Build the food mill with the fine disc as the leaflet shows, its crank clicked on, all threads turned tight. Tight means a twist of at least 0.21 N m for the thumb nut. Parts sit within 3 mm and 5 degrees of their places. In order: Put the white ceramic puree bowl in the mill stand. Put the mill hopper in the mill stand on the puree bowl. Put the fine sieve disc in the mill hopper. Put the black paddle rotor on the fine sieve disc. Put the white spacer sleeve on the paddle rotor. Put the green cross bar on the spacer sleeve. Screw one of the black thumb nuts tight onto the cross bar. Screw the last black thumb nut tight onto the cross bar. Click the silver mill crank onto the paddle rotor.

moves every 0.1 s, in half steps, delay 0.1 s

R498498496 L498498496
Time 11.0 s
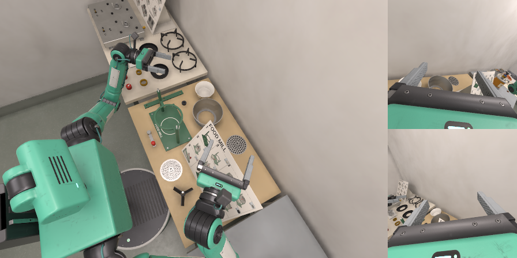C566 R534625290540507591592492460110e541698197 L479666402598507481484470406110e386744395

R500494500
R503486508
R506472520 L499498499
R512454531
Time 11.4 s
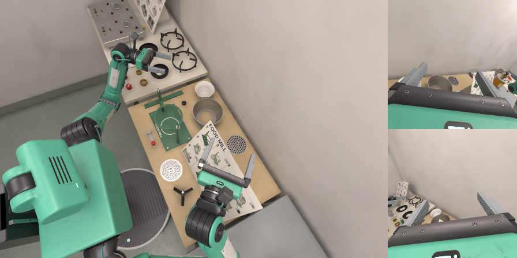C566 R535623292540507591592492460110e541697198 L479666402598507481484470406110e386744395

R515438539
R515426539
R506430517
R489446479
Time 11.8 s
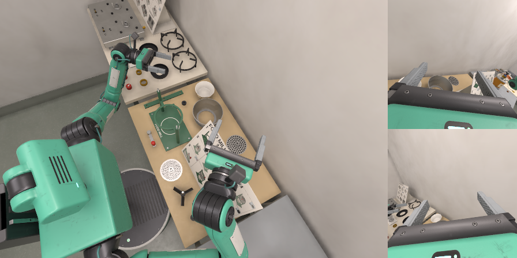C566 R538609300540507591592492461110e543685207 L479666402598507481484470406110e386744395

R483470454
R481492450
R486504462
R489504476
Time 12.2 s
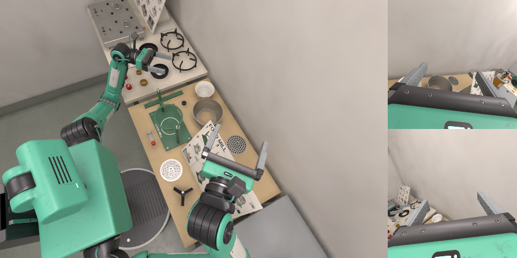C566 R535604292540507591592492460110e543679205 L479666402598507481483470406110e386744395

R494502486
hold
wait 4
R497496494
hold
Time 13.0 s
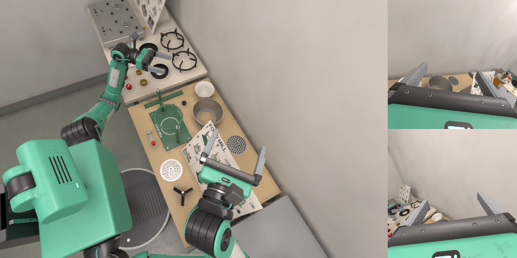C566 R534605290540507591592492461110e543680203 L479666402598507481484470406110e386744395

R497498494
hold
hold
L499496499
R498490496e500496506 L499488499e501490501
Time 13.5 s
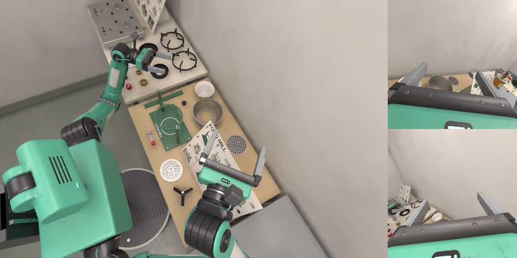C566 R534605290540507591592492461110e543680203 L479666402598507481484470406110e386744395

R498476496e500482506 L498476496e500478500
R497464497e500468500 L498464496e501466499
R497454497e500458500 L498454496e501456501
R498444496e500450503 L498444496e502448507
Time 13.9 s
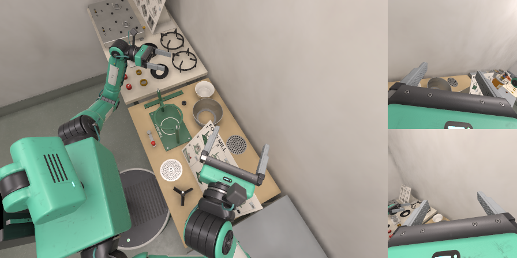C566 R534597290540507591592492461110e543673203 L479659402598507481484470406110e386737396

R498448496e500452503 L499446499e502450507
R498456496e500460500 L499454499e501456501
R500458497e500462500 L498456496e500458500
R498458496e500462500 L498456496e500460500
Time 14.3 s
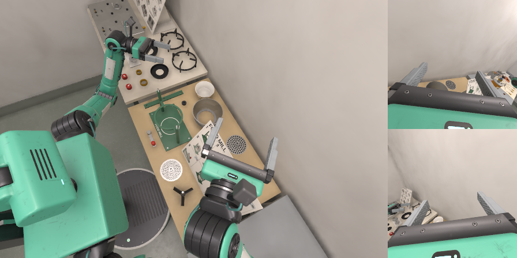C566 R534588290540507591592492461110e543665204 L479649402598507481484470406110e386728396

R497460497e500464500 L497458497e501460499
R497458497e500462500 L497458497e503460500
R498456496e500462500 L500458497e501460501
R498460496e500466500 L500460497e500462500
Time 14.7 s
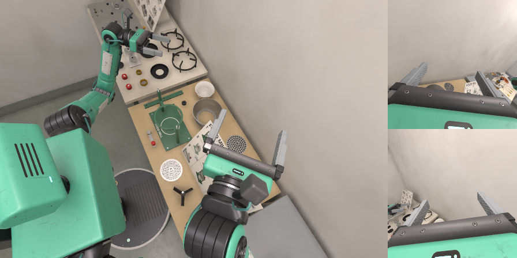C566 R534579290540507591592492461110e543655204 L479640402598507481484470406110e386719396

R498464496e500468500 L498462496e500464497
R498472496e500474497 L497470497e500470492
R498482496e500486497 L497482497e500482492
hold
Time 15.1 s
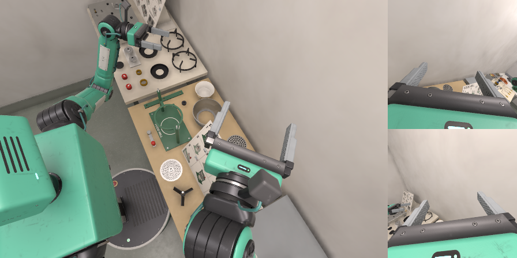C566 R534572290540507591592492461110e543648203 L479633403598507481484470406110e386711396

hold
L500496497
hold
hold
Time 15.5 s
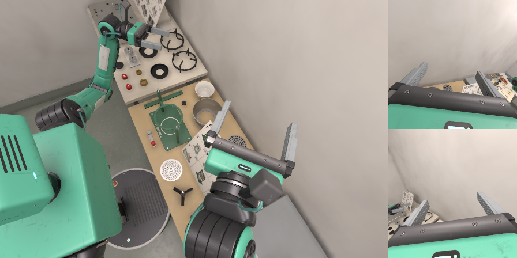C566 R534572290540507591592492461110e543647203 L479633402598507481484470406110e386711395

B499502499
B495507497
B490514494
B486521491
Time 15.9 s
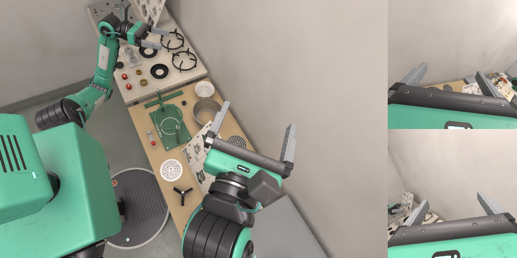C566 R532572290541507591591493460110e539647204 L478633403598507480483470406110e384711397

B481528488
B477535486
B473541483
B470546481
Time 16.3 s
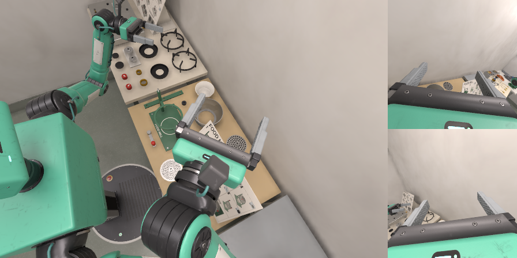C566 R520572294544507590590492456110e528647207 L470633409597507476479471407110e378711404

B467549480
B465553478
B464556477
B463558476
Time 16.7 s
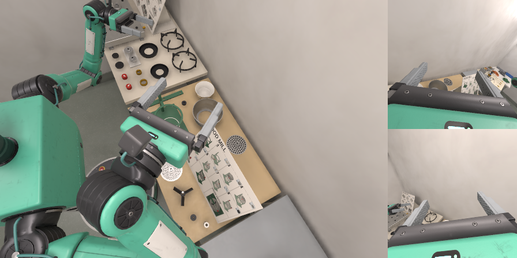C566 R500572301550507586587492451110e503647214 L458633419595507470473470408110e366711420

B463557476
B464556477
B464555477
B466552478
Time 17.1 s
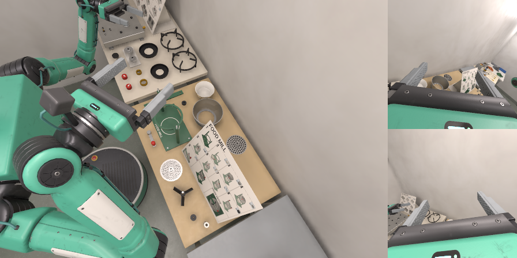C566 R478572312556507583583492444110e475647224 L445633433593507463467470411110e354711440

B468548480
B470545481
B474539484
B478533486
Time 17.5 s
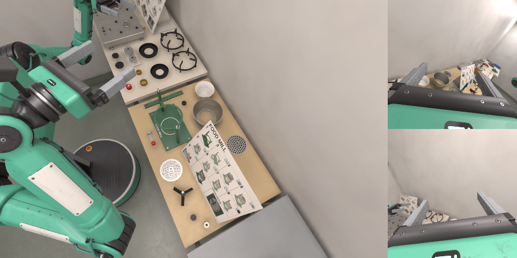C566 R460571322561507579579492439110e451647234 L435633444590507457461470413110e344711458

B482526489
B487520491
B492513495
hold
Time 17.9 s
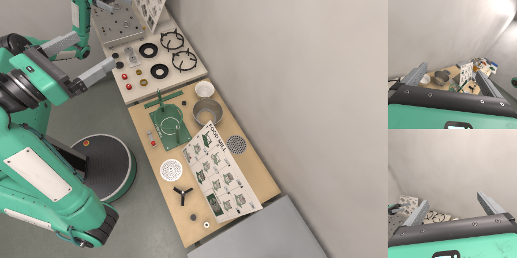C566 R452571327564507577577492437110e438647240 L430633450589507454458470414110e339710468

hold
hold
hold
hold
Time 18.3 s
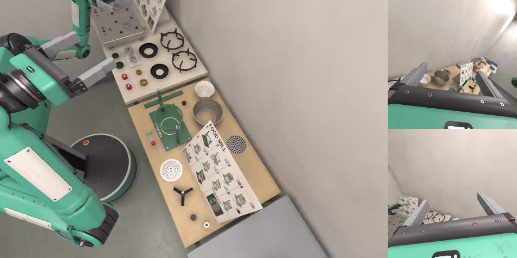C566 R452572327564507577577493437110e437647241 L430633450589507454458470414110e339711469

hold
hold
hold
hold
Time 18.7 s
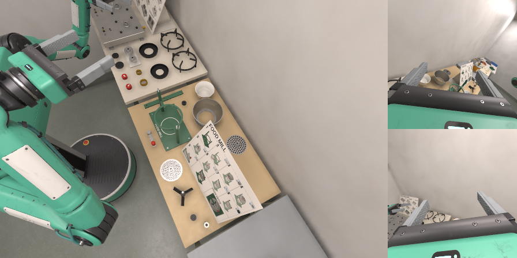C566 R452572328564507577577492437110e437647242 L430633451589507455458470414110e338711469

hold
L507506493504500501500
L519516488507502504490
L536530479513504507500
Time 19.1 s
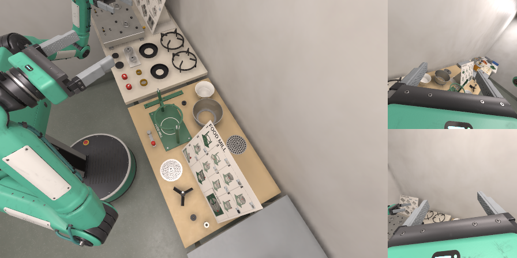C566 R452571327564507577577492437110e437647241 L431634450589509454458472414110e338710469

L553544470519506509472
L564556467524508512500
L570562464529510513460
L565564465530510515460e533468517
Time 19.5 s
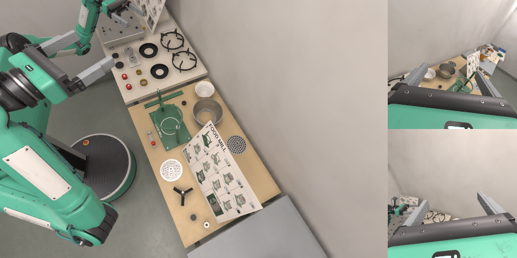C566 R452572327564507577577492437110e437647241 L444645444585523452455482412095e341707472

L563562468532510516464e541468514
L560560468530510515500
L558560470530510515488
L554560471530510517500
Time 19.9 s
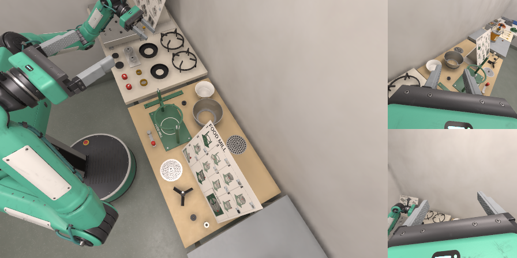C566 R452572327564507577577492437110e437647241 L459660437577543453449497414039e349700475

L553560473532510516500
L553558473532510516500
L552558474530510515500
L550558476530510515500
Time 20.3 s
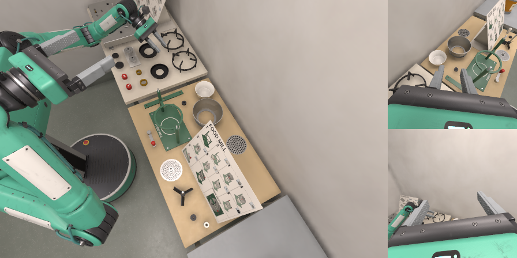C566 R452572327564507577577492437110e437647241 L471673431567563460442510419036e361694475

L549558477530510515500e567492470
L549558477530508515500e567492464
L549560477532508516500e565490463
L547562479532510516500
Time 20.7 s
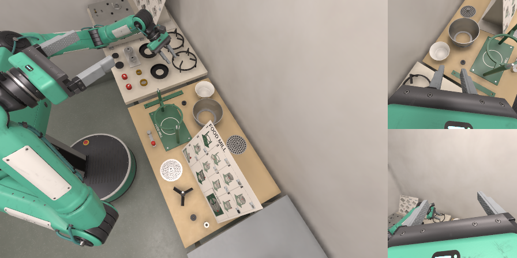C566 R452571327564507577577492437110e437647241 L483687426556578472435520427036e374691469

L547564479530510515500
L549564480530510515500
L549566480530510515500
L549570480530510515500
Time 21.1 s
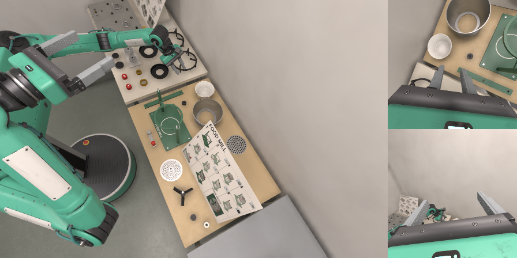C566 R452572327564507577577492437110e437647241 L496704422542590490425528440036e391688458

L549574480530510515500
L546574483529508513500
L542572485524508512500
L532560489519506509500
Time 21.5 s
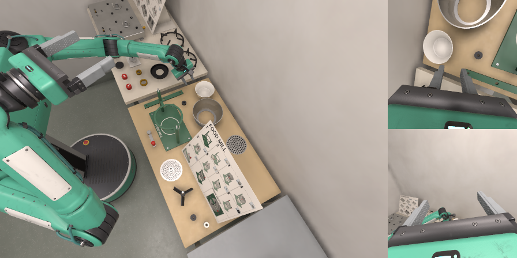C566 R452572327564507577577492437110e437647241 L506721418532595507418531453036e402685446

L524548492516504507500
L513532495510504504500e517506464
L506518497504502501500
L501508499
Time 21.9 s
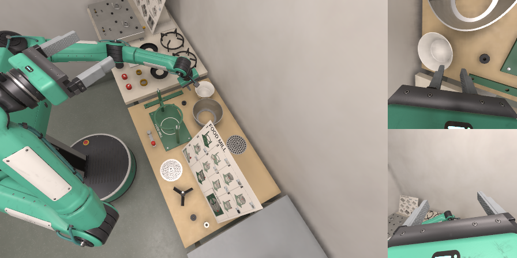C566 R452572327564507577577492437110e437647241 L510729417528595514415531457036e406686439

L500502500501500499500
L497498500
hold
L497498500
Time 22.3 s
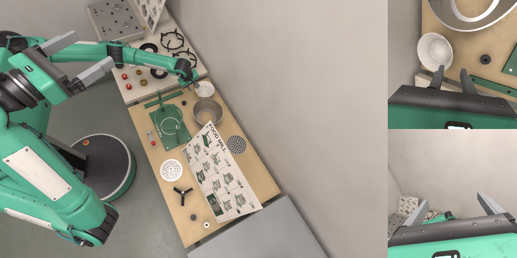C566 R452571327564507577577492437110e437647241 L510730417529595514415532458036e406686439

L501508501
L506520503
L511534502
L516544504
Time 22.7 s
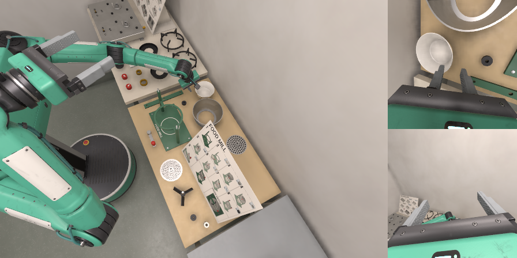C566 R452572327564507577577492437110e437647241 L512733417528595514415532458036e407686438

L514544505500502500500
L511538505
L507530504
L504522504
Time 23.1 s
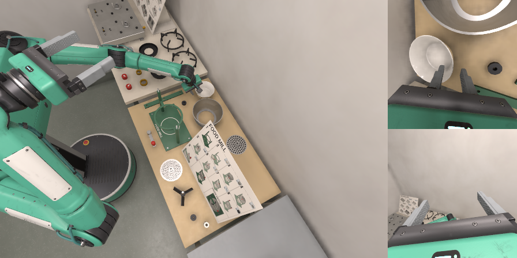C566 R452572327564507577577492437110e437647241 L515743418528595514415532458036e409687433

L503514503
L501506501
hold
L497498500
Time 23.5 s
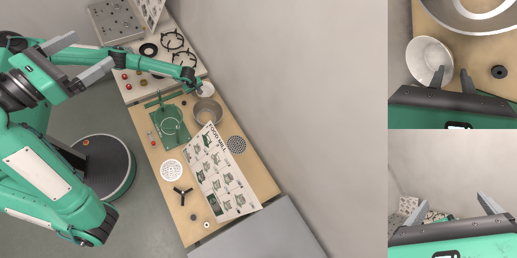C566 R452572327564507577577492437110e437647241 L516746419528595514415532458036e409688431

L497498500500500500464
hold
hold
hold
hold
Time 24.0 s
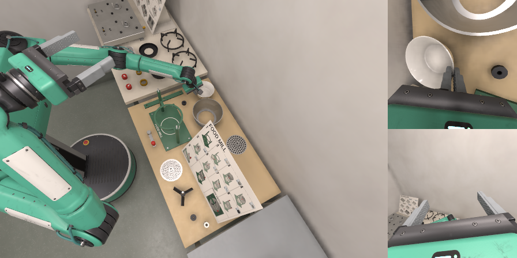C566 R452572327564507577577492437110e437647241 L516746419528595514415532458004e409688431

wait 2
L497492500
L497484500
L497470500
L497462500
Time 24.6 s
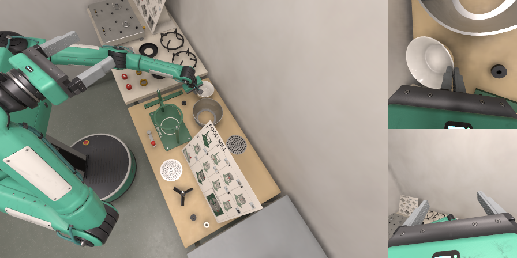C566 R452572327564507577577492437110e437647241 L516745419528595514415531458004e409687431

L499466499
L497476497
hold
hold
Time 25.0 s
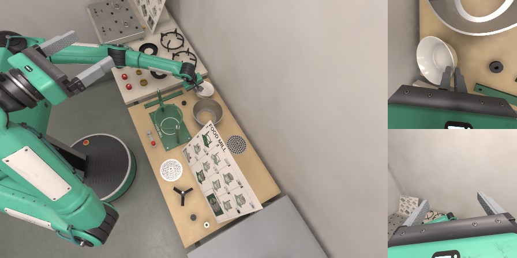C566 R452571327564507577577492437110e437647241 L516739418528595514415532458009e410685433

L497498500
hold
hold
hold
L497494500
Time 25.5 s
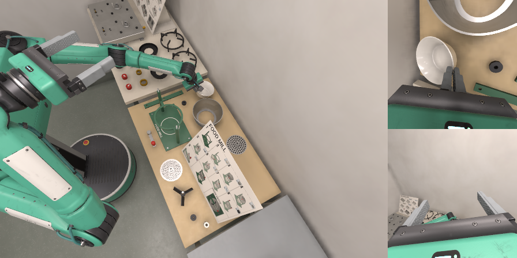C566 R452572327564507577577492437110e437647241 L516739419528595514415531458005e410685433

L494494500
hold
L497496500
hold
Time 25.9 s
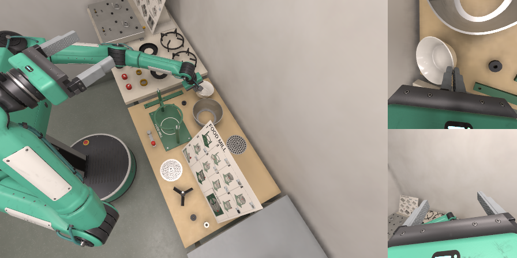C566 R452572327564507577577492437110e437647241 L516739419528595514415531458005e409685433

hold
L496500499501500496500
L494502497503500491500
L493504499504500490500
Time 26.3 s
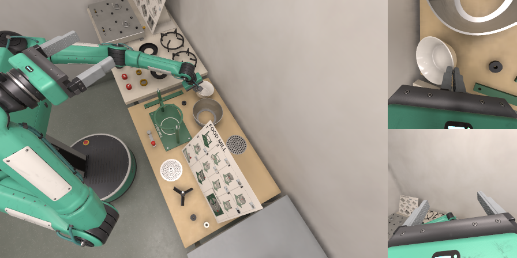C566 R452572327564507577577492437110e437647241 L516739418530594514415533458005e409686434

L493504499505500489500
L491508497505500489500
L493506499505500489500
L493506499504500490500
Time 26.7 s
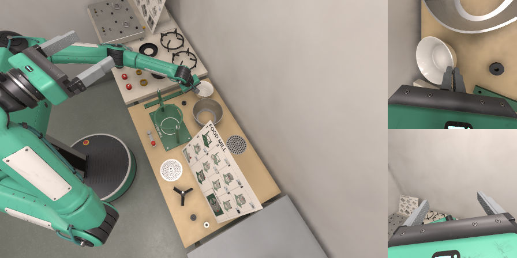C566 R452572327564507577577492437110e437647241 L515741418537591518418541460005e405689437

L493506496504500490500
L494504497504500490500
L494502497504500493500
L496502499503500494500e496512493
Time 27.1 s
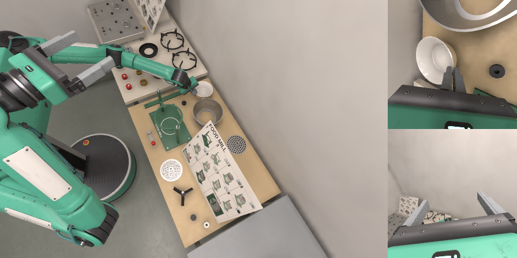C566 R452572327564507577577492437110e437647241 L514743418543588520421548461005e402692439

L496500499501500496519
L497498500
hold
hold
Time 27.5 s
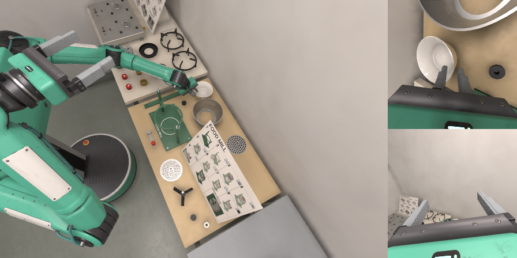C566 R452572327564507577577492437110e437647241 L513743418545587521422550461024e401694440

hold
L497500500500500503500
L497502500497500506500
L499502499496500507500
L499502501496500510500
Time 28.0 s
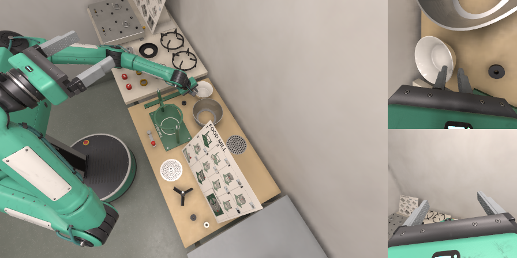C566 R452572327564507577577492437110e437647241 L513744418543588520421547461024e402694439

L499502501496500510500
L500502500495500509500
L497504500495500509500
L499502501496500510500
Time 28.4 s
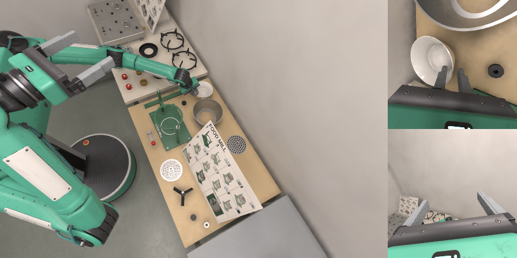C566 R452572327564507577577492437110e437647241 L514745418536592517418540459024e404692437

L499500501497500509500
L499500501496500507500
L497502500
L497500500497500503500
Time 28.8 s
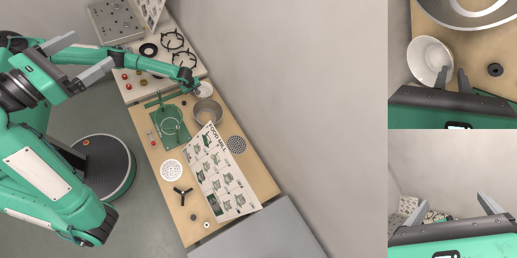C566 R452572327564507577577492437110e437647241 L514746418530594514415533458024e406690434

hold
L497498500500500500476
hold
hold
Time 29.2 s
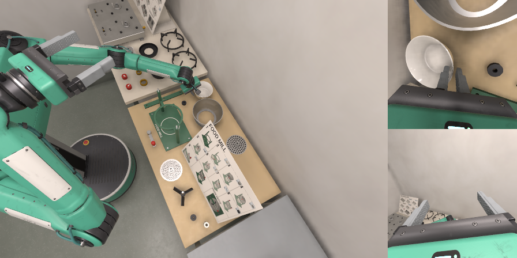C566 R452572327564507577577492437110e437647241 L514747418529595513415532458006e407690434

hold
L497494500
L497488500
L499476501
L500464500
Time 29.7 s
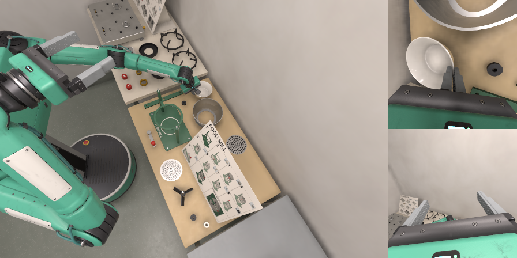C566 R452572327564507577577492437110e437647241 L514746418529595513415532458004e407689434

L499462499
L497472497
L497484500
L497492500
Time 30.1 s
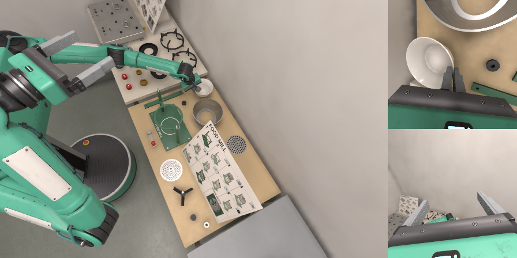C566 R452571327564507577577492437110e437647241 L514740418529595513415532458004e407687435

hold
hold
L490488505
L481478512
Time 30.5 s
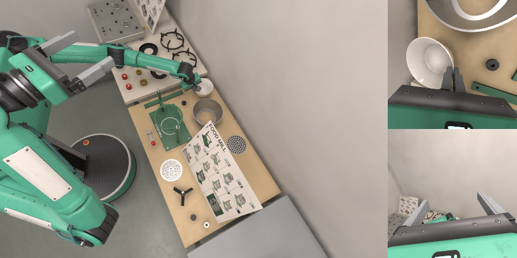C566 R452572327564507577577492437110e437647241 L513738418529595513415532458004e407687436

L460466520
L438458522
L419456520e450516562
L406464513
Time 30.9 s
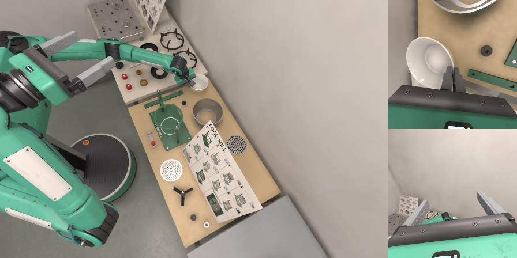C566 R452572327563507577577492437110e437647241 L504732422529595513415532458004e401688445

L400474505500504500500
L398480498501508501500
L399486490501518501500
L403488486500530500500
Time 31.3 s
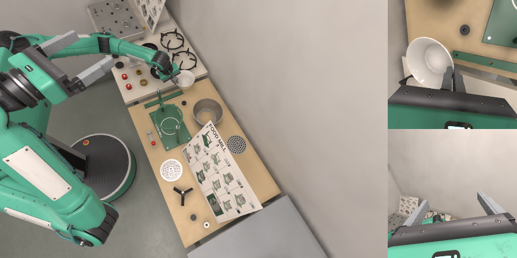C566 R452571327563507577577492437110e437647241 L482727423530595513413533463004e387691460

L406490483500536500500
L412492483500536500500
L417494480500536500500e446496534
L421494478501536501500
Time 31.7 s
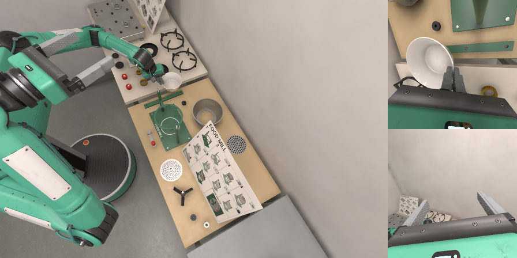C566 R452571327563507577577492437110e437647241 L462725420532594504406533487004e372690471

L423494477501536501500
L424494476500536500500
L424492473500534500500
L424490470500534500500
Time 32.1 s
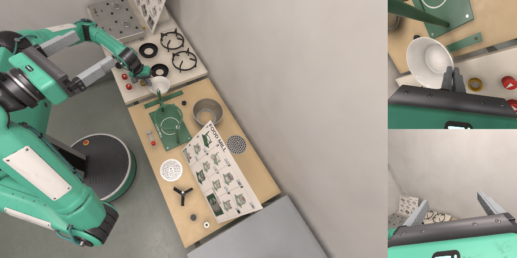C566 R452572327563507577577492437110e437647241 L445724415532595496406532513004e361687478

L424488464500536500500
L432486455500536500500
L457488435501536499500
L486498421501534499500
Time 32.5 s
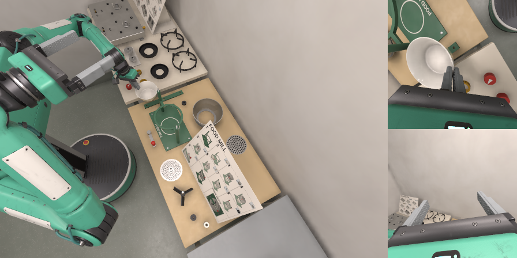C566 R451571327564507577577492437110e437647241 L430722406530595488413532538004e354684483

L512520429500526500500
L528540447499518499500
L537554461
L543556466499502499500
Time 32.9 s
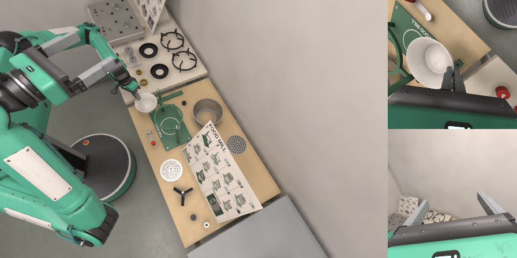C566 R452572327564507577577492437110e437647241 L435730391527595483421532553004e364693474

L551546463
L561532461
L565518468501496499500
L557512477
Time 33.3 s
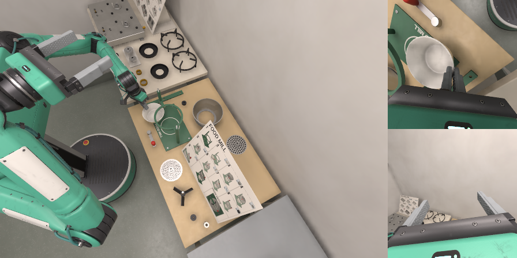C566 R451571327564507577577492437110e437647241 L444738383526595482423532555004e371698467

L541504489
L520500494
L506496497
hold
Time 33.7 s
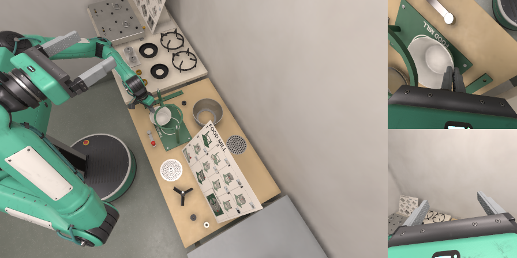C566 R452572327564507577577492437110e437647241 L452740380527595483422532553004e378700460

L499496499
hold
hold
hold
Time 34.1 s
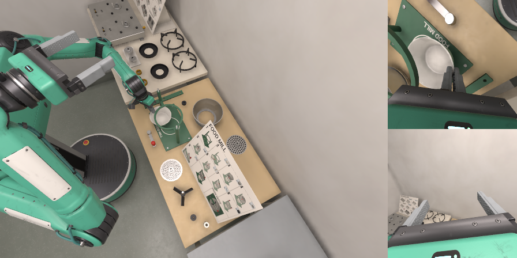C566 R452572327564507577577492437110e437647241 L452739380527595483422532553004e378700460

L505498494499500499500
L515502490
L522506485
L522510485497500500500
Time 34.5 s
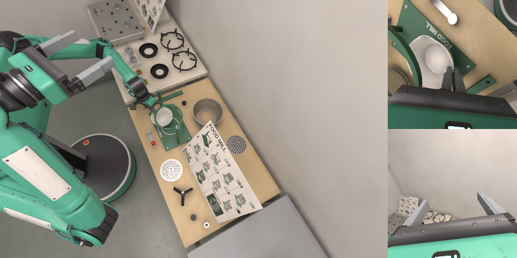C566 R452572327564507577577492437110e437647241 L455741378527595482422532553004e380701458

L517512488
L510512493
L503508497
L499504499500498500512
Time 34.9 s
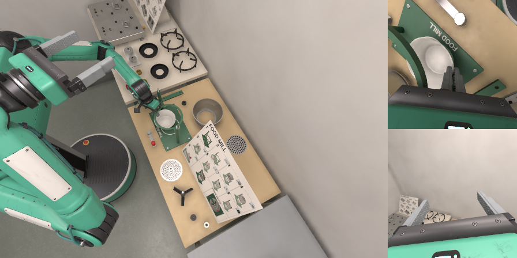C566 R452572327564507577577492437110e437647241 L458744376526595481421532553004e382702456

L499502499
hold
hold
hold
L500498500498500496500
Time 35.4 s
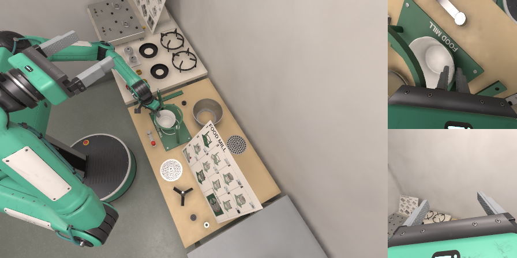C566 R452572327564507577577492437110e437647241 L458744376526595481421532552016e382702455

L503496497494500492500
L504496496491502486500
L507498496490502482500
L508498494487500479500
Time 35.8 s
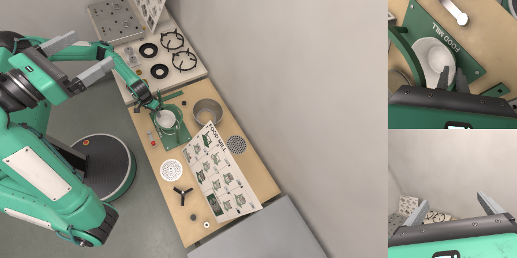C566 R452572327564507577577492437110e437647241 L459744375532592478423539551016e379703457

L510496490484500476500
L511496491484500476500
L510496493485500478500
L507496493487500479500
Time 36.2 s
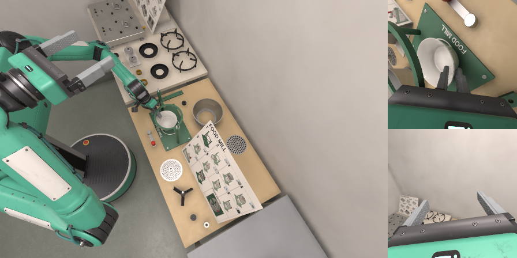C566 R452571327564507577577492437110e437647241 L461744374548581467432558545016e371707460

L507496493488500481500
L507496496491500483500
L504496496491500486500
L503496497493500490500
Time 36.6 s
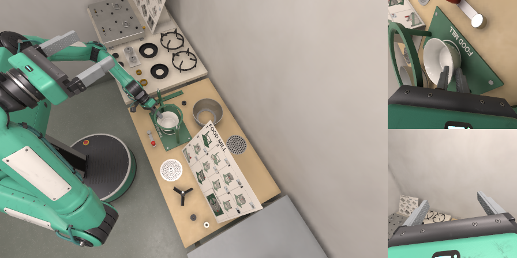C566 R452572327564507577577492437110e437647241 L463743372558572461440570540016e366709461

L503498497494500492500
L503498497496500493500
hold
hold
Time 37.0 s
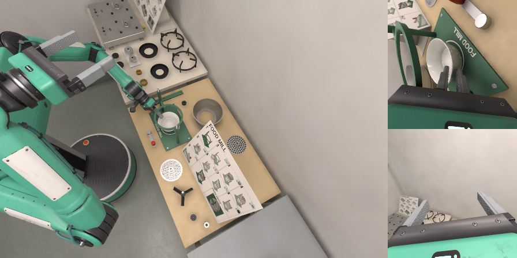C566 R452572327564507577577492437110e437647241 L464743372562566458445575537016e364710461

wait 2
L500498497
L503498497500502500500
L504498498500504500500
L504498498
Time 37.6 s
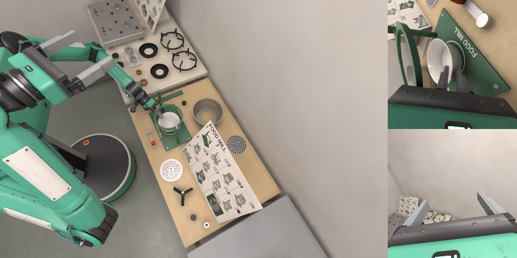C566 R452571327564507577577492437110e437647241 L465743372562566457446575537016e364710461

L503498497500504500500
L501498496
hold
L499498499
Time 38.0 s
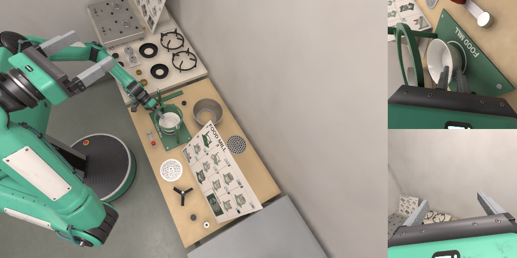C566 R452572327564507577577492437110e437647241 L466743371561566455446575538016e365709461

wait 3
L494498503
L489498506
L488498507
L489498506
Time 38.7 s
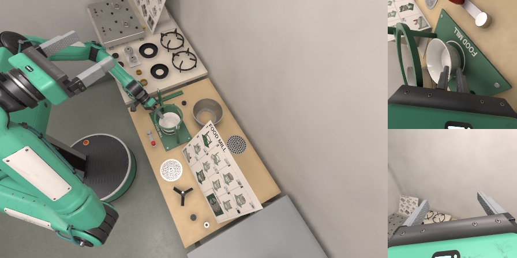C566 R452572327564507577577492437110e437647241 L464743372561566455446575538016e365709461

L492498503
L493500502
L496500502
hold
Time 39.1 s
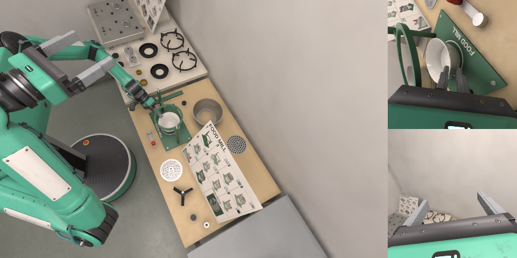C566 R452572327564507577577492437110e437647241 L463743373561566455446575538016e363708463

hold
L501498499501502499500
L504498496
L507500496500504500500
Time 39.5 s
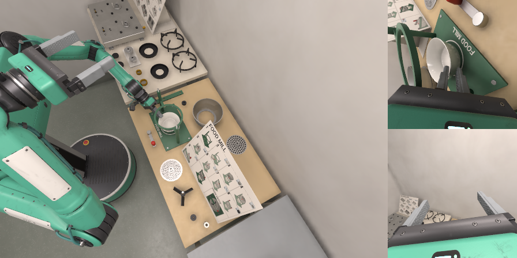C566 R452572327564507577577492437110e437647241 L464743373561566455447576539016e363708463

L508498494500506500500
L507496496500504500500
L506498497500502500500
L504498498500502500500
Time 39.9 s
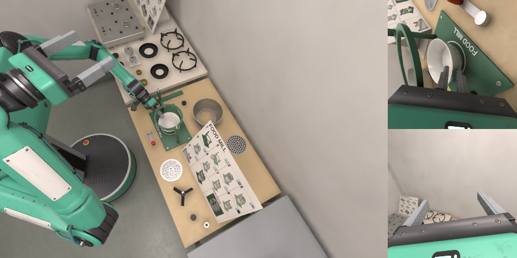C566 R452572327564507577577492437110e437647241 L465743372559566453448575540016e365707462

L504498498
L504498498500502500500
hold
L503498497
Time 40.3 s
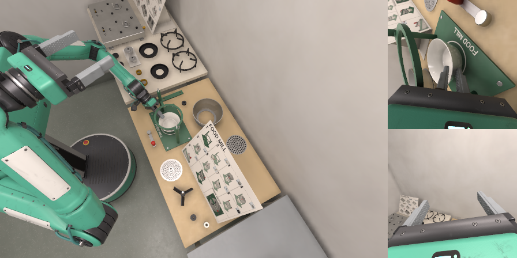C566 R451571327564507577577492437110e437647241 L466743372560565453449576540016e366708462

hold
L503498497
L503498497499504501500
L506498497499506501500
L507498498501506501500
L507500498500506503500
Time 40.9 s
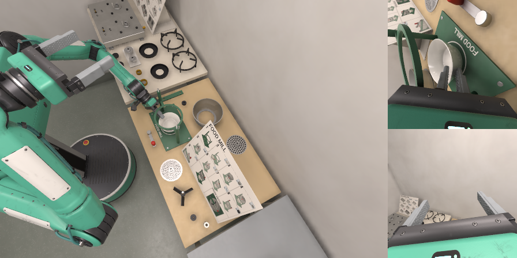C566 R451571327564507577577492437110e437647241 L465743372560565452450576540016e366707462

L507498498500508503500
L508500500
hold
hold
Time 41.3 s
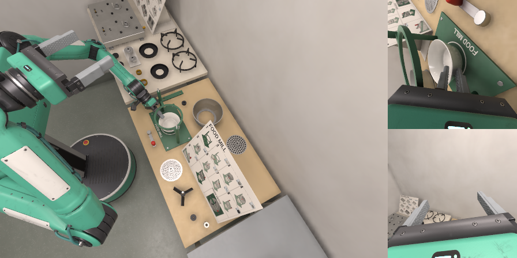C566 R451571327564507577577492437110e437647241 L465743372560564452451577541016e365707462

L504498498501506501500
L499496499501504496504
L496494499503508491500
L490494499507512487508
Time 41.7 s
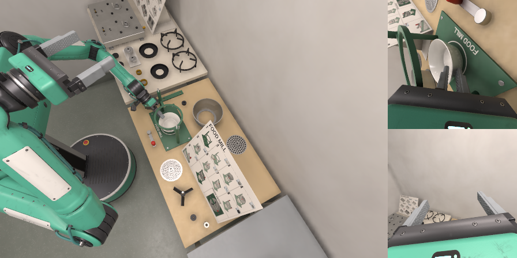C566 R452572327564507577577492437110e437647241 L466743372562562452453578542016e365708462

L492492500508512483500
L494494500509512481510
L499496501509510481500
L501498501508508483500
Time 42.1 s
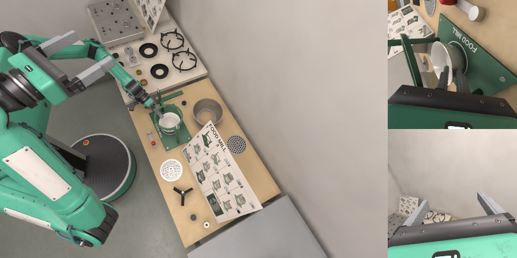C566 R452571327564507577577492437110e437647241 L465741372565557450467580550022e363707464

L501498501507508484500
L500498503508508486500
L500498503508506486500
L502498504507504487500
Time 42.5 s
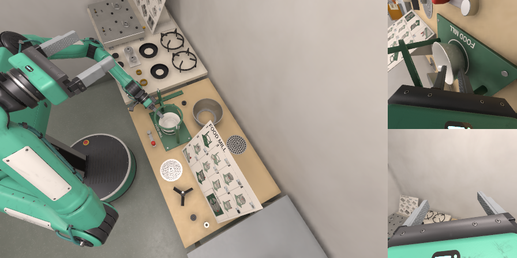C566 R452572327564507577577492437110e437647241 L466741373569552449480580556026e361707465

L502498504504504490500
L502498504505504491500
L501498501505504491500
L500498500504502493500
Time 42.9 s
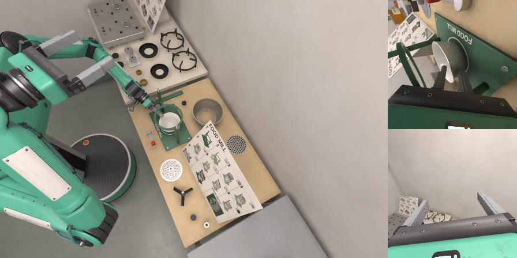C566 R452572327564507577577492437110e437647241 L466741374571549449489579560026e360707466

L501498499
L501498496500500497500
L501498493
hold
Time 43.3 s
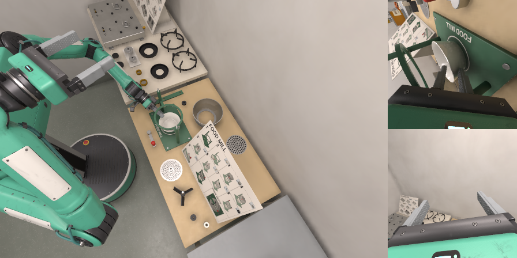C566 R452572327564507577577492437110e437647241 L467741373572547449492578562026e360708465

L498498496
hold
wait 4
L500498497
hold
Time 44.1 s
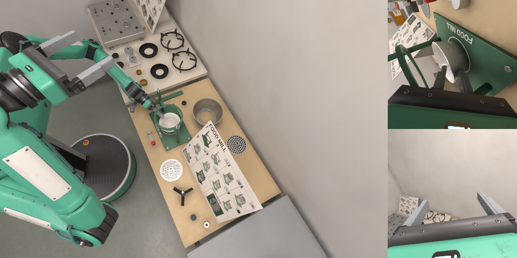C566 R452572327564507577577492437110e437647241 L467741373573547449493578562026e360708465

hold
hold
L499498499499498501500
L497498497497494506500
L496498496495490511500
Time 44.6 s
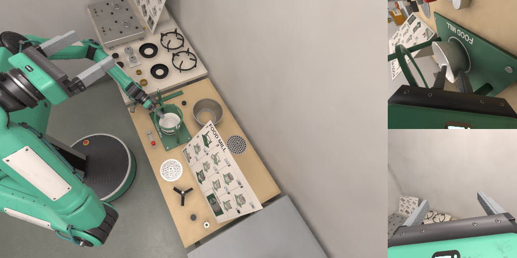C566 R452572327564507577577492437110e437647241 L467741372573547450492579561026e360709464

L494498497492484514500
L494498497489482517500
L494498495489482517500
L494498495491482516500
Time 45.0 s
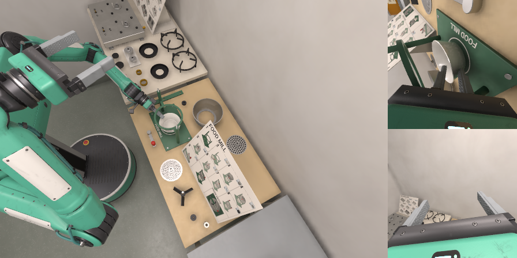C566 R452572327564507577577492437110e437647241 L467741372572552454477580555026e359712461

L494500495491484516496
L496500496492484514500
L496500496493486513497
L496500496493488513500
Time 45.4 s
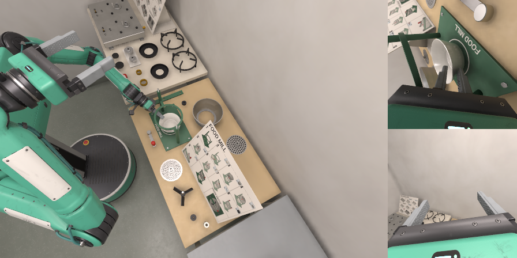C566 R452572327564507577577492437110e437647241 L466742371571558460460580545022e359716457

L497500497495488511497
L497498497493488510500
L497498497495490509500
L497500497496492507500
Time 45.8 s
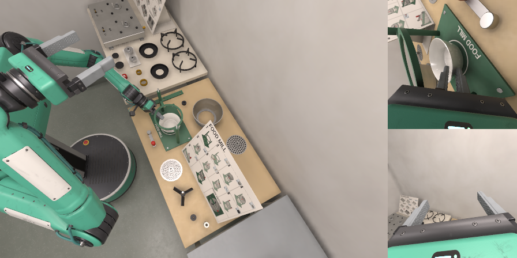C566 R452572327564507577577492437110e437647241 L465742370569562463449578537016e360718454

L496500496496492507500
L496500499496492507500
L496498499497494506500
L494498500
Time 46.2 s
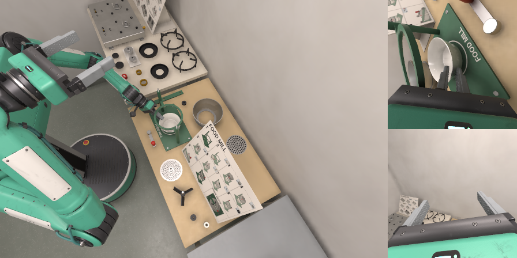C566 R452572327564507577577492437110e437647241 L465742370567565466442576530016e360720451

L493498502
L492498503500500500500
L492498503
hold
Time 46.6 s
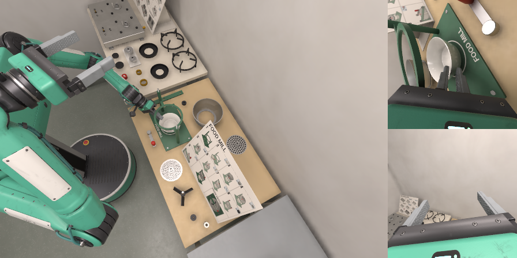C566 R452572327564507577577492437110e437647241 L464742370567566466441575529016e360720452

hold
hold
L496500502
hold
L493498502
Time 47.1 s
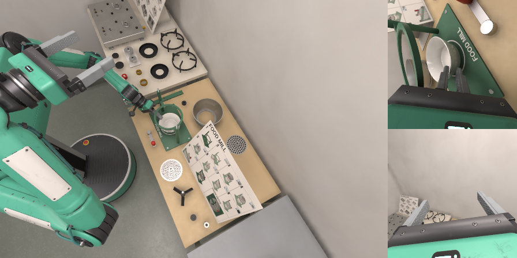C566 R452572327564507577577492437110e437647241 L463742371567566466441575529016e359720452

L493498502
hold
hold
hold
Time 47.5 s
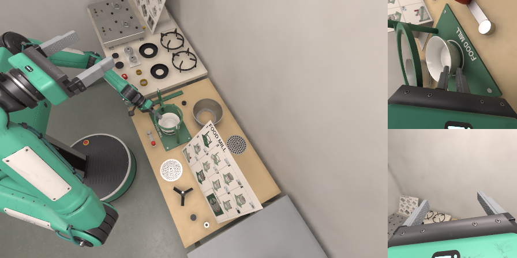C566 R452572327564507577577492437110e437647241 L462742371567566466441575529016e358720453

hold
L501498499
L503498497
L494492500
L483482509
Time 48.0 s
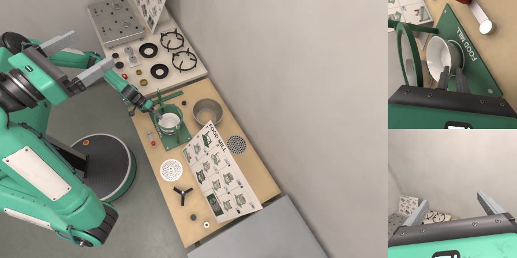C566 R452572327564507577577492437110e437647241 L463742371567566466441575529016e359720452

L468474525497500503500
L456472541495500506507
L455476562490500510500
L461482579486500515509
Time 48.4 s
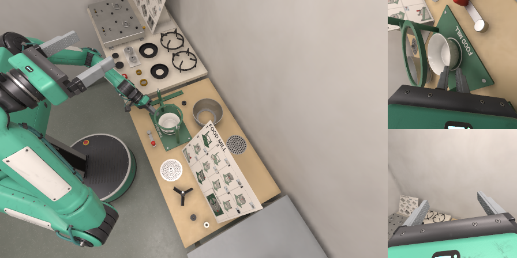C566 R452572327563507577577492437110e437647241 L457738376566567465439574528022e354716459

L479482590485500519500
L501480589484502520508
L538478568482502522500e521460525
L568478545481500523500
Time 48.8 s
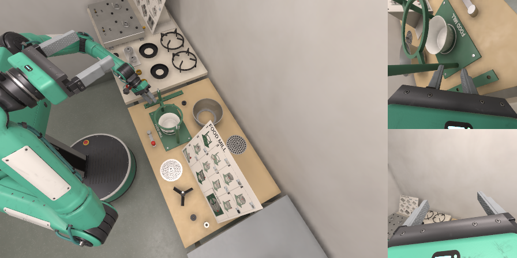C566 R451571327564507577577492437110e437647241 L453733397555571456429567519039e349701475

L587478518481500523500
L591482500481502523500
L592482487481502523500
L590482480481500523500
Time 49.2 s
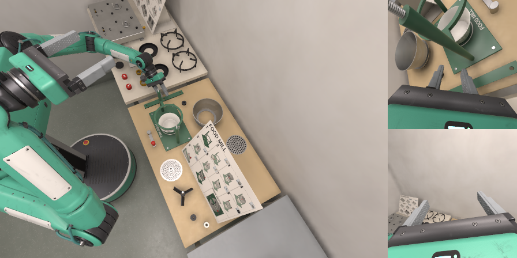C566 R452572327564507577577492437110e437647241 L471730401543572446419557512039e363701469

L590484474482500522500
L588486473484500520500
L585486470485500519500
L577486471488500516500
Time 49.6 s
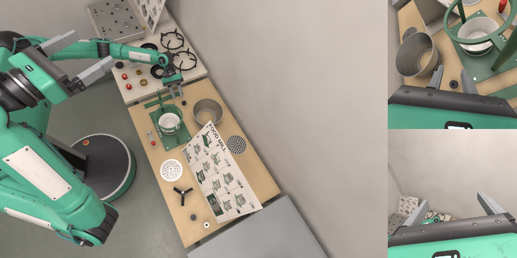C566 R452572327564507577577492437110e437647241 L494727395528570434409541505039e390697451

L561486473489500512500
L546488477493498507500
L529492484497498506500
L515494490
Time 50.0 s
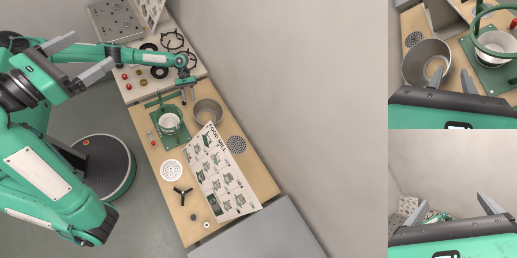C566 R452572327564507577577492437110e437647241 L506724390522567429406534502039e401693441

hold
L500498500500500500500
L497498500
hold
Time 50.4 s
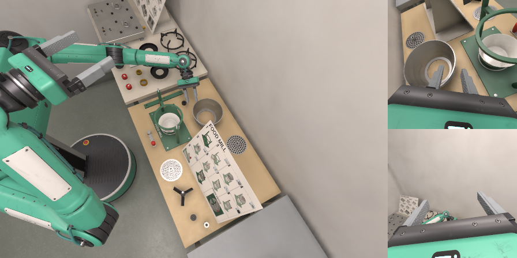C566 R452571327564507577577492437110e437647241 L508724388521567429405532502039e404691439

hold
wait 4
L498508493
L502518483
L506532470
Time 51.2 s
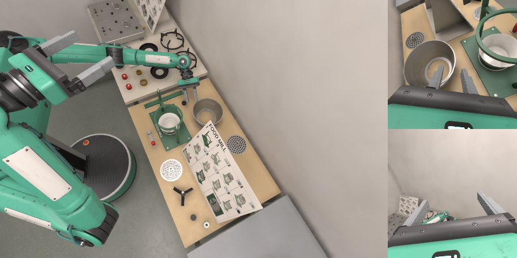C566 R452571327564507577577492437110e437647241 L509726387521567429405532502039e404691437

L507540463
L506542464
L505538469500500500500
L502530477
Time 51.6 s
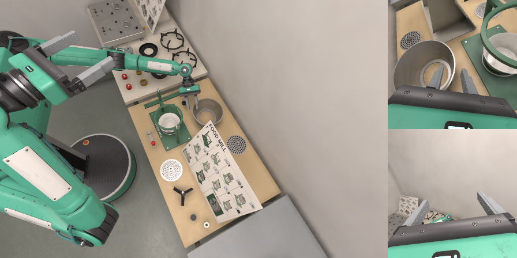C566 R452572327564507577577492437110e437647241 L510733381521567429405532502039e406693432

L502522486
L501514490
L500506494
L499502499
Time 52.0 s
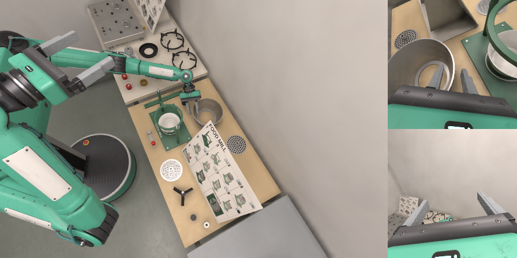C566 R452572327564507577577492437110e437647241 L511739377521567429405532502039e407694427

hold
hold
L496496499500500500461
hold
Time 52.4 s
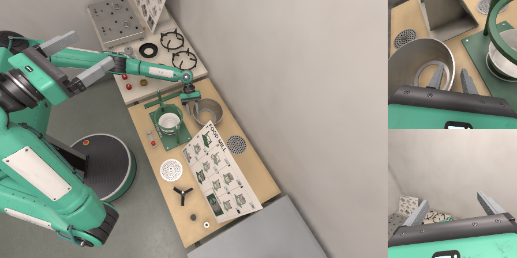C566 R452572327564507577577492437110e437647241 L512740377521567429405532502039e407694427

hold
hold
hold
L497492500
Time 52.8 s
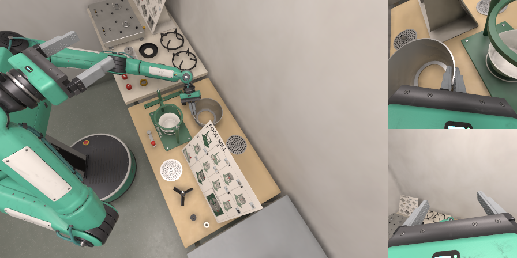C566 R452572327564507577577492437110e437647241 L512739376521567429405532502005e407694427

L497484500
L497470500
L497460500
L499464501
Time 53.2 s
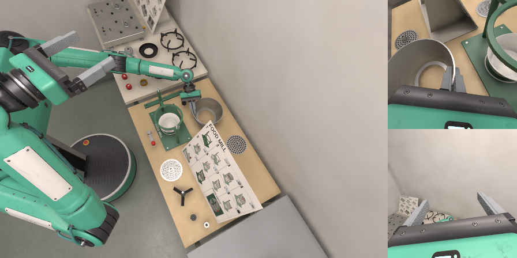C566 R452572327564507577577492437110e437647241 L511736376520567429405531502005e407693428

L499474501
hold
L499492499
hold
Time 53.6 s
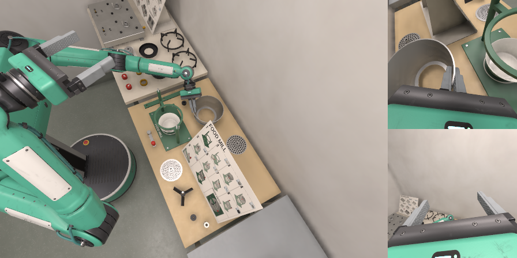C566 R452572327564507577577492437110e437647241 L512732377520567429405531502005e408692429

L497494500498500496500
hold
L497494500
L496482499
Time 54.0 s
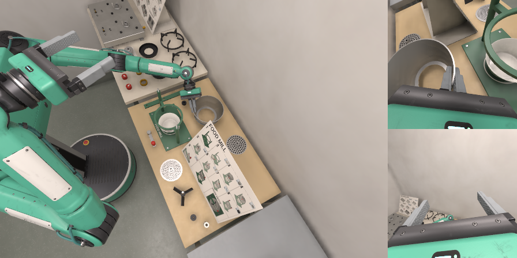C566 R452572327564507577577492437110e437647241 L512732377521567428405532502005e407692430

L493464499
L487438499501500496500e502494513
L479416496
L467404491
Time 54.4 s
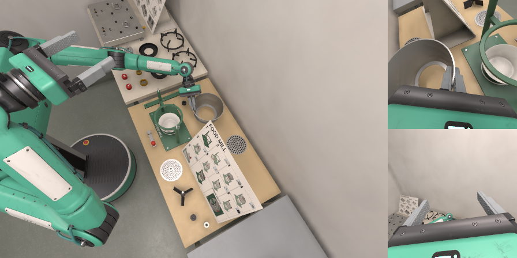C566 R452572327564507577577492437110e437647241 L510723376521567429405532502005e407691432

L454404487
L440408482
L429418480
L419430476500502497500
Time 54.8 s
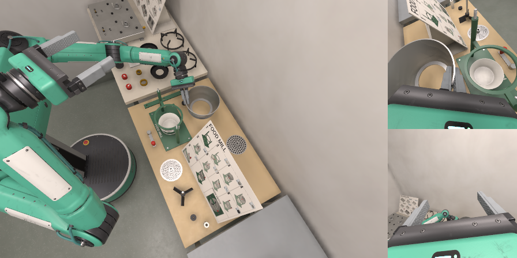C566 R452572327563507577577492437110e437647241 L499703373522567429405533502005e403690441

L410444473
L401462471e464520532
L399476471
L399492471497502497500
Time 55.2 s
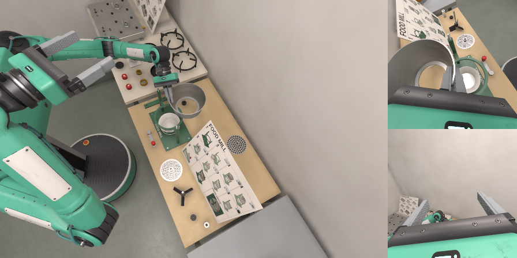C566 R452572327563507577577492437110e437647241 L479693367522567429406533502005e395691451

L407506473
L423518477
L443522482
L461520489
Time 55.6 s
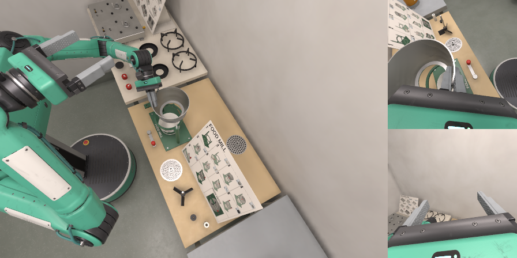C566 R452571327563507577577492437110e437647242 L461695362522567429406534502005e386696457

L479514494
hold
hold
L497496500
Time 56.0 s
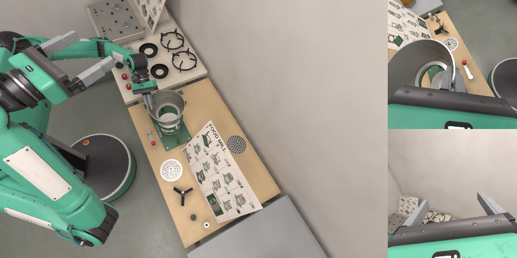C566 R452572327564507577577492437110e437647242 L457698361521566428406533503005e383698458

hold
L497498500
L497506500503500497500
L499516501
L499524501
L497528503
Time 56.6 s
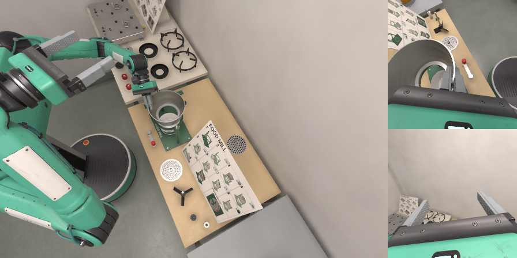C566 R452572327564507577577492437110e437647242 L457701361522567429406534503005e381700458

L497528500
L497528500
L497524500
L499518501
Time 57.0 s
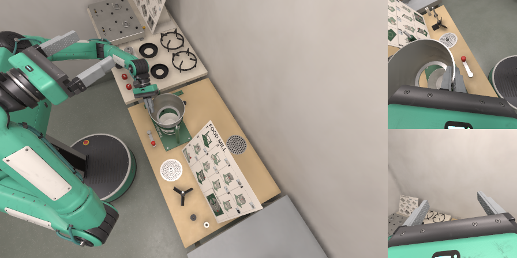C566 R452572327564507577577492437110e437647242 L457707361522567429406533503005e379702458

L500510500
L499504499
hold
hold
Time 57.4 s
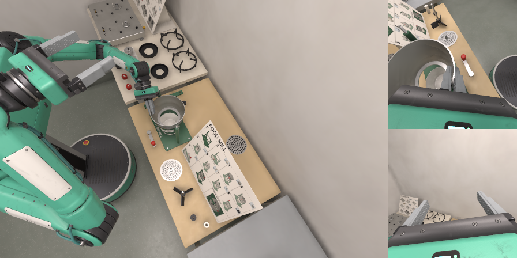C566 R452571327564507577577492437110e437647242 L457710361522567429406534503005e378703458

L497500500501500501525
hold
hold
hold
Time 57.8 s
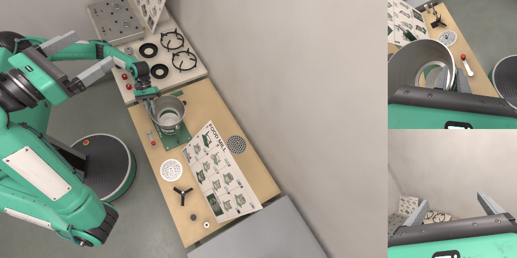C566 R452572327564507577577492437110e437647242 L457711361521567429406533503030e378703458

R497500500 L497498500
R500510497499500501500 L496490507
R503526494497502503496 L492476517
R508550488496504507500 L487460532
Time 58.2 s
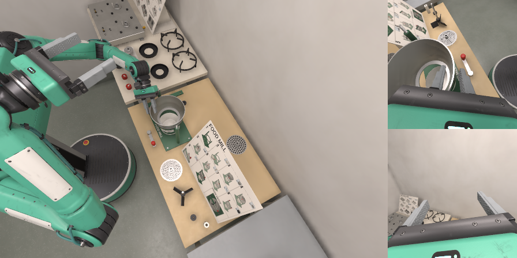C566 R452573327564508577577492437110e437648241 L456709362521568429406533503030e378702459

R514572485492506512488 L484446543
R518588481491506516500 L483440547499494501500
R518598481489506517489 L484438546497488506500
R519604480488508519500 L487440543495478509500
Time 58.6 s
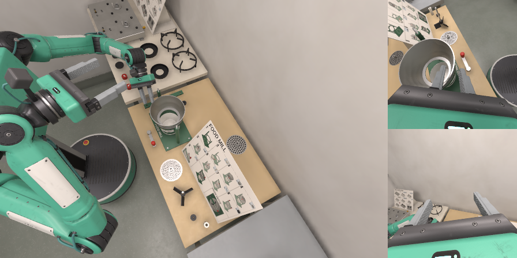C566 R456591324566519573575496434084e434656236 L453698372523567430405532499030e375697465

R518602478488508519488 L489444539495470509500e481482523
R518602478486508520500 L488446536495466511500
R516600480486510520488e477548478 L490448531495466511500
R516602480486510520500 L488450530495466511500
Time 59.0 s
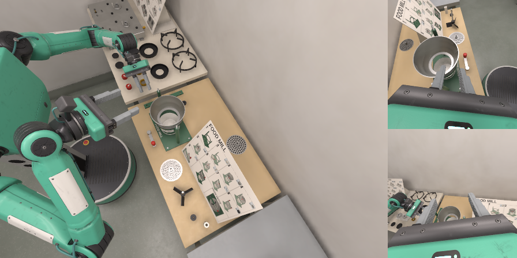C566 R461617319566537565570501429059e428670227 L451684381535567435406523473030e370690473

R516604480485508522491 L490452529493466510500
R516602480485510522500 L491452527493466510500
R516602480485510522500 L490450529495466511500
R515600478485510522500 L488452527495466511500
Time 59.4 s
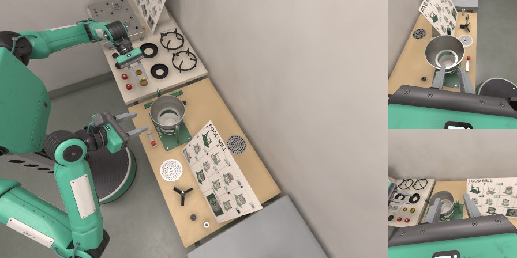C566 R465637315564552557565503424050e423677223 L449675387545567441414515451030e368686476

R515602478485510525500 L488450527495466511500
R514600480485510525500 L488448527495468511500
R514600480485510522500 L487448526495470509500
R512602478485510522500 L488454522495474509500
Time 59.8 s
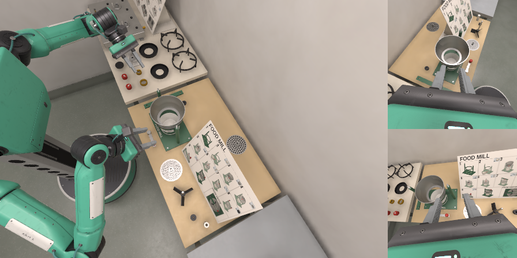C566 R469660311556569545558506419050e418683219 L447664393552569451428505431030e369679479

R512600478485510522500 L489460517496480507500
R512600481485510522500e487528505 L492470512499486504500
R512600481485510522500e489528509 L496482507500492503500
R512600481485510522500 L497492503
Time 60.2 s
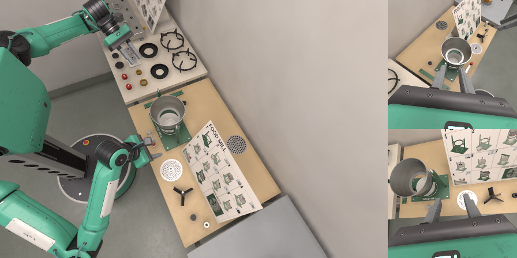C566 R473686306545584531550505413050e413690218 L445657397556571457439500421030e370674480

R511600480485510522500 L497496500
R509600481486508520500
R509598481488508519500
R511598483488508519500
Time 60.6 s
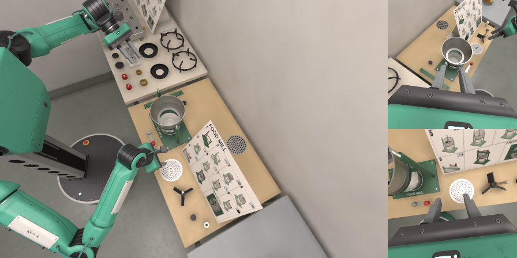C566 R475706302534592521544504410050e411694219 L445656398556571457439500421030e370673480

R509598484488508519500
R508594486488508516500
R507584487491508513500
R505570489493506510500
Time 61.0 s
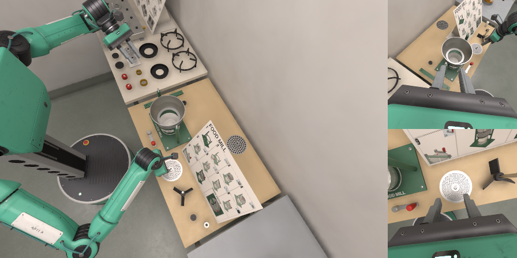C566 R478730299521597510537501407050e410699223 L445656398556571457439500421030e370673480

R504554493495504509500
R501534496
R500520497499500501500
R500510497499500501500
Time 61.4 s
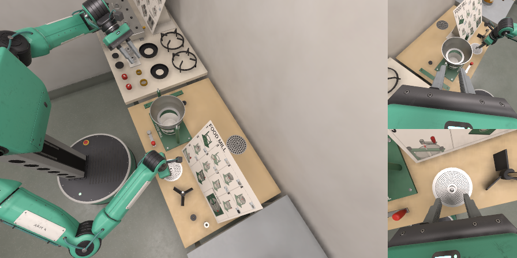C566 R479739298517598507535500407050e410701225 L445656398556571457439500421030e370673480

R499502499
hold
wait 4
R499498501 L497498497
hold
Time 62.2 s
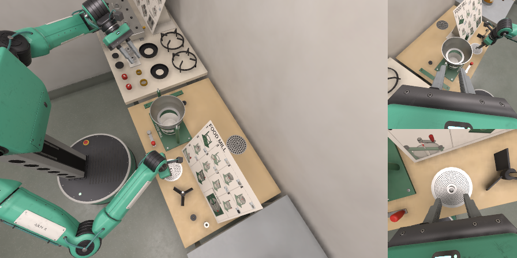C566 R479740298516598506535500406050e410701225 L445656398556571457439500421030e370673480

hold
L499498499
hold
R500502500
R501510501
R504522501
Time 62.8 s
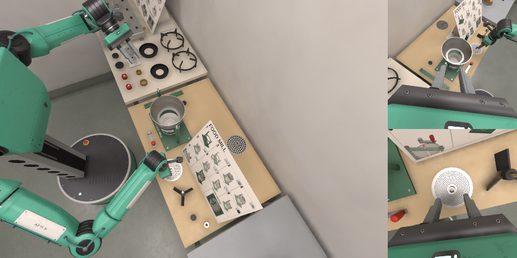C566 R479740298516598506535500406050e410701225 L445656397556571457439500421030e371673480

R509532503
R509536503501502499500e496518516
R506534503
R504528501
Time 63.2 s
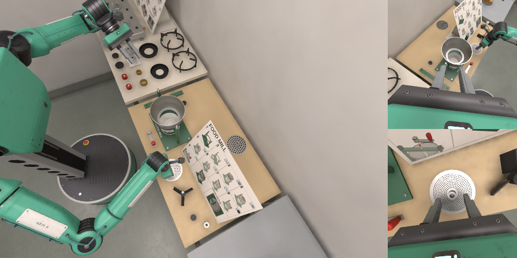C566 R481747299516598506535500406050e409704227 L445656397556571457439500421030e371674480

R501520501
R500516500
R500510500
hold
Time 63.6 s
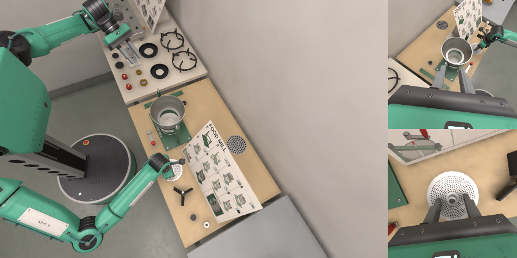C566 R482752299517598507535500406050e408706228 L445656397556571457439500421030e371674480

hold
R499500499500500500460
R499500499500500500460
R497498500500500500460
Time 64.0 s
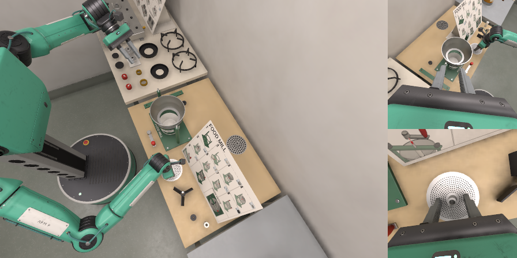C566 R482753299517598507535500406033e408706229 L445656397556571457439500421030e371674480

R497498500500500500478
R499496499
R499488499
R499478499
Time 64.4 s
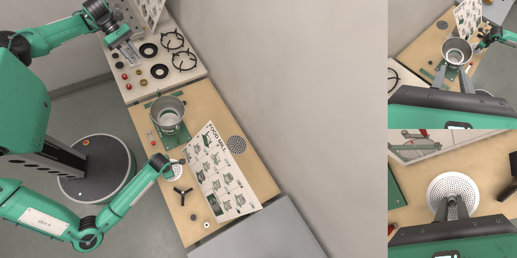C566 R482753299516598507535500406019e408706229 L445656397556571457439500421030e371674480

R499464499
R499454499
R500460500
R499472499
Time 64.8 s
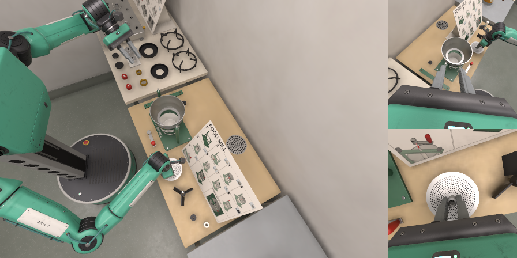C566 R482746299517598507535500406019e410704228 L445656397556571457439500421030e371674480

hold
R499494499
hold
hold
R499486501
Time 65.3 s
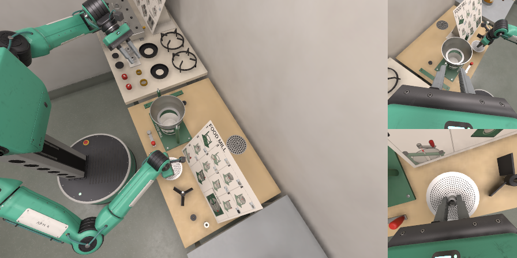C566 R482743299516598507535500406019e411703228 L445656397556571457439500421030e371674480

R497472506
R498448511501496499500
R496428516501494499500
R496412521500492500500
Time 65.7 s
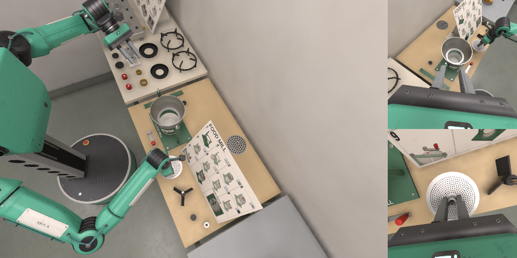C566 R482737301517598507536501407019e412701228 L446656397556571457439500421030e371674480

R498404526500490500500
R498402531500490500500
R497404535500490500500e544442520
R496406540500490500500e550416511
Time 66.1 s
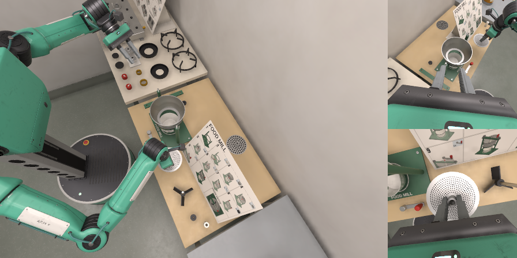C566 R482717306516598508542501409019e419693232 L445656397556571457439500421030e371674480

R494408544500490500500e549408513
R493412548500488500500e544408520
R495416555500488500500e541416533
R495422564500488500500e537418540
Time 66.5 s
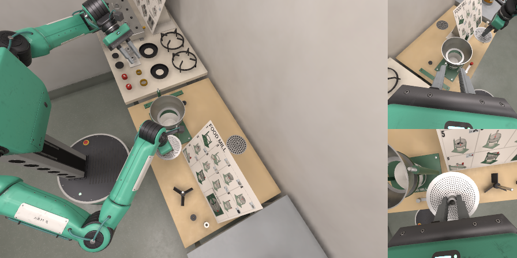C566 R481697316516598509550500413019e430674235 L445656397556571457439500421030e371674480

R492430572500488500500e533434553
R491444580501490499500e528458567
R492462588503488500500e525452570
R490488592500488500500e519462570
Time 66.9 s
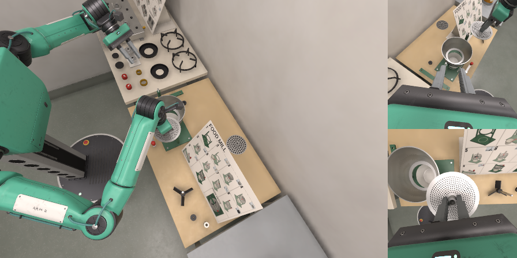C566 R480681335515598511558500419019e438656250 L445656397556571457439500421030e371673480

R490512589500490500500
R491540582501490499500
R494560571501490499500
R493570554501490499500
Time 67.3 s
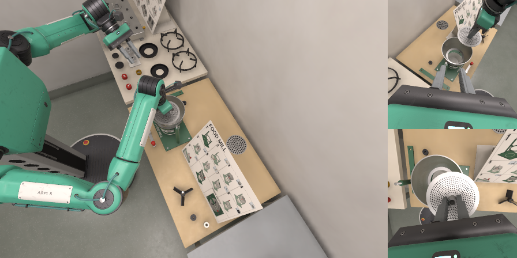C566 R478685353514598511564500423019e440656262 L445656398556571457439500421030e371673480

R493570540501492499500
R494562527501494499500
R496550519
R497534509500498500500
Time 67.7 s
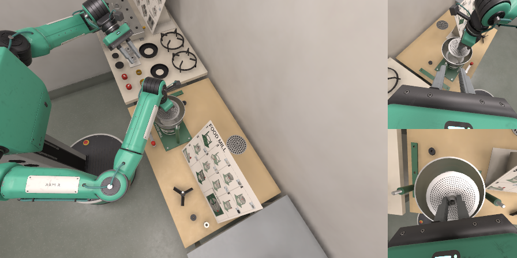C566 R477700363513598513569500427019e440663270 L445656398556571457439500421030e371673480

R497518503
R497506500
hold
hold
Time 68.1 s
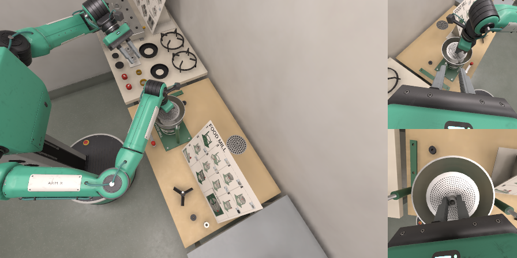C566 R477706365513598513569500428019e439666271 L445656398556571457439500421030e371673480

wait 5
R498506496
R497518497500498500500
R497534497
R499544499
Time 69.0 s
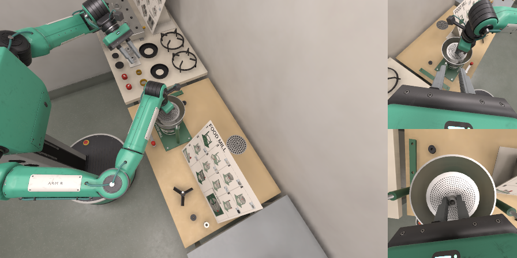C566 R477709365513598513570500428019e439668271 L445656398556571457439500421030e371673480

R499544499
R497536497
R497528497
R497522497
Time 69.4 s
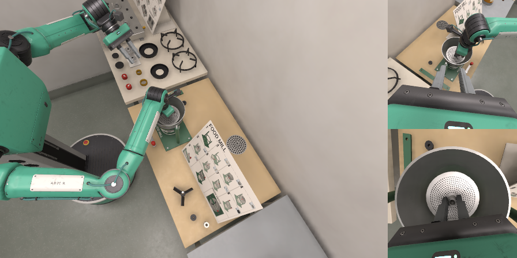C566 R477718365513598513570500428019e438671271 L446656398556571457439500421030e371673480

R499518499
R499512499
R497508497
R497504497
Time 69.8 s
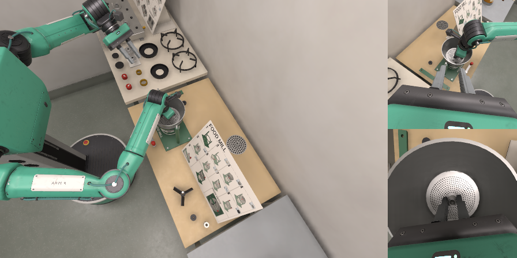C566 R477723365513598513570500428019e437674271 L445656398556571457439500421030e371673480

hold
hold
R499500499500498500517
hold
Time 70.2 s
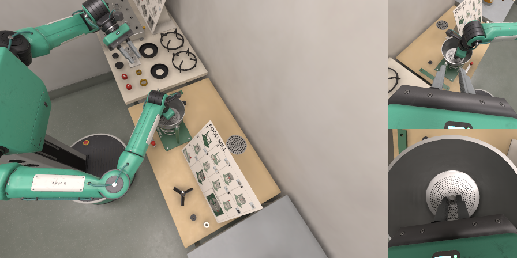C566 R477723365512598513570500429034e437674271 L445656398556571457439500421030e371673480

hold
hold
R497490497
R497478497
R500458497
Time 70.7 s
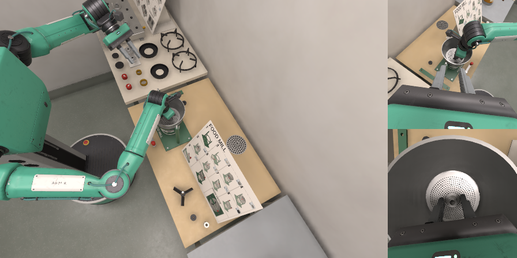C566 R477722365513598513570500429036e437673271 L445656398556571457439500421030e371673480

R500438497
R500424497
R499420499
R499420483501502499500
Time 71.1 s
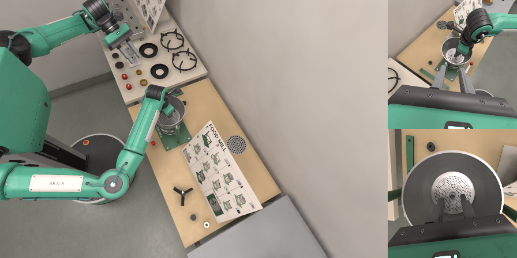C566 R478711365513598513570500429036e439668271 L445656398556571457439500421030e371673480

R503424459504506493500
R505436431507510490500
R507452411508512488500
R508468398508512486503e484506403
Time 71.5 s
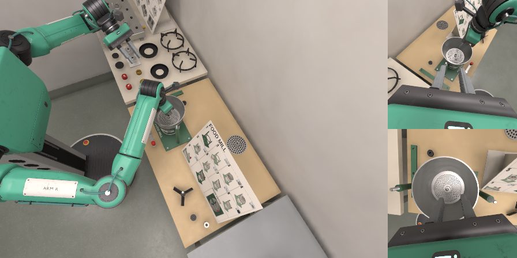C566 R478695357518597515567499426036e440661262 L445656398556571457439500421030e371674480

R507482396508512486500
R507494396508512486500
R508500398511514486500
R508508395509514484500
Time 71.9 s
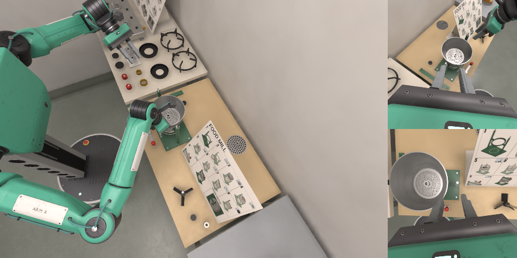C566 R481690331532593520559497419039e432663233 L445656398556571457439500421030e371674480

R508514395509514484500
R509518396509514484500
R509522396509514484500
R510524399509514484500
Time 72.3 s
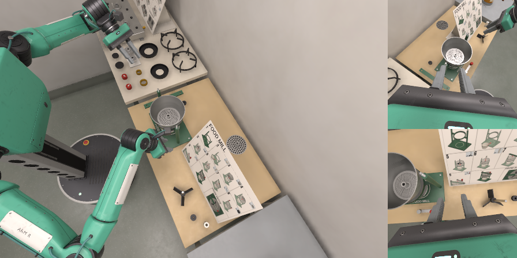C566 R483693311544587522550497414039e422666216 L445656397556571457439500421030e371674480

R510528402511514483500
R510534402509514484500
R511538403508514486500
R511542409508512486500e430498446
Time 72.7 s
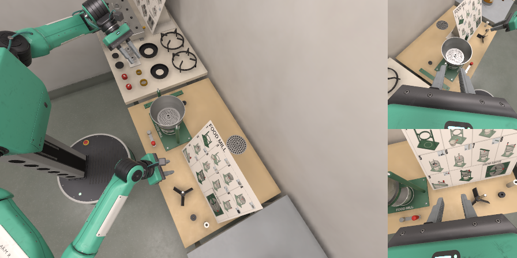C566 R485700289557579523540498408039e406669198 L445656397556571457439500421030e371674480

R511546415508510486500e438494455
R512544429507510490500
R511540447505508491500
R509532464503506494500
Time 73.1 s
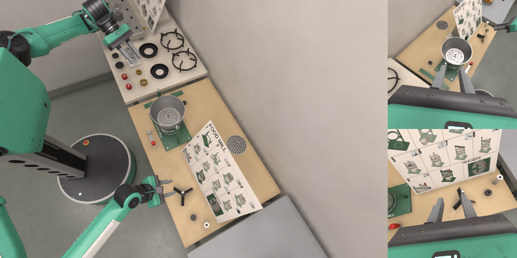C566 R489711269567571522531500405039e390669187 L445656397556571457439500421030e371674480

R505522477501504496500
R502510489
hold
hold
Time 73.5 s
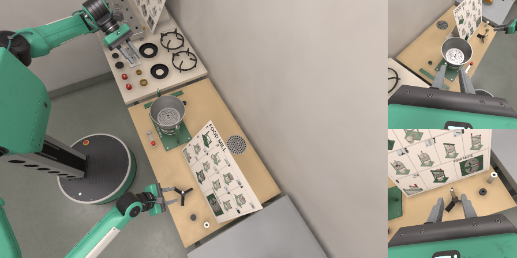C566 R490715265569569521529500404039e388670186 L446656397556571457439500421030e371674480

hold
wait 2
R499498504
hold
R497498503
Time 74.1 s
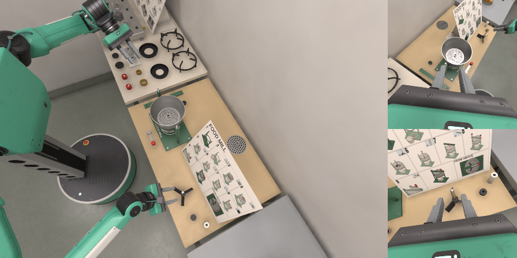C566 R490715265569569521529500404039e388670186 L445656397556571457439500421030e371674480

hold
hold
R504508501
R513518504
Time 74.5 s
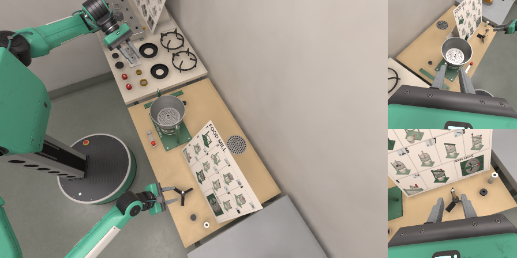C566 R490715265569569521529500404039e389670186 L445656397556571457439500421030e371674480

R521532506
R526540508
R526538508
R524530509
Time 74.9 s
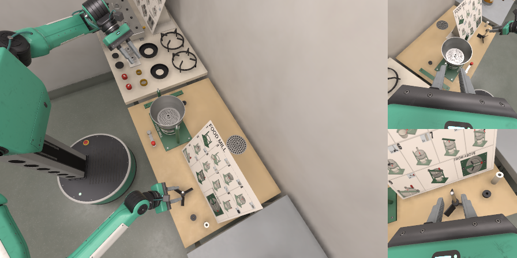C566 R496723267569569521529500404039e392674189 L446656397556571457439500421030e371674480

R519524506500502500500
R514518505
R510510501
R506506503
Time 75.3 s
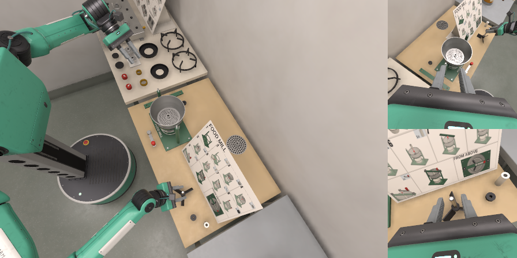C566 R500729268569569521528500404039e395678193 L446656397556571457439500421030e371674480

hold
hold
R497496500500500500461
hold
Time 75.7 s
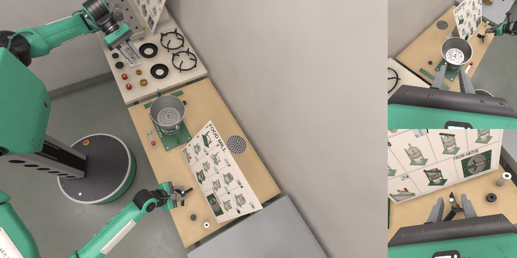C566 R501729268569569521528500404039e395679194 L445656397556571457439500421030e371674480

hold
hold
hold
R499490499
R499480499e504490498
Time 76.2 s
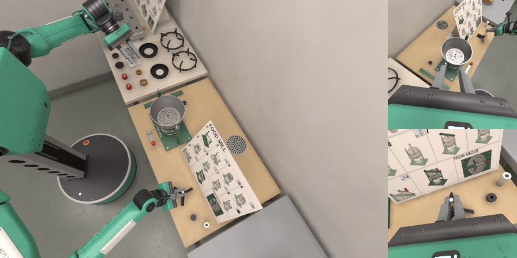C566 R501729268569569521528500404009e395679194 L445656397556571457439500421030e371674480

R497464500e506484497
R497454500e506482497
R499458501e506484497
R499472501
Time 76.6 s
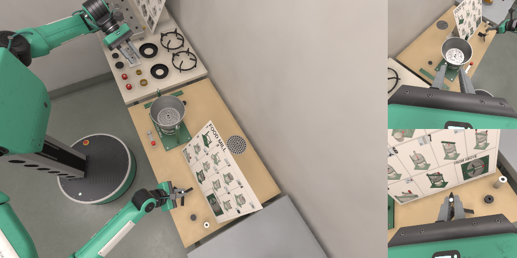C566 R501721268569569521528500404009e396674192 L445656397556571457439500421030e371674480

R497486500
hold
hold
hold
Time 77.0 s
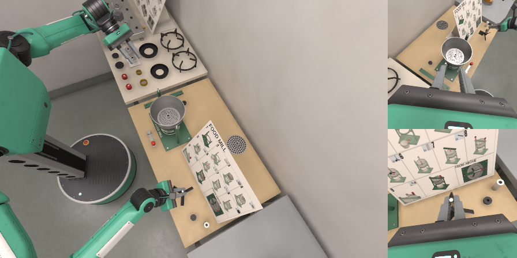C566 R501719268569570521528500404009e396674192 L446656397556571457439500421030e371674480

R499486501
R499472504500498500500
R496448513500496500500
R492428523500494500500
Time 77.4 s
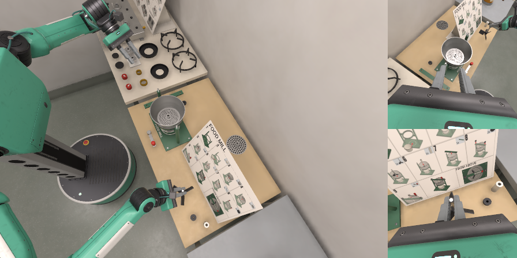C566 R501713270568570522530500405009e397672192 L446656397556571457439500421030e371674480

R490416537501492499500
R487412549501492499500
R485414557499492499500e535476519
R486418564499490499500
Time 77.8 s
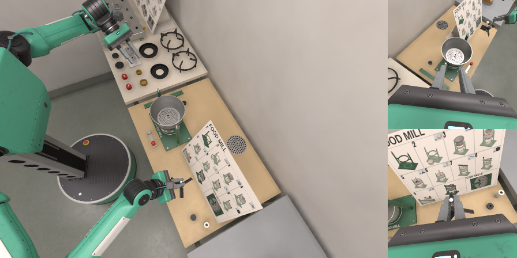C566 R499697278568569525535500406009e400669193 L445656397556571457439500421030e371674480

R485422568500490500500
R481428573501490501500
R481432576501488499500
R481436578501488499500
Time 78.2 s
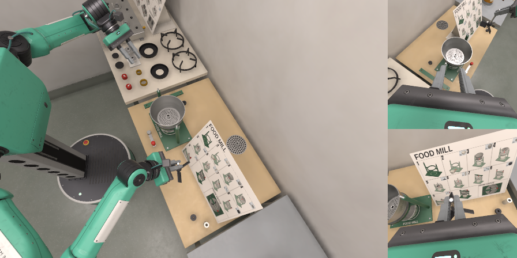C566 R495681293565570530542500409009e409664200 L446656397556571457439500421030e371674480

R480442583500488500500
R480446586500490500500
R479450587501490499500e549480559
R477454591501488499500
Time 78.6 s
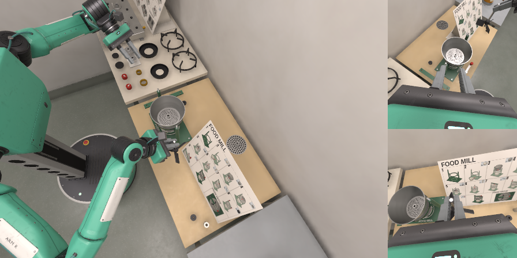C566 R491667315562569537551500414009e422660214 L446656397556571457439500421030e371674480

R476462593500488500500
R475470594500488500500
R475480597501488499500
R476492596501490499500
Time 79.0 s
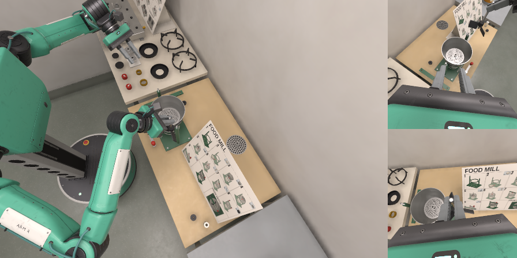C566 R486661333559569542558500418009e429658225 L445656397556571457439500421030e371674480

R475506597501490499500
R475522591500490500500e523506569
R479544581500490500500
R481560570501490499500
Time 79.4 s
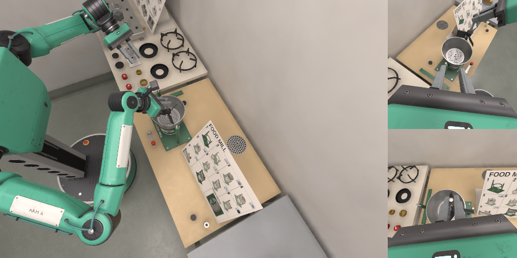C566 R482665355556569546564500423009e436658241 L445656398556571457439500421030e371673480

R485572549501490499500
R487576532500492500500
R489566517500494500500
R493552507500496500500
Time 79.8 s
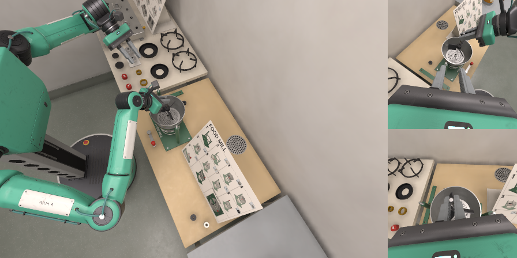C566 R479681365553569549568500427009e436666249 L446656398556571457439500421030e371673480

R497534503
R497522500500498500500
hold
R497500497
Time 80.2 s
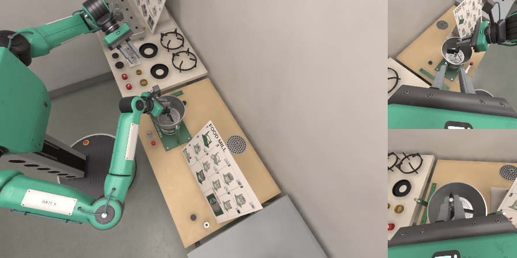C566 R479689366552569550570500428009e435672249 L445656398556571457439500421030e370673480

hold
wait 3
R498496493
hold
R498498496
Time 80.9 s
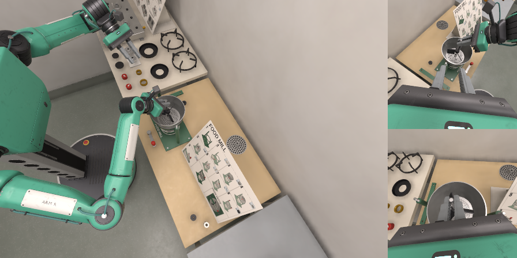C566 R479689366552569550570500428009e435672249 L445656398556571457439500421030e370673480

hold
hold
R499502499
R499508499
R497512500
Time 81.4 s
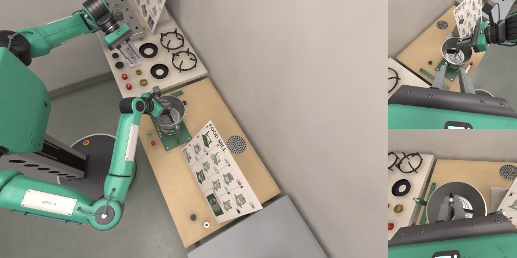C566 R479690366552569550570500428009e435672249 L445656398556571457439500421030e370673480

R497514500
R499516499
R499516499
R497518497
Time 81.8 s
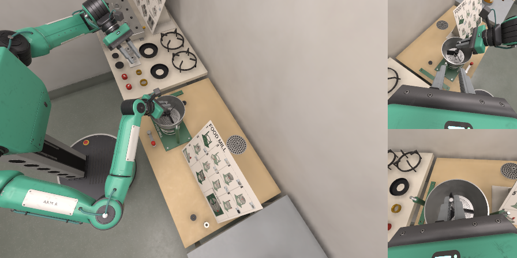C566 R479694366552569550570500428009e434675249 L445656398556571457439500421030e371673480

R497518497
R497518497e499504499
R499514499
R499508499
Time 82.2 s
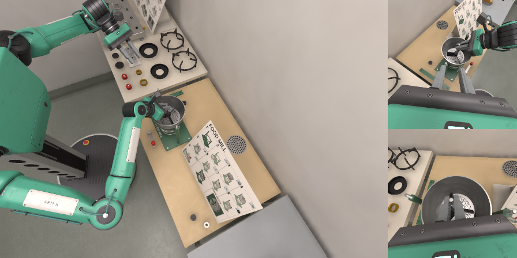C566 R479698366552569550570500428009e434676248 L445656398556571457439500421030e371673480

R497504497
R498500496500500500500
hold
hold
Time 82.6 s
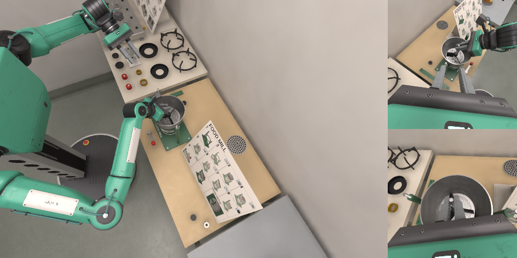C566 R479699366552569551570500428009e433676248 L445656398556571457439500421030e371673480

R497500497500500500521
hold
hold
hold
R496492496
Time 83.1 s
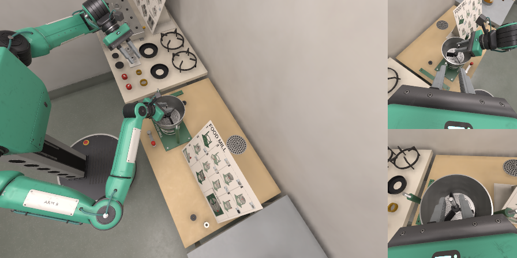C566 R479699366552569550570500428030e433677248 L445656398556571457439500421030e371673480

R491484489
R484472479
R475458465
R478460444500504500503
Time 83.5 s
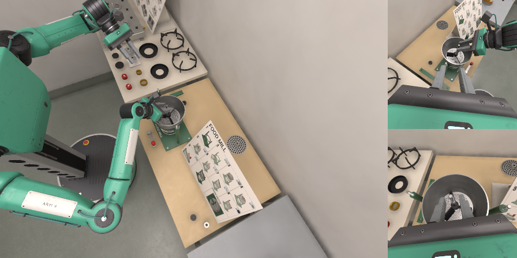C566 R476695363552569551570500428030e433675246 L445656398556571457439500421030e371673480

R495476418500508500500
R507492402500510500503
R517502398500510500500e466492419
R521508396500510500505e462492421
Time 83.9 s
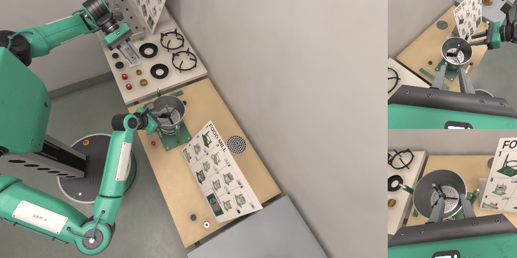C566 R476691345555569547565500424036e429673232 L445656397556571457439500421030e371673480

R522512400500512500500e459496426
R525516400500514500504e457498432
R528518400500514500500e454498435
R527520402500514500504e454498441
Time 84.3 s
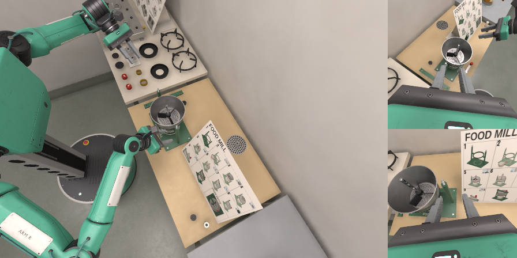C566 R482694323559569542558500418045e420672215 L445656397556571457439500421030e371674480

R529522401501514499500e454496446
R529524404501514499500
R532524404500514500500
R531528406500514500500
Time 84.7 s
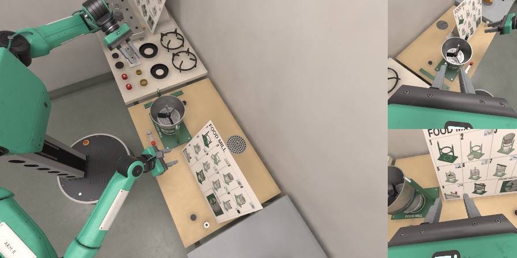C566 R489699301564568536549501413049e409671202 L445656397556571457439500421030e371674480

R531528406499516499500
R532530407499516499500e468490470
R534530408501514499500
R532534407501514499500
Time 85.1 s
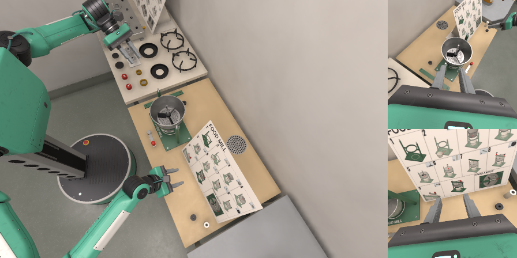C566 R497706280568568528539500408049e401669194 L445656397556571457439500421030e371674480

R532536410500514500500
R534536411499514499500
R534538411499514499500
R534540414500514500500
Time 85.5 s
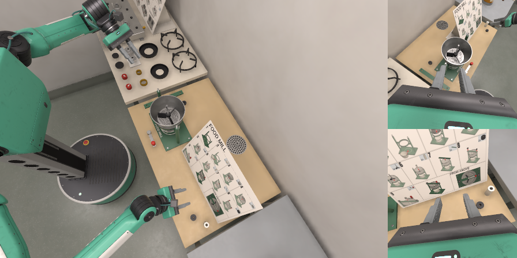C566 R505714260571568521529500404049e394669190 L445656397556571457439500421030e371674480

R534544414500514500500e496504499
R534546420500512497500e499506501
R530546427500510497500e503512506
R525544438500508500500e507514510
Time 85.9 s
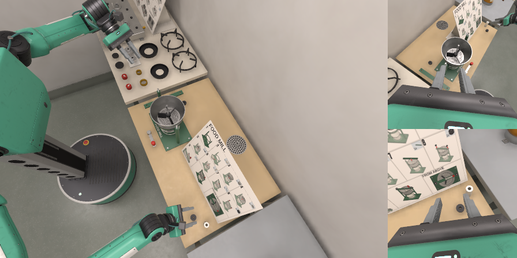C566 R513725241573567515519501402049e392670189 L445656397556571457439500421030e371674480

R521536454500508500500e509514511
R516528468
R508520483
R503510491500502500500
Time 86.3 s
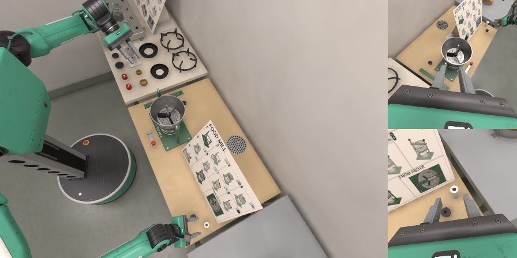C566 R517733232573567512515501401049e394673190 L446656397556571457439500421030e371674480

R500502497
hold
hold
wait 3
R497498503
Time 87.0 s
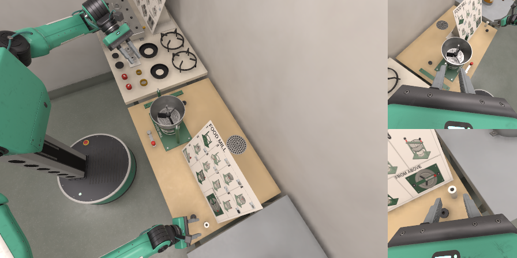C566 R518734231573567511514501401049e394674191 L445656397556571457439500421030e371674480

R497498506
hold
hold
hold
R506504500
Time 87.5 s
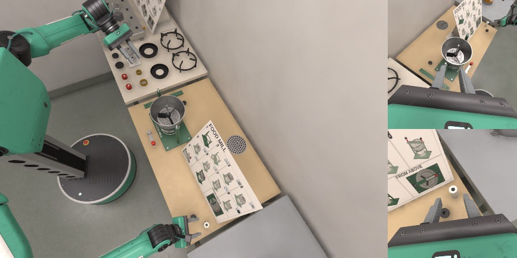C566 R518734232573567511514501401049e394674191 L446656397556571457439500421030e371674480

R516514501
R527526503499500499500
R535532503
R534534505
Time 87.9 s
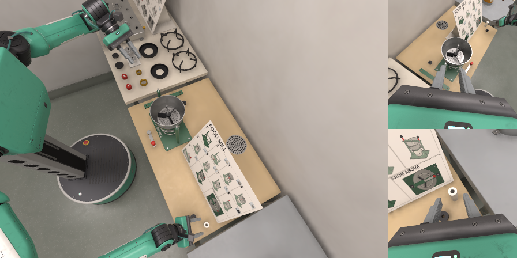C566 R522737232573567511514501401049e397676194 L445656397556571457439500421030e371674480

R527530503
R517522502
R511518502
R506512503
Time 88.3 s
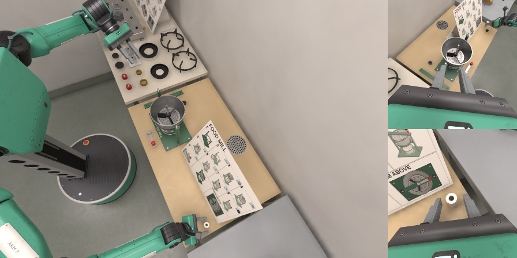C566 R528745232573567511514500401049e402680200 L446656397556571457439500421030e371674480

R503506500
R501502501
hold
hold
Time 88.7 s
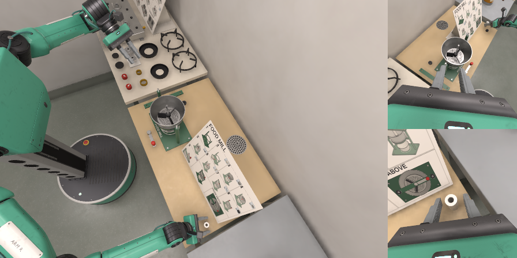C566 R530747233573567511514500401049e404681202 L445656397556571457439500421030e371673480

R497496500499500499460
R497496500499500499460
R497498500500500500466
hold
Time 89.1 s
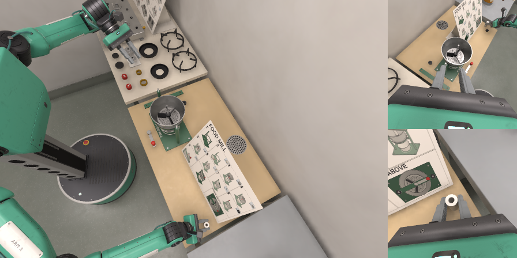C566 R530747233574567510514500401023e404681202 L445656397556571457439500421030e371674480

R497496500
R497490500
R499478501
R499464501
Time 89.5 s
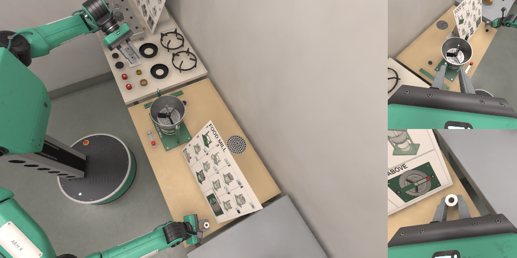C566 R530746233574567511514500401023e404681202 L446656397556571457439500421030e371674480

R499454501
R497460500e504480493
R497472500
R499486501
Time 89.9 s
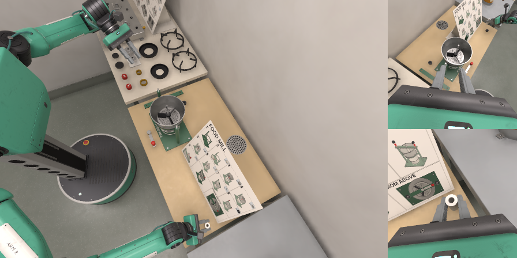C566 R530738233574567511514500401023e403677199 L445656397556571457439500421030e371674480

R499494501
hold
hold
R493488507
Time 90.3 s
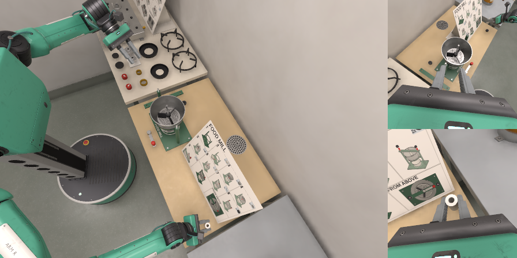C566 R530737233574567511514500401023e403677199 L446656397556571457439500421030e371674480

R486476520
R477460539500496500500
R468448558500494500500
R460442572500494500500
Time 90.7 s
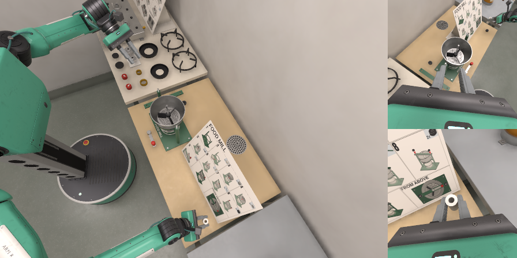C566 R526731239573567512516500401023e402675197 L446656397556571457439500421030e371674480

R456442579500492500500
R453444582501492499500
R450448582501492499500e504488498
R449448584500490500500
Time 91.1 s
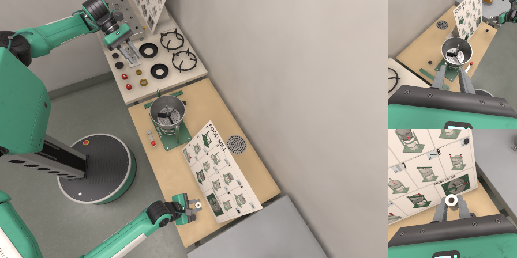C566 R516719257573566516521500402023e400673195 L445656397556571457439500421030e371674480

R449450584501490501500
R449454587501490501500
R449456587500490500500
R450456588500490500500e526498522
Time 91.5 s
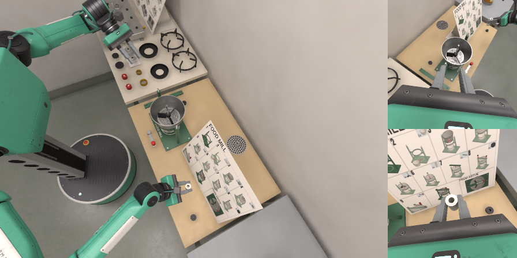C566 R505708275571567521529500404023e401672195 L445656397556571457439500421030e371674480

R450456588500490500500e529496525
R450458588500490500500e533496529
R450460588500490500500
R450462588500490500500
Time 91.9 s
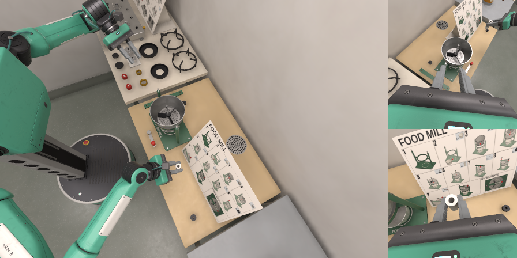C566 R495699295570567526535500407023e407671200 L445656397556571457439500421030e371674480

R451460591500490500500
R451462591500490500500
R453464591500492500500e547498558
R453464593503492500500e547496564
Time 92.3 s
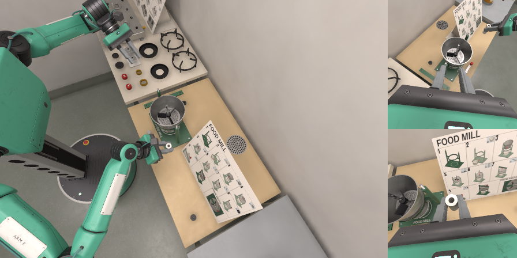C566 R483690318567567532543500410023e419671213 L445656397556571457439500421030e371674480

R456466593501490501500e546498568
R458468595500490500500e546498576
R462470596500492500500e545498583
R468474596501492499500e541494585
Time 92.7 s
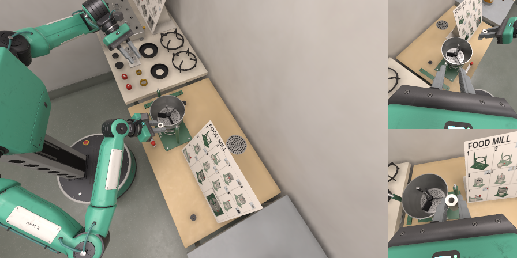C566 R475684336565567536548500412023e426671225 L445656397556571457439500421030e371674480

R473478593501494499500
R483484577500494500500
R491490560
R497494538
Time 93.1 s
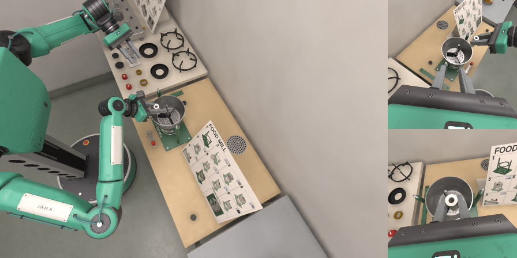C566 R470681355563567539552500415023e434670243 L445656398556571457439500421030e371674480

R501496523501498499500
R500496508
hold
hold
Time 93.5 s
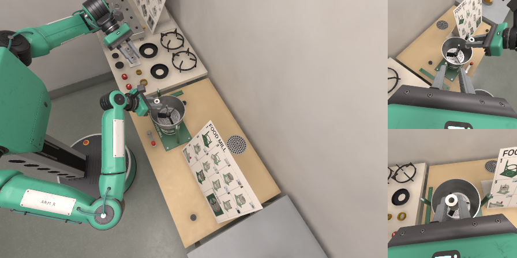C566 R470680360563566540553500415023e436669249 L445656397556571457439500421030e371674480

hold
hold
hold
R498500493
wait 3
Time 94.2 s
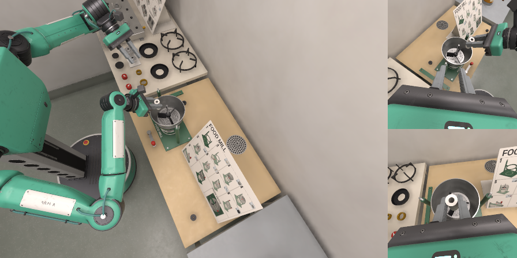C566 R470680360563566540553500415023e436670249 L445656398556571457439500421030e371674480

R507500504
R519504512
R528508520499500501500
R532508524
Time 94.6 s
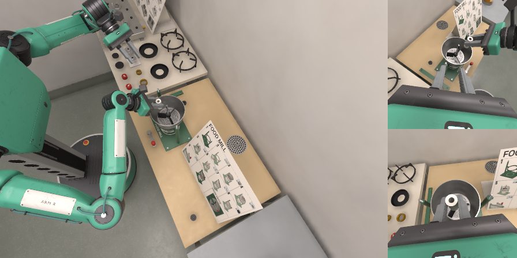C566 R473681362563567540553500415023e436670252 L445656397556571457439500421030e371674480

R527510518
R517514511
R507514504
R501514499500500500500
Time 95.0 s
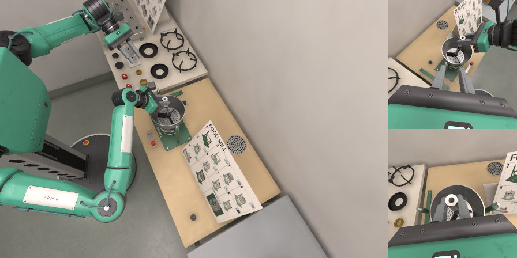C566 R479684366563567539553500415023e437670255 L446656398556571457439500421030e371674480

R497516497
R497520497
R497532497
R497544497
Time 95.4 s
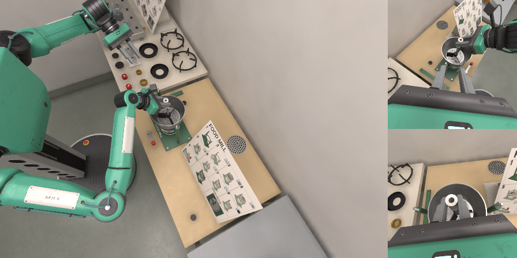C566 R479688366563567539553500415023e436673255 L445656397556571457439500421030e371674480

R497548497e493520496
R497548497
R499542499
R497536497
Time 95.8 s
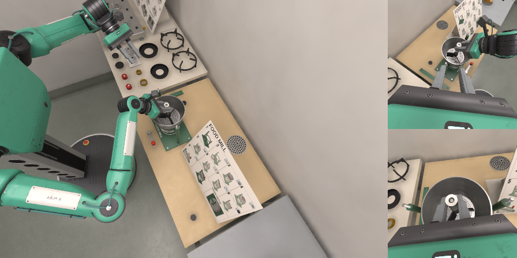C566 R479699366563567539553500415023e434678254 L445656398556571457439500421030e371674480

R497528497
R497520497
R497512497
R499508499
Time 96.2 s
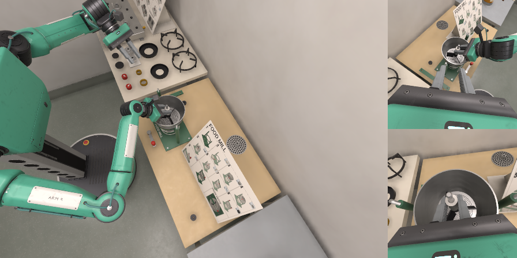C566 R479706366563567539553500415023e433681253 L445656398556571457439500421030e371674480

hold
hold
R497500497500500500517
hold
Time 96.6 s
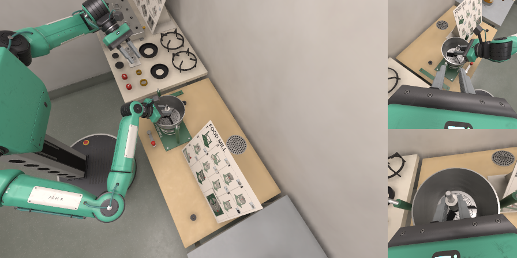C566 R479707366563567539553500415023e432682253 L445656398556571457439500421030e371674480

hold
hold
R497496497
R491488495
R483478489
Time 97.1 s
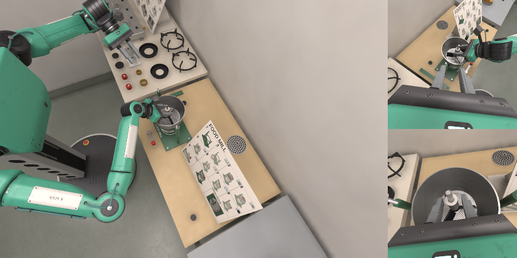C566 R479707366563567539553500415040e432682253 L445656398556571457439500421030e371674480

R471464481
R457452473499500501500
R437452471497502503500
R420460477499502504500e504482493
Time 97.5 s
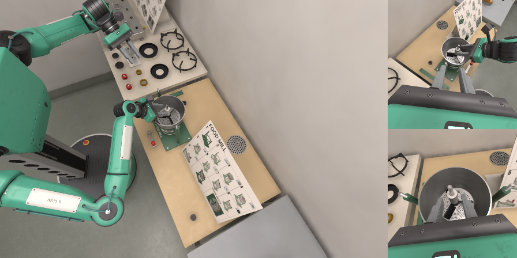C566 R473700362563568539553500415040e433680250 L445656398556571457439500421030e371674480

R409480500497502506500
R409502524496504507500
R421528549496504507500
R437544561496504507500
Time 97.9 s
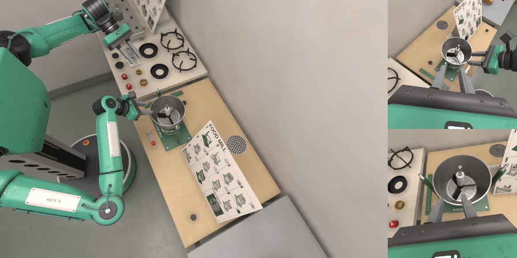C566 R452696364560571536551500414040e434680258 L445656397556571457439500421030e371674480

R453556565496504507500
R464562565496504507500
R474568566496504507500
R482572566497502509500
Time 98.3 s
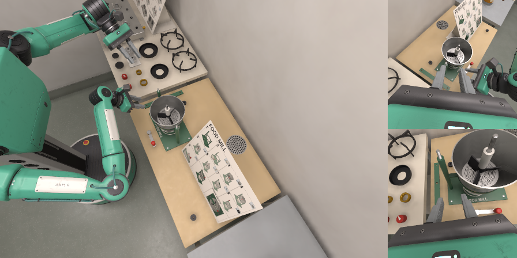C566 R443710379557576531548500412040e431688275 L445656398556571457439500421030e371674480

R492574564497502509500e485520560
R499576559496502507500e495494558
R507572554497502506500e495494553
R513570548499502504500e486508547
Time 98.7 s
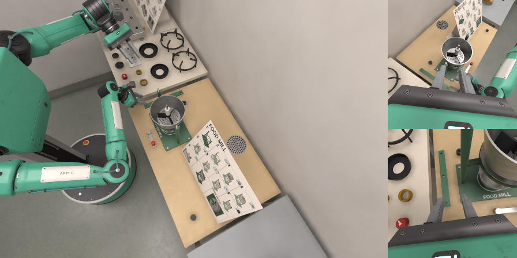C566 R442725392554580528547500412040e429690285 L445656398556571457439500421030e371673480

R512558536499502504500e491502538
R514544526e500486533
R512528517e501488520
R507516507501500501500
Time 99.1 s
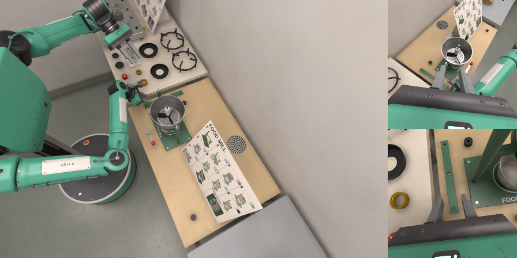C566 R445739401552582526545500411040e428689295 L445656398556571457439500421030e371673480

R501506501
R499500499500500500500
hold
hold
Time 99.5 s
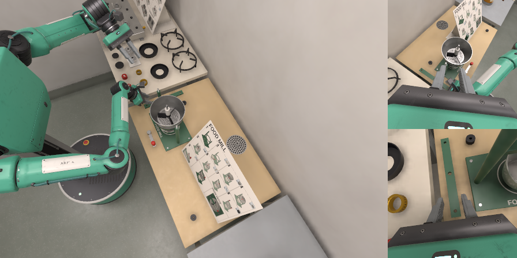C566 R446741402551582526545500411040e427689296 L445656397556571457439500421030e371673480

R507504504
R517514508
R529522513
R537528519
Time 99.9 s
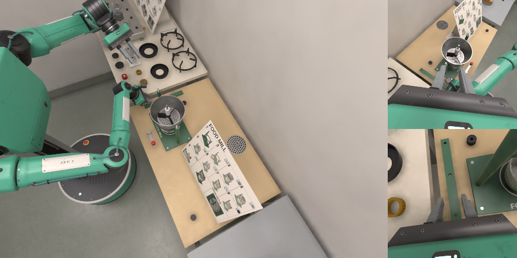C566 R450744404551582526545500411040e426690298 L445656398556571457439500421030e371674480

R536530517
R529528513
R520524508
R511520505
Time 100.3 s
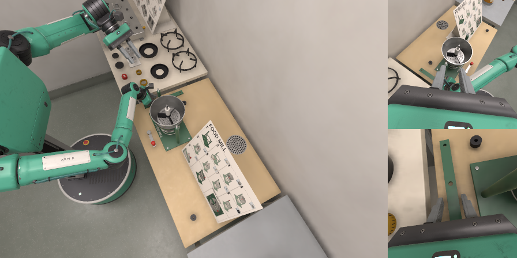C566 R457750407551582526545500411040e425691301 L445656398556571457439500421030e371673480

R506514503
R503508500
R500502500
hold
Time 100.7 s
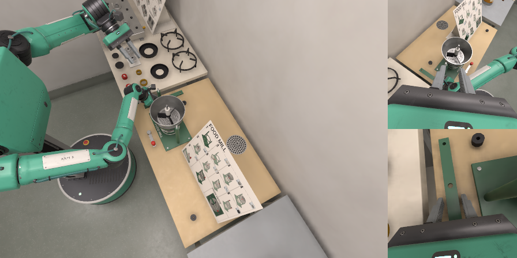C566 R458753408551582526545500411040e423692303 L445656397556571457439500421030e371673480

hold
R499500499500500500460
hold
hold
hold
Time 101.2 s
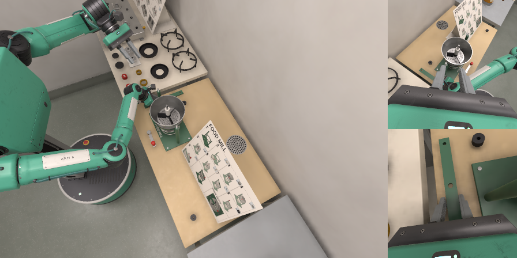C566 R458753408551582526545500411027e423692303 L445656398556571457439500421030e371674480

hold
R500492497
R500482497
R499464499
R499452499
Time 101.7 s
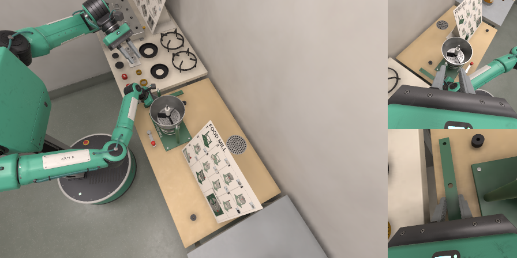C566 R458752408551582526545500411027e424691303 L446656398556571457439500421030e371674480

R500458497
R499470499
R499484499
hold
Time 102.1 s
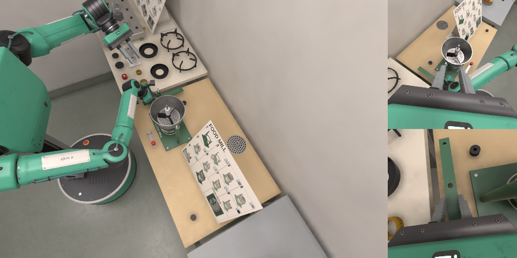C566 R458744408551582526545500411027e426688302 L445656397556571457439500421030e371673480

hold
R490490490501496499500
R481480482500492500500
R469464468500484500500
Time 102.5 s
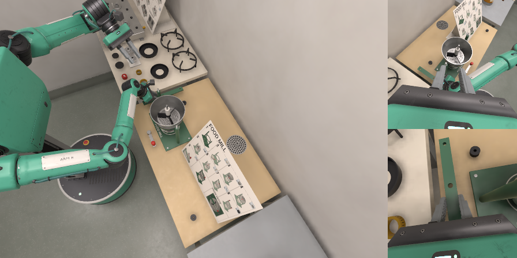C566 R457743408551582526546500411027e426688301 L445656398556571457439500421030e371673480

R459450456500478500500
R454440443500472500500
R454432438500466500500
R460432438500464500500e528456414
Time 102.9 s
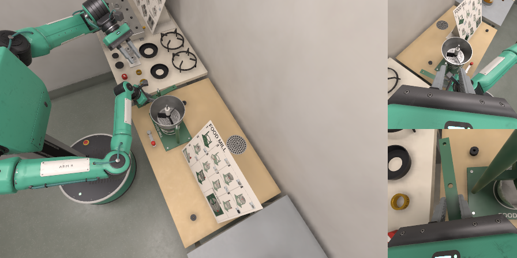C566 R448731397545582536562500422027e433682283 L445656397556571457439500421030e371674480

R467432439500464500500
R475434439500464500500
R481434438500464500500
R490436438500464500500
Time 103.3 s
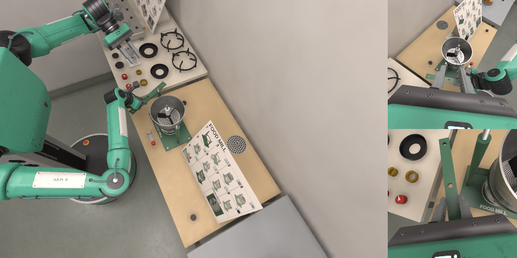C566 R442718386535582546579500439027e437674269 L445656398556571457439500421030e371674480

R499438439501464501500
R509438440501464501500
R517440441500464500500
R528442444500464500500
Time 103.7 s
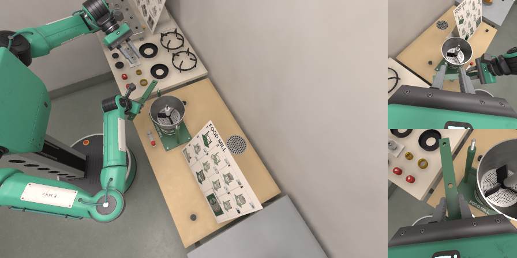C566 R442704371519582554594500466027e437661247 L445656397556571457439500421030e371674480

R538446448500464500500
R548450452500464500500
R555456456500464500500
R565460463501466499500
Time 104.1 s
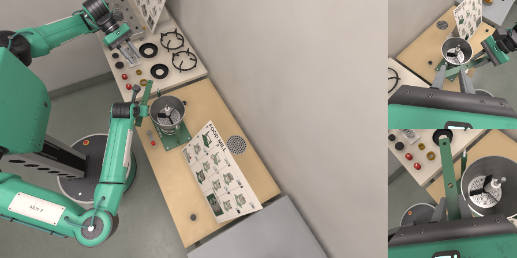C566 R450694361505582557600500491027e435656238 L445656397556571457439500421030e371674480

R573468469501464499500
R583476476500464500500
R587482483500466500500
R587488492501468499500
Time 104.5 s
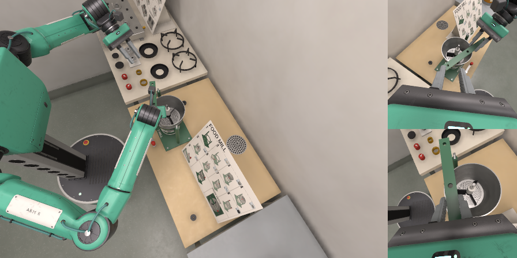C566 R469686354487582556598501521027e436655242 L445656397556571457439500421030e371674480

R583494499501470499500
R572498502501476499500
R555500502500482497500
R534500502499490499500
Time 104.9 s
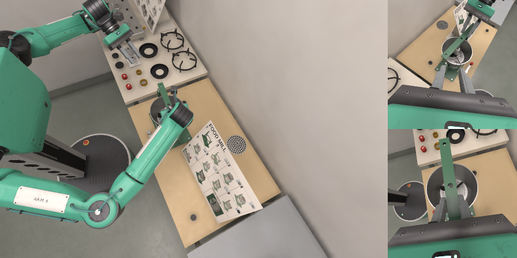C566 R485685354476581553592501540027e439654253 L446656398556571457439500421030e371674480

R518500501499494499500
R508500500
R501498499
hold
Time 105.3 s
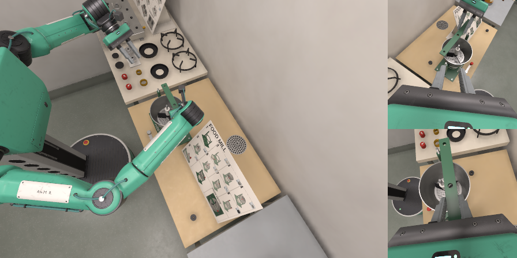C566 R491686355474582551589500545027e440653260 L445656398556571457439500421030e371674480

hold
R487500499
R476502502503500500500
R465504505
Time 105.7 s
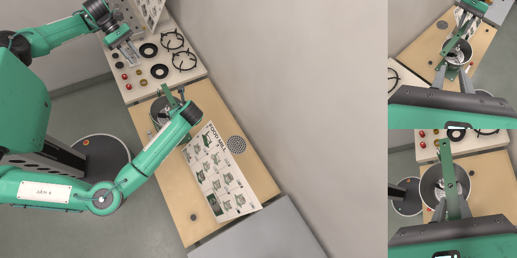C566 R489686355474582551589500545027e440654259 L445656398556571457439500421030e371674480

R458504510
R462508508501500501500
R470512505
R484518502
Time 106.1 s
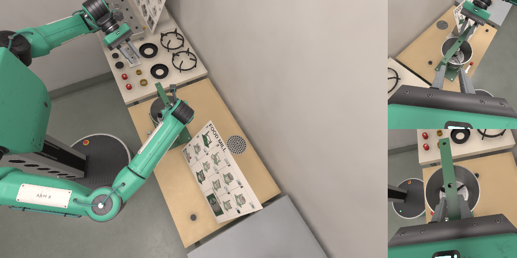C566 R482688357474581552589500545027e440656255 L445656398556571457439500421030e371674480

R496522499
R498524496
R497524497
R497522497
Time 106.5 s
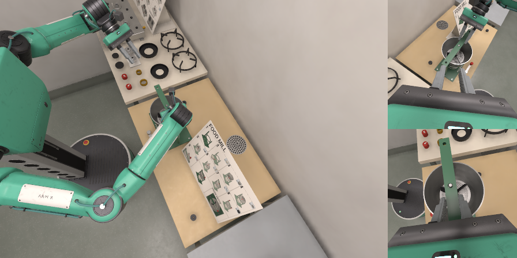C566 R481694357474581552589500545027e439659255 L446656398556571457439500421030e371674480

R497520497
R497516497
R499510499
hold
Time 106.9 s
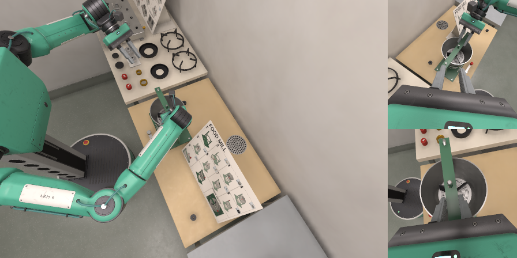C566 R481699357474581552589500545027e439662255 L445656398556571457439500421030e371674480

R497498497
hold
hold
R497498497500500500517
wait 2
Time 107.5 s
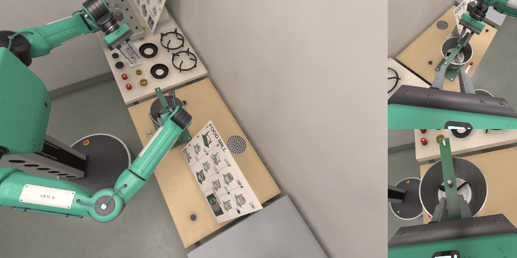C566 R481699357474581552589500545031e438662255 L445656398556571457439500421030e371674480

hold
R500496497
R500488494
R503474491
R505452486
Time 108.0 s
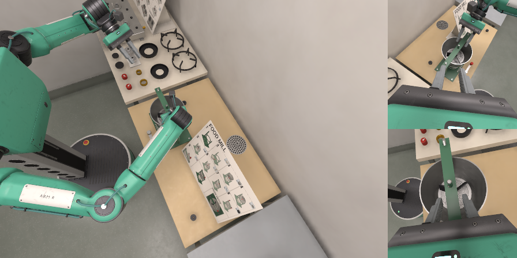C566 R481698357474581552589500545044e439661254 L445656398556571457439500421030e371674480

R506440476
R514450450497498497500
R520472423494496495503
R525492406491496495500
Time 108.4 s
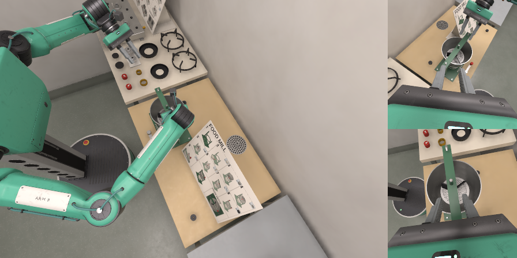C566 R483688351474582551589499545044e439656251 L445656398556571457439500421030e371674480

R525508400491496495505
R525518397490496493500
R522524400487496493500e486490457
R522530403487496493500
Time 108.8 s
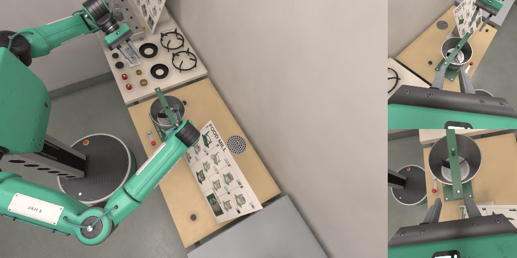C566 R489689330477586545588498548050e436654240 L446656397556571457439500421030e371674480

R524532404487494491505
R524536402487494491500
R522538403486496492500
R521540405486496492500
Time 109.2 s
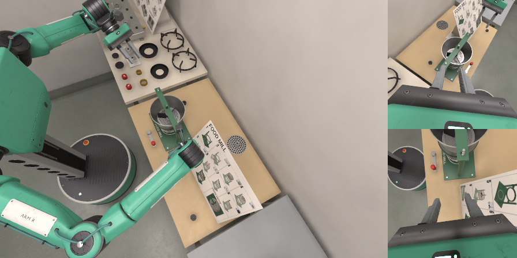C566 R495696309481592535586498552055e432654231 L445656397556571457439500421030e371674480

R521542407486494492500
R521544407486494492500
R521546407487494491500
R521548407487496491500
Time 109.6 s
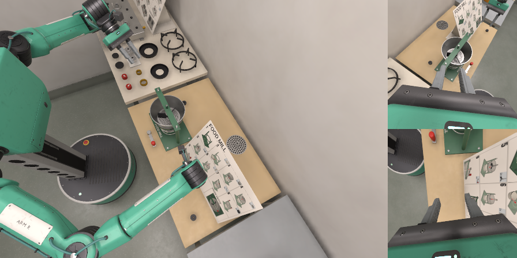C566 R500706288486596525583498555055e429655224 L445656397556571457439500421030e371674480

R520548412487496491500
R521550413487496491500
R520554414486494492500
R520556414487496493500
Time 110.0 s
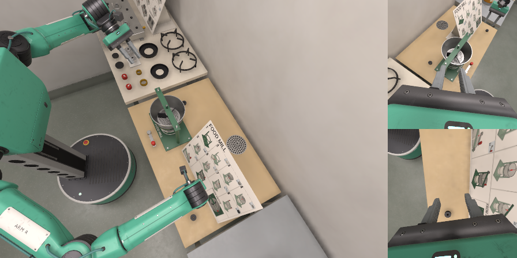C566 R505717268492599515581498558055e426657219 L445656397556571457439500421030e371674480

R519558419488496492500
R517558426488496492500
R515556434490496493500
R510550449494498495500
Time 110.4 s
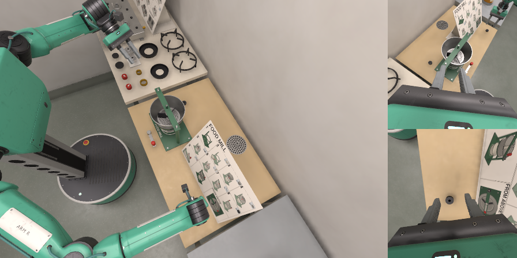C566 R510730250497600506579499561055e424661217 L445656397556571457439500421030e371674480

R507540463496498496500
R505528477496498496500
R500516489
R498504496
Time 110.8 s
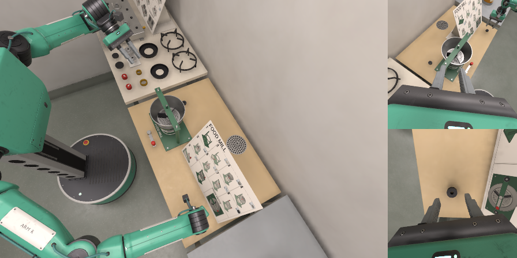C566 R513741241500600502578499562055e424665218 L446656397556571457439500421030e371674480

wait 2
R497498500
hold
R497498500
R497498503
hold
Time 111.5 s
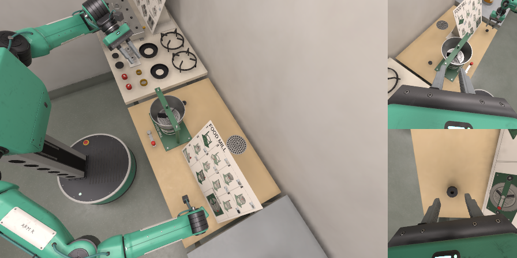C566 R513741240500600501578499562055e424665218 L445656397556571457439500421030e371674480

hold
hold
R497510500
R497522500
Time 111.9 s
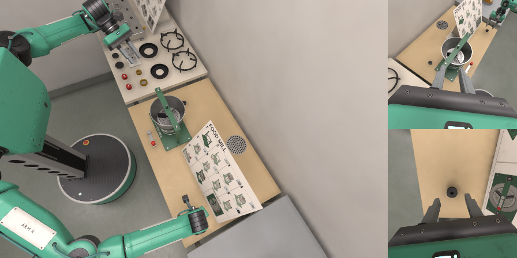C566 R513742241500600501578499562055e424666218 L445656397556571457439500421030e371674480

R496534499
R497538497497500500500
R499534499
R499526501
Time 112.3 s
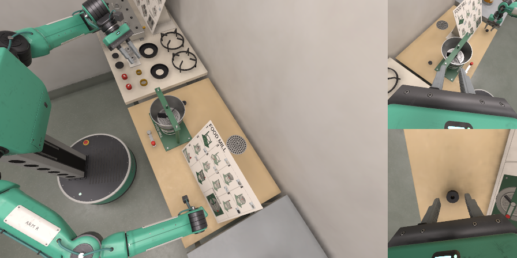C566 R513750240500600500578500562055e424669220 L446656397556571457439500421030e371674480

R497518500
R497508500
R497502500
hold
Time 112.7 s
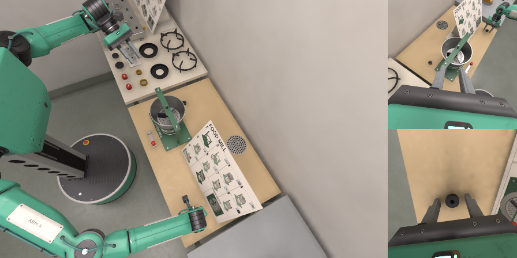C566 R513753240500600500578500562055e425671222 L445656397556571457439500421030e371674480

R497498500500500500460
R497498500500500500460
R497498500500500500460
R497498500500500500468
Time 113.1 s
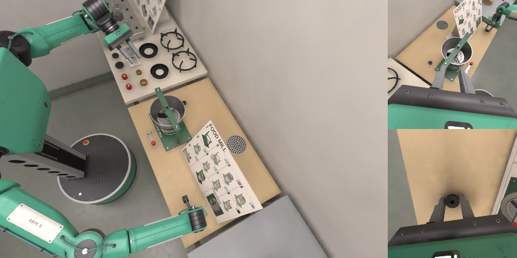C566 R512754240500600500578500562029e425671222 L445656397556571457439500421030e371674480

R497496500
R497488500
R499478499
R499464499
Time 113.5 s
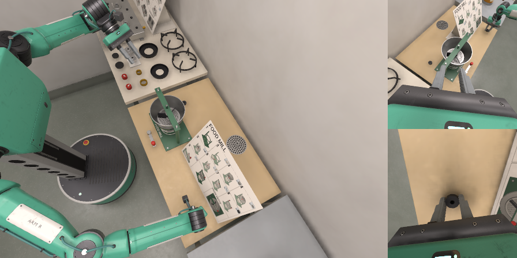C566 R512752240500600500578500562029e425670222 L446656397556571457439500421030e371674480

R497454500
R497460500
R499474501
R500486500
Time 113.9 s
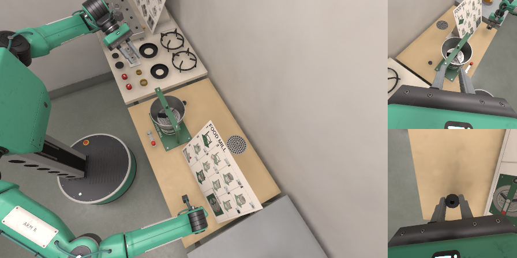C566 R512744240500600500578500562029e424667219 L445656397556571457439500421030e371674480

hold
hold
hold
R495488509
R494474519
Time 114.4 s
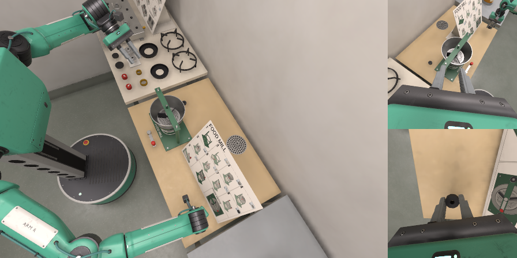C566 R513743241500600500578500562029e424666219 L446656397556571457439500421030e371674480

R490456537
R485440554e503470497
R484430567
R483428577
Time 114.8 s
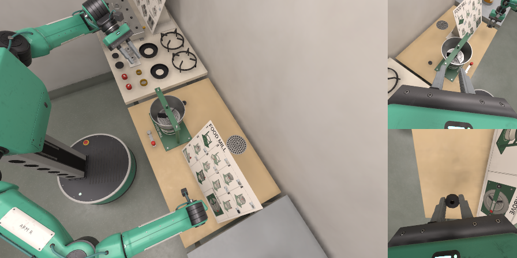C566 R510733250500600500578500562029e424660217 L446656397556571457439500421030e371674480

R481432581
R481434581
R480436583501502499500
R480440586
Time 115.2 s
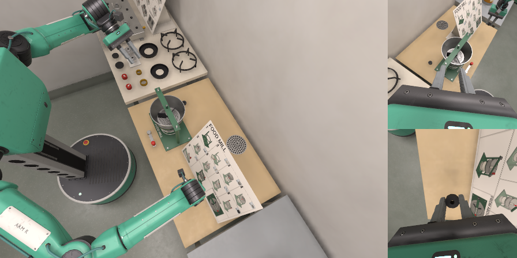C566 R507720266500600500578500562029e426656219 L446656397556571457439500421030e371674480

R480442588
R479444590
R479444590
R479448590
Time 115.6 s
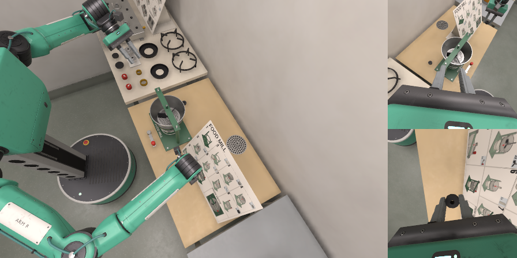C566 R503707285500600500579499562029e430651226 L445656397556571457439500421030e371674480

R479452590
R478454594
R476456596
R476462596
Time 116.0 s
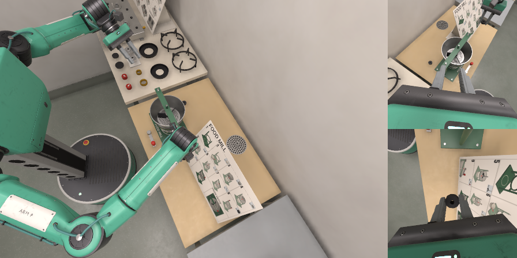C566 R498697306500600500579500562029e435647237 L445656397556571457439500421030e371674480

R478472594
R479480590e516484570
R483494574
R485502557501500499500
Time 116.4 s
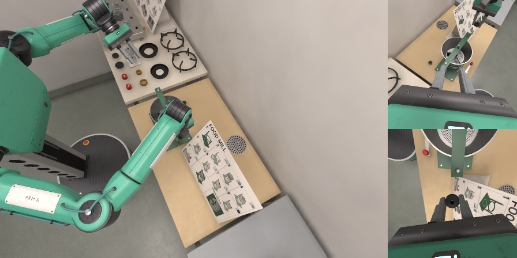C566 R494690327500600500579500562029e439643251 L445656398556571457439500421030e371673480

R490506534
R494506519
R496504507
hold
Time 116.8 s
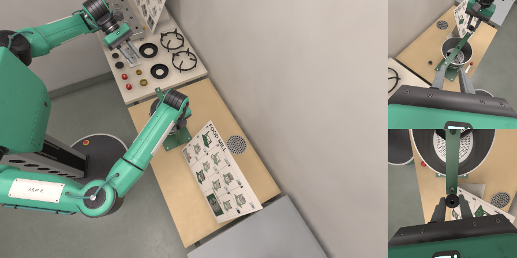C566 R492692336500600500579499562029e440643258 L445656398556571457439500421030e370673480

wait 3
R498498496
hold
R498498496
hold
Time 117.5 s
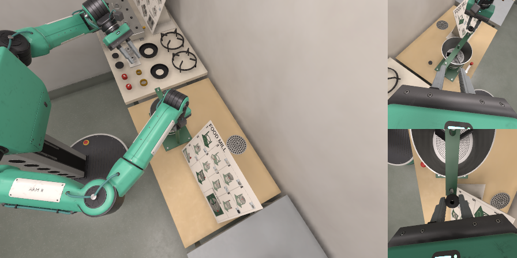C566 R492692336500600501579499562029e441643258 L445656398556571457439500421030e370673480

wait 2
R494498500
R492500506
R489504509
R489506509
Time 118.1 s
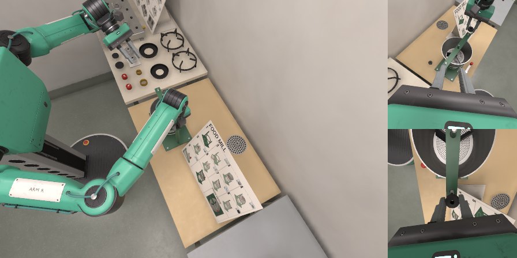C566 R491692337500600501579499562029e441643258 L445656398556571457439500421030e370673480

R492510506
R496516502
R497516497
R497514497
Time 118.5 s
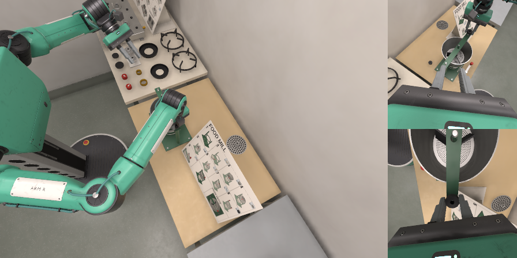C566 R490695339500600500579499562029e441645259 L445656398556571457439500421030e370673480

R497510497
R497506497499506501500
R497502497500542500500
R497504497500582500500
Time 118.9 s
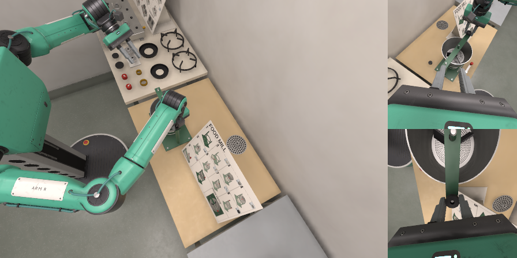C566 R490697339500600501582499557029e441646259 L445656398556571457439500421030e370673480

R497504497500602500500
R497504497500606500500
R498504496500604500500
R498504496500604500500
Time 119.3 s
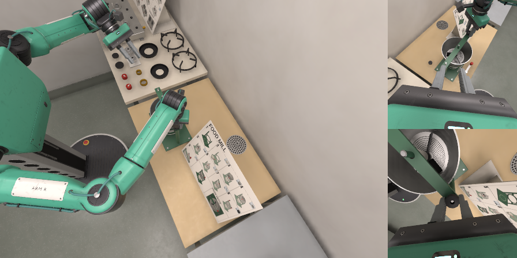C566 R490697339500600500597500476029e441647259 L445656398556571457439500421030e370673480

R498504496500604500500
R498504496499606499500
R498504496499606499500
R498504496500604500500
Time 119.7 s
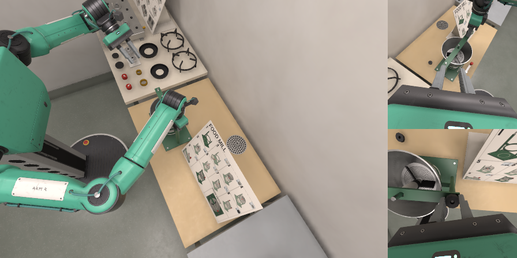C566 R490697339500600500559500420029e441647260 L445656398556571457439500421030e370673480

R498504496499606499500
R498504496497604500500
R498504496500606500500
R498504496499604499500
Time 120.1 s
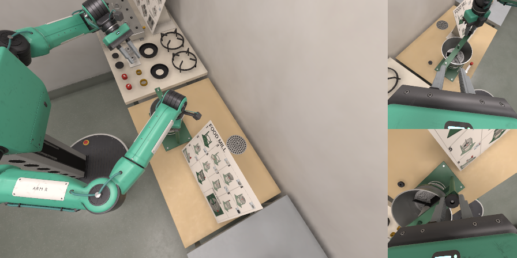C566 R490697339500600501475500403029e441648260 L445656398556571457439500421030e370673480

R498504496497604500500
R498504496499606501500
R497504494497606500500
R497502494497606500500
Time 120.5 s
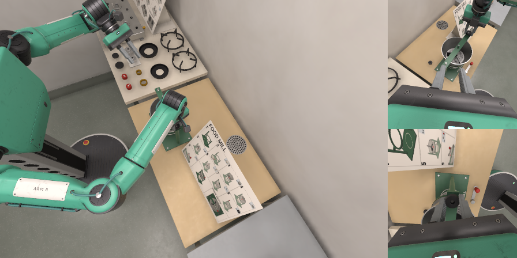C566 R490697339500600500419500442029e441649260 L445656398556571457439500421030e370673480

R497502494499604501500
R497502494500596500500
R497502494499562501500e502496507
R497502494499524501500
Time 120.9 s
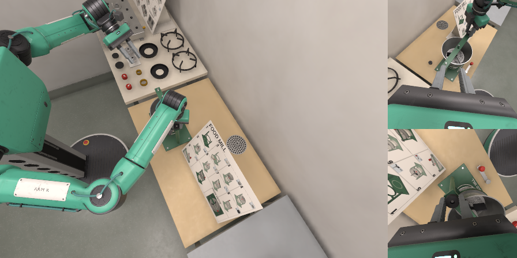C566 R490697339500600500400500510029e441649260 L445656398556571457439500421030e370673480

hold
hold
R497502494499500501510
hold
R497502497500500500500
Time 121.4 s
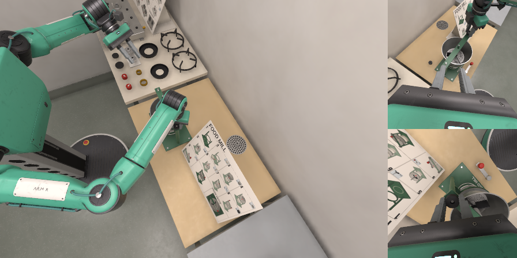C566 R490697339499600500401499514037e441648260 L445656398556571457439500421030e371674480

hold
R499498499500494500500
R499496499500456500500
R497496497500418500500
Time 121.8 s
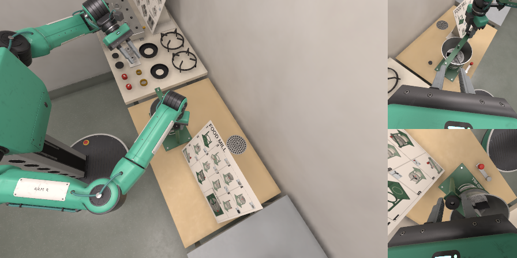C566 R490698339499600500400499508039e441648260 L445656398556571457439500421030e371674480

R497498497500400500500
R498498496500398500500
R499498499501398501500
R499496499501398501500
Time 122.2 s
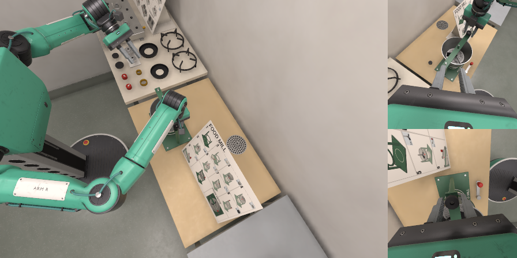C566 R490698339500600499416499446039e441648260 L445656398556571457439500421030e371674480

R497498497500398500500
R497498497500396500500
R499498499500396500500
R499498499501398501500
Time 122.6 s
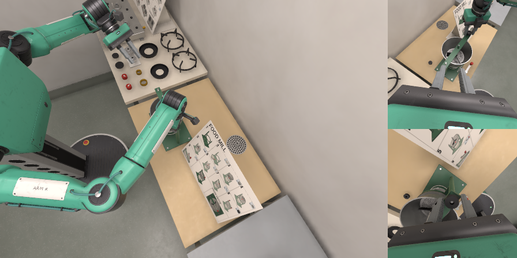C566 R490698339500600499479499402039e441647260 L445656398556571457439500421030e371674480

R497498497501398501500
R497498497500398500500
R497498497500398500500
R499498499501398501500
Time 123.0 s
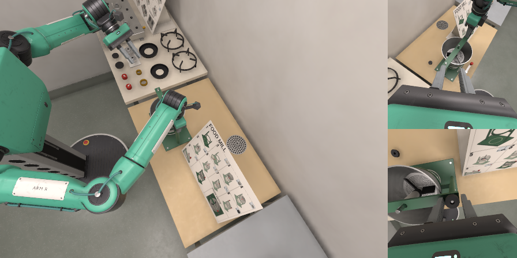C566 R490697339500600499554499416039e441647260 L445656398556571457439500421030e371674480

R499496499501398501500
R499496499500398500500
R497498497500398500500
R497498497501398501500
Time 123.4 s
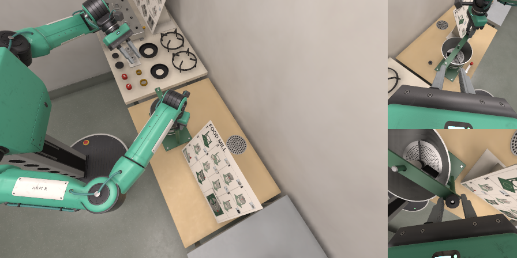C566 R490697339500600499598500479039e441646260 L445656398556571457439500421030e371674480

R499498499501396501500
R499498499501396501500
R499498499501398501500
R497496497500398500500
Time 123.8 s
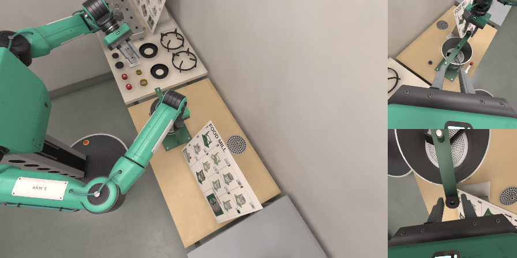C566 R490697339500600500584500555039e441646260 L445656398556571457439500421030e371674480

R497496497500396500500
R497498497501398501500
R499498499501400501500
R499498499500398500500
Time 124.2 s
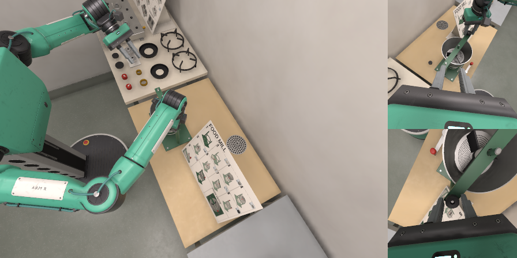C566 R490697339499600500511500599039e441646260 L445656398556571457439500421030e371674480

R499498499500398500500
R497496497500404500500
R497496497500442500500
R497498497500480500500
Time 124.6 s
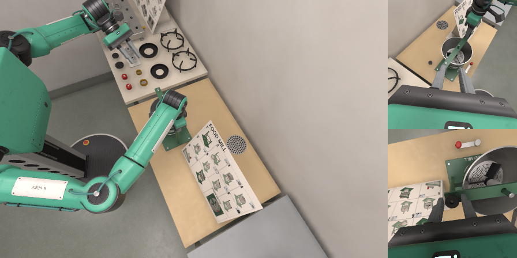C566 R490697339500600500447500585039e441645260 L445656398556571457439500421030e371674480

hold
R499498499500500500461
hold
hold
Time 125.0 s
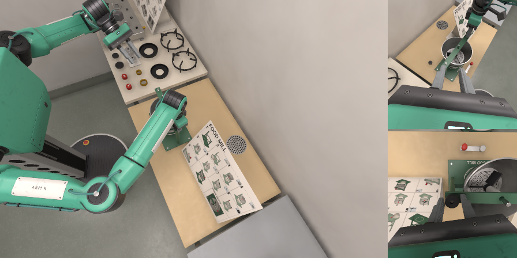C566 R490697339500600500440500580029e441645260 L445656398556571457439500421030e371674480

hold
R496498499501508501500
R497498500501544499500
R497498500501582499500
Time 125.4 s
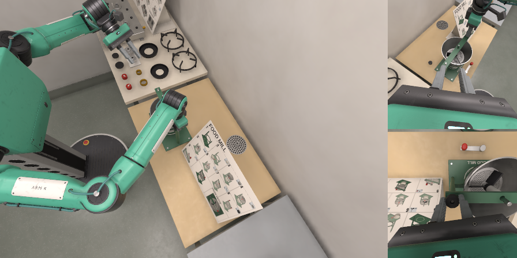C566 R490697339499600500442500581029e441645260 L446656397556571457439500421030e371674480

R497498500501600499500
R497498500501604499500
R499498499501604499500
R499498499500602500500
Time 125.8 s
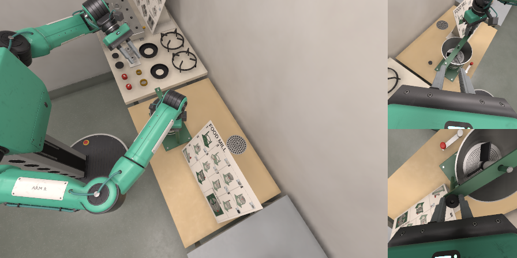C566 R490697339500600500508500600029e441646260 L445656397556571457439500421030e371674480

R499498499499602499500
R497498500500604497500
R497498500499604499500
R499498499500602500500
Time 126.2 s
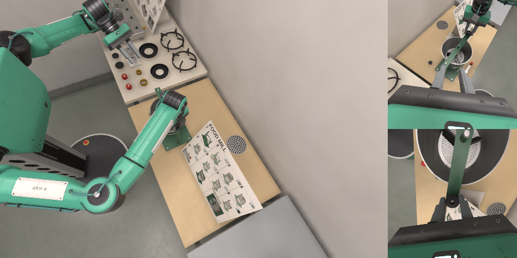C566 R490697339500600500576500565029e441646260 L445656397556571457439500421030e371674480

R499498499501602499500
R497498497499604499500
R499498499499602499500
R497498500499602499500
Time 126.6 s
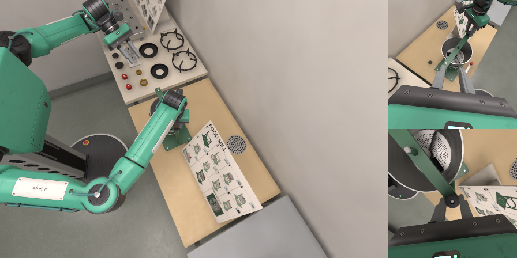C566 R490697339500600500600500493029e441647260 L445656398556571457439500421030e371674480

R497498500500602497500
R499498499500604497500
R497498497499602499500
R497498497499602499500
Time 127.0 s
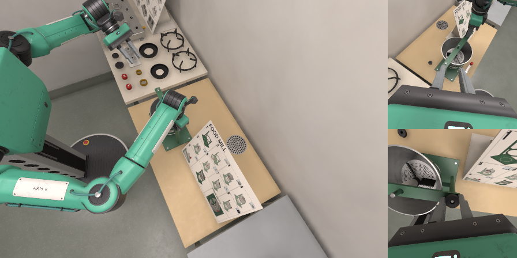C566 R490697339499600500557500418029e441647260 L445656397556571457439500421030e371674480

R497498497499602499500
R496498499499602499500
R496498499497604497500
R496498499497602500500
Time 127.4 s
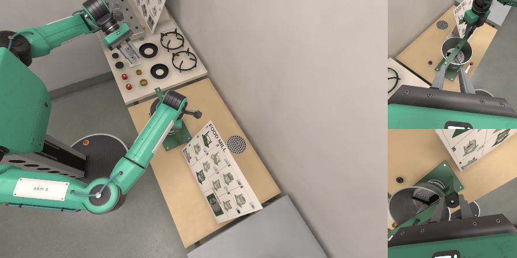C566 R490697339499600501492501400029e441648260 L446656397556571457439500421030e371674480

R496498499497602500500
R496498499497602500500
R496498499499604501500
R496498499499602501500
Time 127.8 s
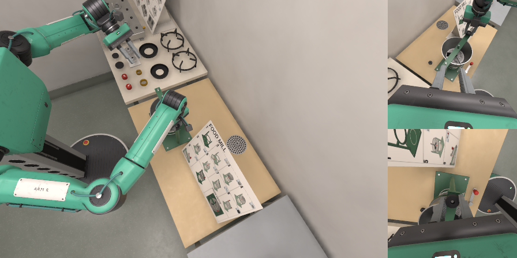C566 R490697339500600500424500435029e441649260 L446656397556571457439500421030e371674480

R496498499499602501500e502496510
R496498499499596501500
R497498500499560501500
R497498500499520501500
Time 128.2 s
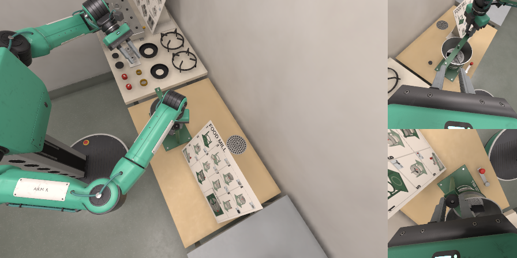C566 R490697339500600500400500506029e441648260 L445656397556571457439500421030e371674480

hold
hold
R496498499500498500510
hold
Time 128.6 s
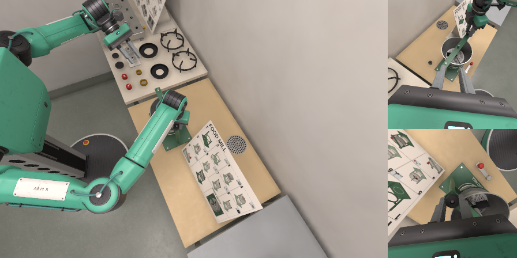C566 R490697339500600500401500515029e441648260 L445656397556571457439500421030e371674480

hold
hold
R500498497500492500500
R500498497501456501500
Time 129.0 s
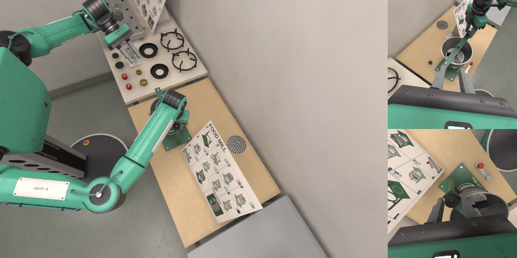C566 R490697339500600500401500514039e441648260 L445656398556571457439500421030e371674480

R498498496501418501500
R497498497500402500500
R497498497500398500500
R499498499500398500500
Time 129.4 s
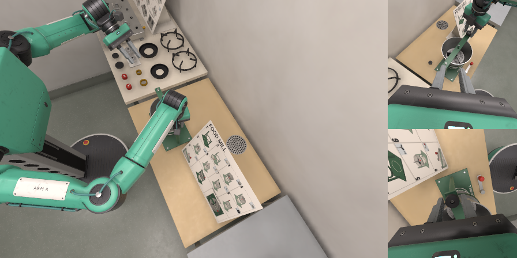C566 R490697339499600500407499463039e441648260 L445656398556571457439500421030e371674480

R500498497500398500500
R497498497501398501500
R497498497501398501500
R497498497500396500500
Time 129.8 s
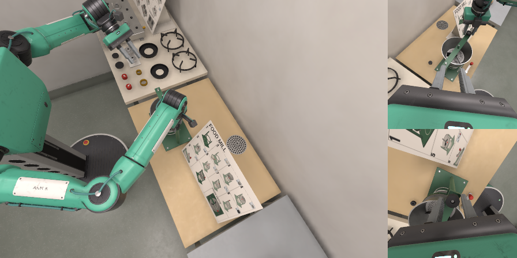C566 R490697339499600499460499408039e441647260 L445656398556571457439500421030e371674480

R499498499500396500500
R499498499501398501500
R497498497501398501500
R498498496500398500500
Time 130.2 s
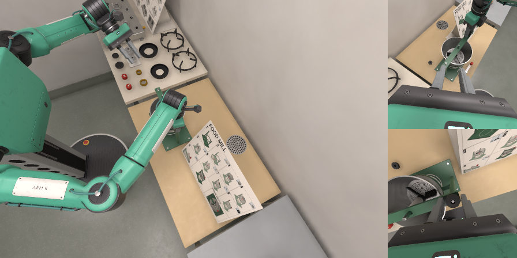C566 R490697339500600499537500407039e441647260 L445656398556571457439500421030e371674480

R498498496500398500500
R499498499501398501500
R499498499501398501500
R497498497501398501500
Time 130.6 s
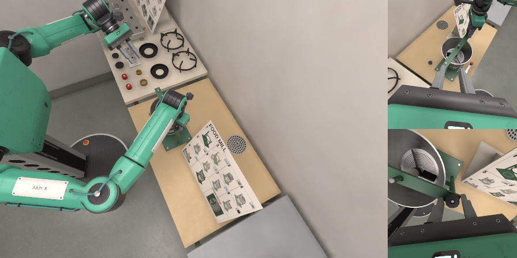C566 R490697339500600499592500461039e441646260 L445656398556571457439500421030e371674480

R497498497501398501500
R499496499501398499500
R499496499501396499500
R497498497500398500500
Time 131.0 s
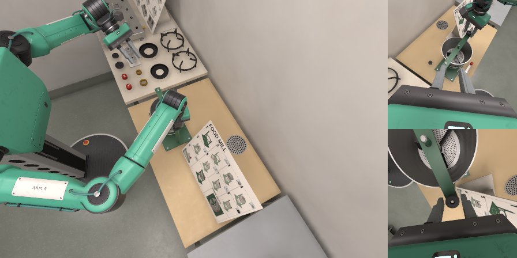C566 R490697339501600500589499546039e441646260 L445656398556571457439500421030e371674480

R497498497500398503500
R499498499500398503500
R499498499500398500500
R497498497501398499500
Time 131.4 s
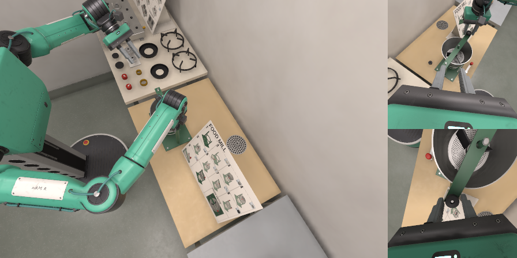C566 R490697339499600500540500592039e441646260 L445656398556571457439500421030e371674480

R497498497501396501500
R497498497501398501500
R499498499500404500500
R499498499500440500500
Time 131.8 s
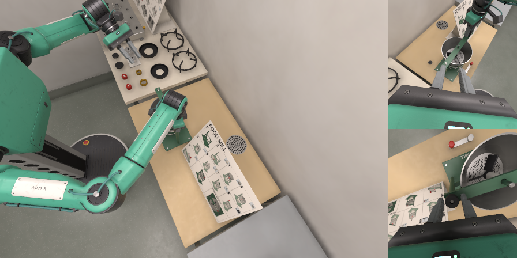C566 R490697339499600501463499593039e441646260 L445656398556571457439500421030e371674480

hold
R497498497
R497498497500500500462
hold
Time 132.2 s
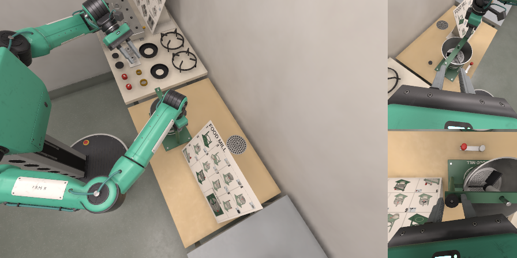C566 R490697339499600500440499580039e441646260 L445656398556571457439500421030e371674480

hold
hold
R496498499500508500500
R496498499500544500500
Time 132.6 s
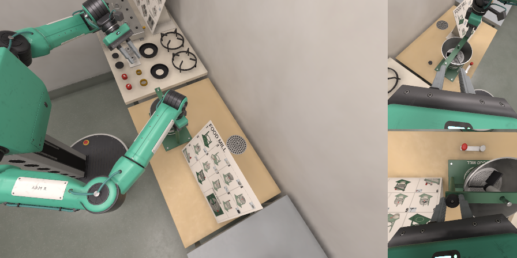C566 R490697339499600500440499580029e441645260 L446656397556571457439500421030e371674480

R496498499500582500500
R496498499499600499500
R496498499499604499500
R497498500499604499500
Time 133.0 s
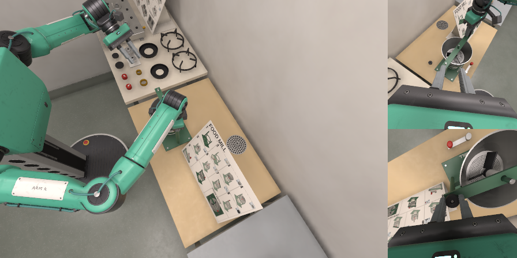C566 R490697339499600501487499599029e441646260 L446656397556571457439500421030e371674480

R497498500499602499500
R497498500499604499500
R497498500499606499500
R496498499499604499500
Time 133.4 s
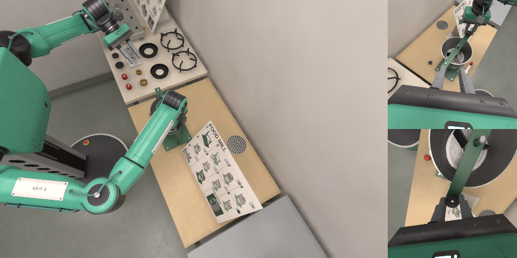C566 R490697339500600501561500579029e441646260 L445656397556571457439500421030e371674480

R496498499499602499500
R497498500500604500500
R497498500500604500500
R497498500500604500500
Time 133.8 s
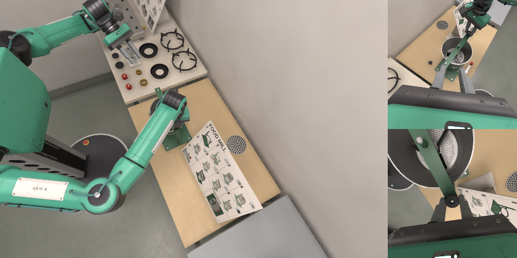C566 R490697339500600500599500513029e441646260 L446656397556571457439500421030e371674480

R497498500500604500500
R497498500499604499500
R497498500499604499500
R499498499499604499500
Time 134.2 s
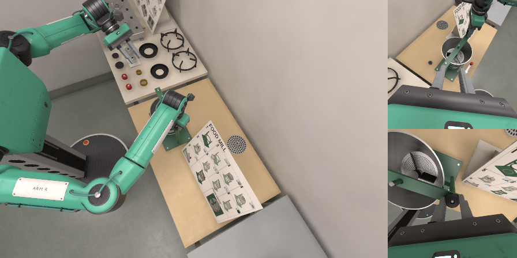C566 R490697339500600500579500439029e441647260 L445656397556571457439500421030e371674480

R499498499499604499500
R497498497499604499500
R497498497499604499500
R497498497499602499500
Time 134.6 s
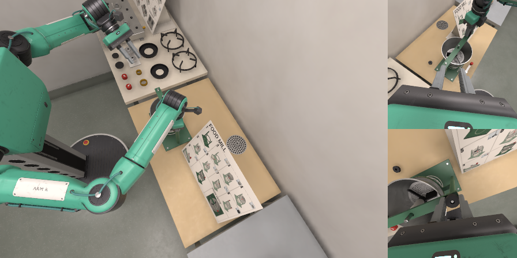C566 R490697339499600501502501400029e441648260 L446656398556571457439500421030e371674480

R497498500499602499500
R497498500497602500500
R497498500497602500500
R496498499497602500500
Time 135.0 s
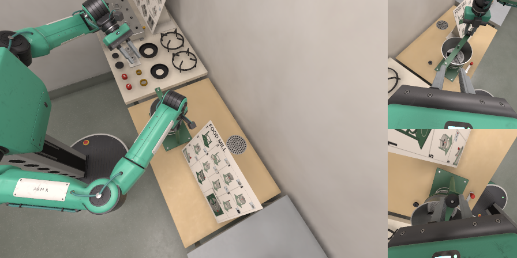C566 R490697339500600501431500427029e441649260 L445656397556571457439500421030e371674480

R496498499497604500500e502496510
R496498499499602501500
R496498499500596500500
R496498499500558500500
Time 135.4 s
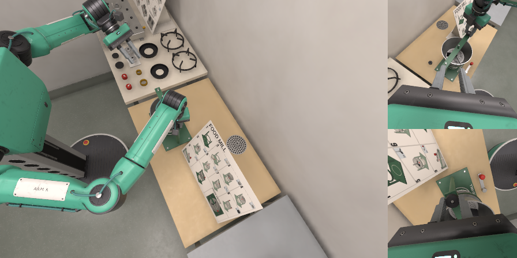C566 R490697339500600500401500488029e441648260 L446656397556571457439500421030e371674480

R496498499500520500500
hold
hold
R496498499500498500510
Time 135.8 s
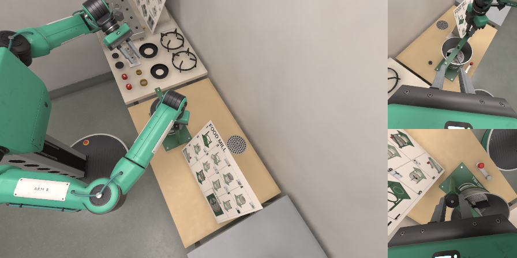C566 R490697339500600500401500515029e441648260 L446656397556571457439500421030e371674480

hold
hold
R500498497
R500498497500492500500
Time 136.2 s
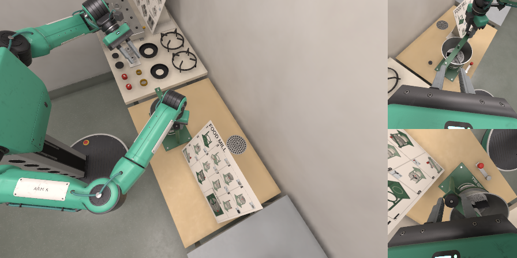C566 R490697339500600500401500514039e441648260 L445656398556571457439500421030e371674480

R500498497500456500500
R497498497500418500500
R497498497500400500500
R497498497500398500500
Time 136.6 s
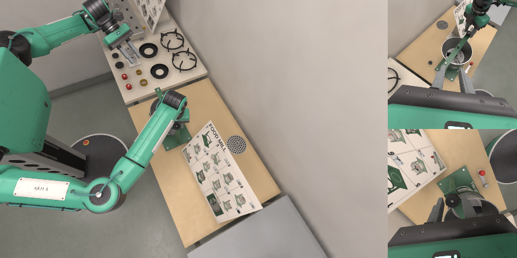C566 R490697339500600500404500472039e441648260 L445656398556571457439500421030e371674480

R499498499501398501500
R499498499500398503500
R498498496500398500500
R497498497501398499500
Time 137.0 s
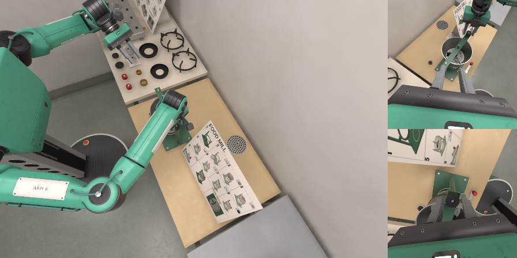C566 R490697339499600500443499418039e441647261 L445656397556571457439500421030e371674480

R497496497500398500500
R497496497500396500500
R499498499500398500500
R500500497501398501500
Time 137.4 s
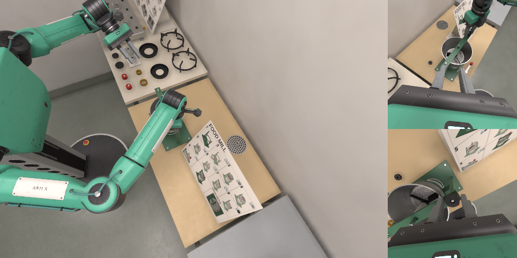C566 R490697339500600499518499402039e441647260 L445656398556571457439500421030e371674480

R500498497501398501500
R497498497500398500500
R497498497500398500500
R497498497500398500500
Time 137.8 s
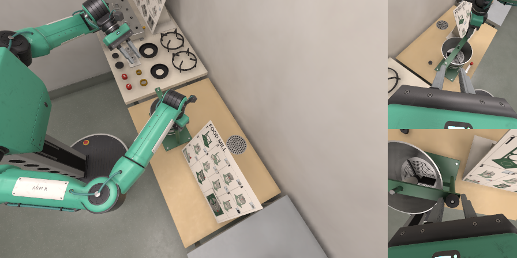C566 R490697339500600500588500452039e441646260 L445656398556571457439500421030e371674480

R499498499501398501500
R499498499501398501500
R497498497500398500500
R497498497500396500500
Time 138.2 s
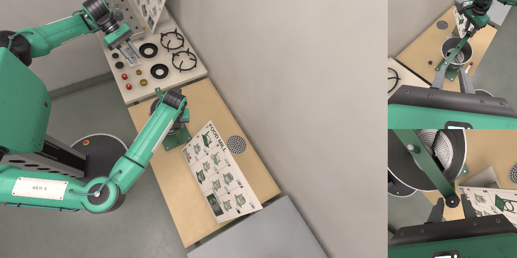C566 R490697339500600500598500518039e441646260 L445656398556571457439500421030e371674480

R499496499501398501500
R499496499501398501500
R497498497500398500500
R497498497500398500500
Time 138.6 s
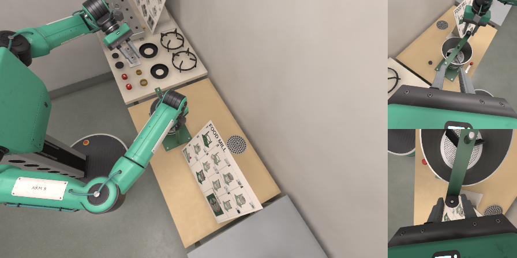C566 R490697339500600500557500582039e441646260 L445656398556571457439500421030e371674480

R497498497500398500500
R499498499501396501500
R499498499501396501500
R497498497500406500500
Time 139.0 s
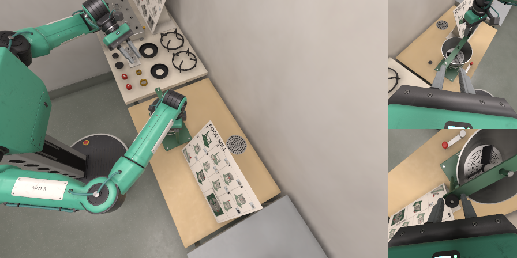C566 R490697339500600500481499598039e441646260 L445656398556571457439500421030e371674480

R497498497500440500500
hold
hold
R497498497500500500462
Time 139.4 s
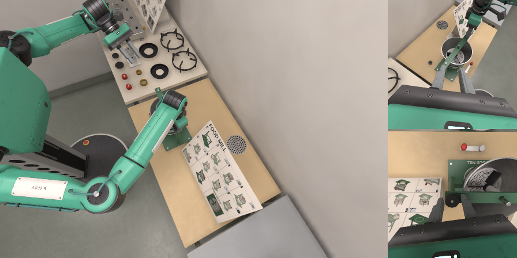C566 R490697339499600500440499580039e441646260 L445656398556571457439500421030e371674480

hold
hold
hold
R497498500500508500500
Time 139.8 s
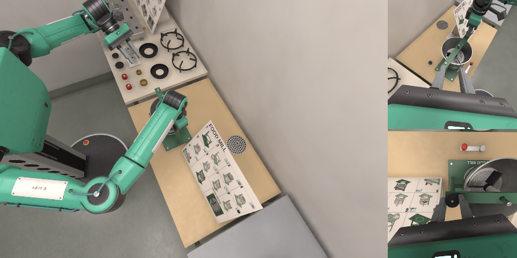C566 R490697339499600500440499580029e441645260 L446656397556571457439500421030e371674480

R497498500500542500500
R497498500500580500500
R499498499499598499500
R499498499499598499500
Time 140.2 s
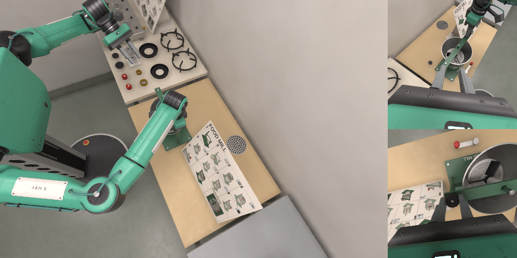C566 R490697339499600500468499595029e441646260 L445656397556571457439500421030e371674480

R499498499499600499500
R499498499499600499500
R499498499499598499500
R499498499499600499500
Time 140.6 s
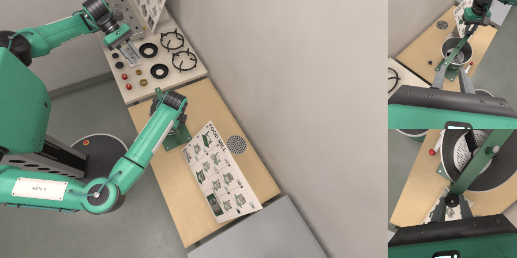C566 R490697339499600501542499591029e441646260 L445656397556571457439500421030e371674480

R499498499499600499500
R499498499499598499500
R499498499499598499500
R499498499499600499500
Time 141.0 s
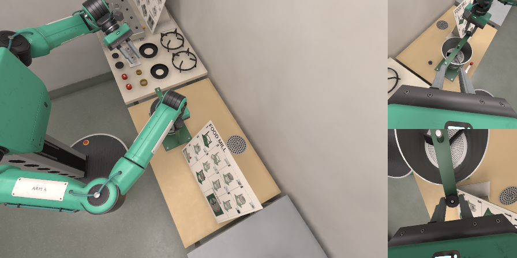C566 R490697339500600501596500528029e441646260 L445656397556571457439500421030e371674480

R497498497500600500500
R497498497500600500500
R497498497500598500500
R496498499499598499500
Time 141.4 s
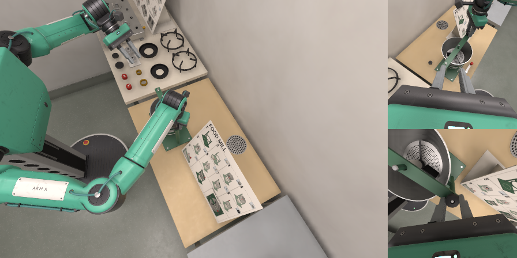C566 R490697339500600500593500462029e441647260 L446656398556571457439500421030e371674480

R496498499499598499500
R496498499499600499500
R497498497499600499500
R497498497499598499500
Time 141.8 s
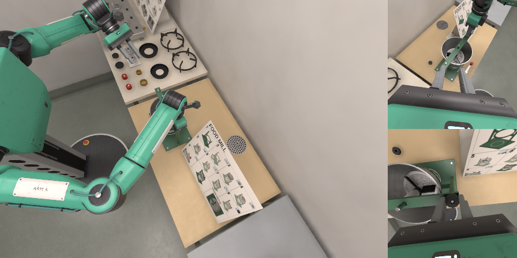C566 R490697339500600500541500409029e441647260 L446656397556571457439500421030e371674480

R497498497499598499500
R496498499499600499500
R497498500499600499500
R499498499500600500500
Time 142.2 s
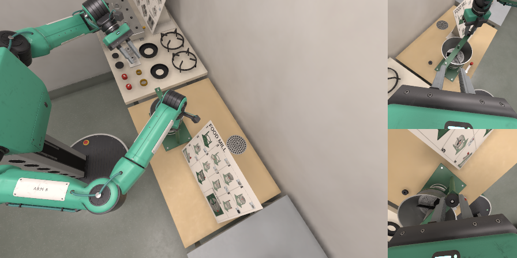C566 R490697339500600500468500405028e441648260 L445656398556571457439500421030e371674480

R499498499500592500500e500498506
R500498497500582500500
R498498496500552500500
R497498497500522500500
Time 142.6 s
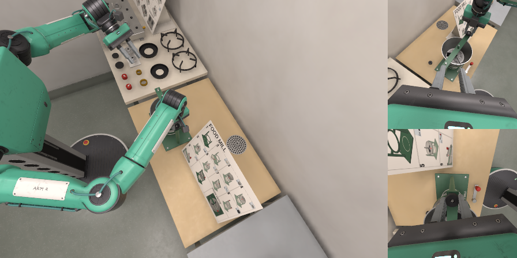C566 R490697339500600500415500447028e441648260 L445656398556571457439500421030e370673480

hold
hold
R498498496500506500500 Le499492504
Le485466519
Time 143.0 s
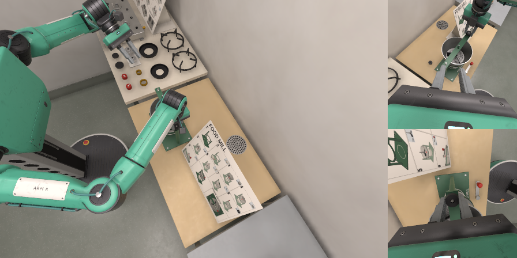C566 R490697339500600500413500450028e441648260 L445656398556571457439500421030e370672481

Le477446528
Le475442526
Le477446522
Le477446519
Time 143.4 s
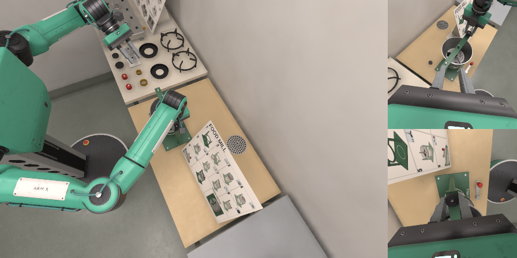C566 R490697339500600500413500451028e441648260 L445657398556571457439500421030e366663485

Le481450515
Le485456510
Le485458510
Re502496507 Le483454509
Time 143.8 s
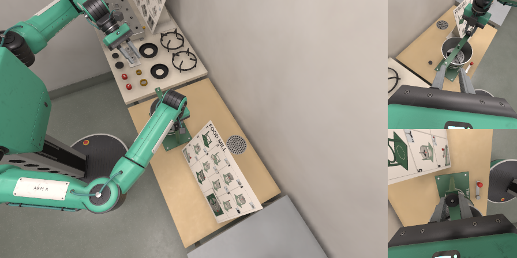C566 R490697339500600500413500451028e441648260 L445657398556571457439500421030e361652489

L497496497499498499500e486460506
Re502494504 Le487460505
L497498497500500500500e490464502
Le492462500
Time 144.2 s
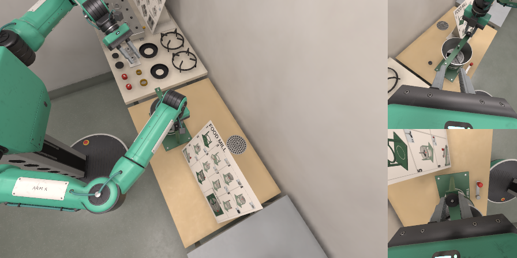C566 R490697339500600500413500452028e441647260 L445657397556571457439500421030e357642490

Le492464500
Le490460499
Le491460497
Le491462497
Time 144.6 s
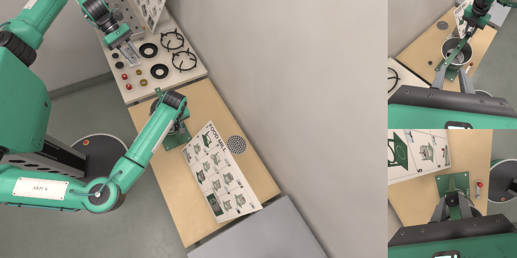C566 R490697339500600500412500452028e441647260 L445656398556571457439500421030e354634490

Le493464496
Le494464495
Le494466495
hold
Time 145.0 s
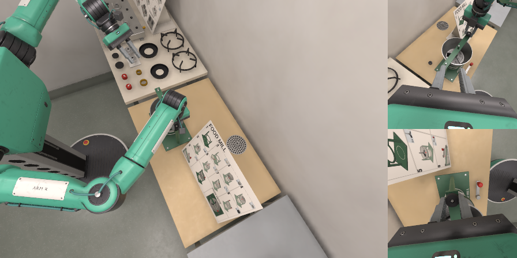C566 R490697339500600500412500452028e441647260 L445656398556571457439500421030e352625490

hold
hold
R498498496499502501514
hold
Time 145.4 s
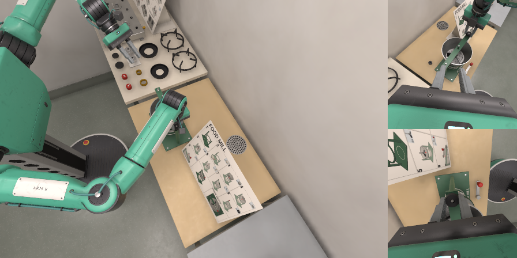C566 R490697339499600500412500452034e441647260 L445656398556571457439500421030e351623489

hold
hold
L499498499
R497490500 L504504498500498500500
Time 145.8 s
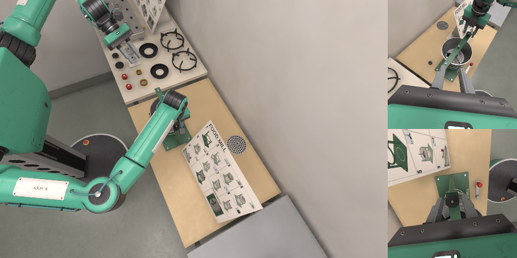C566 R490697339499600500412499452042e441647260 L445656397556571457439500421030e351623489

R497478497 L513514498500496503505
R497460494500498497500 L530530500500490508500
R497442492498494496500 L547546503502482513507
R488442481497488492500 L560554504502476516500e564480472
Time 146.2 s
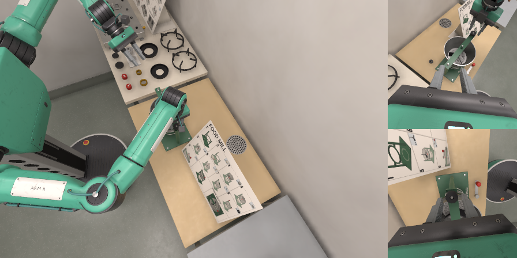C566 R490691339500600499413500451042e441645260 L451662398555573460444497417042e355623488

R478454465494478486500 L564560505501474520507e568478468
R472468454491472483500 L561560505501472520500
R470480450491472483500 L558560505501470520506
R470492453492472482500 L554558507501470520500
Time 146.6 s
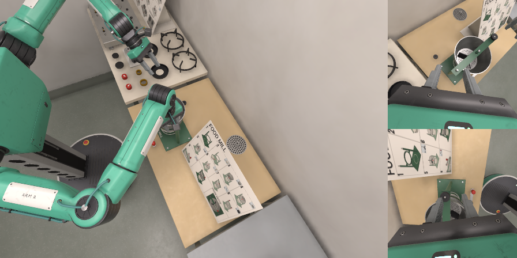C566 R485682331512599495423506437042e439639252 L465675400550582472463491408055e369619482

R470500456492472482500 L550558505502472518500
R472504457491470483500 L547558506503472520500
R473506458491470483500 L545560504502472521500
R476510461491472483500 L543560504501472520500e564512453
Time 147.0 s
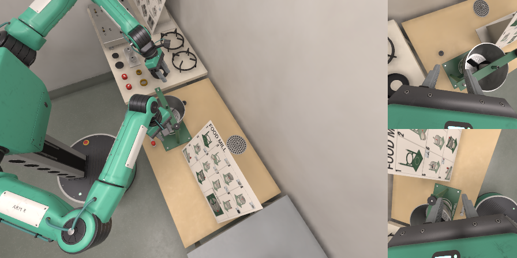C566 R479683321529595493442512419042e435637236 L478691401540590484489488401055e387620471

R475510463491472483500 L538562506501470520500e559512451
R475512463492472482500 L534562505502470518500
R476514464492472482500 L533564503502472518500
R476516464491472483500 L530566503501472520500
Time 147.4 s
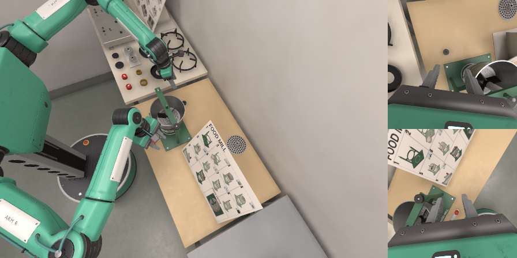C566 R474685313542591494460513409042e431638227 L485704403530595492510488401055e396623463

R476516467491472483500 L528572505501472520500
R476516467492472482500 L526576505501472520500
R475520465492472482500 L523580502501472520500
R473522467491472483500 L518580501501474517500
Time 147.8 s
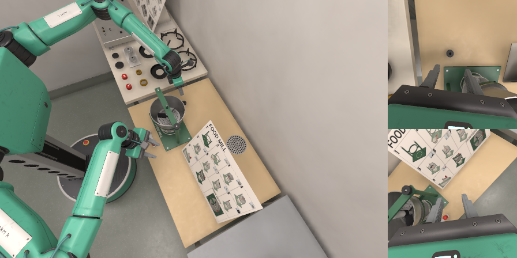C566 R470689306555584499482510402042e425640216 L492721404515599497533492406055e407632453

R472522466491472483500 L517580502502474516500
R472522466494472483500 L511570502500478514500
R473524467494474483500 L507558501500484511500
R475522471494478486500 L504540501502490507500
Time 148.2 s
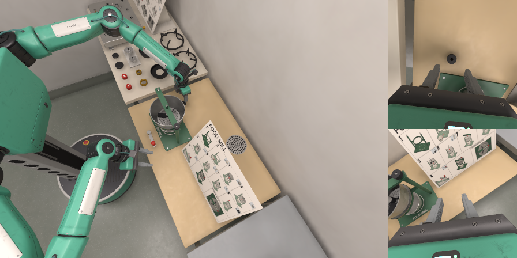C566 R463696297566575508507504400042e414644202 L496739404502600499551498414055e416647440

R478518477494482489500 L500524500502494504500
R484514482496488493500 L499510501
R490508490498494496500
R493504496500496497500
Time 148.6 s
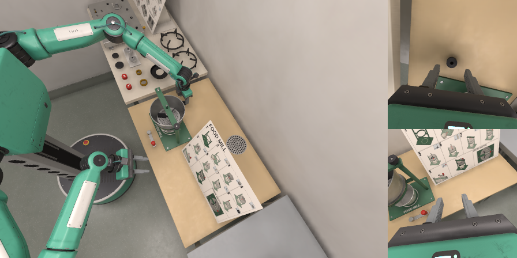C566 R460699293569571512517500401042e408647196 L496743404500600500553500415055e417649438

hold
hold
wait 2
R499498501
R499498504 L497498503
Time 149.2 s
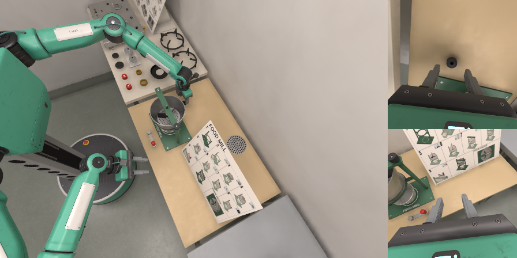C566 R460700293570571513518500402042e407647195 L496743404500600500553500415055e417649438

R499498504
hold
hold
L497500500
L497512500
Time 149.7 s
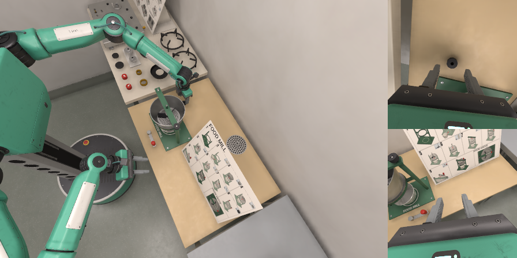C566 R460700293570571513518500402042e407647196 L496743404500600500553500415055e417649438

L497524500e507518484
L496536502e506520481
L497540500e506532481
L497538500e505536483
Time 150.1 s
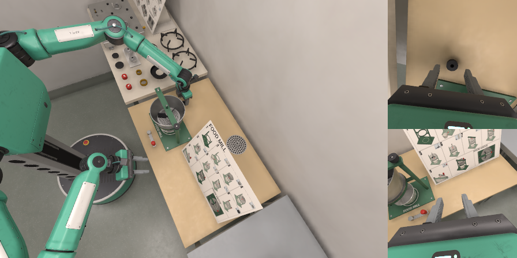C566 R460700293570571513518500402042e407647196 L496748404500600500553500415055e417652436

L497528500e504524484
L496518502
L497510500
L499502501
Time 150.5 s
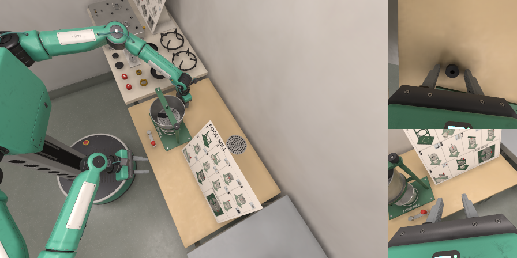C566 R460700293570571513518500402042e407647196 L496755404500600500553500415055e418656434

hold
L497498500500500500460
L497498500500500500460
L497498500500500500460
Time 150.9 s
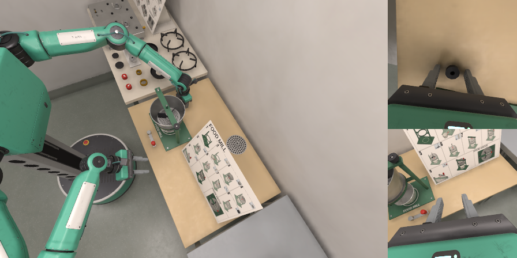C566 R460700293570571513518500402042e407647196 L496756404500600500553500415045e418657434

L499498501500500500472
L499496501
L497488500
L497478500
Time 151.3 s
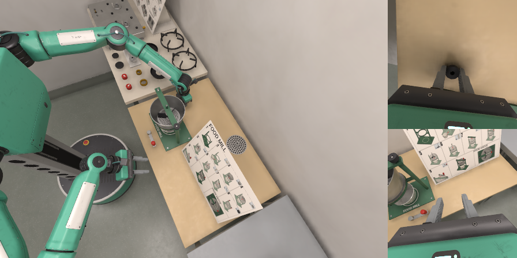C566 R460700293570571513518500402042e407647196 L496756404500600500553500415027e418657434

L497464500
L497456500
L496462502
L496474502
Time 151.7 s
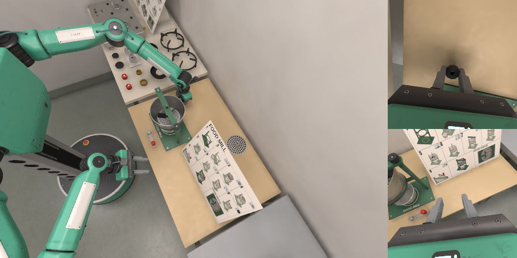C566 R460700293570571513518500402042e407647196 L496749404500600500553500415027e417652436

L499486501
hold
hold
hold
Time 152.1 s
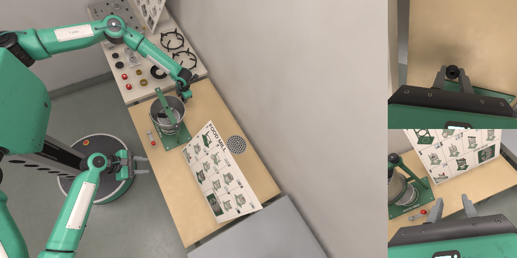C566 R460700293570571513518500402042e407647196 L496746404500600500553500415027e417650437

L496486499500496500500
L491470497500490500500
L486448495500482500500
L480430492500474500500
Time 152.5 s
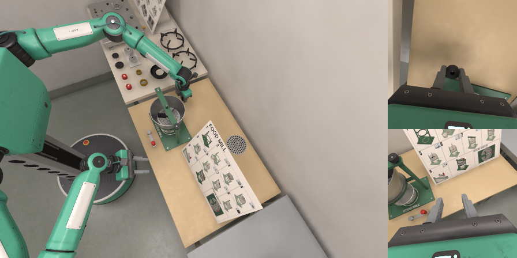C566 R460700293570571513518500402042e407647196 L495740403500600500560500420027e416646439

L477418489500468500500
L477418489499466501500
L476422488499466501500
L474424487500464500500
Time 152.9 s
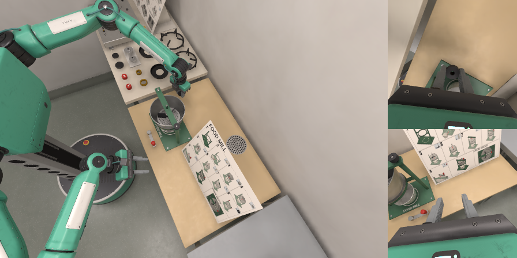C566 R460700293570571513518500402042e407647195 L490722401500600500578500437027e413634444

L471428487500464500500
L471432484499466501500e487452505
L467434483499466501500
L463434481500464500500
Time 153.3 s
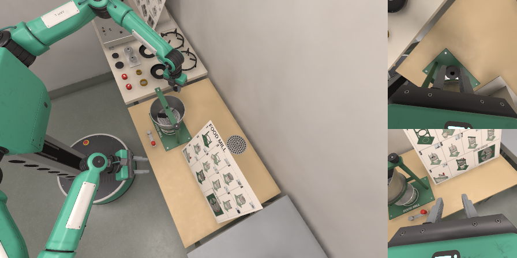C566 R460700293570571513518500402042e407647196 L485709398500600500591500458027e410625446

L458436480500464500500
L454438476499466501500
L447448472499466501500
L441462469499468501500
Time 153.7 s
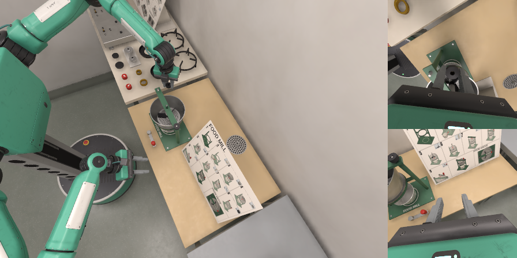C566 R460700293570571513518500402042e407647196 L476695393500600500599500484027e405614449

L445482471501474501500
L454502476501482501500
L467510483499488501500
L481512491499492501500
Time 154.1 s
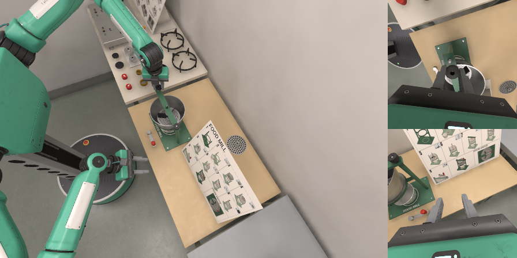C566 R460700293570571513518500402042e407647196 L465693387500600500600500502027e402608450

L491506497
hold
hold
L497500509
L498502514499500499500
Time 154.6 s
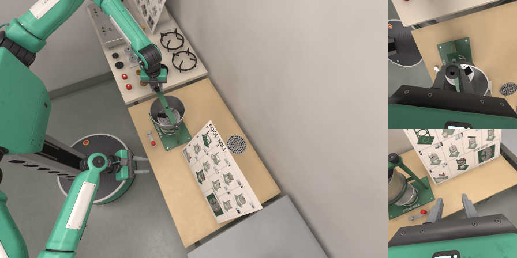C566 R460700293570571513518500402042e407647196 L463694386499600500600501504027e402608450

L496504519
L498508520
L499512513
L499516504501500499500
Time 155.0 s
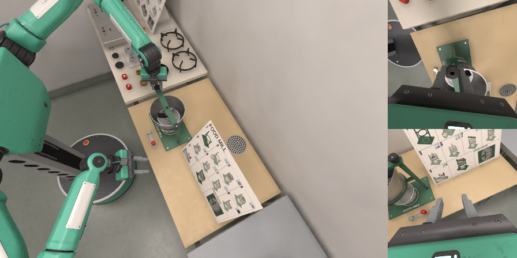C566 R460700293570571513518500402042e407647196 L463695389500600499600500504027e400609452

L497516500
L497514500e507502493
L497508500
L497504500500508500500
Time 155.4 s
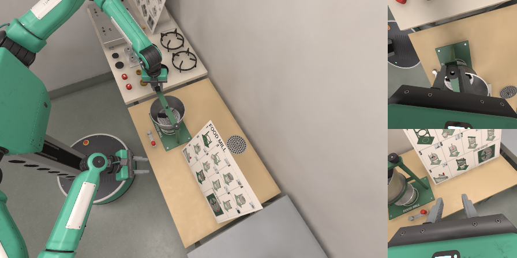C566 R460700293570571513518500402042e407647196 L463699390500600500600500504027e401610452

L497504500500546500500
L497504500500584500500
L497504500500602500500
L499504501500608500500
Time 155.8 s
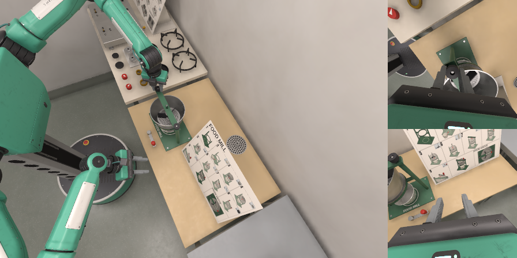C566 R460700293570571513518500402042e407647196 L463699390500600500596500471027e401612453

L499504501500608500500e503520506
L499504501500606500500
L499504501500608500500
L499504501500606500500
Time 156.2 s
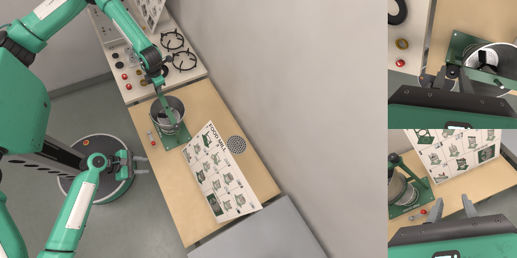C566 R460700293570571513518500402042e407647196 L463699390500600500545500411027e401616455

L499504501500606500500e504516501
L497504500501606499500
L499504499501608499500
L499504499500610500500
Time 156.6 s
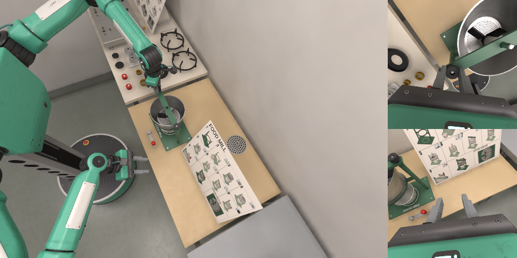C566 R460700293570571513518500402042e407647196 L463699390500600500458500409027e401621457

L499504499500608500500e506518500
L499504499501608499500
L499504499501608499500
L499504499500606500500e504512498
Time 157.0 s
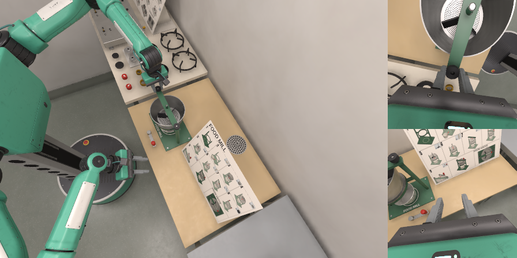C566 R460700293570571513518500402042e407647196 L463699390500600501405500469027e402624458

L496504499500608500500
L496504499500608500500
L496504499501608501500
L496504499501606501500e504512498
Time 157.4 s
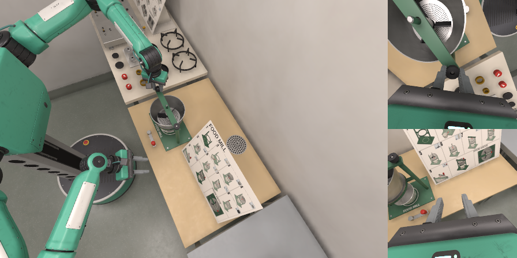C566 R460700293570571513518500402042e407647196 L464699390501600500408500538027e401626458

L496504499501606501500
L496504499501608501500
L496504499501608501500e504512498
L496504499501608501500
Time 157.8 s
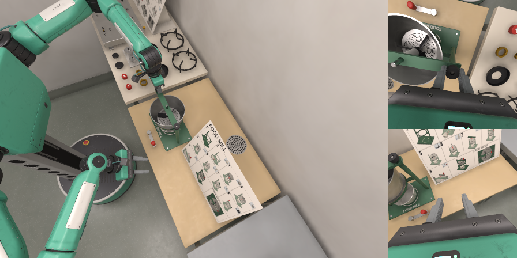C566 R460700293570571513518500402042e407647196 L464699390501600500463500593027e401628459

L494504500501606501500
L494504500503602500500e503512500
L494504500503562500500
L496504502501522501500
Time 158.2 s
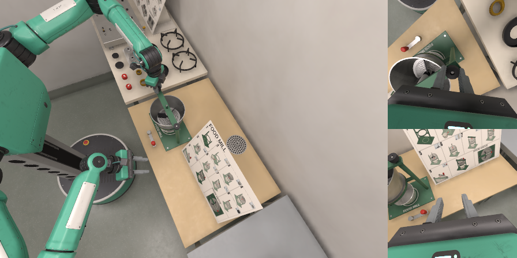C566 R460700293570571513518500402042e407647196 L464699390501600500541500591027e401630459

hold
hold
L496504502500500500511
hold
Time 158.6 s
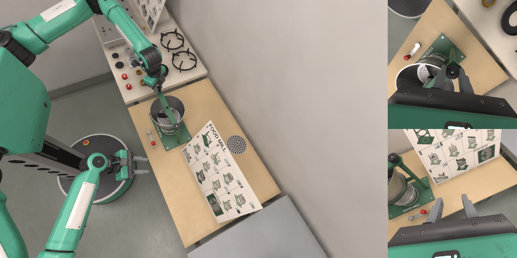C566 R460700293570571513518500402042e407647196 L464699390501600500550500587027e402630459

hold
L497498500
L497498500500492500500
L497498500500456500500
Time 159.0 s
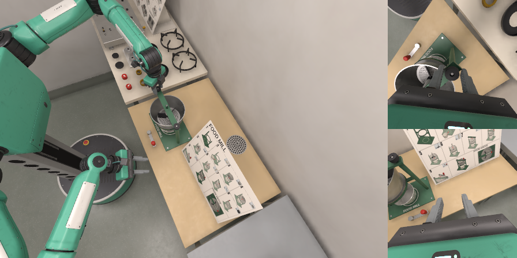C566 R460700293570571513518500402042e407647196 L463700390500600500549500587038e401630460

L497498500500418500500e504490493
L497496500500402500500
L499496499500398500500
L500498500499396499500
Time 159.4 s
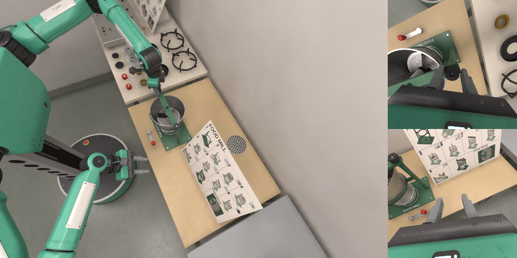C566 R460700293570571513518500402042e407647196 L463700390500600500500500600038e402629459

L499498501499398499500e501490496
L497498503500398500500
L497496500500398500500
L497498500499398499500
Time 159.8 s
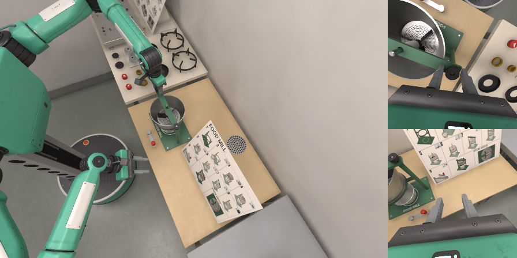C566 R460700293570571513518500402042e407647196 L463700390500600501429500570038e402627458

L499498501499398499500e501490496
L499498501500396500500
L497496500500398500500
L497498500499398499500e503486491
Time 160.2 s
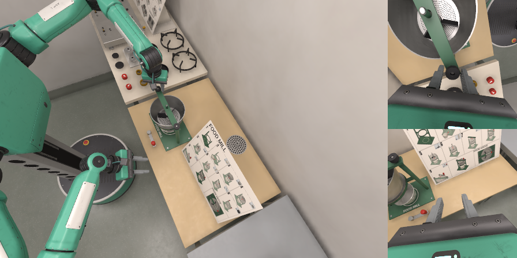C566 R460700293570571513518500402042e407647196 L464700390500600501400500499038e402624458

L497498500499398499500
L497496500500398500500
L497498500500398500500
L499498499499396499500
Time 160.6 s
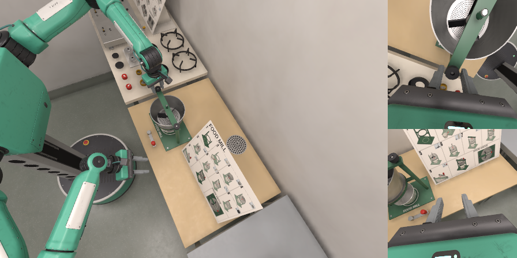C566 R460700293570571513518500402042e407647196 L463699390499600501437500423038e402621456

L497498500499398499500e503486491
L499498501500398500500
L499496501500398500500
L497498500500398500500
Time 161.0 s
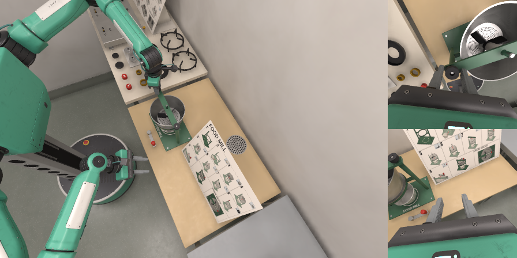C566 R460700293570571513518500402042e407647196 L464699390500600500501500400038e402619456

L497496500499398499500e501482490
L499498501499398499500
L497498500500398500500
L497498500500398500500
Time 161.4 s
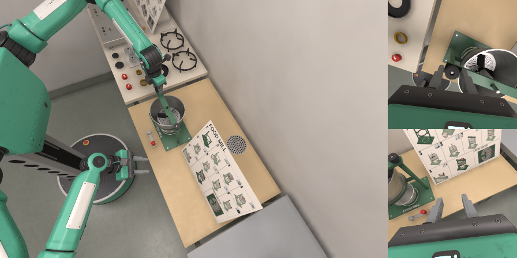C566 R460700293570571513518500402042e407647196 L463699390500600500578500437038e401614454

L500496500500398500500e502480486
L499496501499398499500
L497496500499404499500
L497498500499440501500
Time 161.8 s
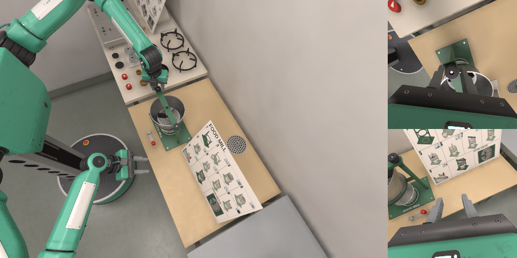C566 R460700293570571513518500402042e407647196 L464699390501600500600499500038e401611452

hold
L499500501500498500500
L497498500500500500462
L497498500
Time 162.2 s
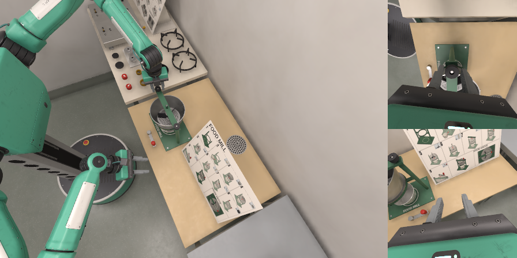C566 R460700293570571513518500402042e407647196 L464699390500600500596500527038e401610451

hold
hold
L499498501501508499500
L499498501501544499500
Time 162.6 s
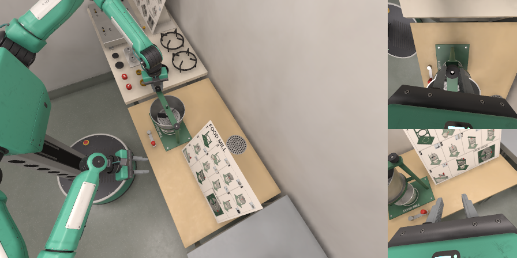C566 R460700293570571513518500402042e407647196 L463699390500600500596501527027e401610451

L499498501500582500500
L499498501500600500500e503516506
L499500501500602500500
L499500501500602500500
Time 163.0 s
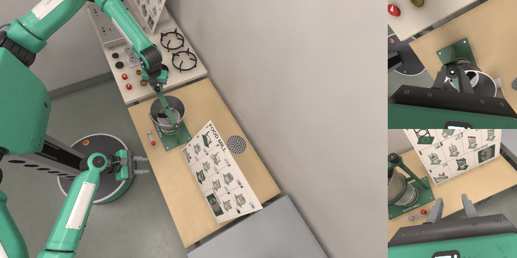C566 R460700293570571513518500402042e407647196 L463699390500600500597500475027e401612453

L500500503500604500500
L501500501501604499500
L501500501501602499500e504514501
L501500501500602500500
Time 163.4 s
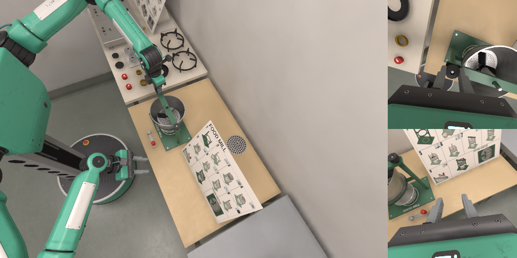C566 R460700293570571513518500402042e407647196 L463699390499600500551500414027e401617455

L501500501500602500500
L501500501501602499500
L500500500501602499500e503510500
L500500500500602500500
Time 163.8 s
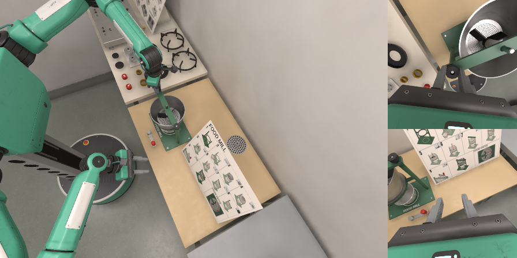C566 R460700293570571513518500402042e407647196 L463699390499600500475500403027e402620456

L500500500500602500500
L500500500501604499500
L500500500500604500500e503510500
Re503494503 L500500500500602500500
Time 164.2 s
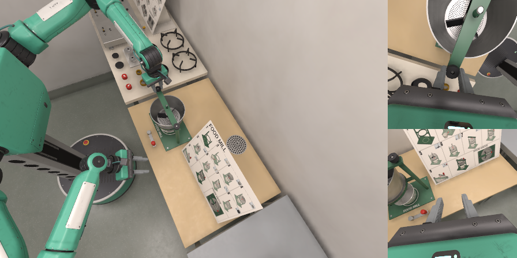C566 R460700293570571513518500402042e407647196 L463699390499600501409500458027e402623457

L500500500500602500500
L500500500500604500500
L499500499500602500500
L499500499500602500500
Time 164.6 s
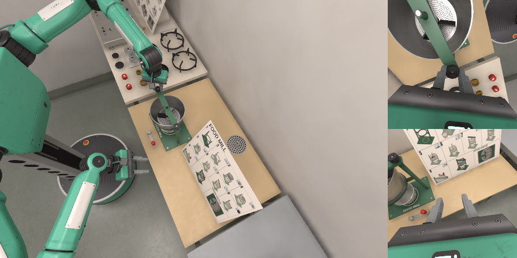C566 R460700293570571513518500402042e407646196 L463699390500600501403500525027e402625458

L499500499500602500500e501512501
L499500499500602500500
L499500499501604499500
L497500500501602499500e504506496
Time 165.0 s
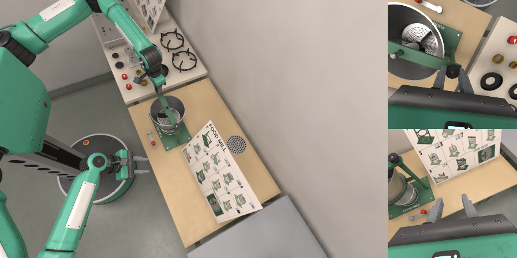C566 R460700293570571513518500402042e407646196 L464699390500600500458500591027e402628459

L497500500501602499500
L497500500501602499500
L497500500501596499500
L499500501501560499500
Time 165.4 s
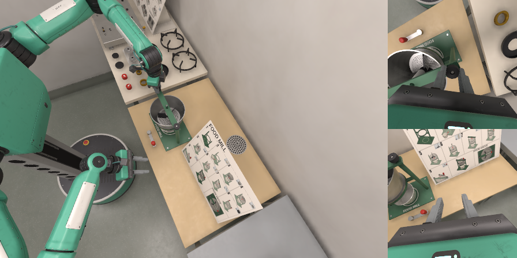C566 R460700293570571513518500402042e407647196 L464699390500600499533501594027e401630459

L499500501501522499500
hold
hold
L499500501501498499511
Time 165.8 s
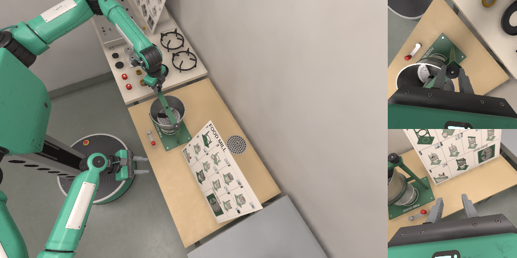C566 R460700293570571513518500402042e407647196 L464699390500600499550501587027e402631459

R499498501
L499500501501500499500
L497498500
L497496500500492500500
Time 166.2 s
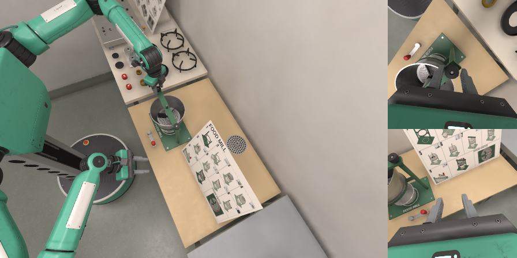C566 R460700293570571513518500402042e407647196 L464699390500600500549500587038e402631459

L497496500500456500500e504490493
L497498500500418500500
L497498500500402500500
L499498501499398499500
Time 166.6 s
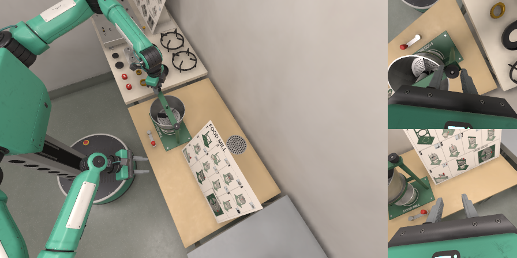C566 R460700293570571513518500402042e407647196 L464699390500600500519500598038e402629459

L499498501499396499500e504488493
L497498500500398500500
L497498500500398500500
L497500500500398500500
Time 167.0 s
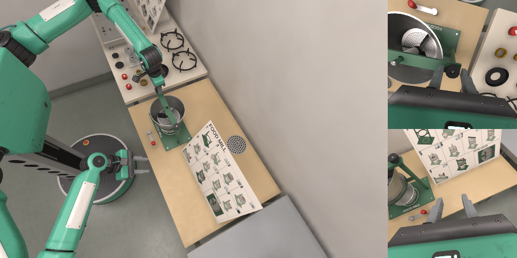C566 R460699293570571513518500402042e407646196 L464699390500600500444500583038e402627458

L499498501499398499500
L497498503499398499500e501490496
L496498502500396500500
L497496500500396500500
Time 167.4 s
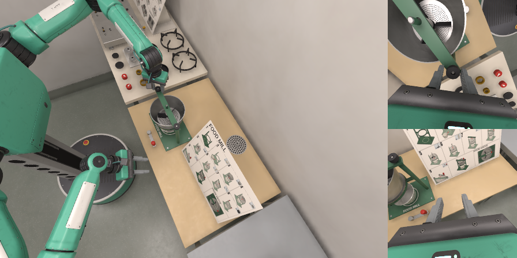C566 R460700293570571513518500402042e407646196 L464699390500600500402500520038e402625458

L497498500500398500500e501492496
L497498500499396499500
L499498499499398499500e504486490
L497498500500398500500
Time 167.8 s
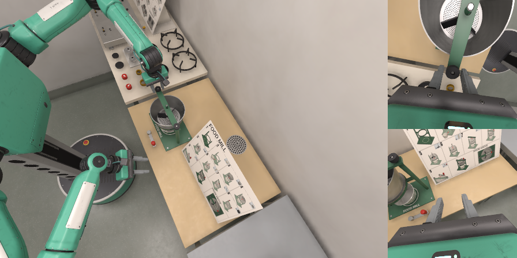C566 R460700293570571513518500402042e407647196 L464699390500600500423500436038e402622457

L497498500500398500500
L499498501500398500500
L499498501499398499500e503486491
L497498500499398499500
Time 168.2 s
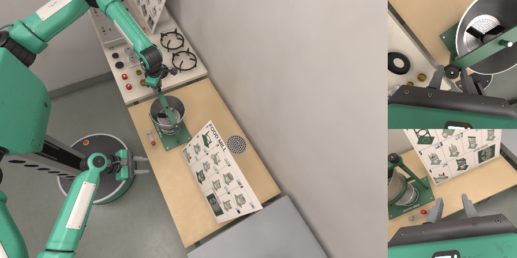C566 R460700293570571513518500402042e407647196 L464699390499600500481500402038e402620456

L497498500500398500500
L497498500500396500500
L497498500500398500500e502484489
L497498500500398500500
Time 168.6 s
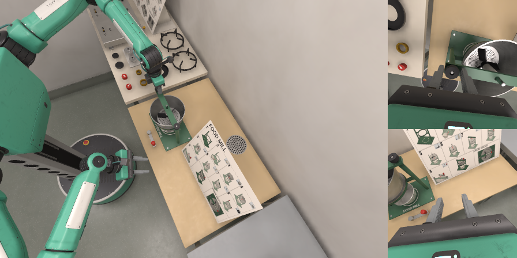C566 R460700293570571513518500402042e407646196 L464699390500600500556500417038e401617455

L500496500500398500500
L500498500499398499500
L497498500499398499500e501480487
L496498502500404500500
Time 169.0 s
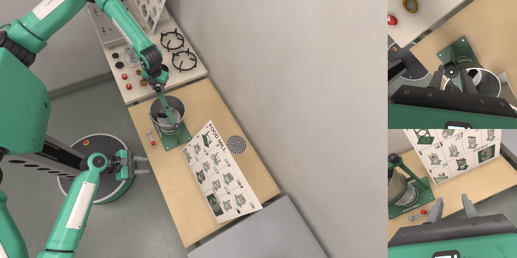C566 R460700293570571513518500402042e407647196 L464699390500600500598500481038e401613453

L497498500500440500500
hold
hold
L497498503500500500462
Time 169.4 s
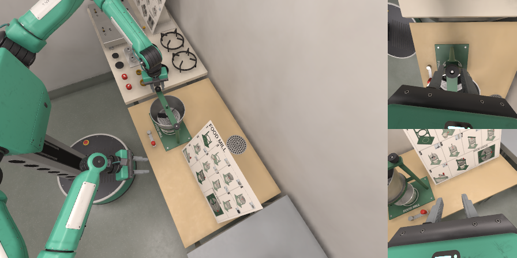C566 R460700293570571513518500402042e407647196 L464699390500600500596500527038e401610451

hold
L497498500
hold
L500498500500508500500
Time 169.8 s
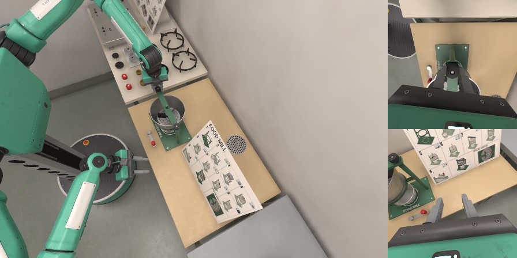C566 R460700293570571513518500402042e407647196 L463699390500600500596500527027e401610452

L500498500500544500500
L500498500500582500500
L499498501500600500500
L499498501500604500500e503516506
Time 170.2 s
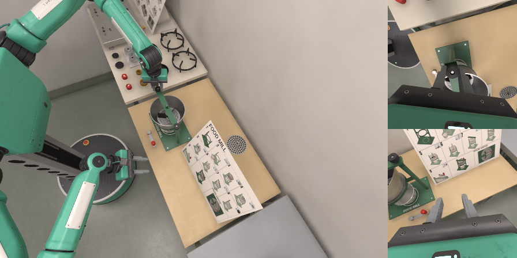C566 R460700293570571513518500402042e407647196 L463699390500600500600500495027e401612453

L499498501500602500500
L500498500500604500500
L500498500501604499500
L500498500501604499500
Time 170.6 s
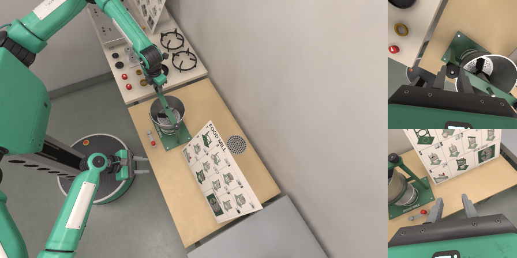C566 R460700293570571513518500402042e407647196 L463699390500600500567500426027e401616455

L500498500501604499500e504516501
L500498500501604499500
L500500500501604499500
L500500500501602499500e504514501
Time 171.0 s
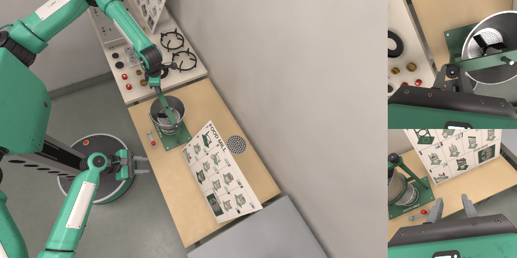C566 R460700293570571513518500402042e407647196 L463699390499600500494500400027e401620456

L500500500501602499500
L500500500501604499500
L500500500501604499500e503512500
L500500500501604499500
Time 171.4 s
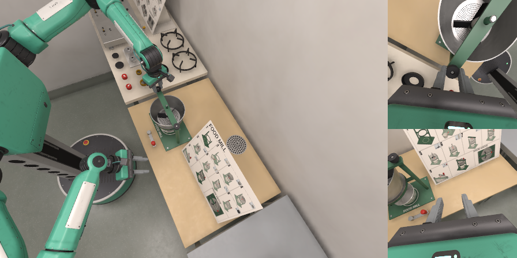C566 R460700293570571513518500402042e407646196 L463699390499600500426499433027e402623457

L500500500501604499500
L500500500501604499500
L500500500501604499500e503508500
L500500500501604499500
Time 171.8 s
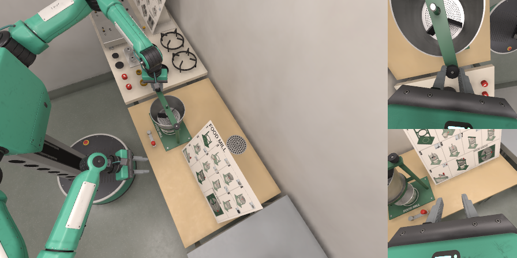C566 R460700293570571513518500402042e407646196 L463699390500600501401499515027e402626458

L500500500500602500500
L500500500500604500500
L500500500500602500500e503506497
L499500501500602500500
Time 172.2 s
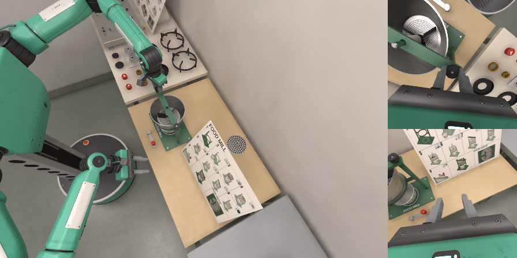C566 R460700293570571513518500402042e407646196 L464699390500600500434500575027e402628458

L499500501500604500500
L499500501500602500500
L499500501500604500500e503510500
L499500501500596500500
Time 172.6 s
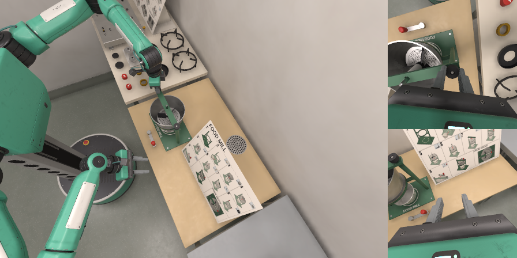C566 R460700293570571513518500402042e407647196 L464699390500600500516500599027e402630459

L499500501500558500500
hold
hold
L499500501500500500500
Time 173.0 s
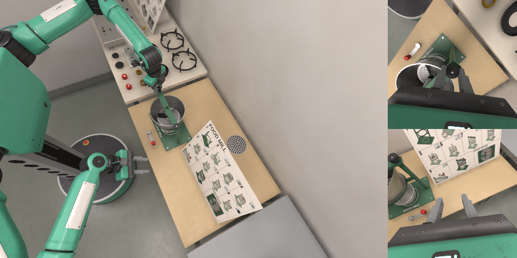C566 R460700293570571513518500402042e407646196 L464699390500600500549500587027e402630459

hold
L499500501500500500511
hold
hold
hold
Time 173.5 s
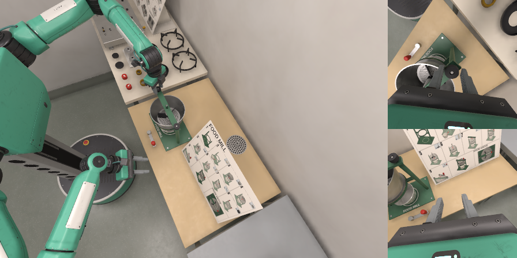C566 R460700293570571513518500402042e407646196 L464699390500600500550500587038e402631459

L496496499501492499500
L497496500501456499500
L497498500500418500500e504490493
L499498501499400499500
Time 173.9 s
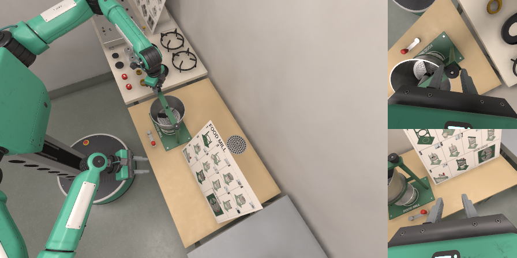C566 R460700293570571513518500402042e407646196 L464699390500600501528499596038e402630459

L499498501499398499500
L497498500499398499500
L497498500500396500500e504490493
L497498500500396500500
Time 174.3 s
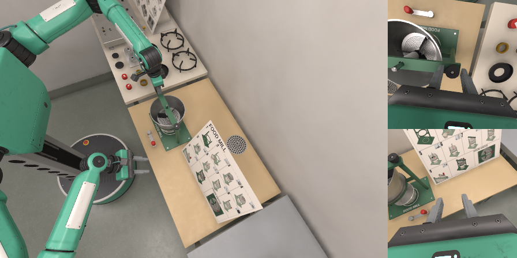C566 R460700293570571513518500402042e407647196 L464699390501600501452500588038e402628459

L497498500499398499500
L497498500499398499500e501492496
L499498501497398500500
L499498501500398500500
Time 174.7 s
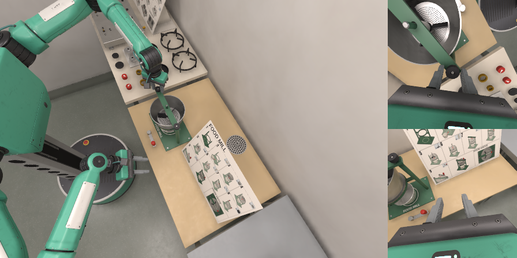C566 R460700293570571513518500402042e407647196 L464699390500600501404500528038e402626458

L499498501500398500500e503490494
L497498500499400499500
L497498500499398499500
L497498500500398500500e503486491
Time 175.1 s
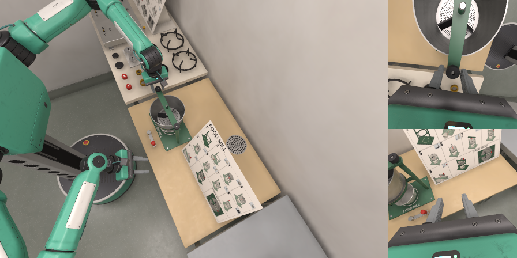C566 R460700293570571513518500402042e407646196 L464699390500600500412500452038e402624457

L497498500500398500500
L497498500500398500500
L497498500499398499500
L499496501499398499500e501486493
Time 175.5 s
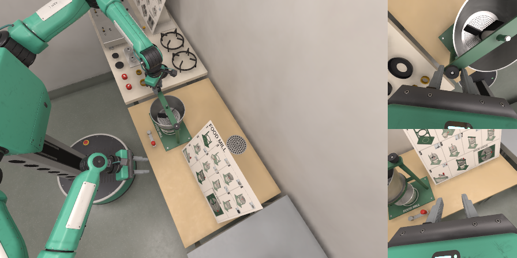C566 R460700293570571513518500402042e407646196 L464699390500600500471500404038e402621456

L497498500500404500500
L499498499500442500500
L497498500500480500500
hold
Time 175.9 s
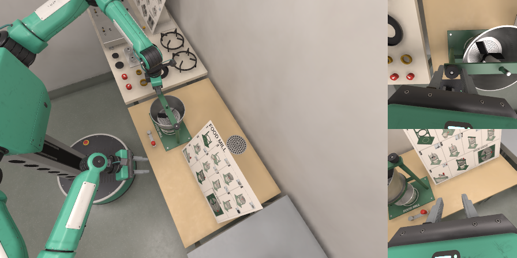C566 R460700293570571513518500402042e407646196 L464699390500600500527500404038e402618456

L497498503500500500462
hold
hold
hold
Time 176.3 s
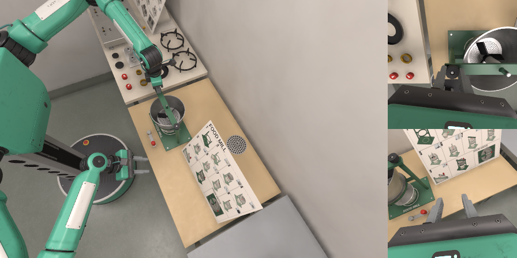C566 R460700293570571513518500402042e407646196 L464699390500600500527500404027e401618456

L497498500500508500500
L497498500500544500500
L497498500500580500500e503510500
L497498500500594500500
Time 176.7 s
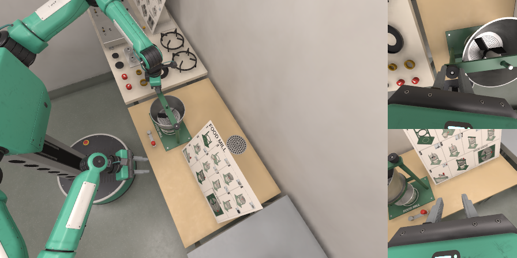C566 R460700293570571513518500402042e407646196 L464699390500600500504500400027e401619456

L497498500500598500500
L497498500500600500500
L499498501500600500500e506510497
L499498501501600499500
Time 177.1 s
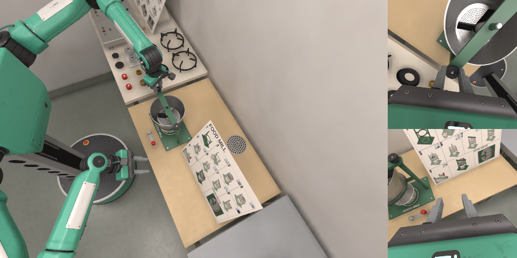C566 R460700293570571513518500402042e407647196 L464699390500600500435500424027e402622457

L499498501501600499500
L499498501501598499500
L499498501501598499500
L499498501501598499500e504508498
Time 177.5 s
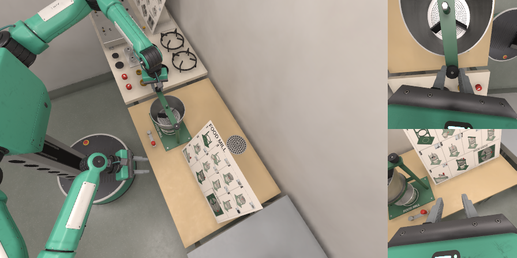C566 R460700293570571513518500402042e407647196 L463699390500600500400500490027e402625458

L499498501501598499500
L500498503501598499500
L500498503501598499500e504506496
L500498503501600499500
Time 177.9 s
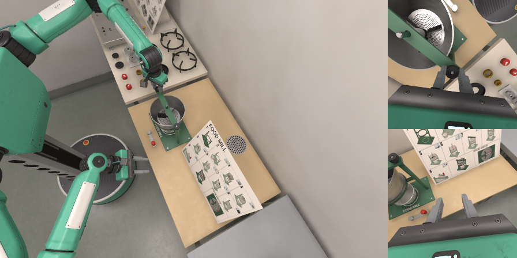C566 R460700293570571513518500402042e407646196 L463699390500600500421500561027e402627458

L500500503501600499500
L501500501501594499500
L501500501501582499500
L500500500501552499500
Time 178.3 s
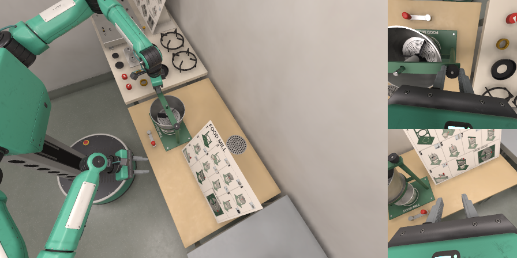C566 R460699293570571513518500402042e407647196 L464699390500600500477500597028e402629459

hold
hold
L496500502500506500514
hold
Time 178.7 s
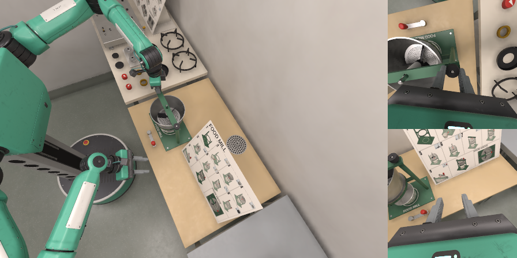C566 R460700293570571513518500402042e407647196 L464699390500600500491500600029e402629459

L496500502500504500500
L497498500
R497498503 L497498500500494500500
R493502513499498501500 L497498500500462500500e504490493
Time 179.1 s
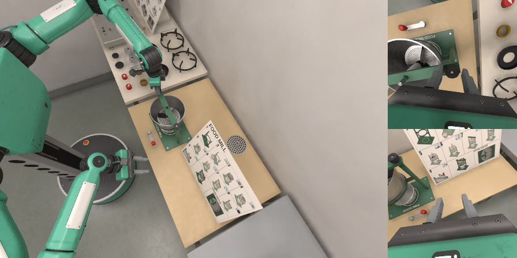C566 R460700293570571513518500402042e408647196 L464699390500600500491500600042e402630459

R488510527499494501503 L497498500500428500500
R480520550497488503500 L500496500499412499500
R471526572497484506504e551508554 L499498501499410499500
R466534589496478507500e559510566 L499498501500410500500
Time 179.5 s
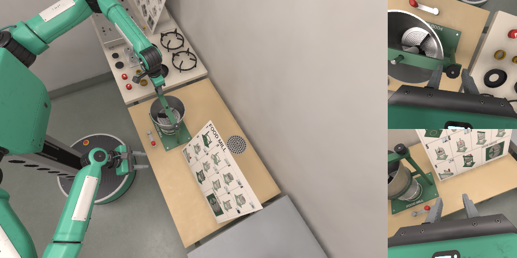C566 R457703302567572516525499403049e412648200 L464699390500600500441500581042e402628459

R465538593495474509500e556518569 L497496500500416500500
R462544593495472511500e553518575 L497486500499448499500
R463548592495470511500e548520575 L496474502499482499500
R465552590496470510500e541526574 L496454502499494499500
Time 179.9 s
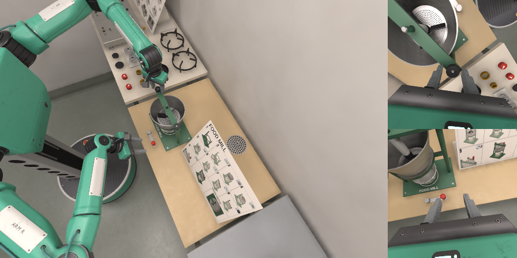C566 R449714325556579527546498411049e427652220 L464697390500600500410500544042e401625458

R466556586496472510500e536528572 L496442502496494499500
R471560577496474510500e529530568 L493444504491484497500
R477562569497476509500e522530562 L490452510486474495500
R482558552497482506500 L488456513483470495500
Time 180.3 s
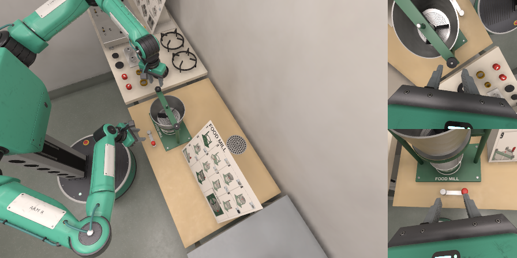C566 R444726341545583534561499421049e433657232 L463686391502600496406504535042e398622460

R488548536499486504500 L486462515483470495500
R494534521499490504500 L485466513484470493500
R497520509 L483468515484470493500
R497508503 L485470516484470493500
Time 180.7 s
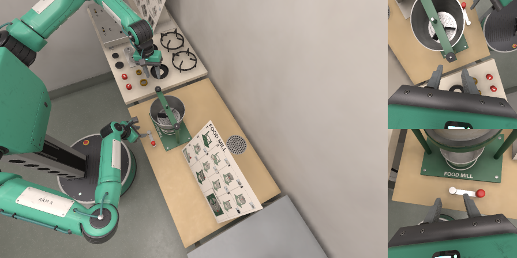C566 R442736348539585536568500427049e435663240 L460678395509598484401511511042e390621468

L486472517483470495500
L486474517483470495500
L485476519484472493500
L485476519484470493500e458504527
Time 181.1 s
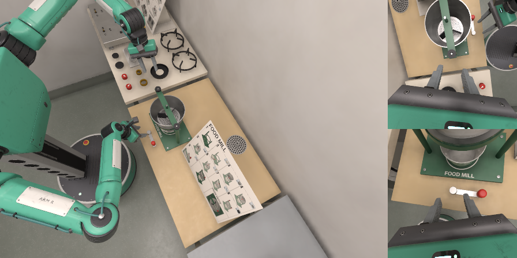C566 R442736348539585536568500427049e435664241 L457672399520595474403516483042e378622478

L485478519483470495500e456502527
L485478519483470495500
L484478520484470493500
L484480520484470493500
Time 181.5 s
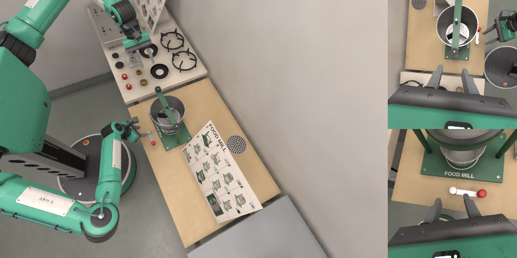C566 R442736348539585536568500427049e435664241 L455668404529590469409516462042e370623482

L485480522483470492500
L484480523484470493500
L482480525483470495500
L482482525483470495500
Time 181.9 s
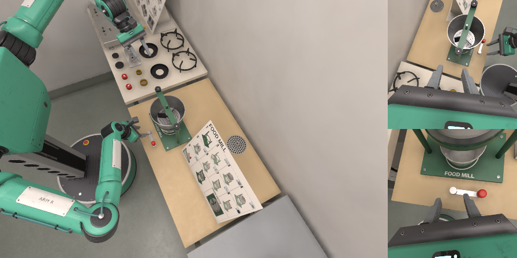C566 R442736348539585536568500427049e435664241 L451664409542584466421514440042e359626488

L481482526484470493500
L481480526484470493500
L480480528484470493500
L481482529484472493500
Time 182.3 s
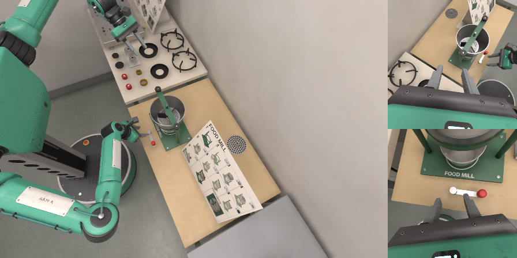C566 R442736348539585536568500427049e435664241 L447660416555577467440508420042e345631492

L481484529486474495500
L482488525487478496500
L484490520491482497500
L488492513494488497500
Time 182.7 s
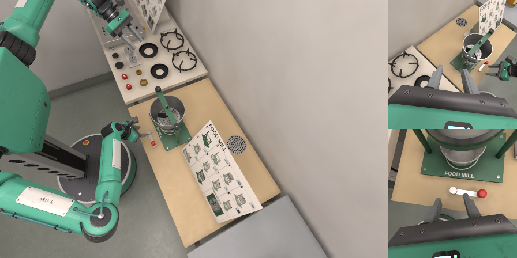C566 R442736348539585536568500427049e435664241 L444657422562572469454502411042e338634494

L493494507496494499500
L496498502
hold
L497498497
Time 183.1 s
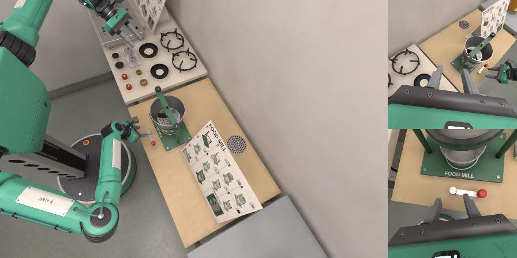C566 R442736348539585536568500427049e435664241 L443657424564571470458500409042e334636494

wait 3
R498498496 L498498496
L498498493
R498500496
hold
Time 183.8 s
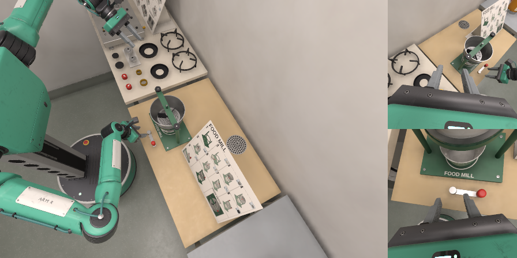C566 R442736348539585536568500427049e435664240 L443657423564571470458500409042e334636494

hold
hold
R503508503
R507520507
R515532514e503514517
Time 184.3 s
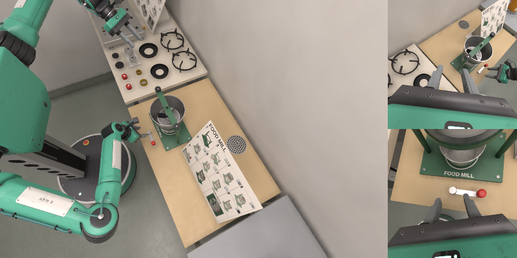C566 R442737348539585536568500427049e435664241 L443657423564571470458500409042e334636494

R519540518e504518525
R518540516
R513536512
R510530507 L497496497
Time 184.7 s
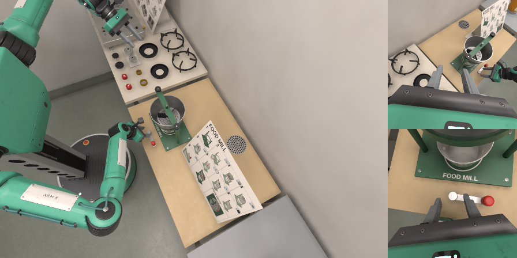C566 R446746352539585536568500427049e435669245 L443657423564571470458500409042e334636494

R506524505501498499500
R502514504
R500508500500500500500
hold
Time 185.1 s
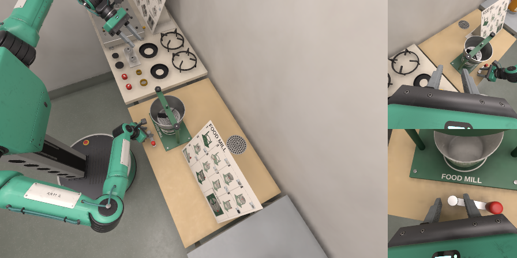C566 R448751354539585537569500427049e434672247 L443657423564571470458500409042e334636494

R499500499
R499498499500500500460
R499498499500500500460
R500498497500500500461
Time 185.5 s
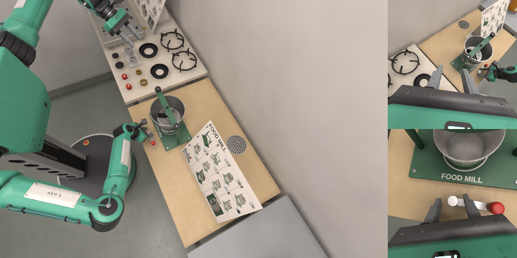C566 R448752354539585536569500427039e434673247 L443657423564571470458500409042e334636494

hold
hold
R499490499
R499478499
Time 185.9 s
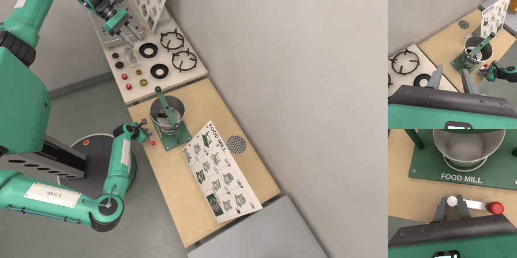C566 R448752354538585536569500427023e434673247 L443657423564571470458500409042e334636494

R499464499e507474498
R499456499e508468500
R499462499e506476497
R499474499e503486500
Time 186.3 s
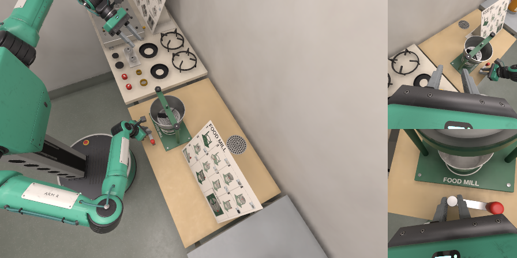C566 R448744354539585536569500427023e435668247 L443657423564571470458500409042e334636494

R499484499e503490503
R499494499
hold
hold
R494486495
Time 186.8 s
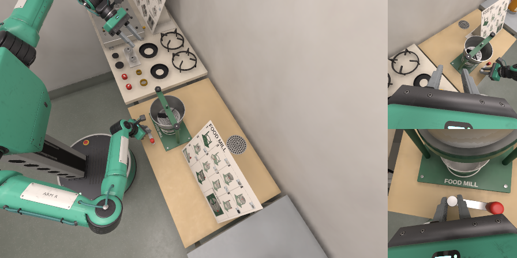C566 R448742354538585536569500427023e436666246 L443657423564571470458500409042e334636494

R490472488
R487448482
R485428478e501456476
R487410476e501442476
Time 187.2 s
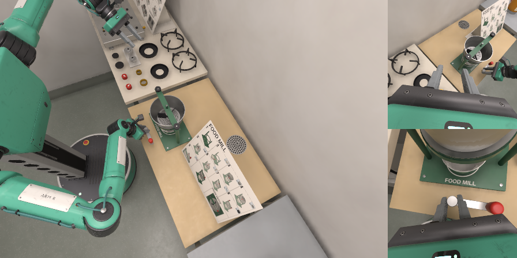C566 R447736352539585537569500427023e436663244 L443657423564571470458500409042e334636494

R494400480e501430476
R504398487e499430480
R512398493e500434486
R523400499499498499500e497434494
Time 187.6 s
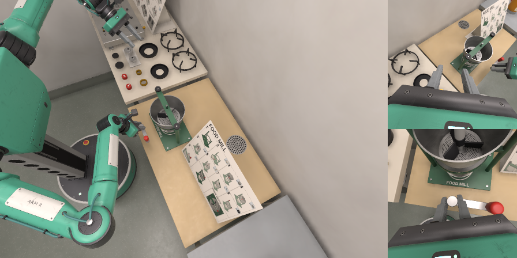C566 R445715348539585537569500427023e436649238 L443657423564571470458500409042e334636494

R533404506e497440500 Le504496498
R546412516e500452506
R557420521e502456518
R566446529e507474528
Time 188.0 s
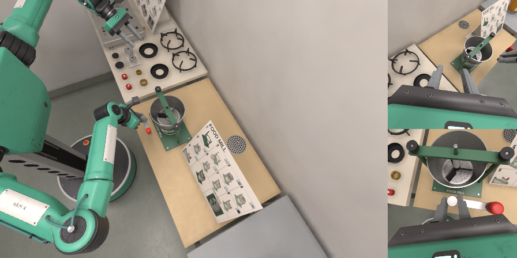C566 R453693350538585537570500428023e435635238 L443656423564571470458500409042e334635494

R570466536e510488536
R563486532
R549500524
R532504516
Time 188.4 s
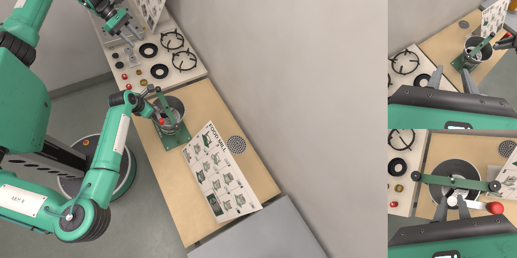C566 R468686357538585536570500428023e437631245 L443657423564571470458500409042e334636494

R517504508
hold
hold
hold
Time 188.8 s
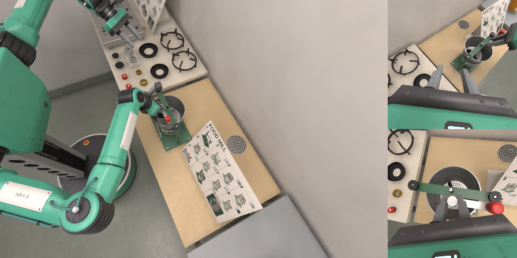C566 R473687360538585537570500428023e438633248 L443657423564571470458500409042e334635494

R503500503
R509500508
R513500515
R518500519
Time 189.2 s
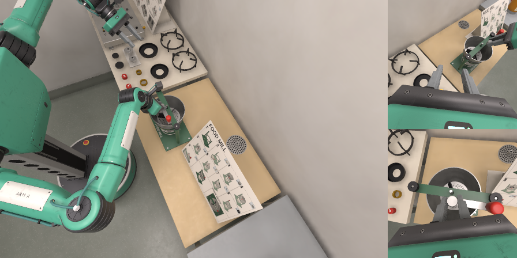C566 R474687361538585537569500428023e438633249 L443657423564571470458500409042e334635494

R516502518
R512504514
R504510507
R500516500
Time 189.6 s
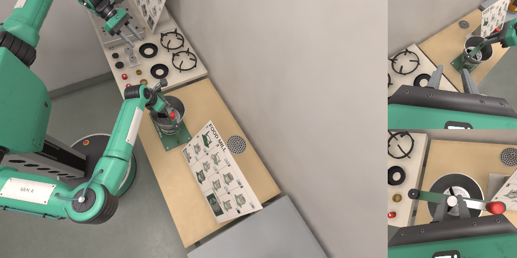C566 R478688366538585537570500428023e439634254 L443657423564571470458500409042e334635494

R498518496
R498518496
R499516499
R497508497
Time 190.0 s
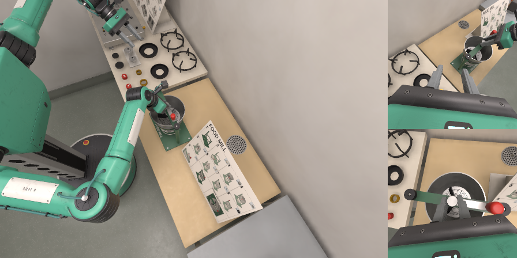C566 R478692366538585537570500428023e440637254 L443657423564571470458500409042e334635494

R497502497
hold
hold
hold
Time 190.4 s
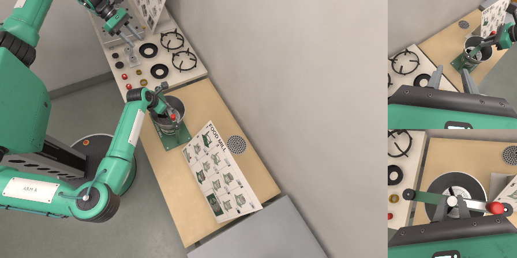C566 R478693366538585537569500428023e440637255 L443657423564571470458500409042e334635494

R499508499
R500512500
R500518500
R501524501
R501528501
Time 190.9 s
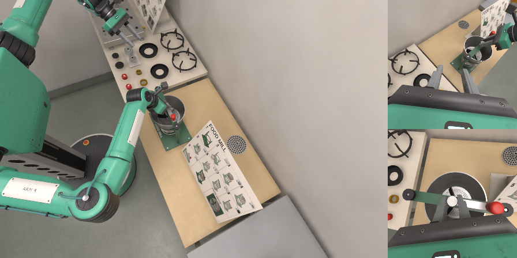C566 R478693366539584537569499428023e440638255 L442656423564571470458500409042e334635494

R503528503
hold
hold
R501518501e502500510
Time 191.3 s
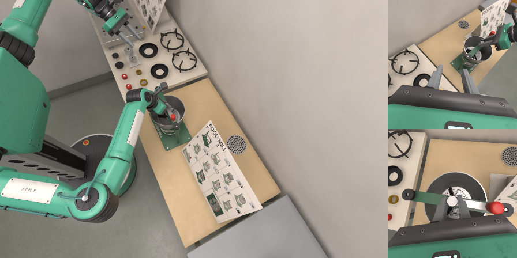C566 R478693366540584537569499428023e440638255 L442656423564571470458500409042e334635494

R500508500
R499500499
R497492497
hold
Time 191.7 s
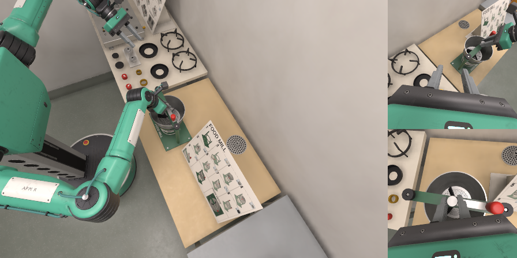C566 R478693366539585536569499428023e440637255 L443657423564571470458500409042e334635494

hold
R497492497
hold
hold
R498496496
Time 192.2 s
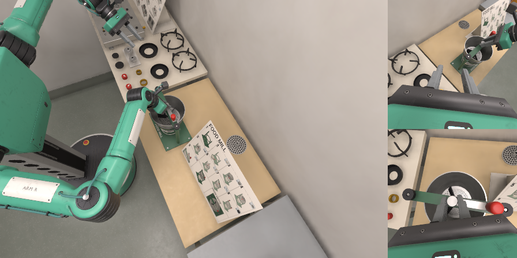C566 R478693366538585536570500428023e440636255 L443657423564571470458500409042e334635494

R498500496500500500523
R498502496
hold
hold
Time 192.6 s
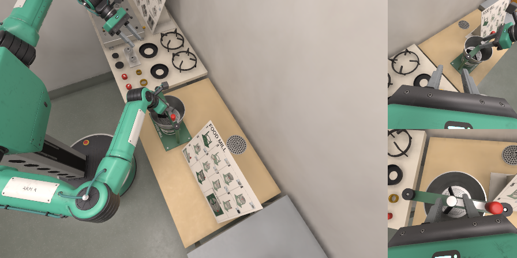C566 R478693366538585536570500428046e440637255 L443657423564571470458500409042e334635494

R497498497
R497488497
R500472497
R498450496
R494432492
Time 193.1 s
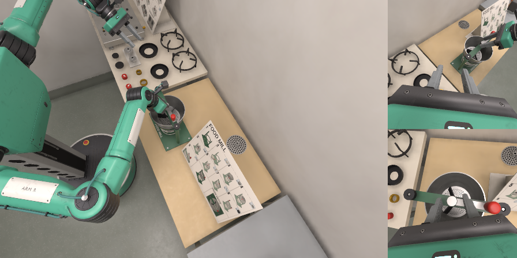C566 R478691366538585536570500428046e440635254 L443657423564571470458500409042e334635494

R485422472
R473424450
R464436430e477462434
R458454416
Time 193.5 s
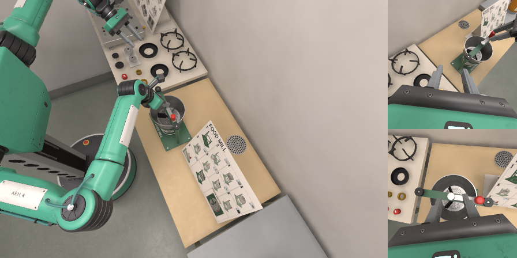C566 R475675360538585536570499428046e437628248 L443657423564571470458500409042e334635494

R455470411
R452486411
R453496412
R456506418
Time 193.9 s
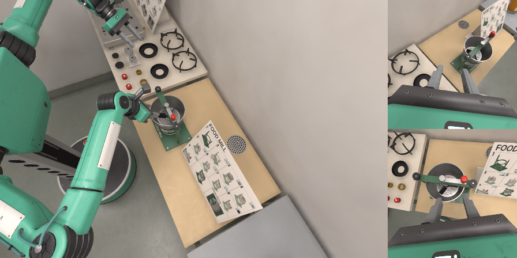C566 R465668341539585537570499428046e430624229 L443657423564571470458500409042e334635494

R464512430
R470514447
R480510465
R489506479e488500483
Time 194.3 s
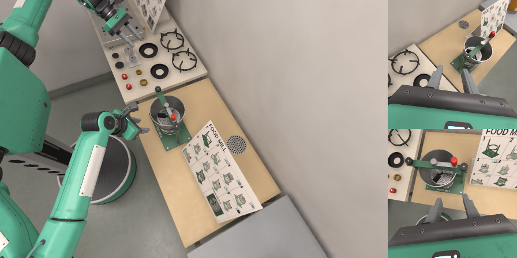C566 R458670326538585537570499428046e422627214 L443657423564571470458500409042e334635494

R494504489
R496500496
hold
hold
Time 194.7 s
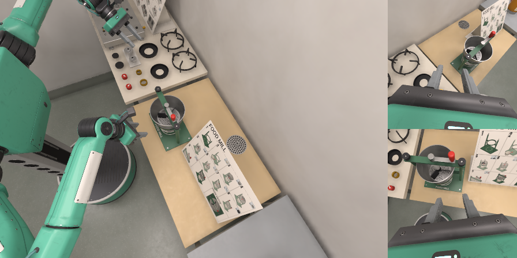C566 R456671323538585536570499428046e420627212 L443657423564571470458500409042e334635494

hold
hold
hold
hold
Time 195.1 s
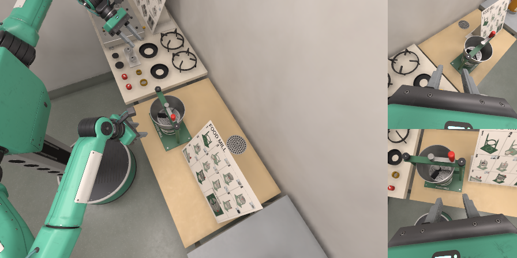C566 R456671323538585536570499428046e420627212 L443657423564571470458500409042e334635494

hold
hold
hold
hold
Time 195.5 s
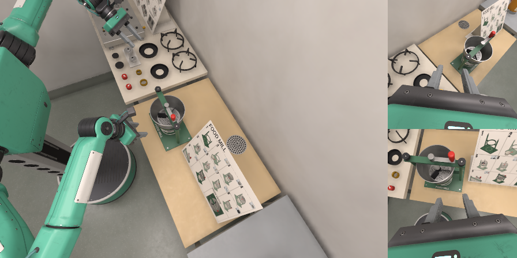C566 R456671324538585536570499428046e420627212 L443657423564571470458500409042e334635494

done
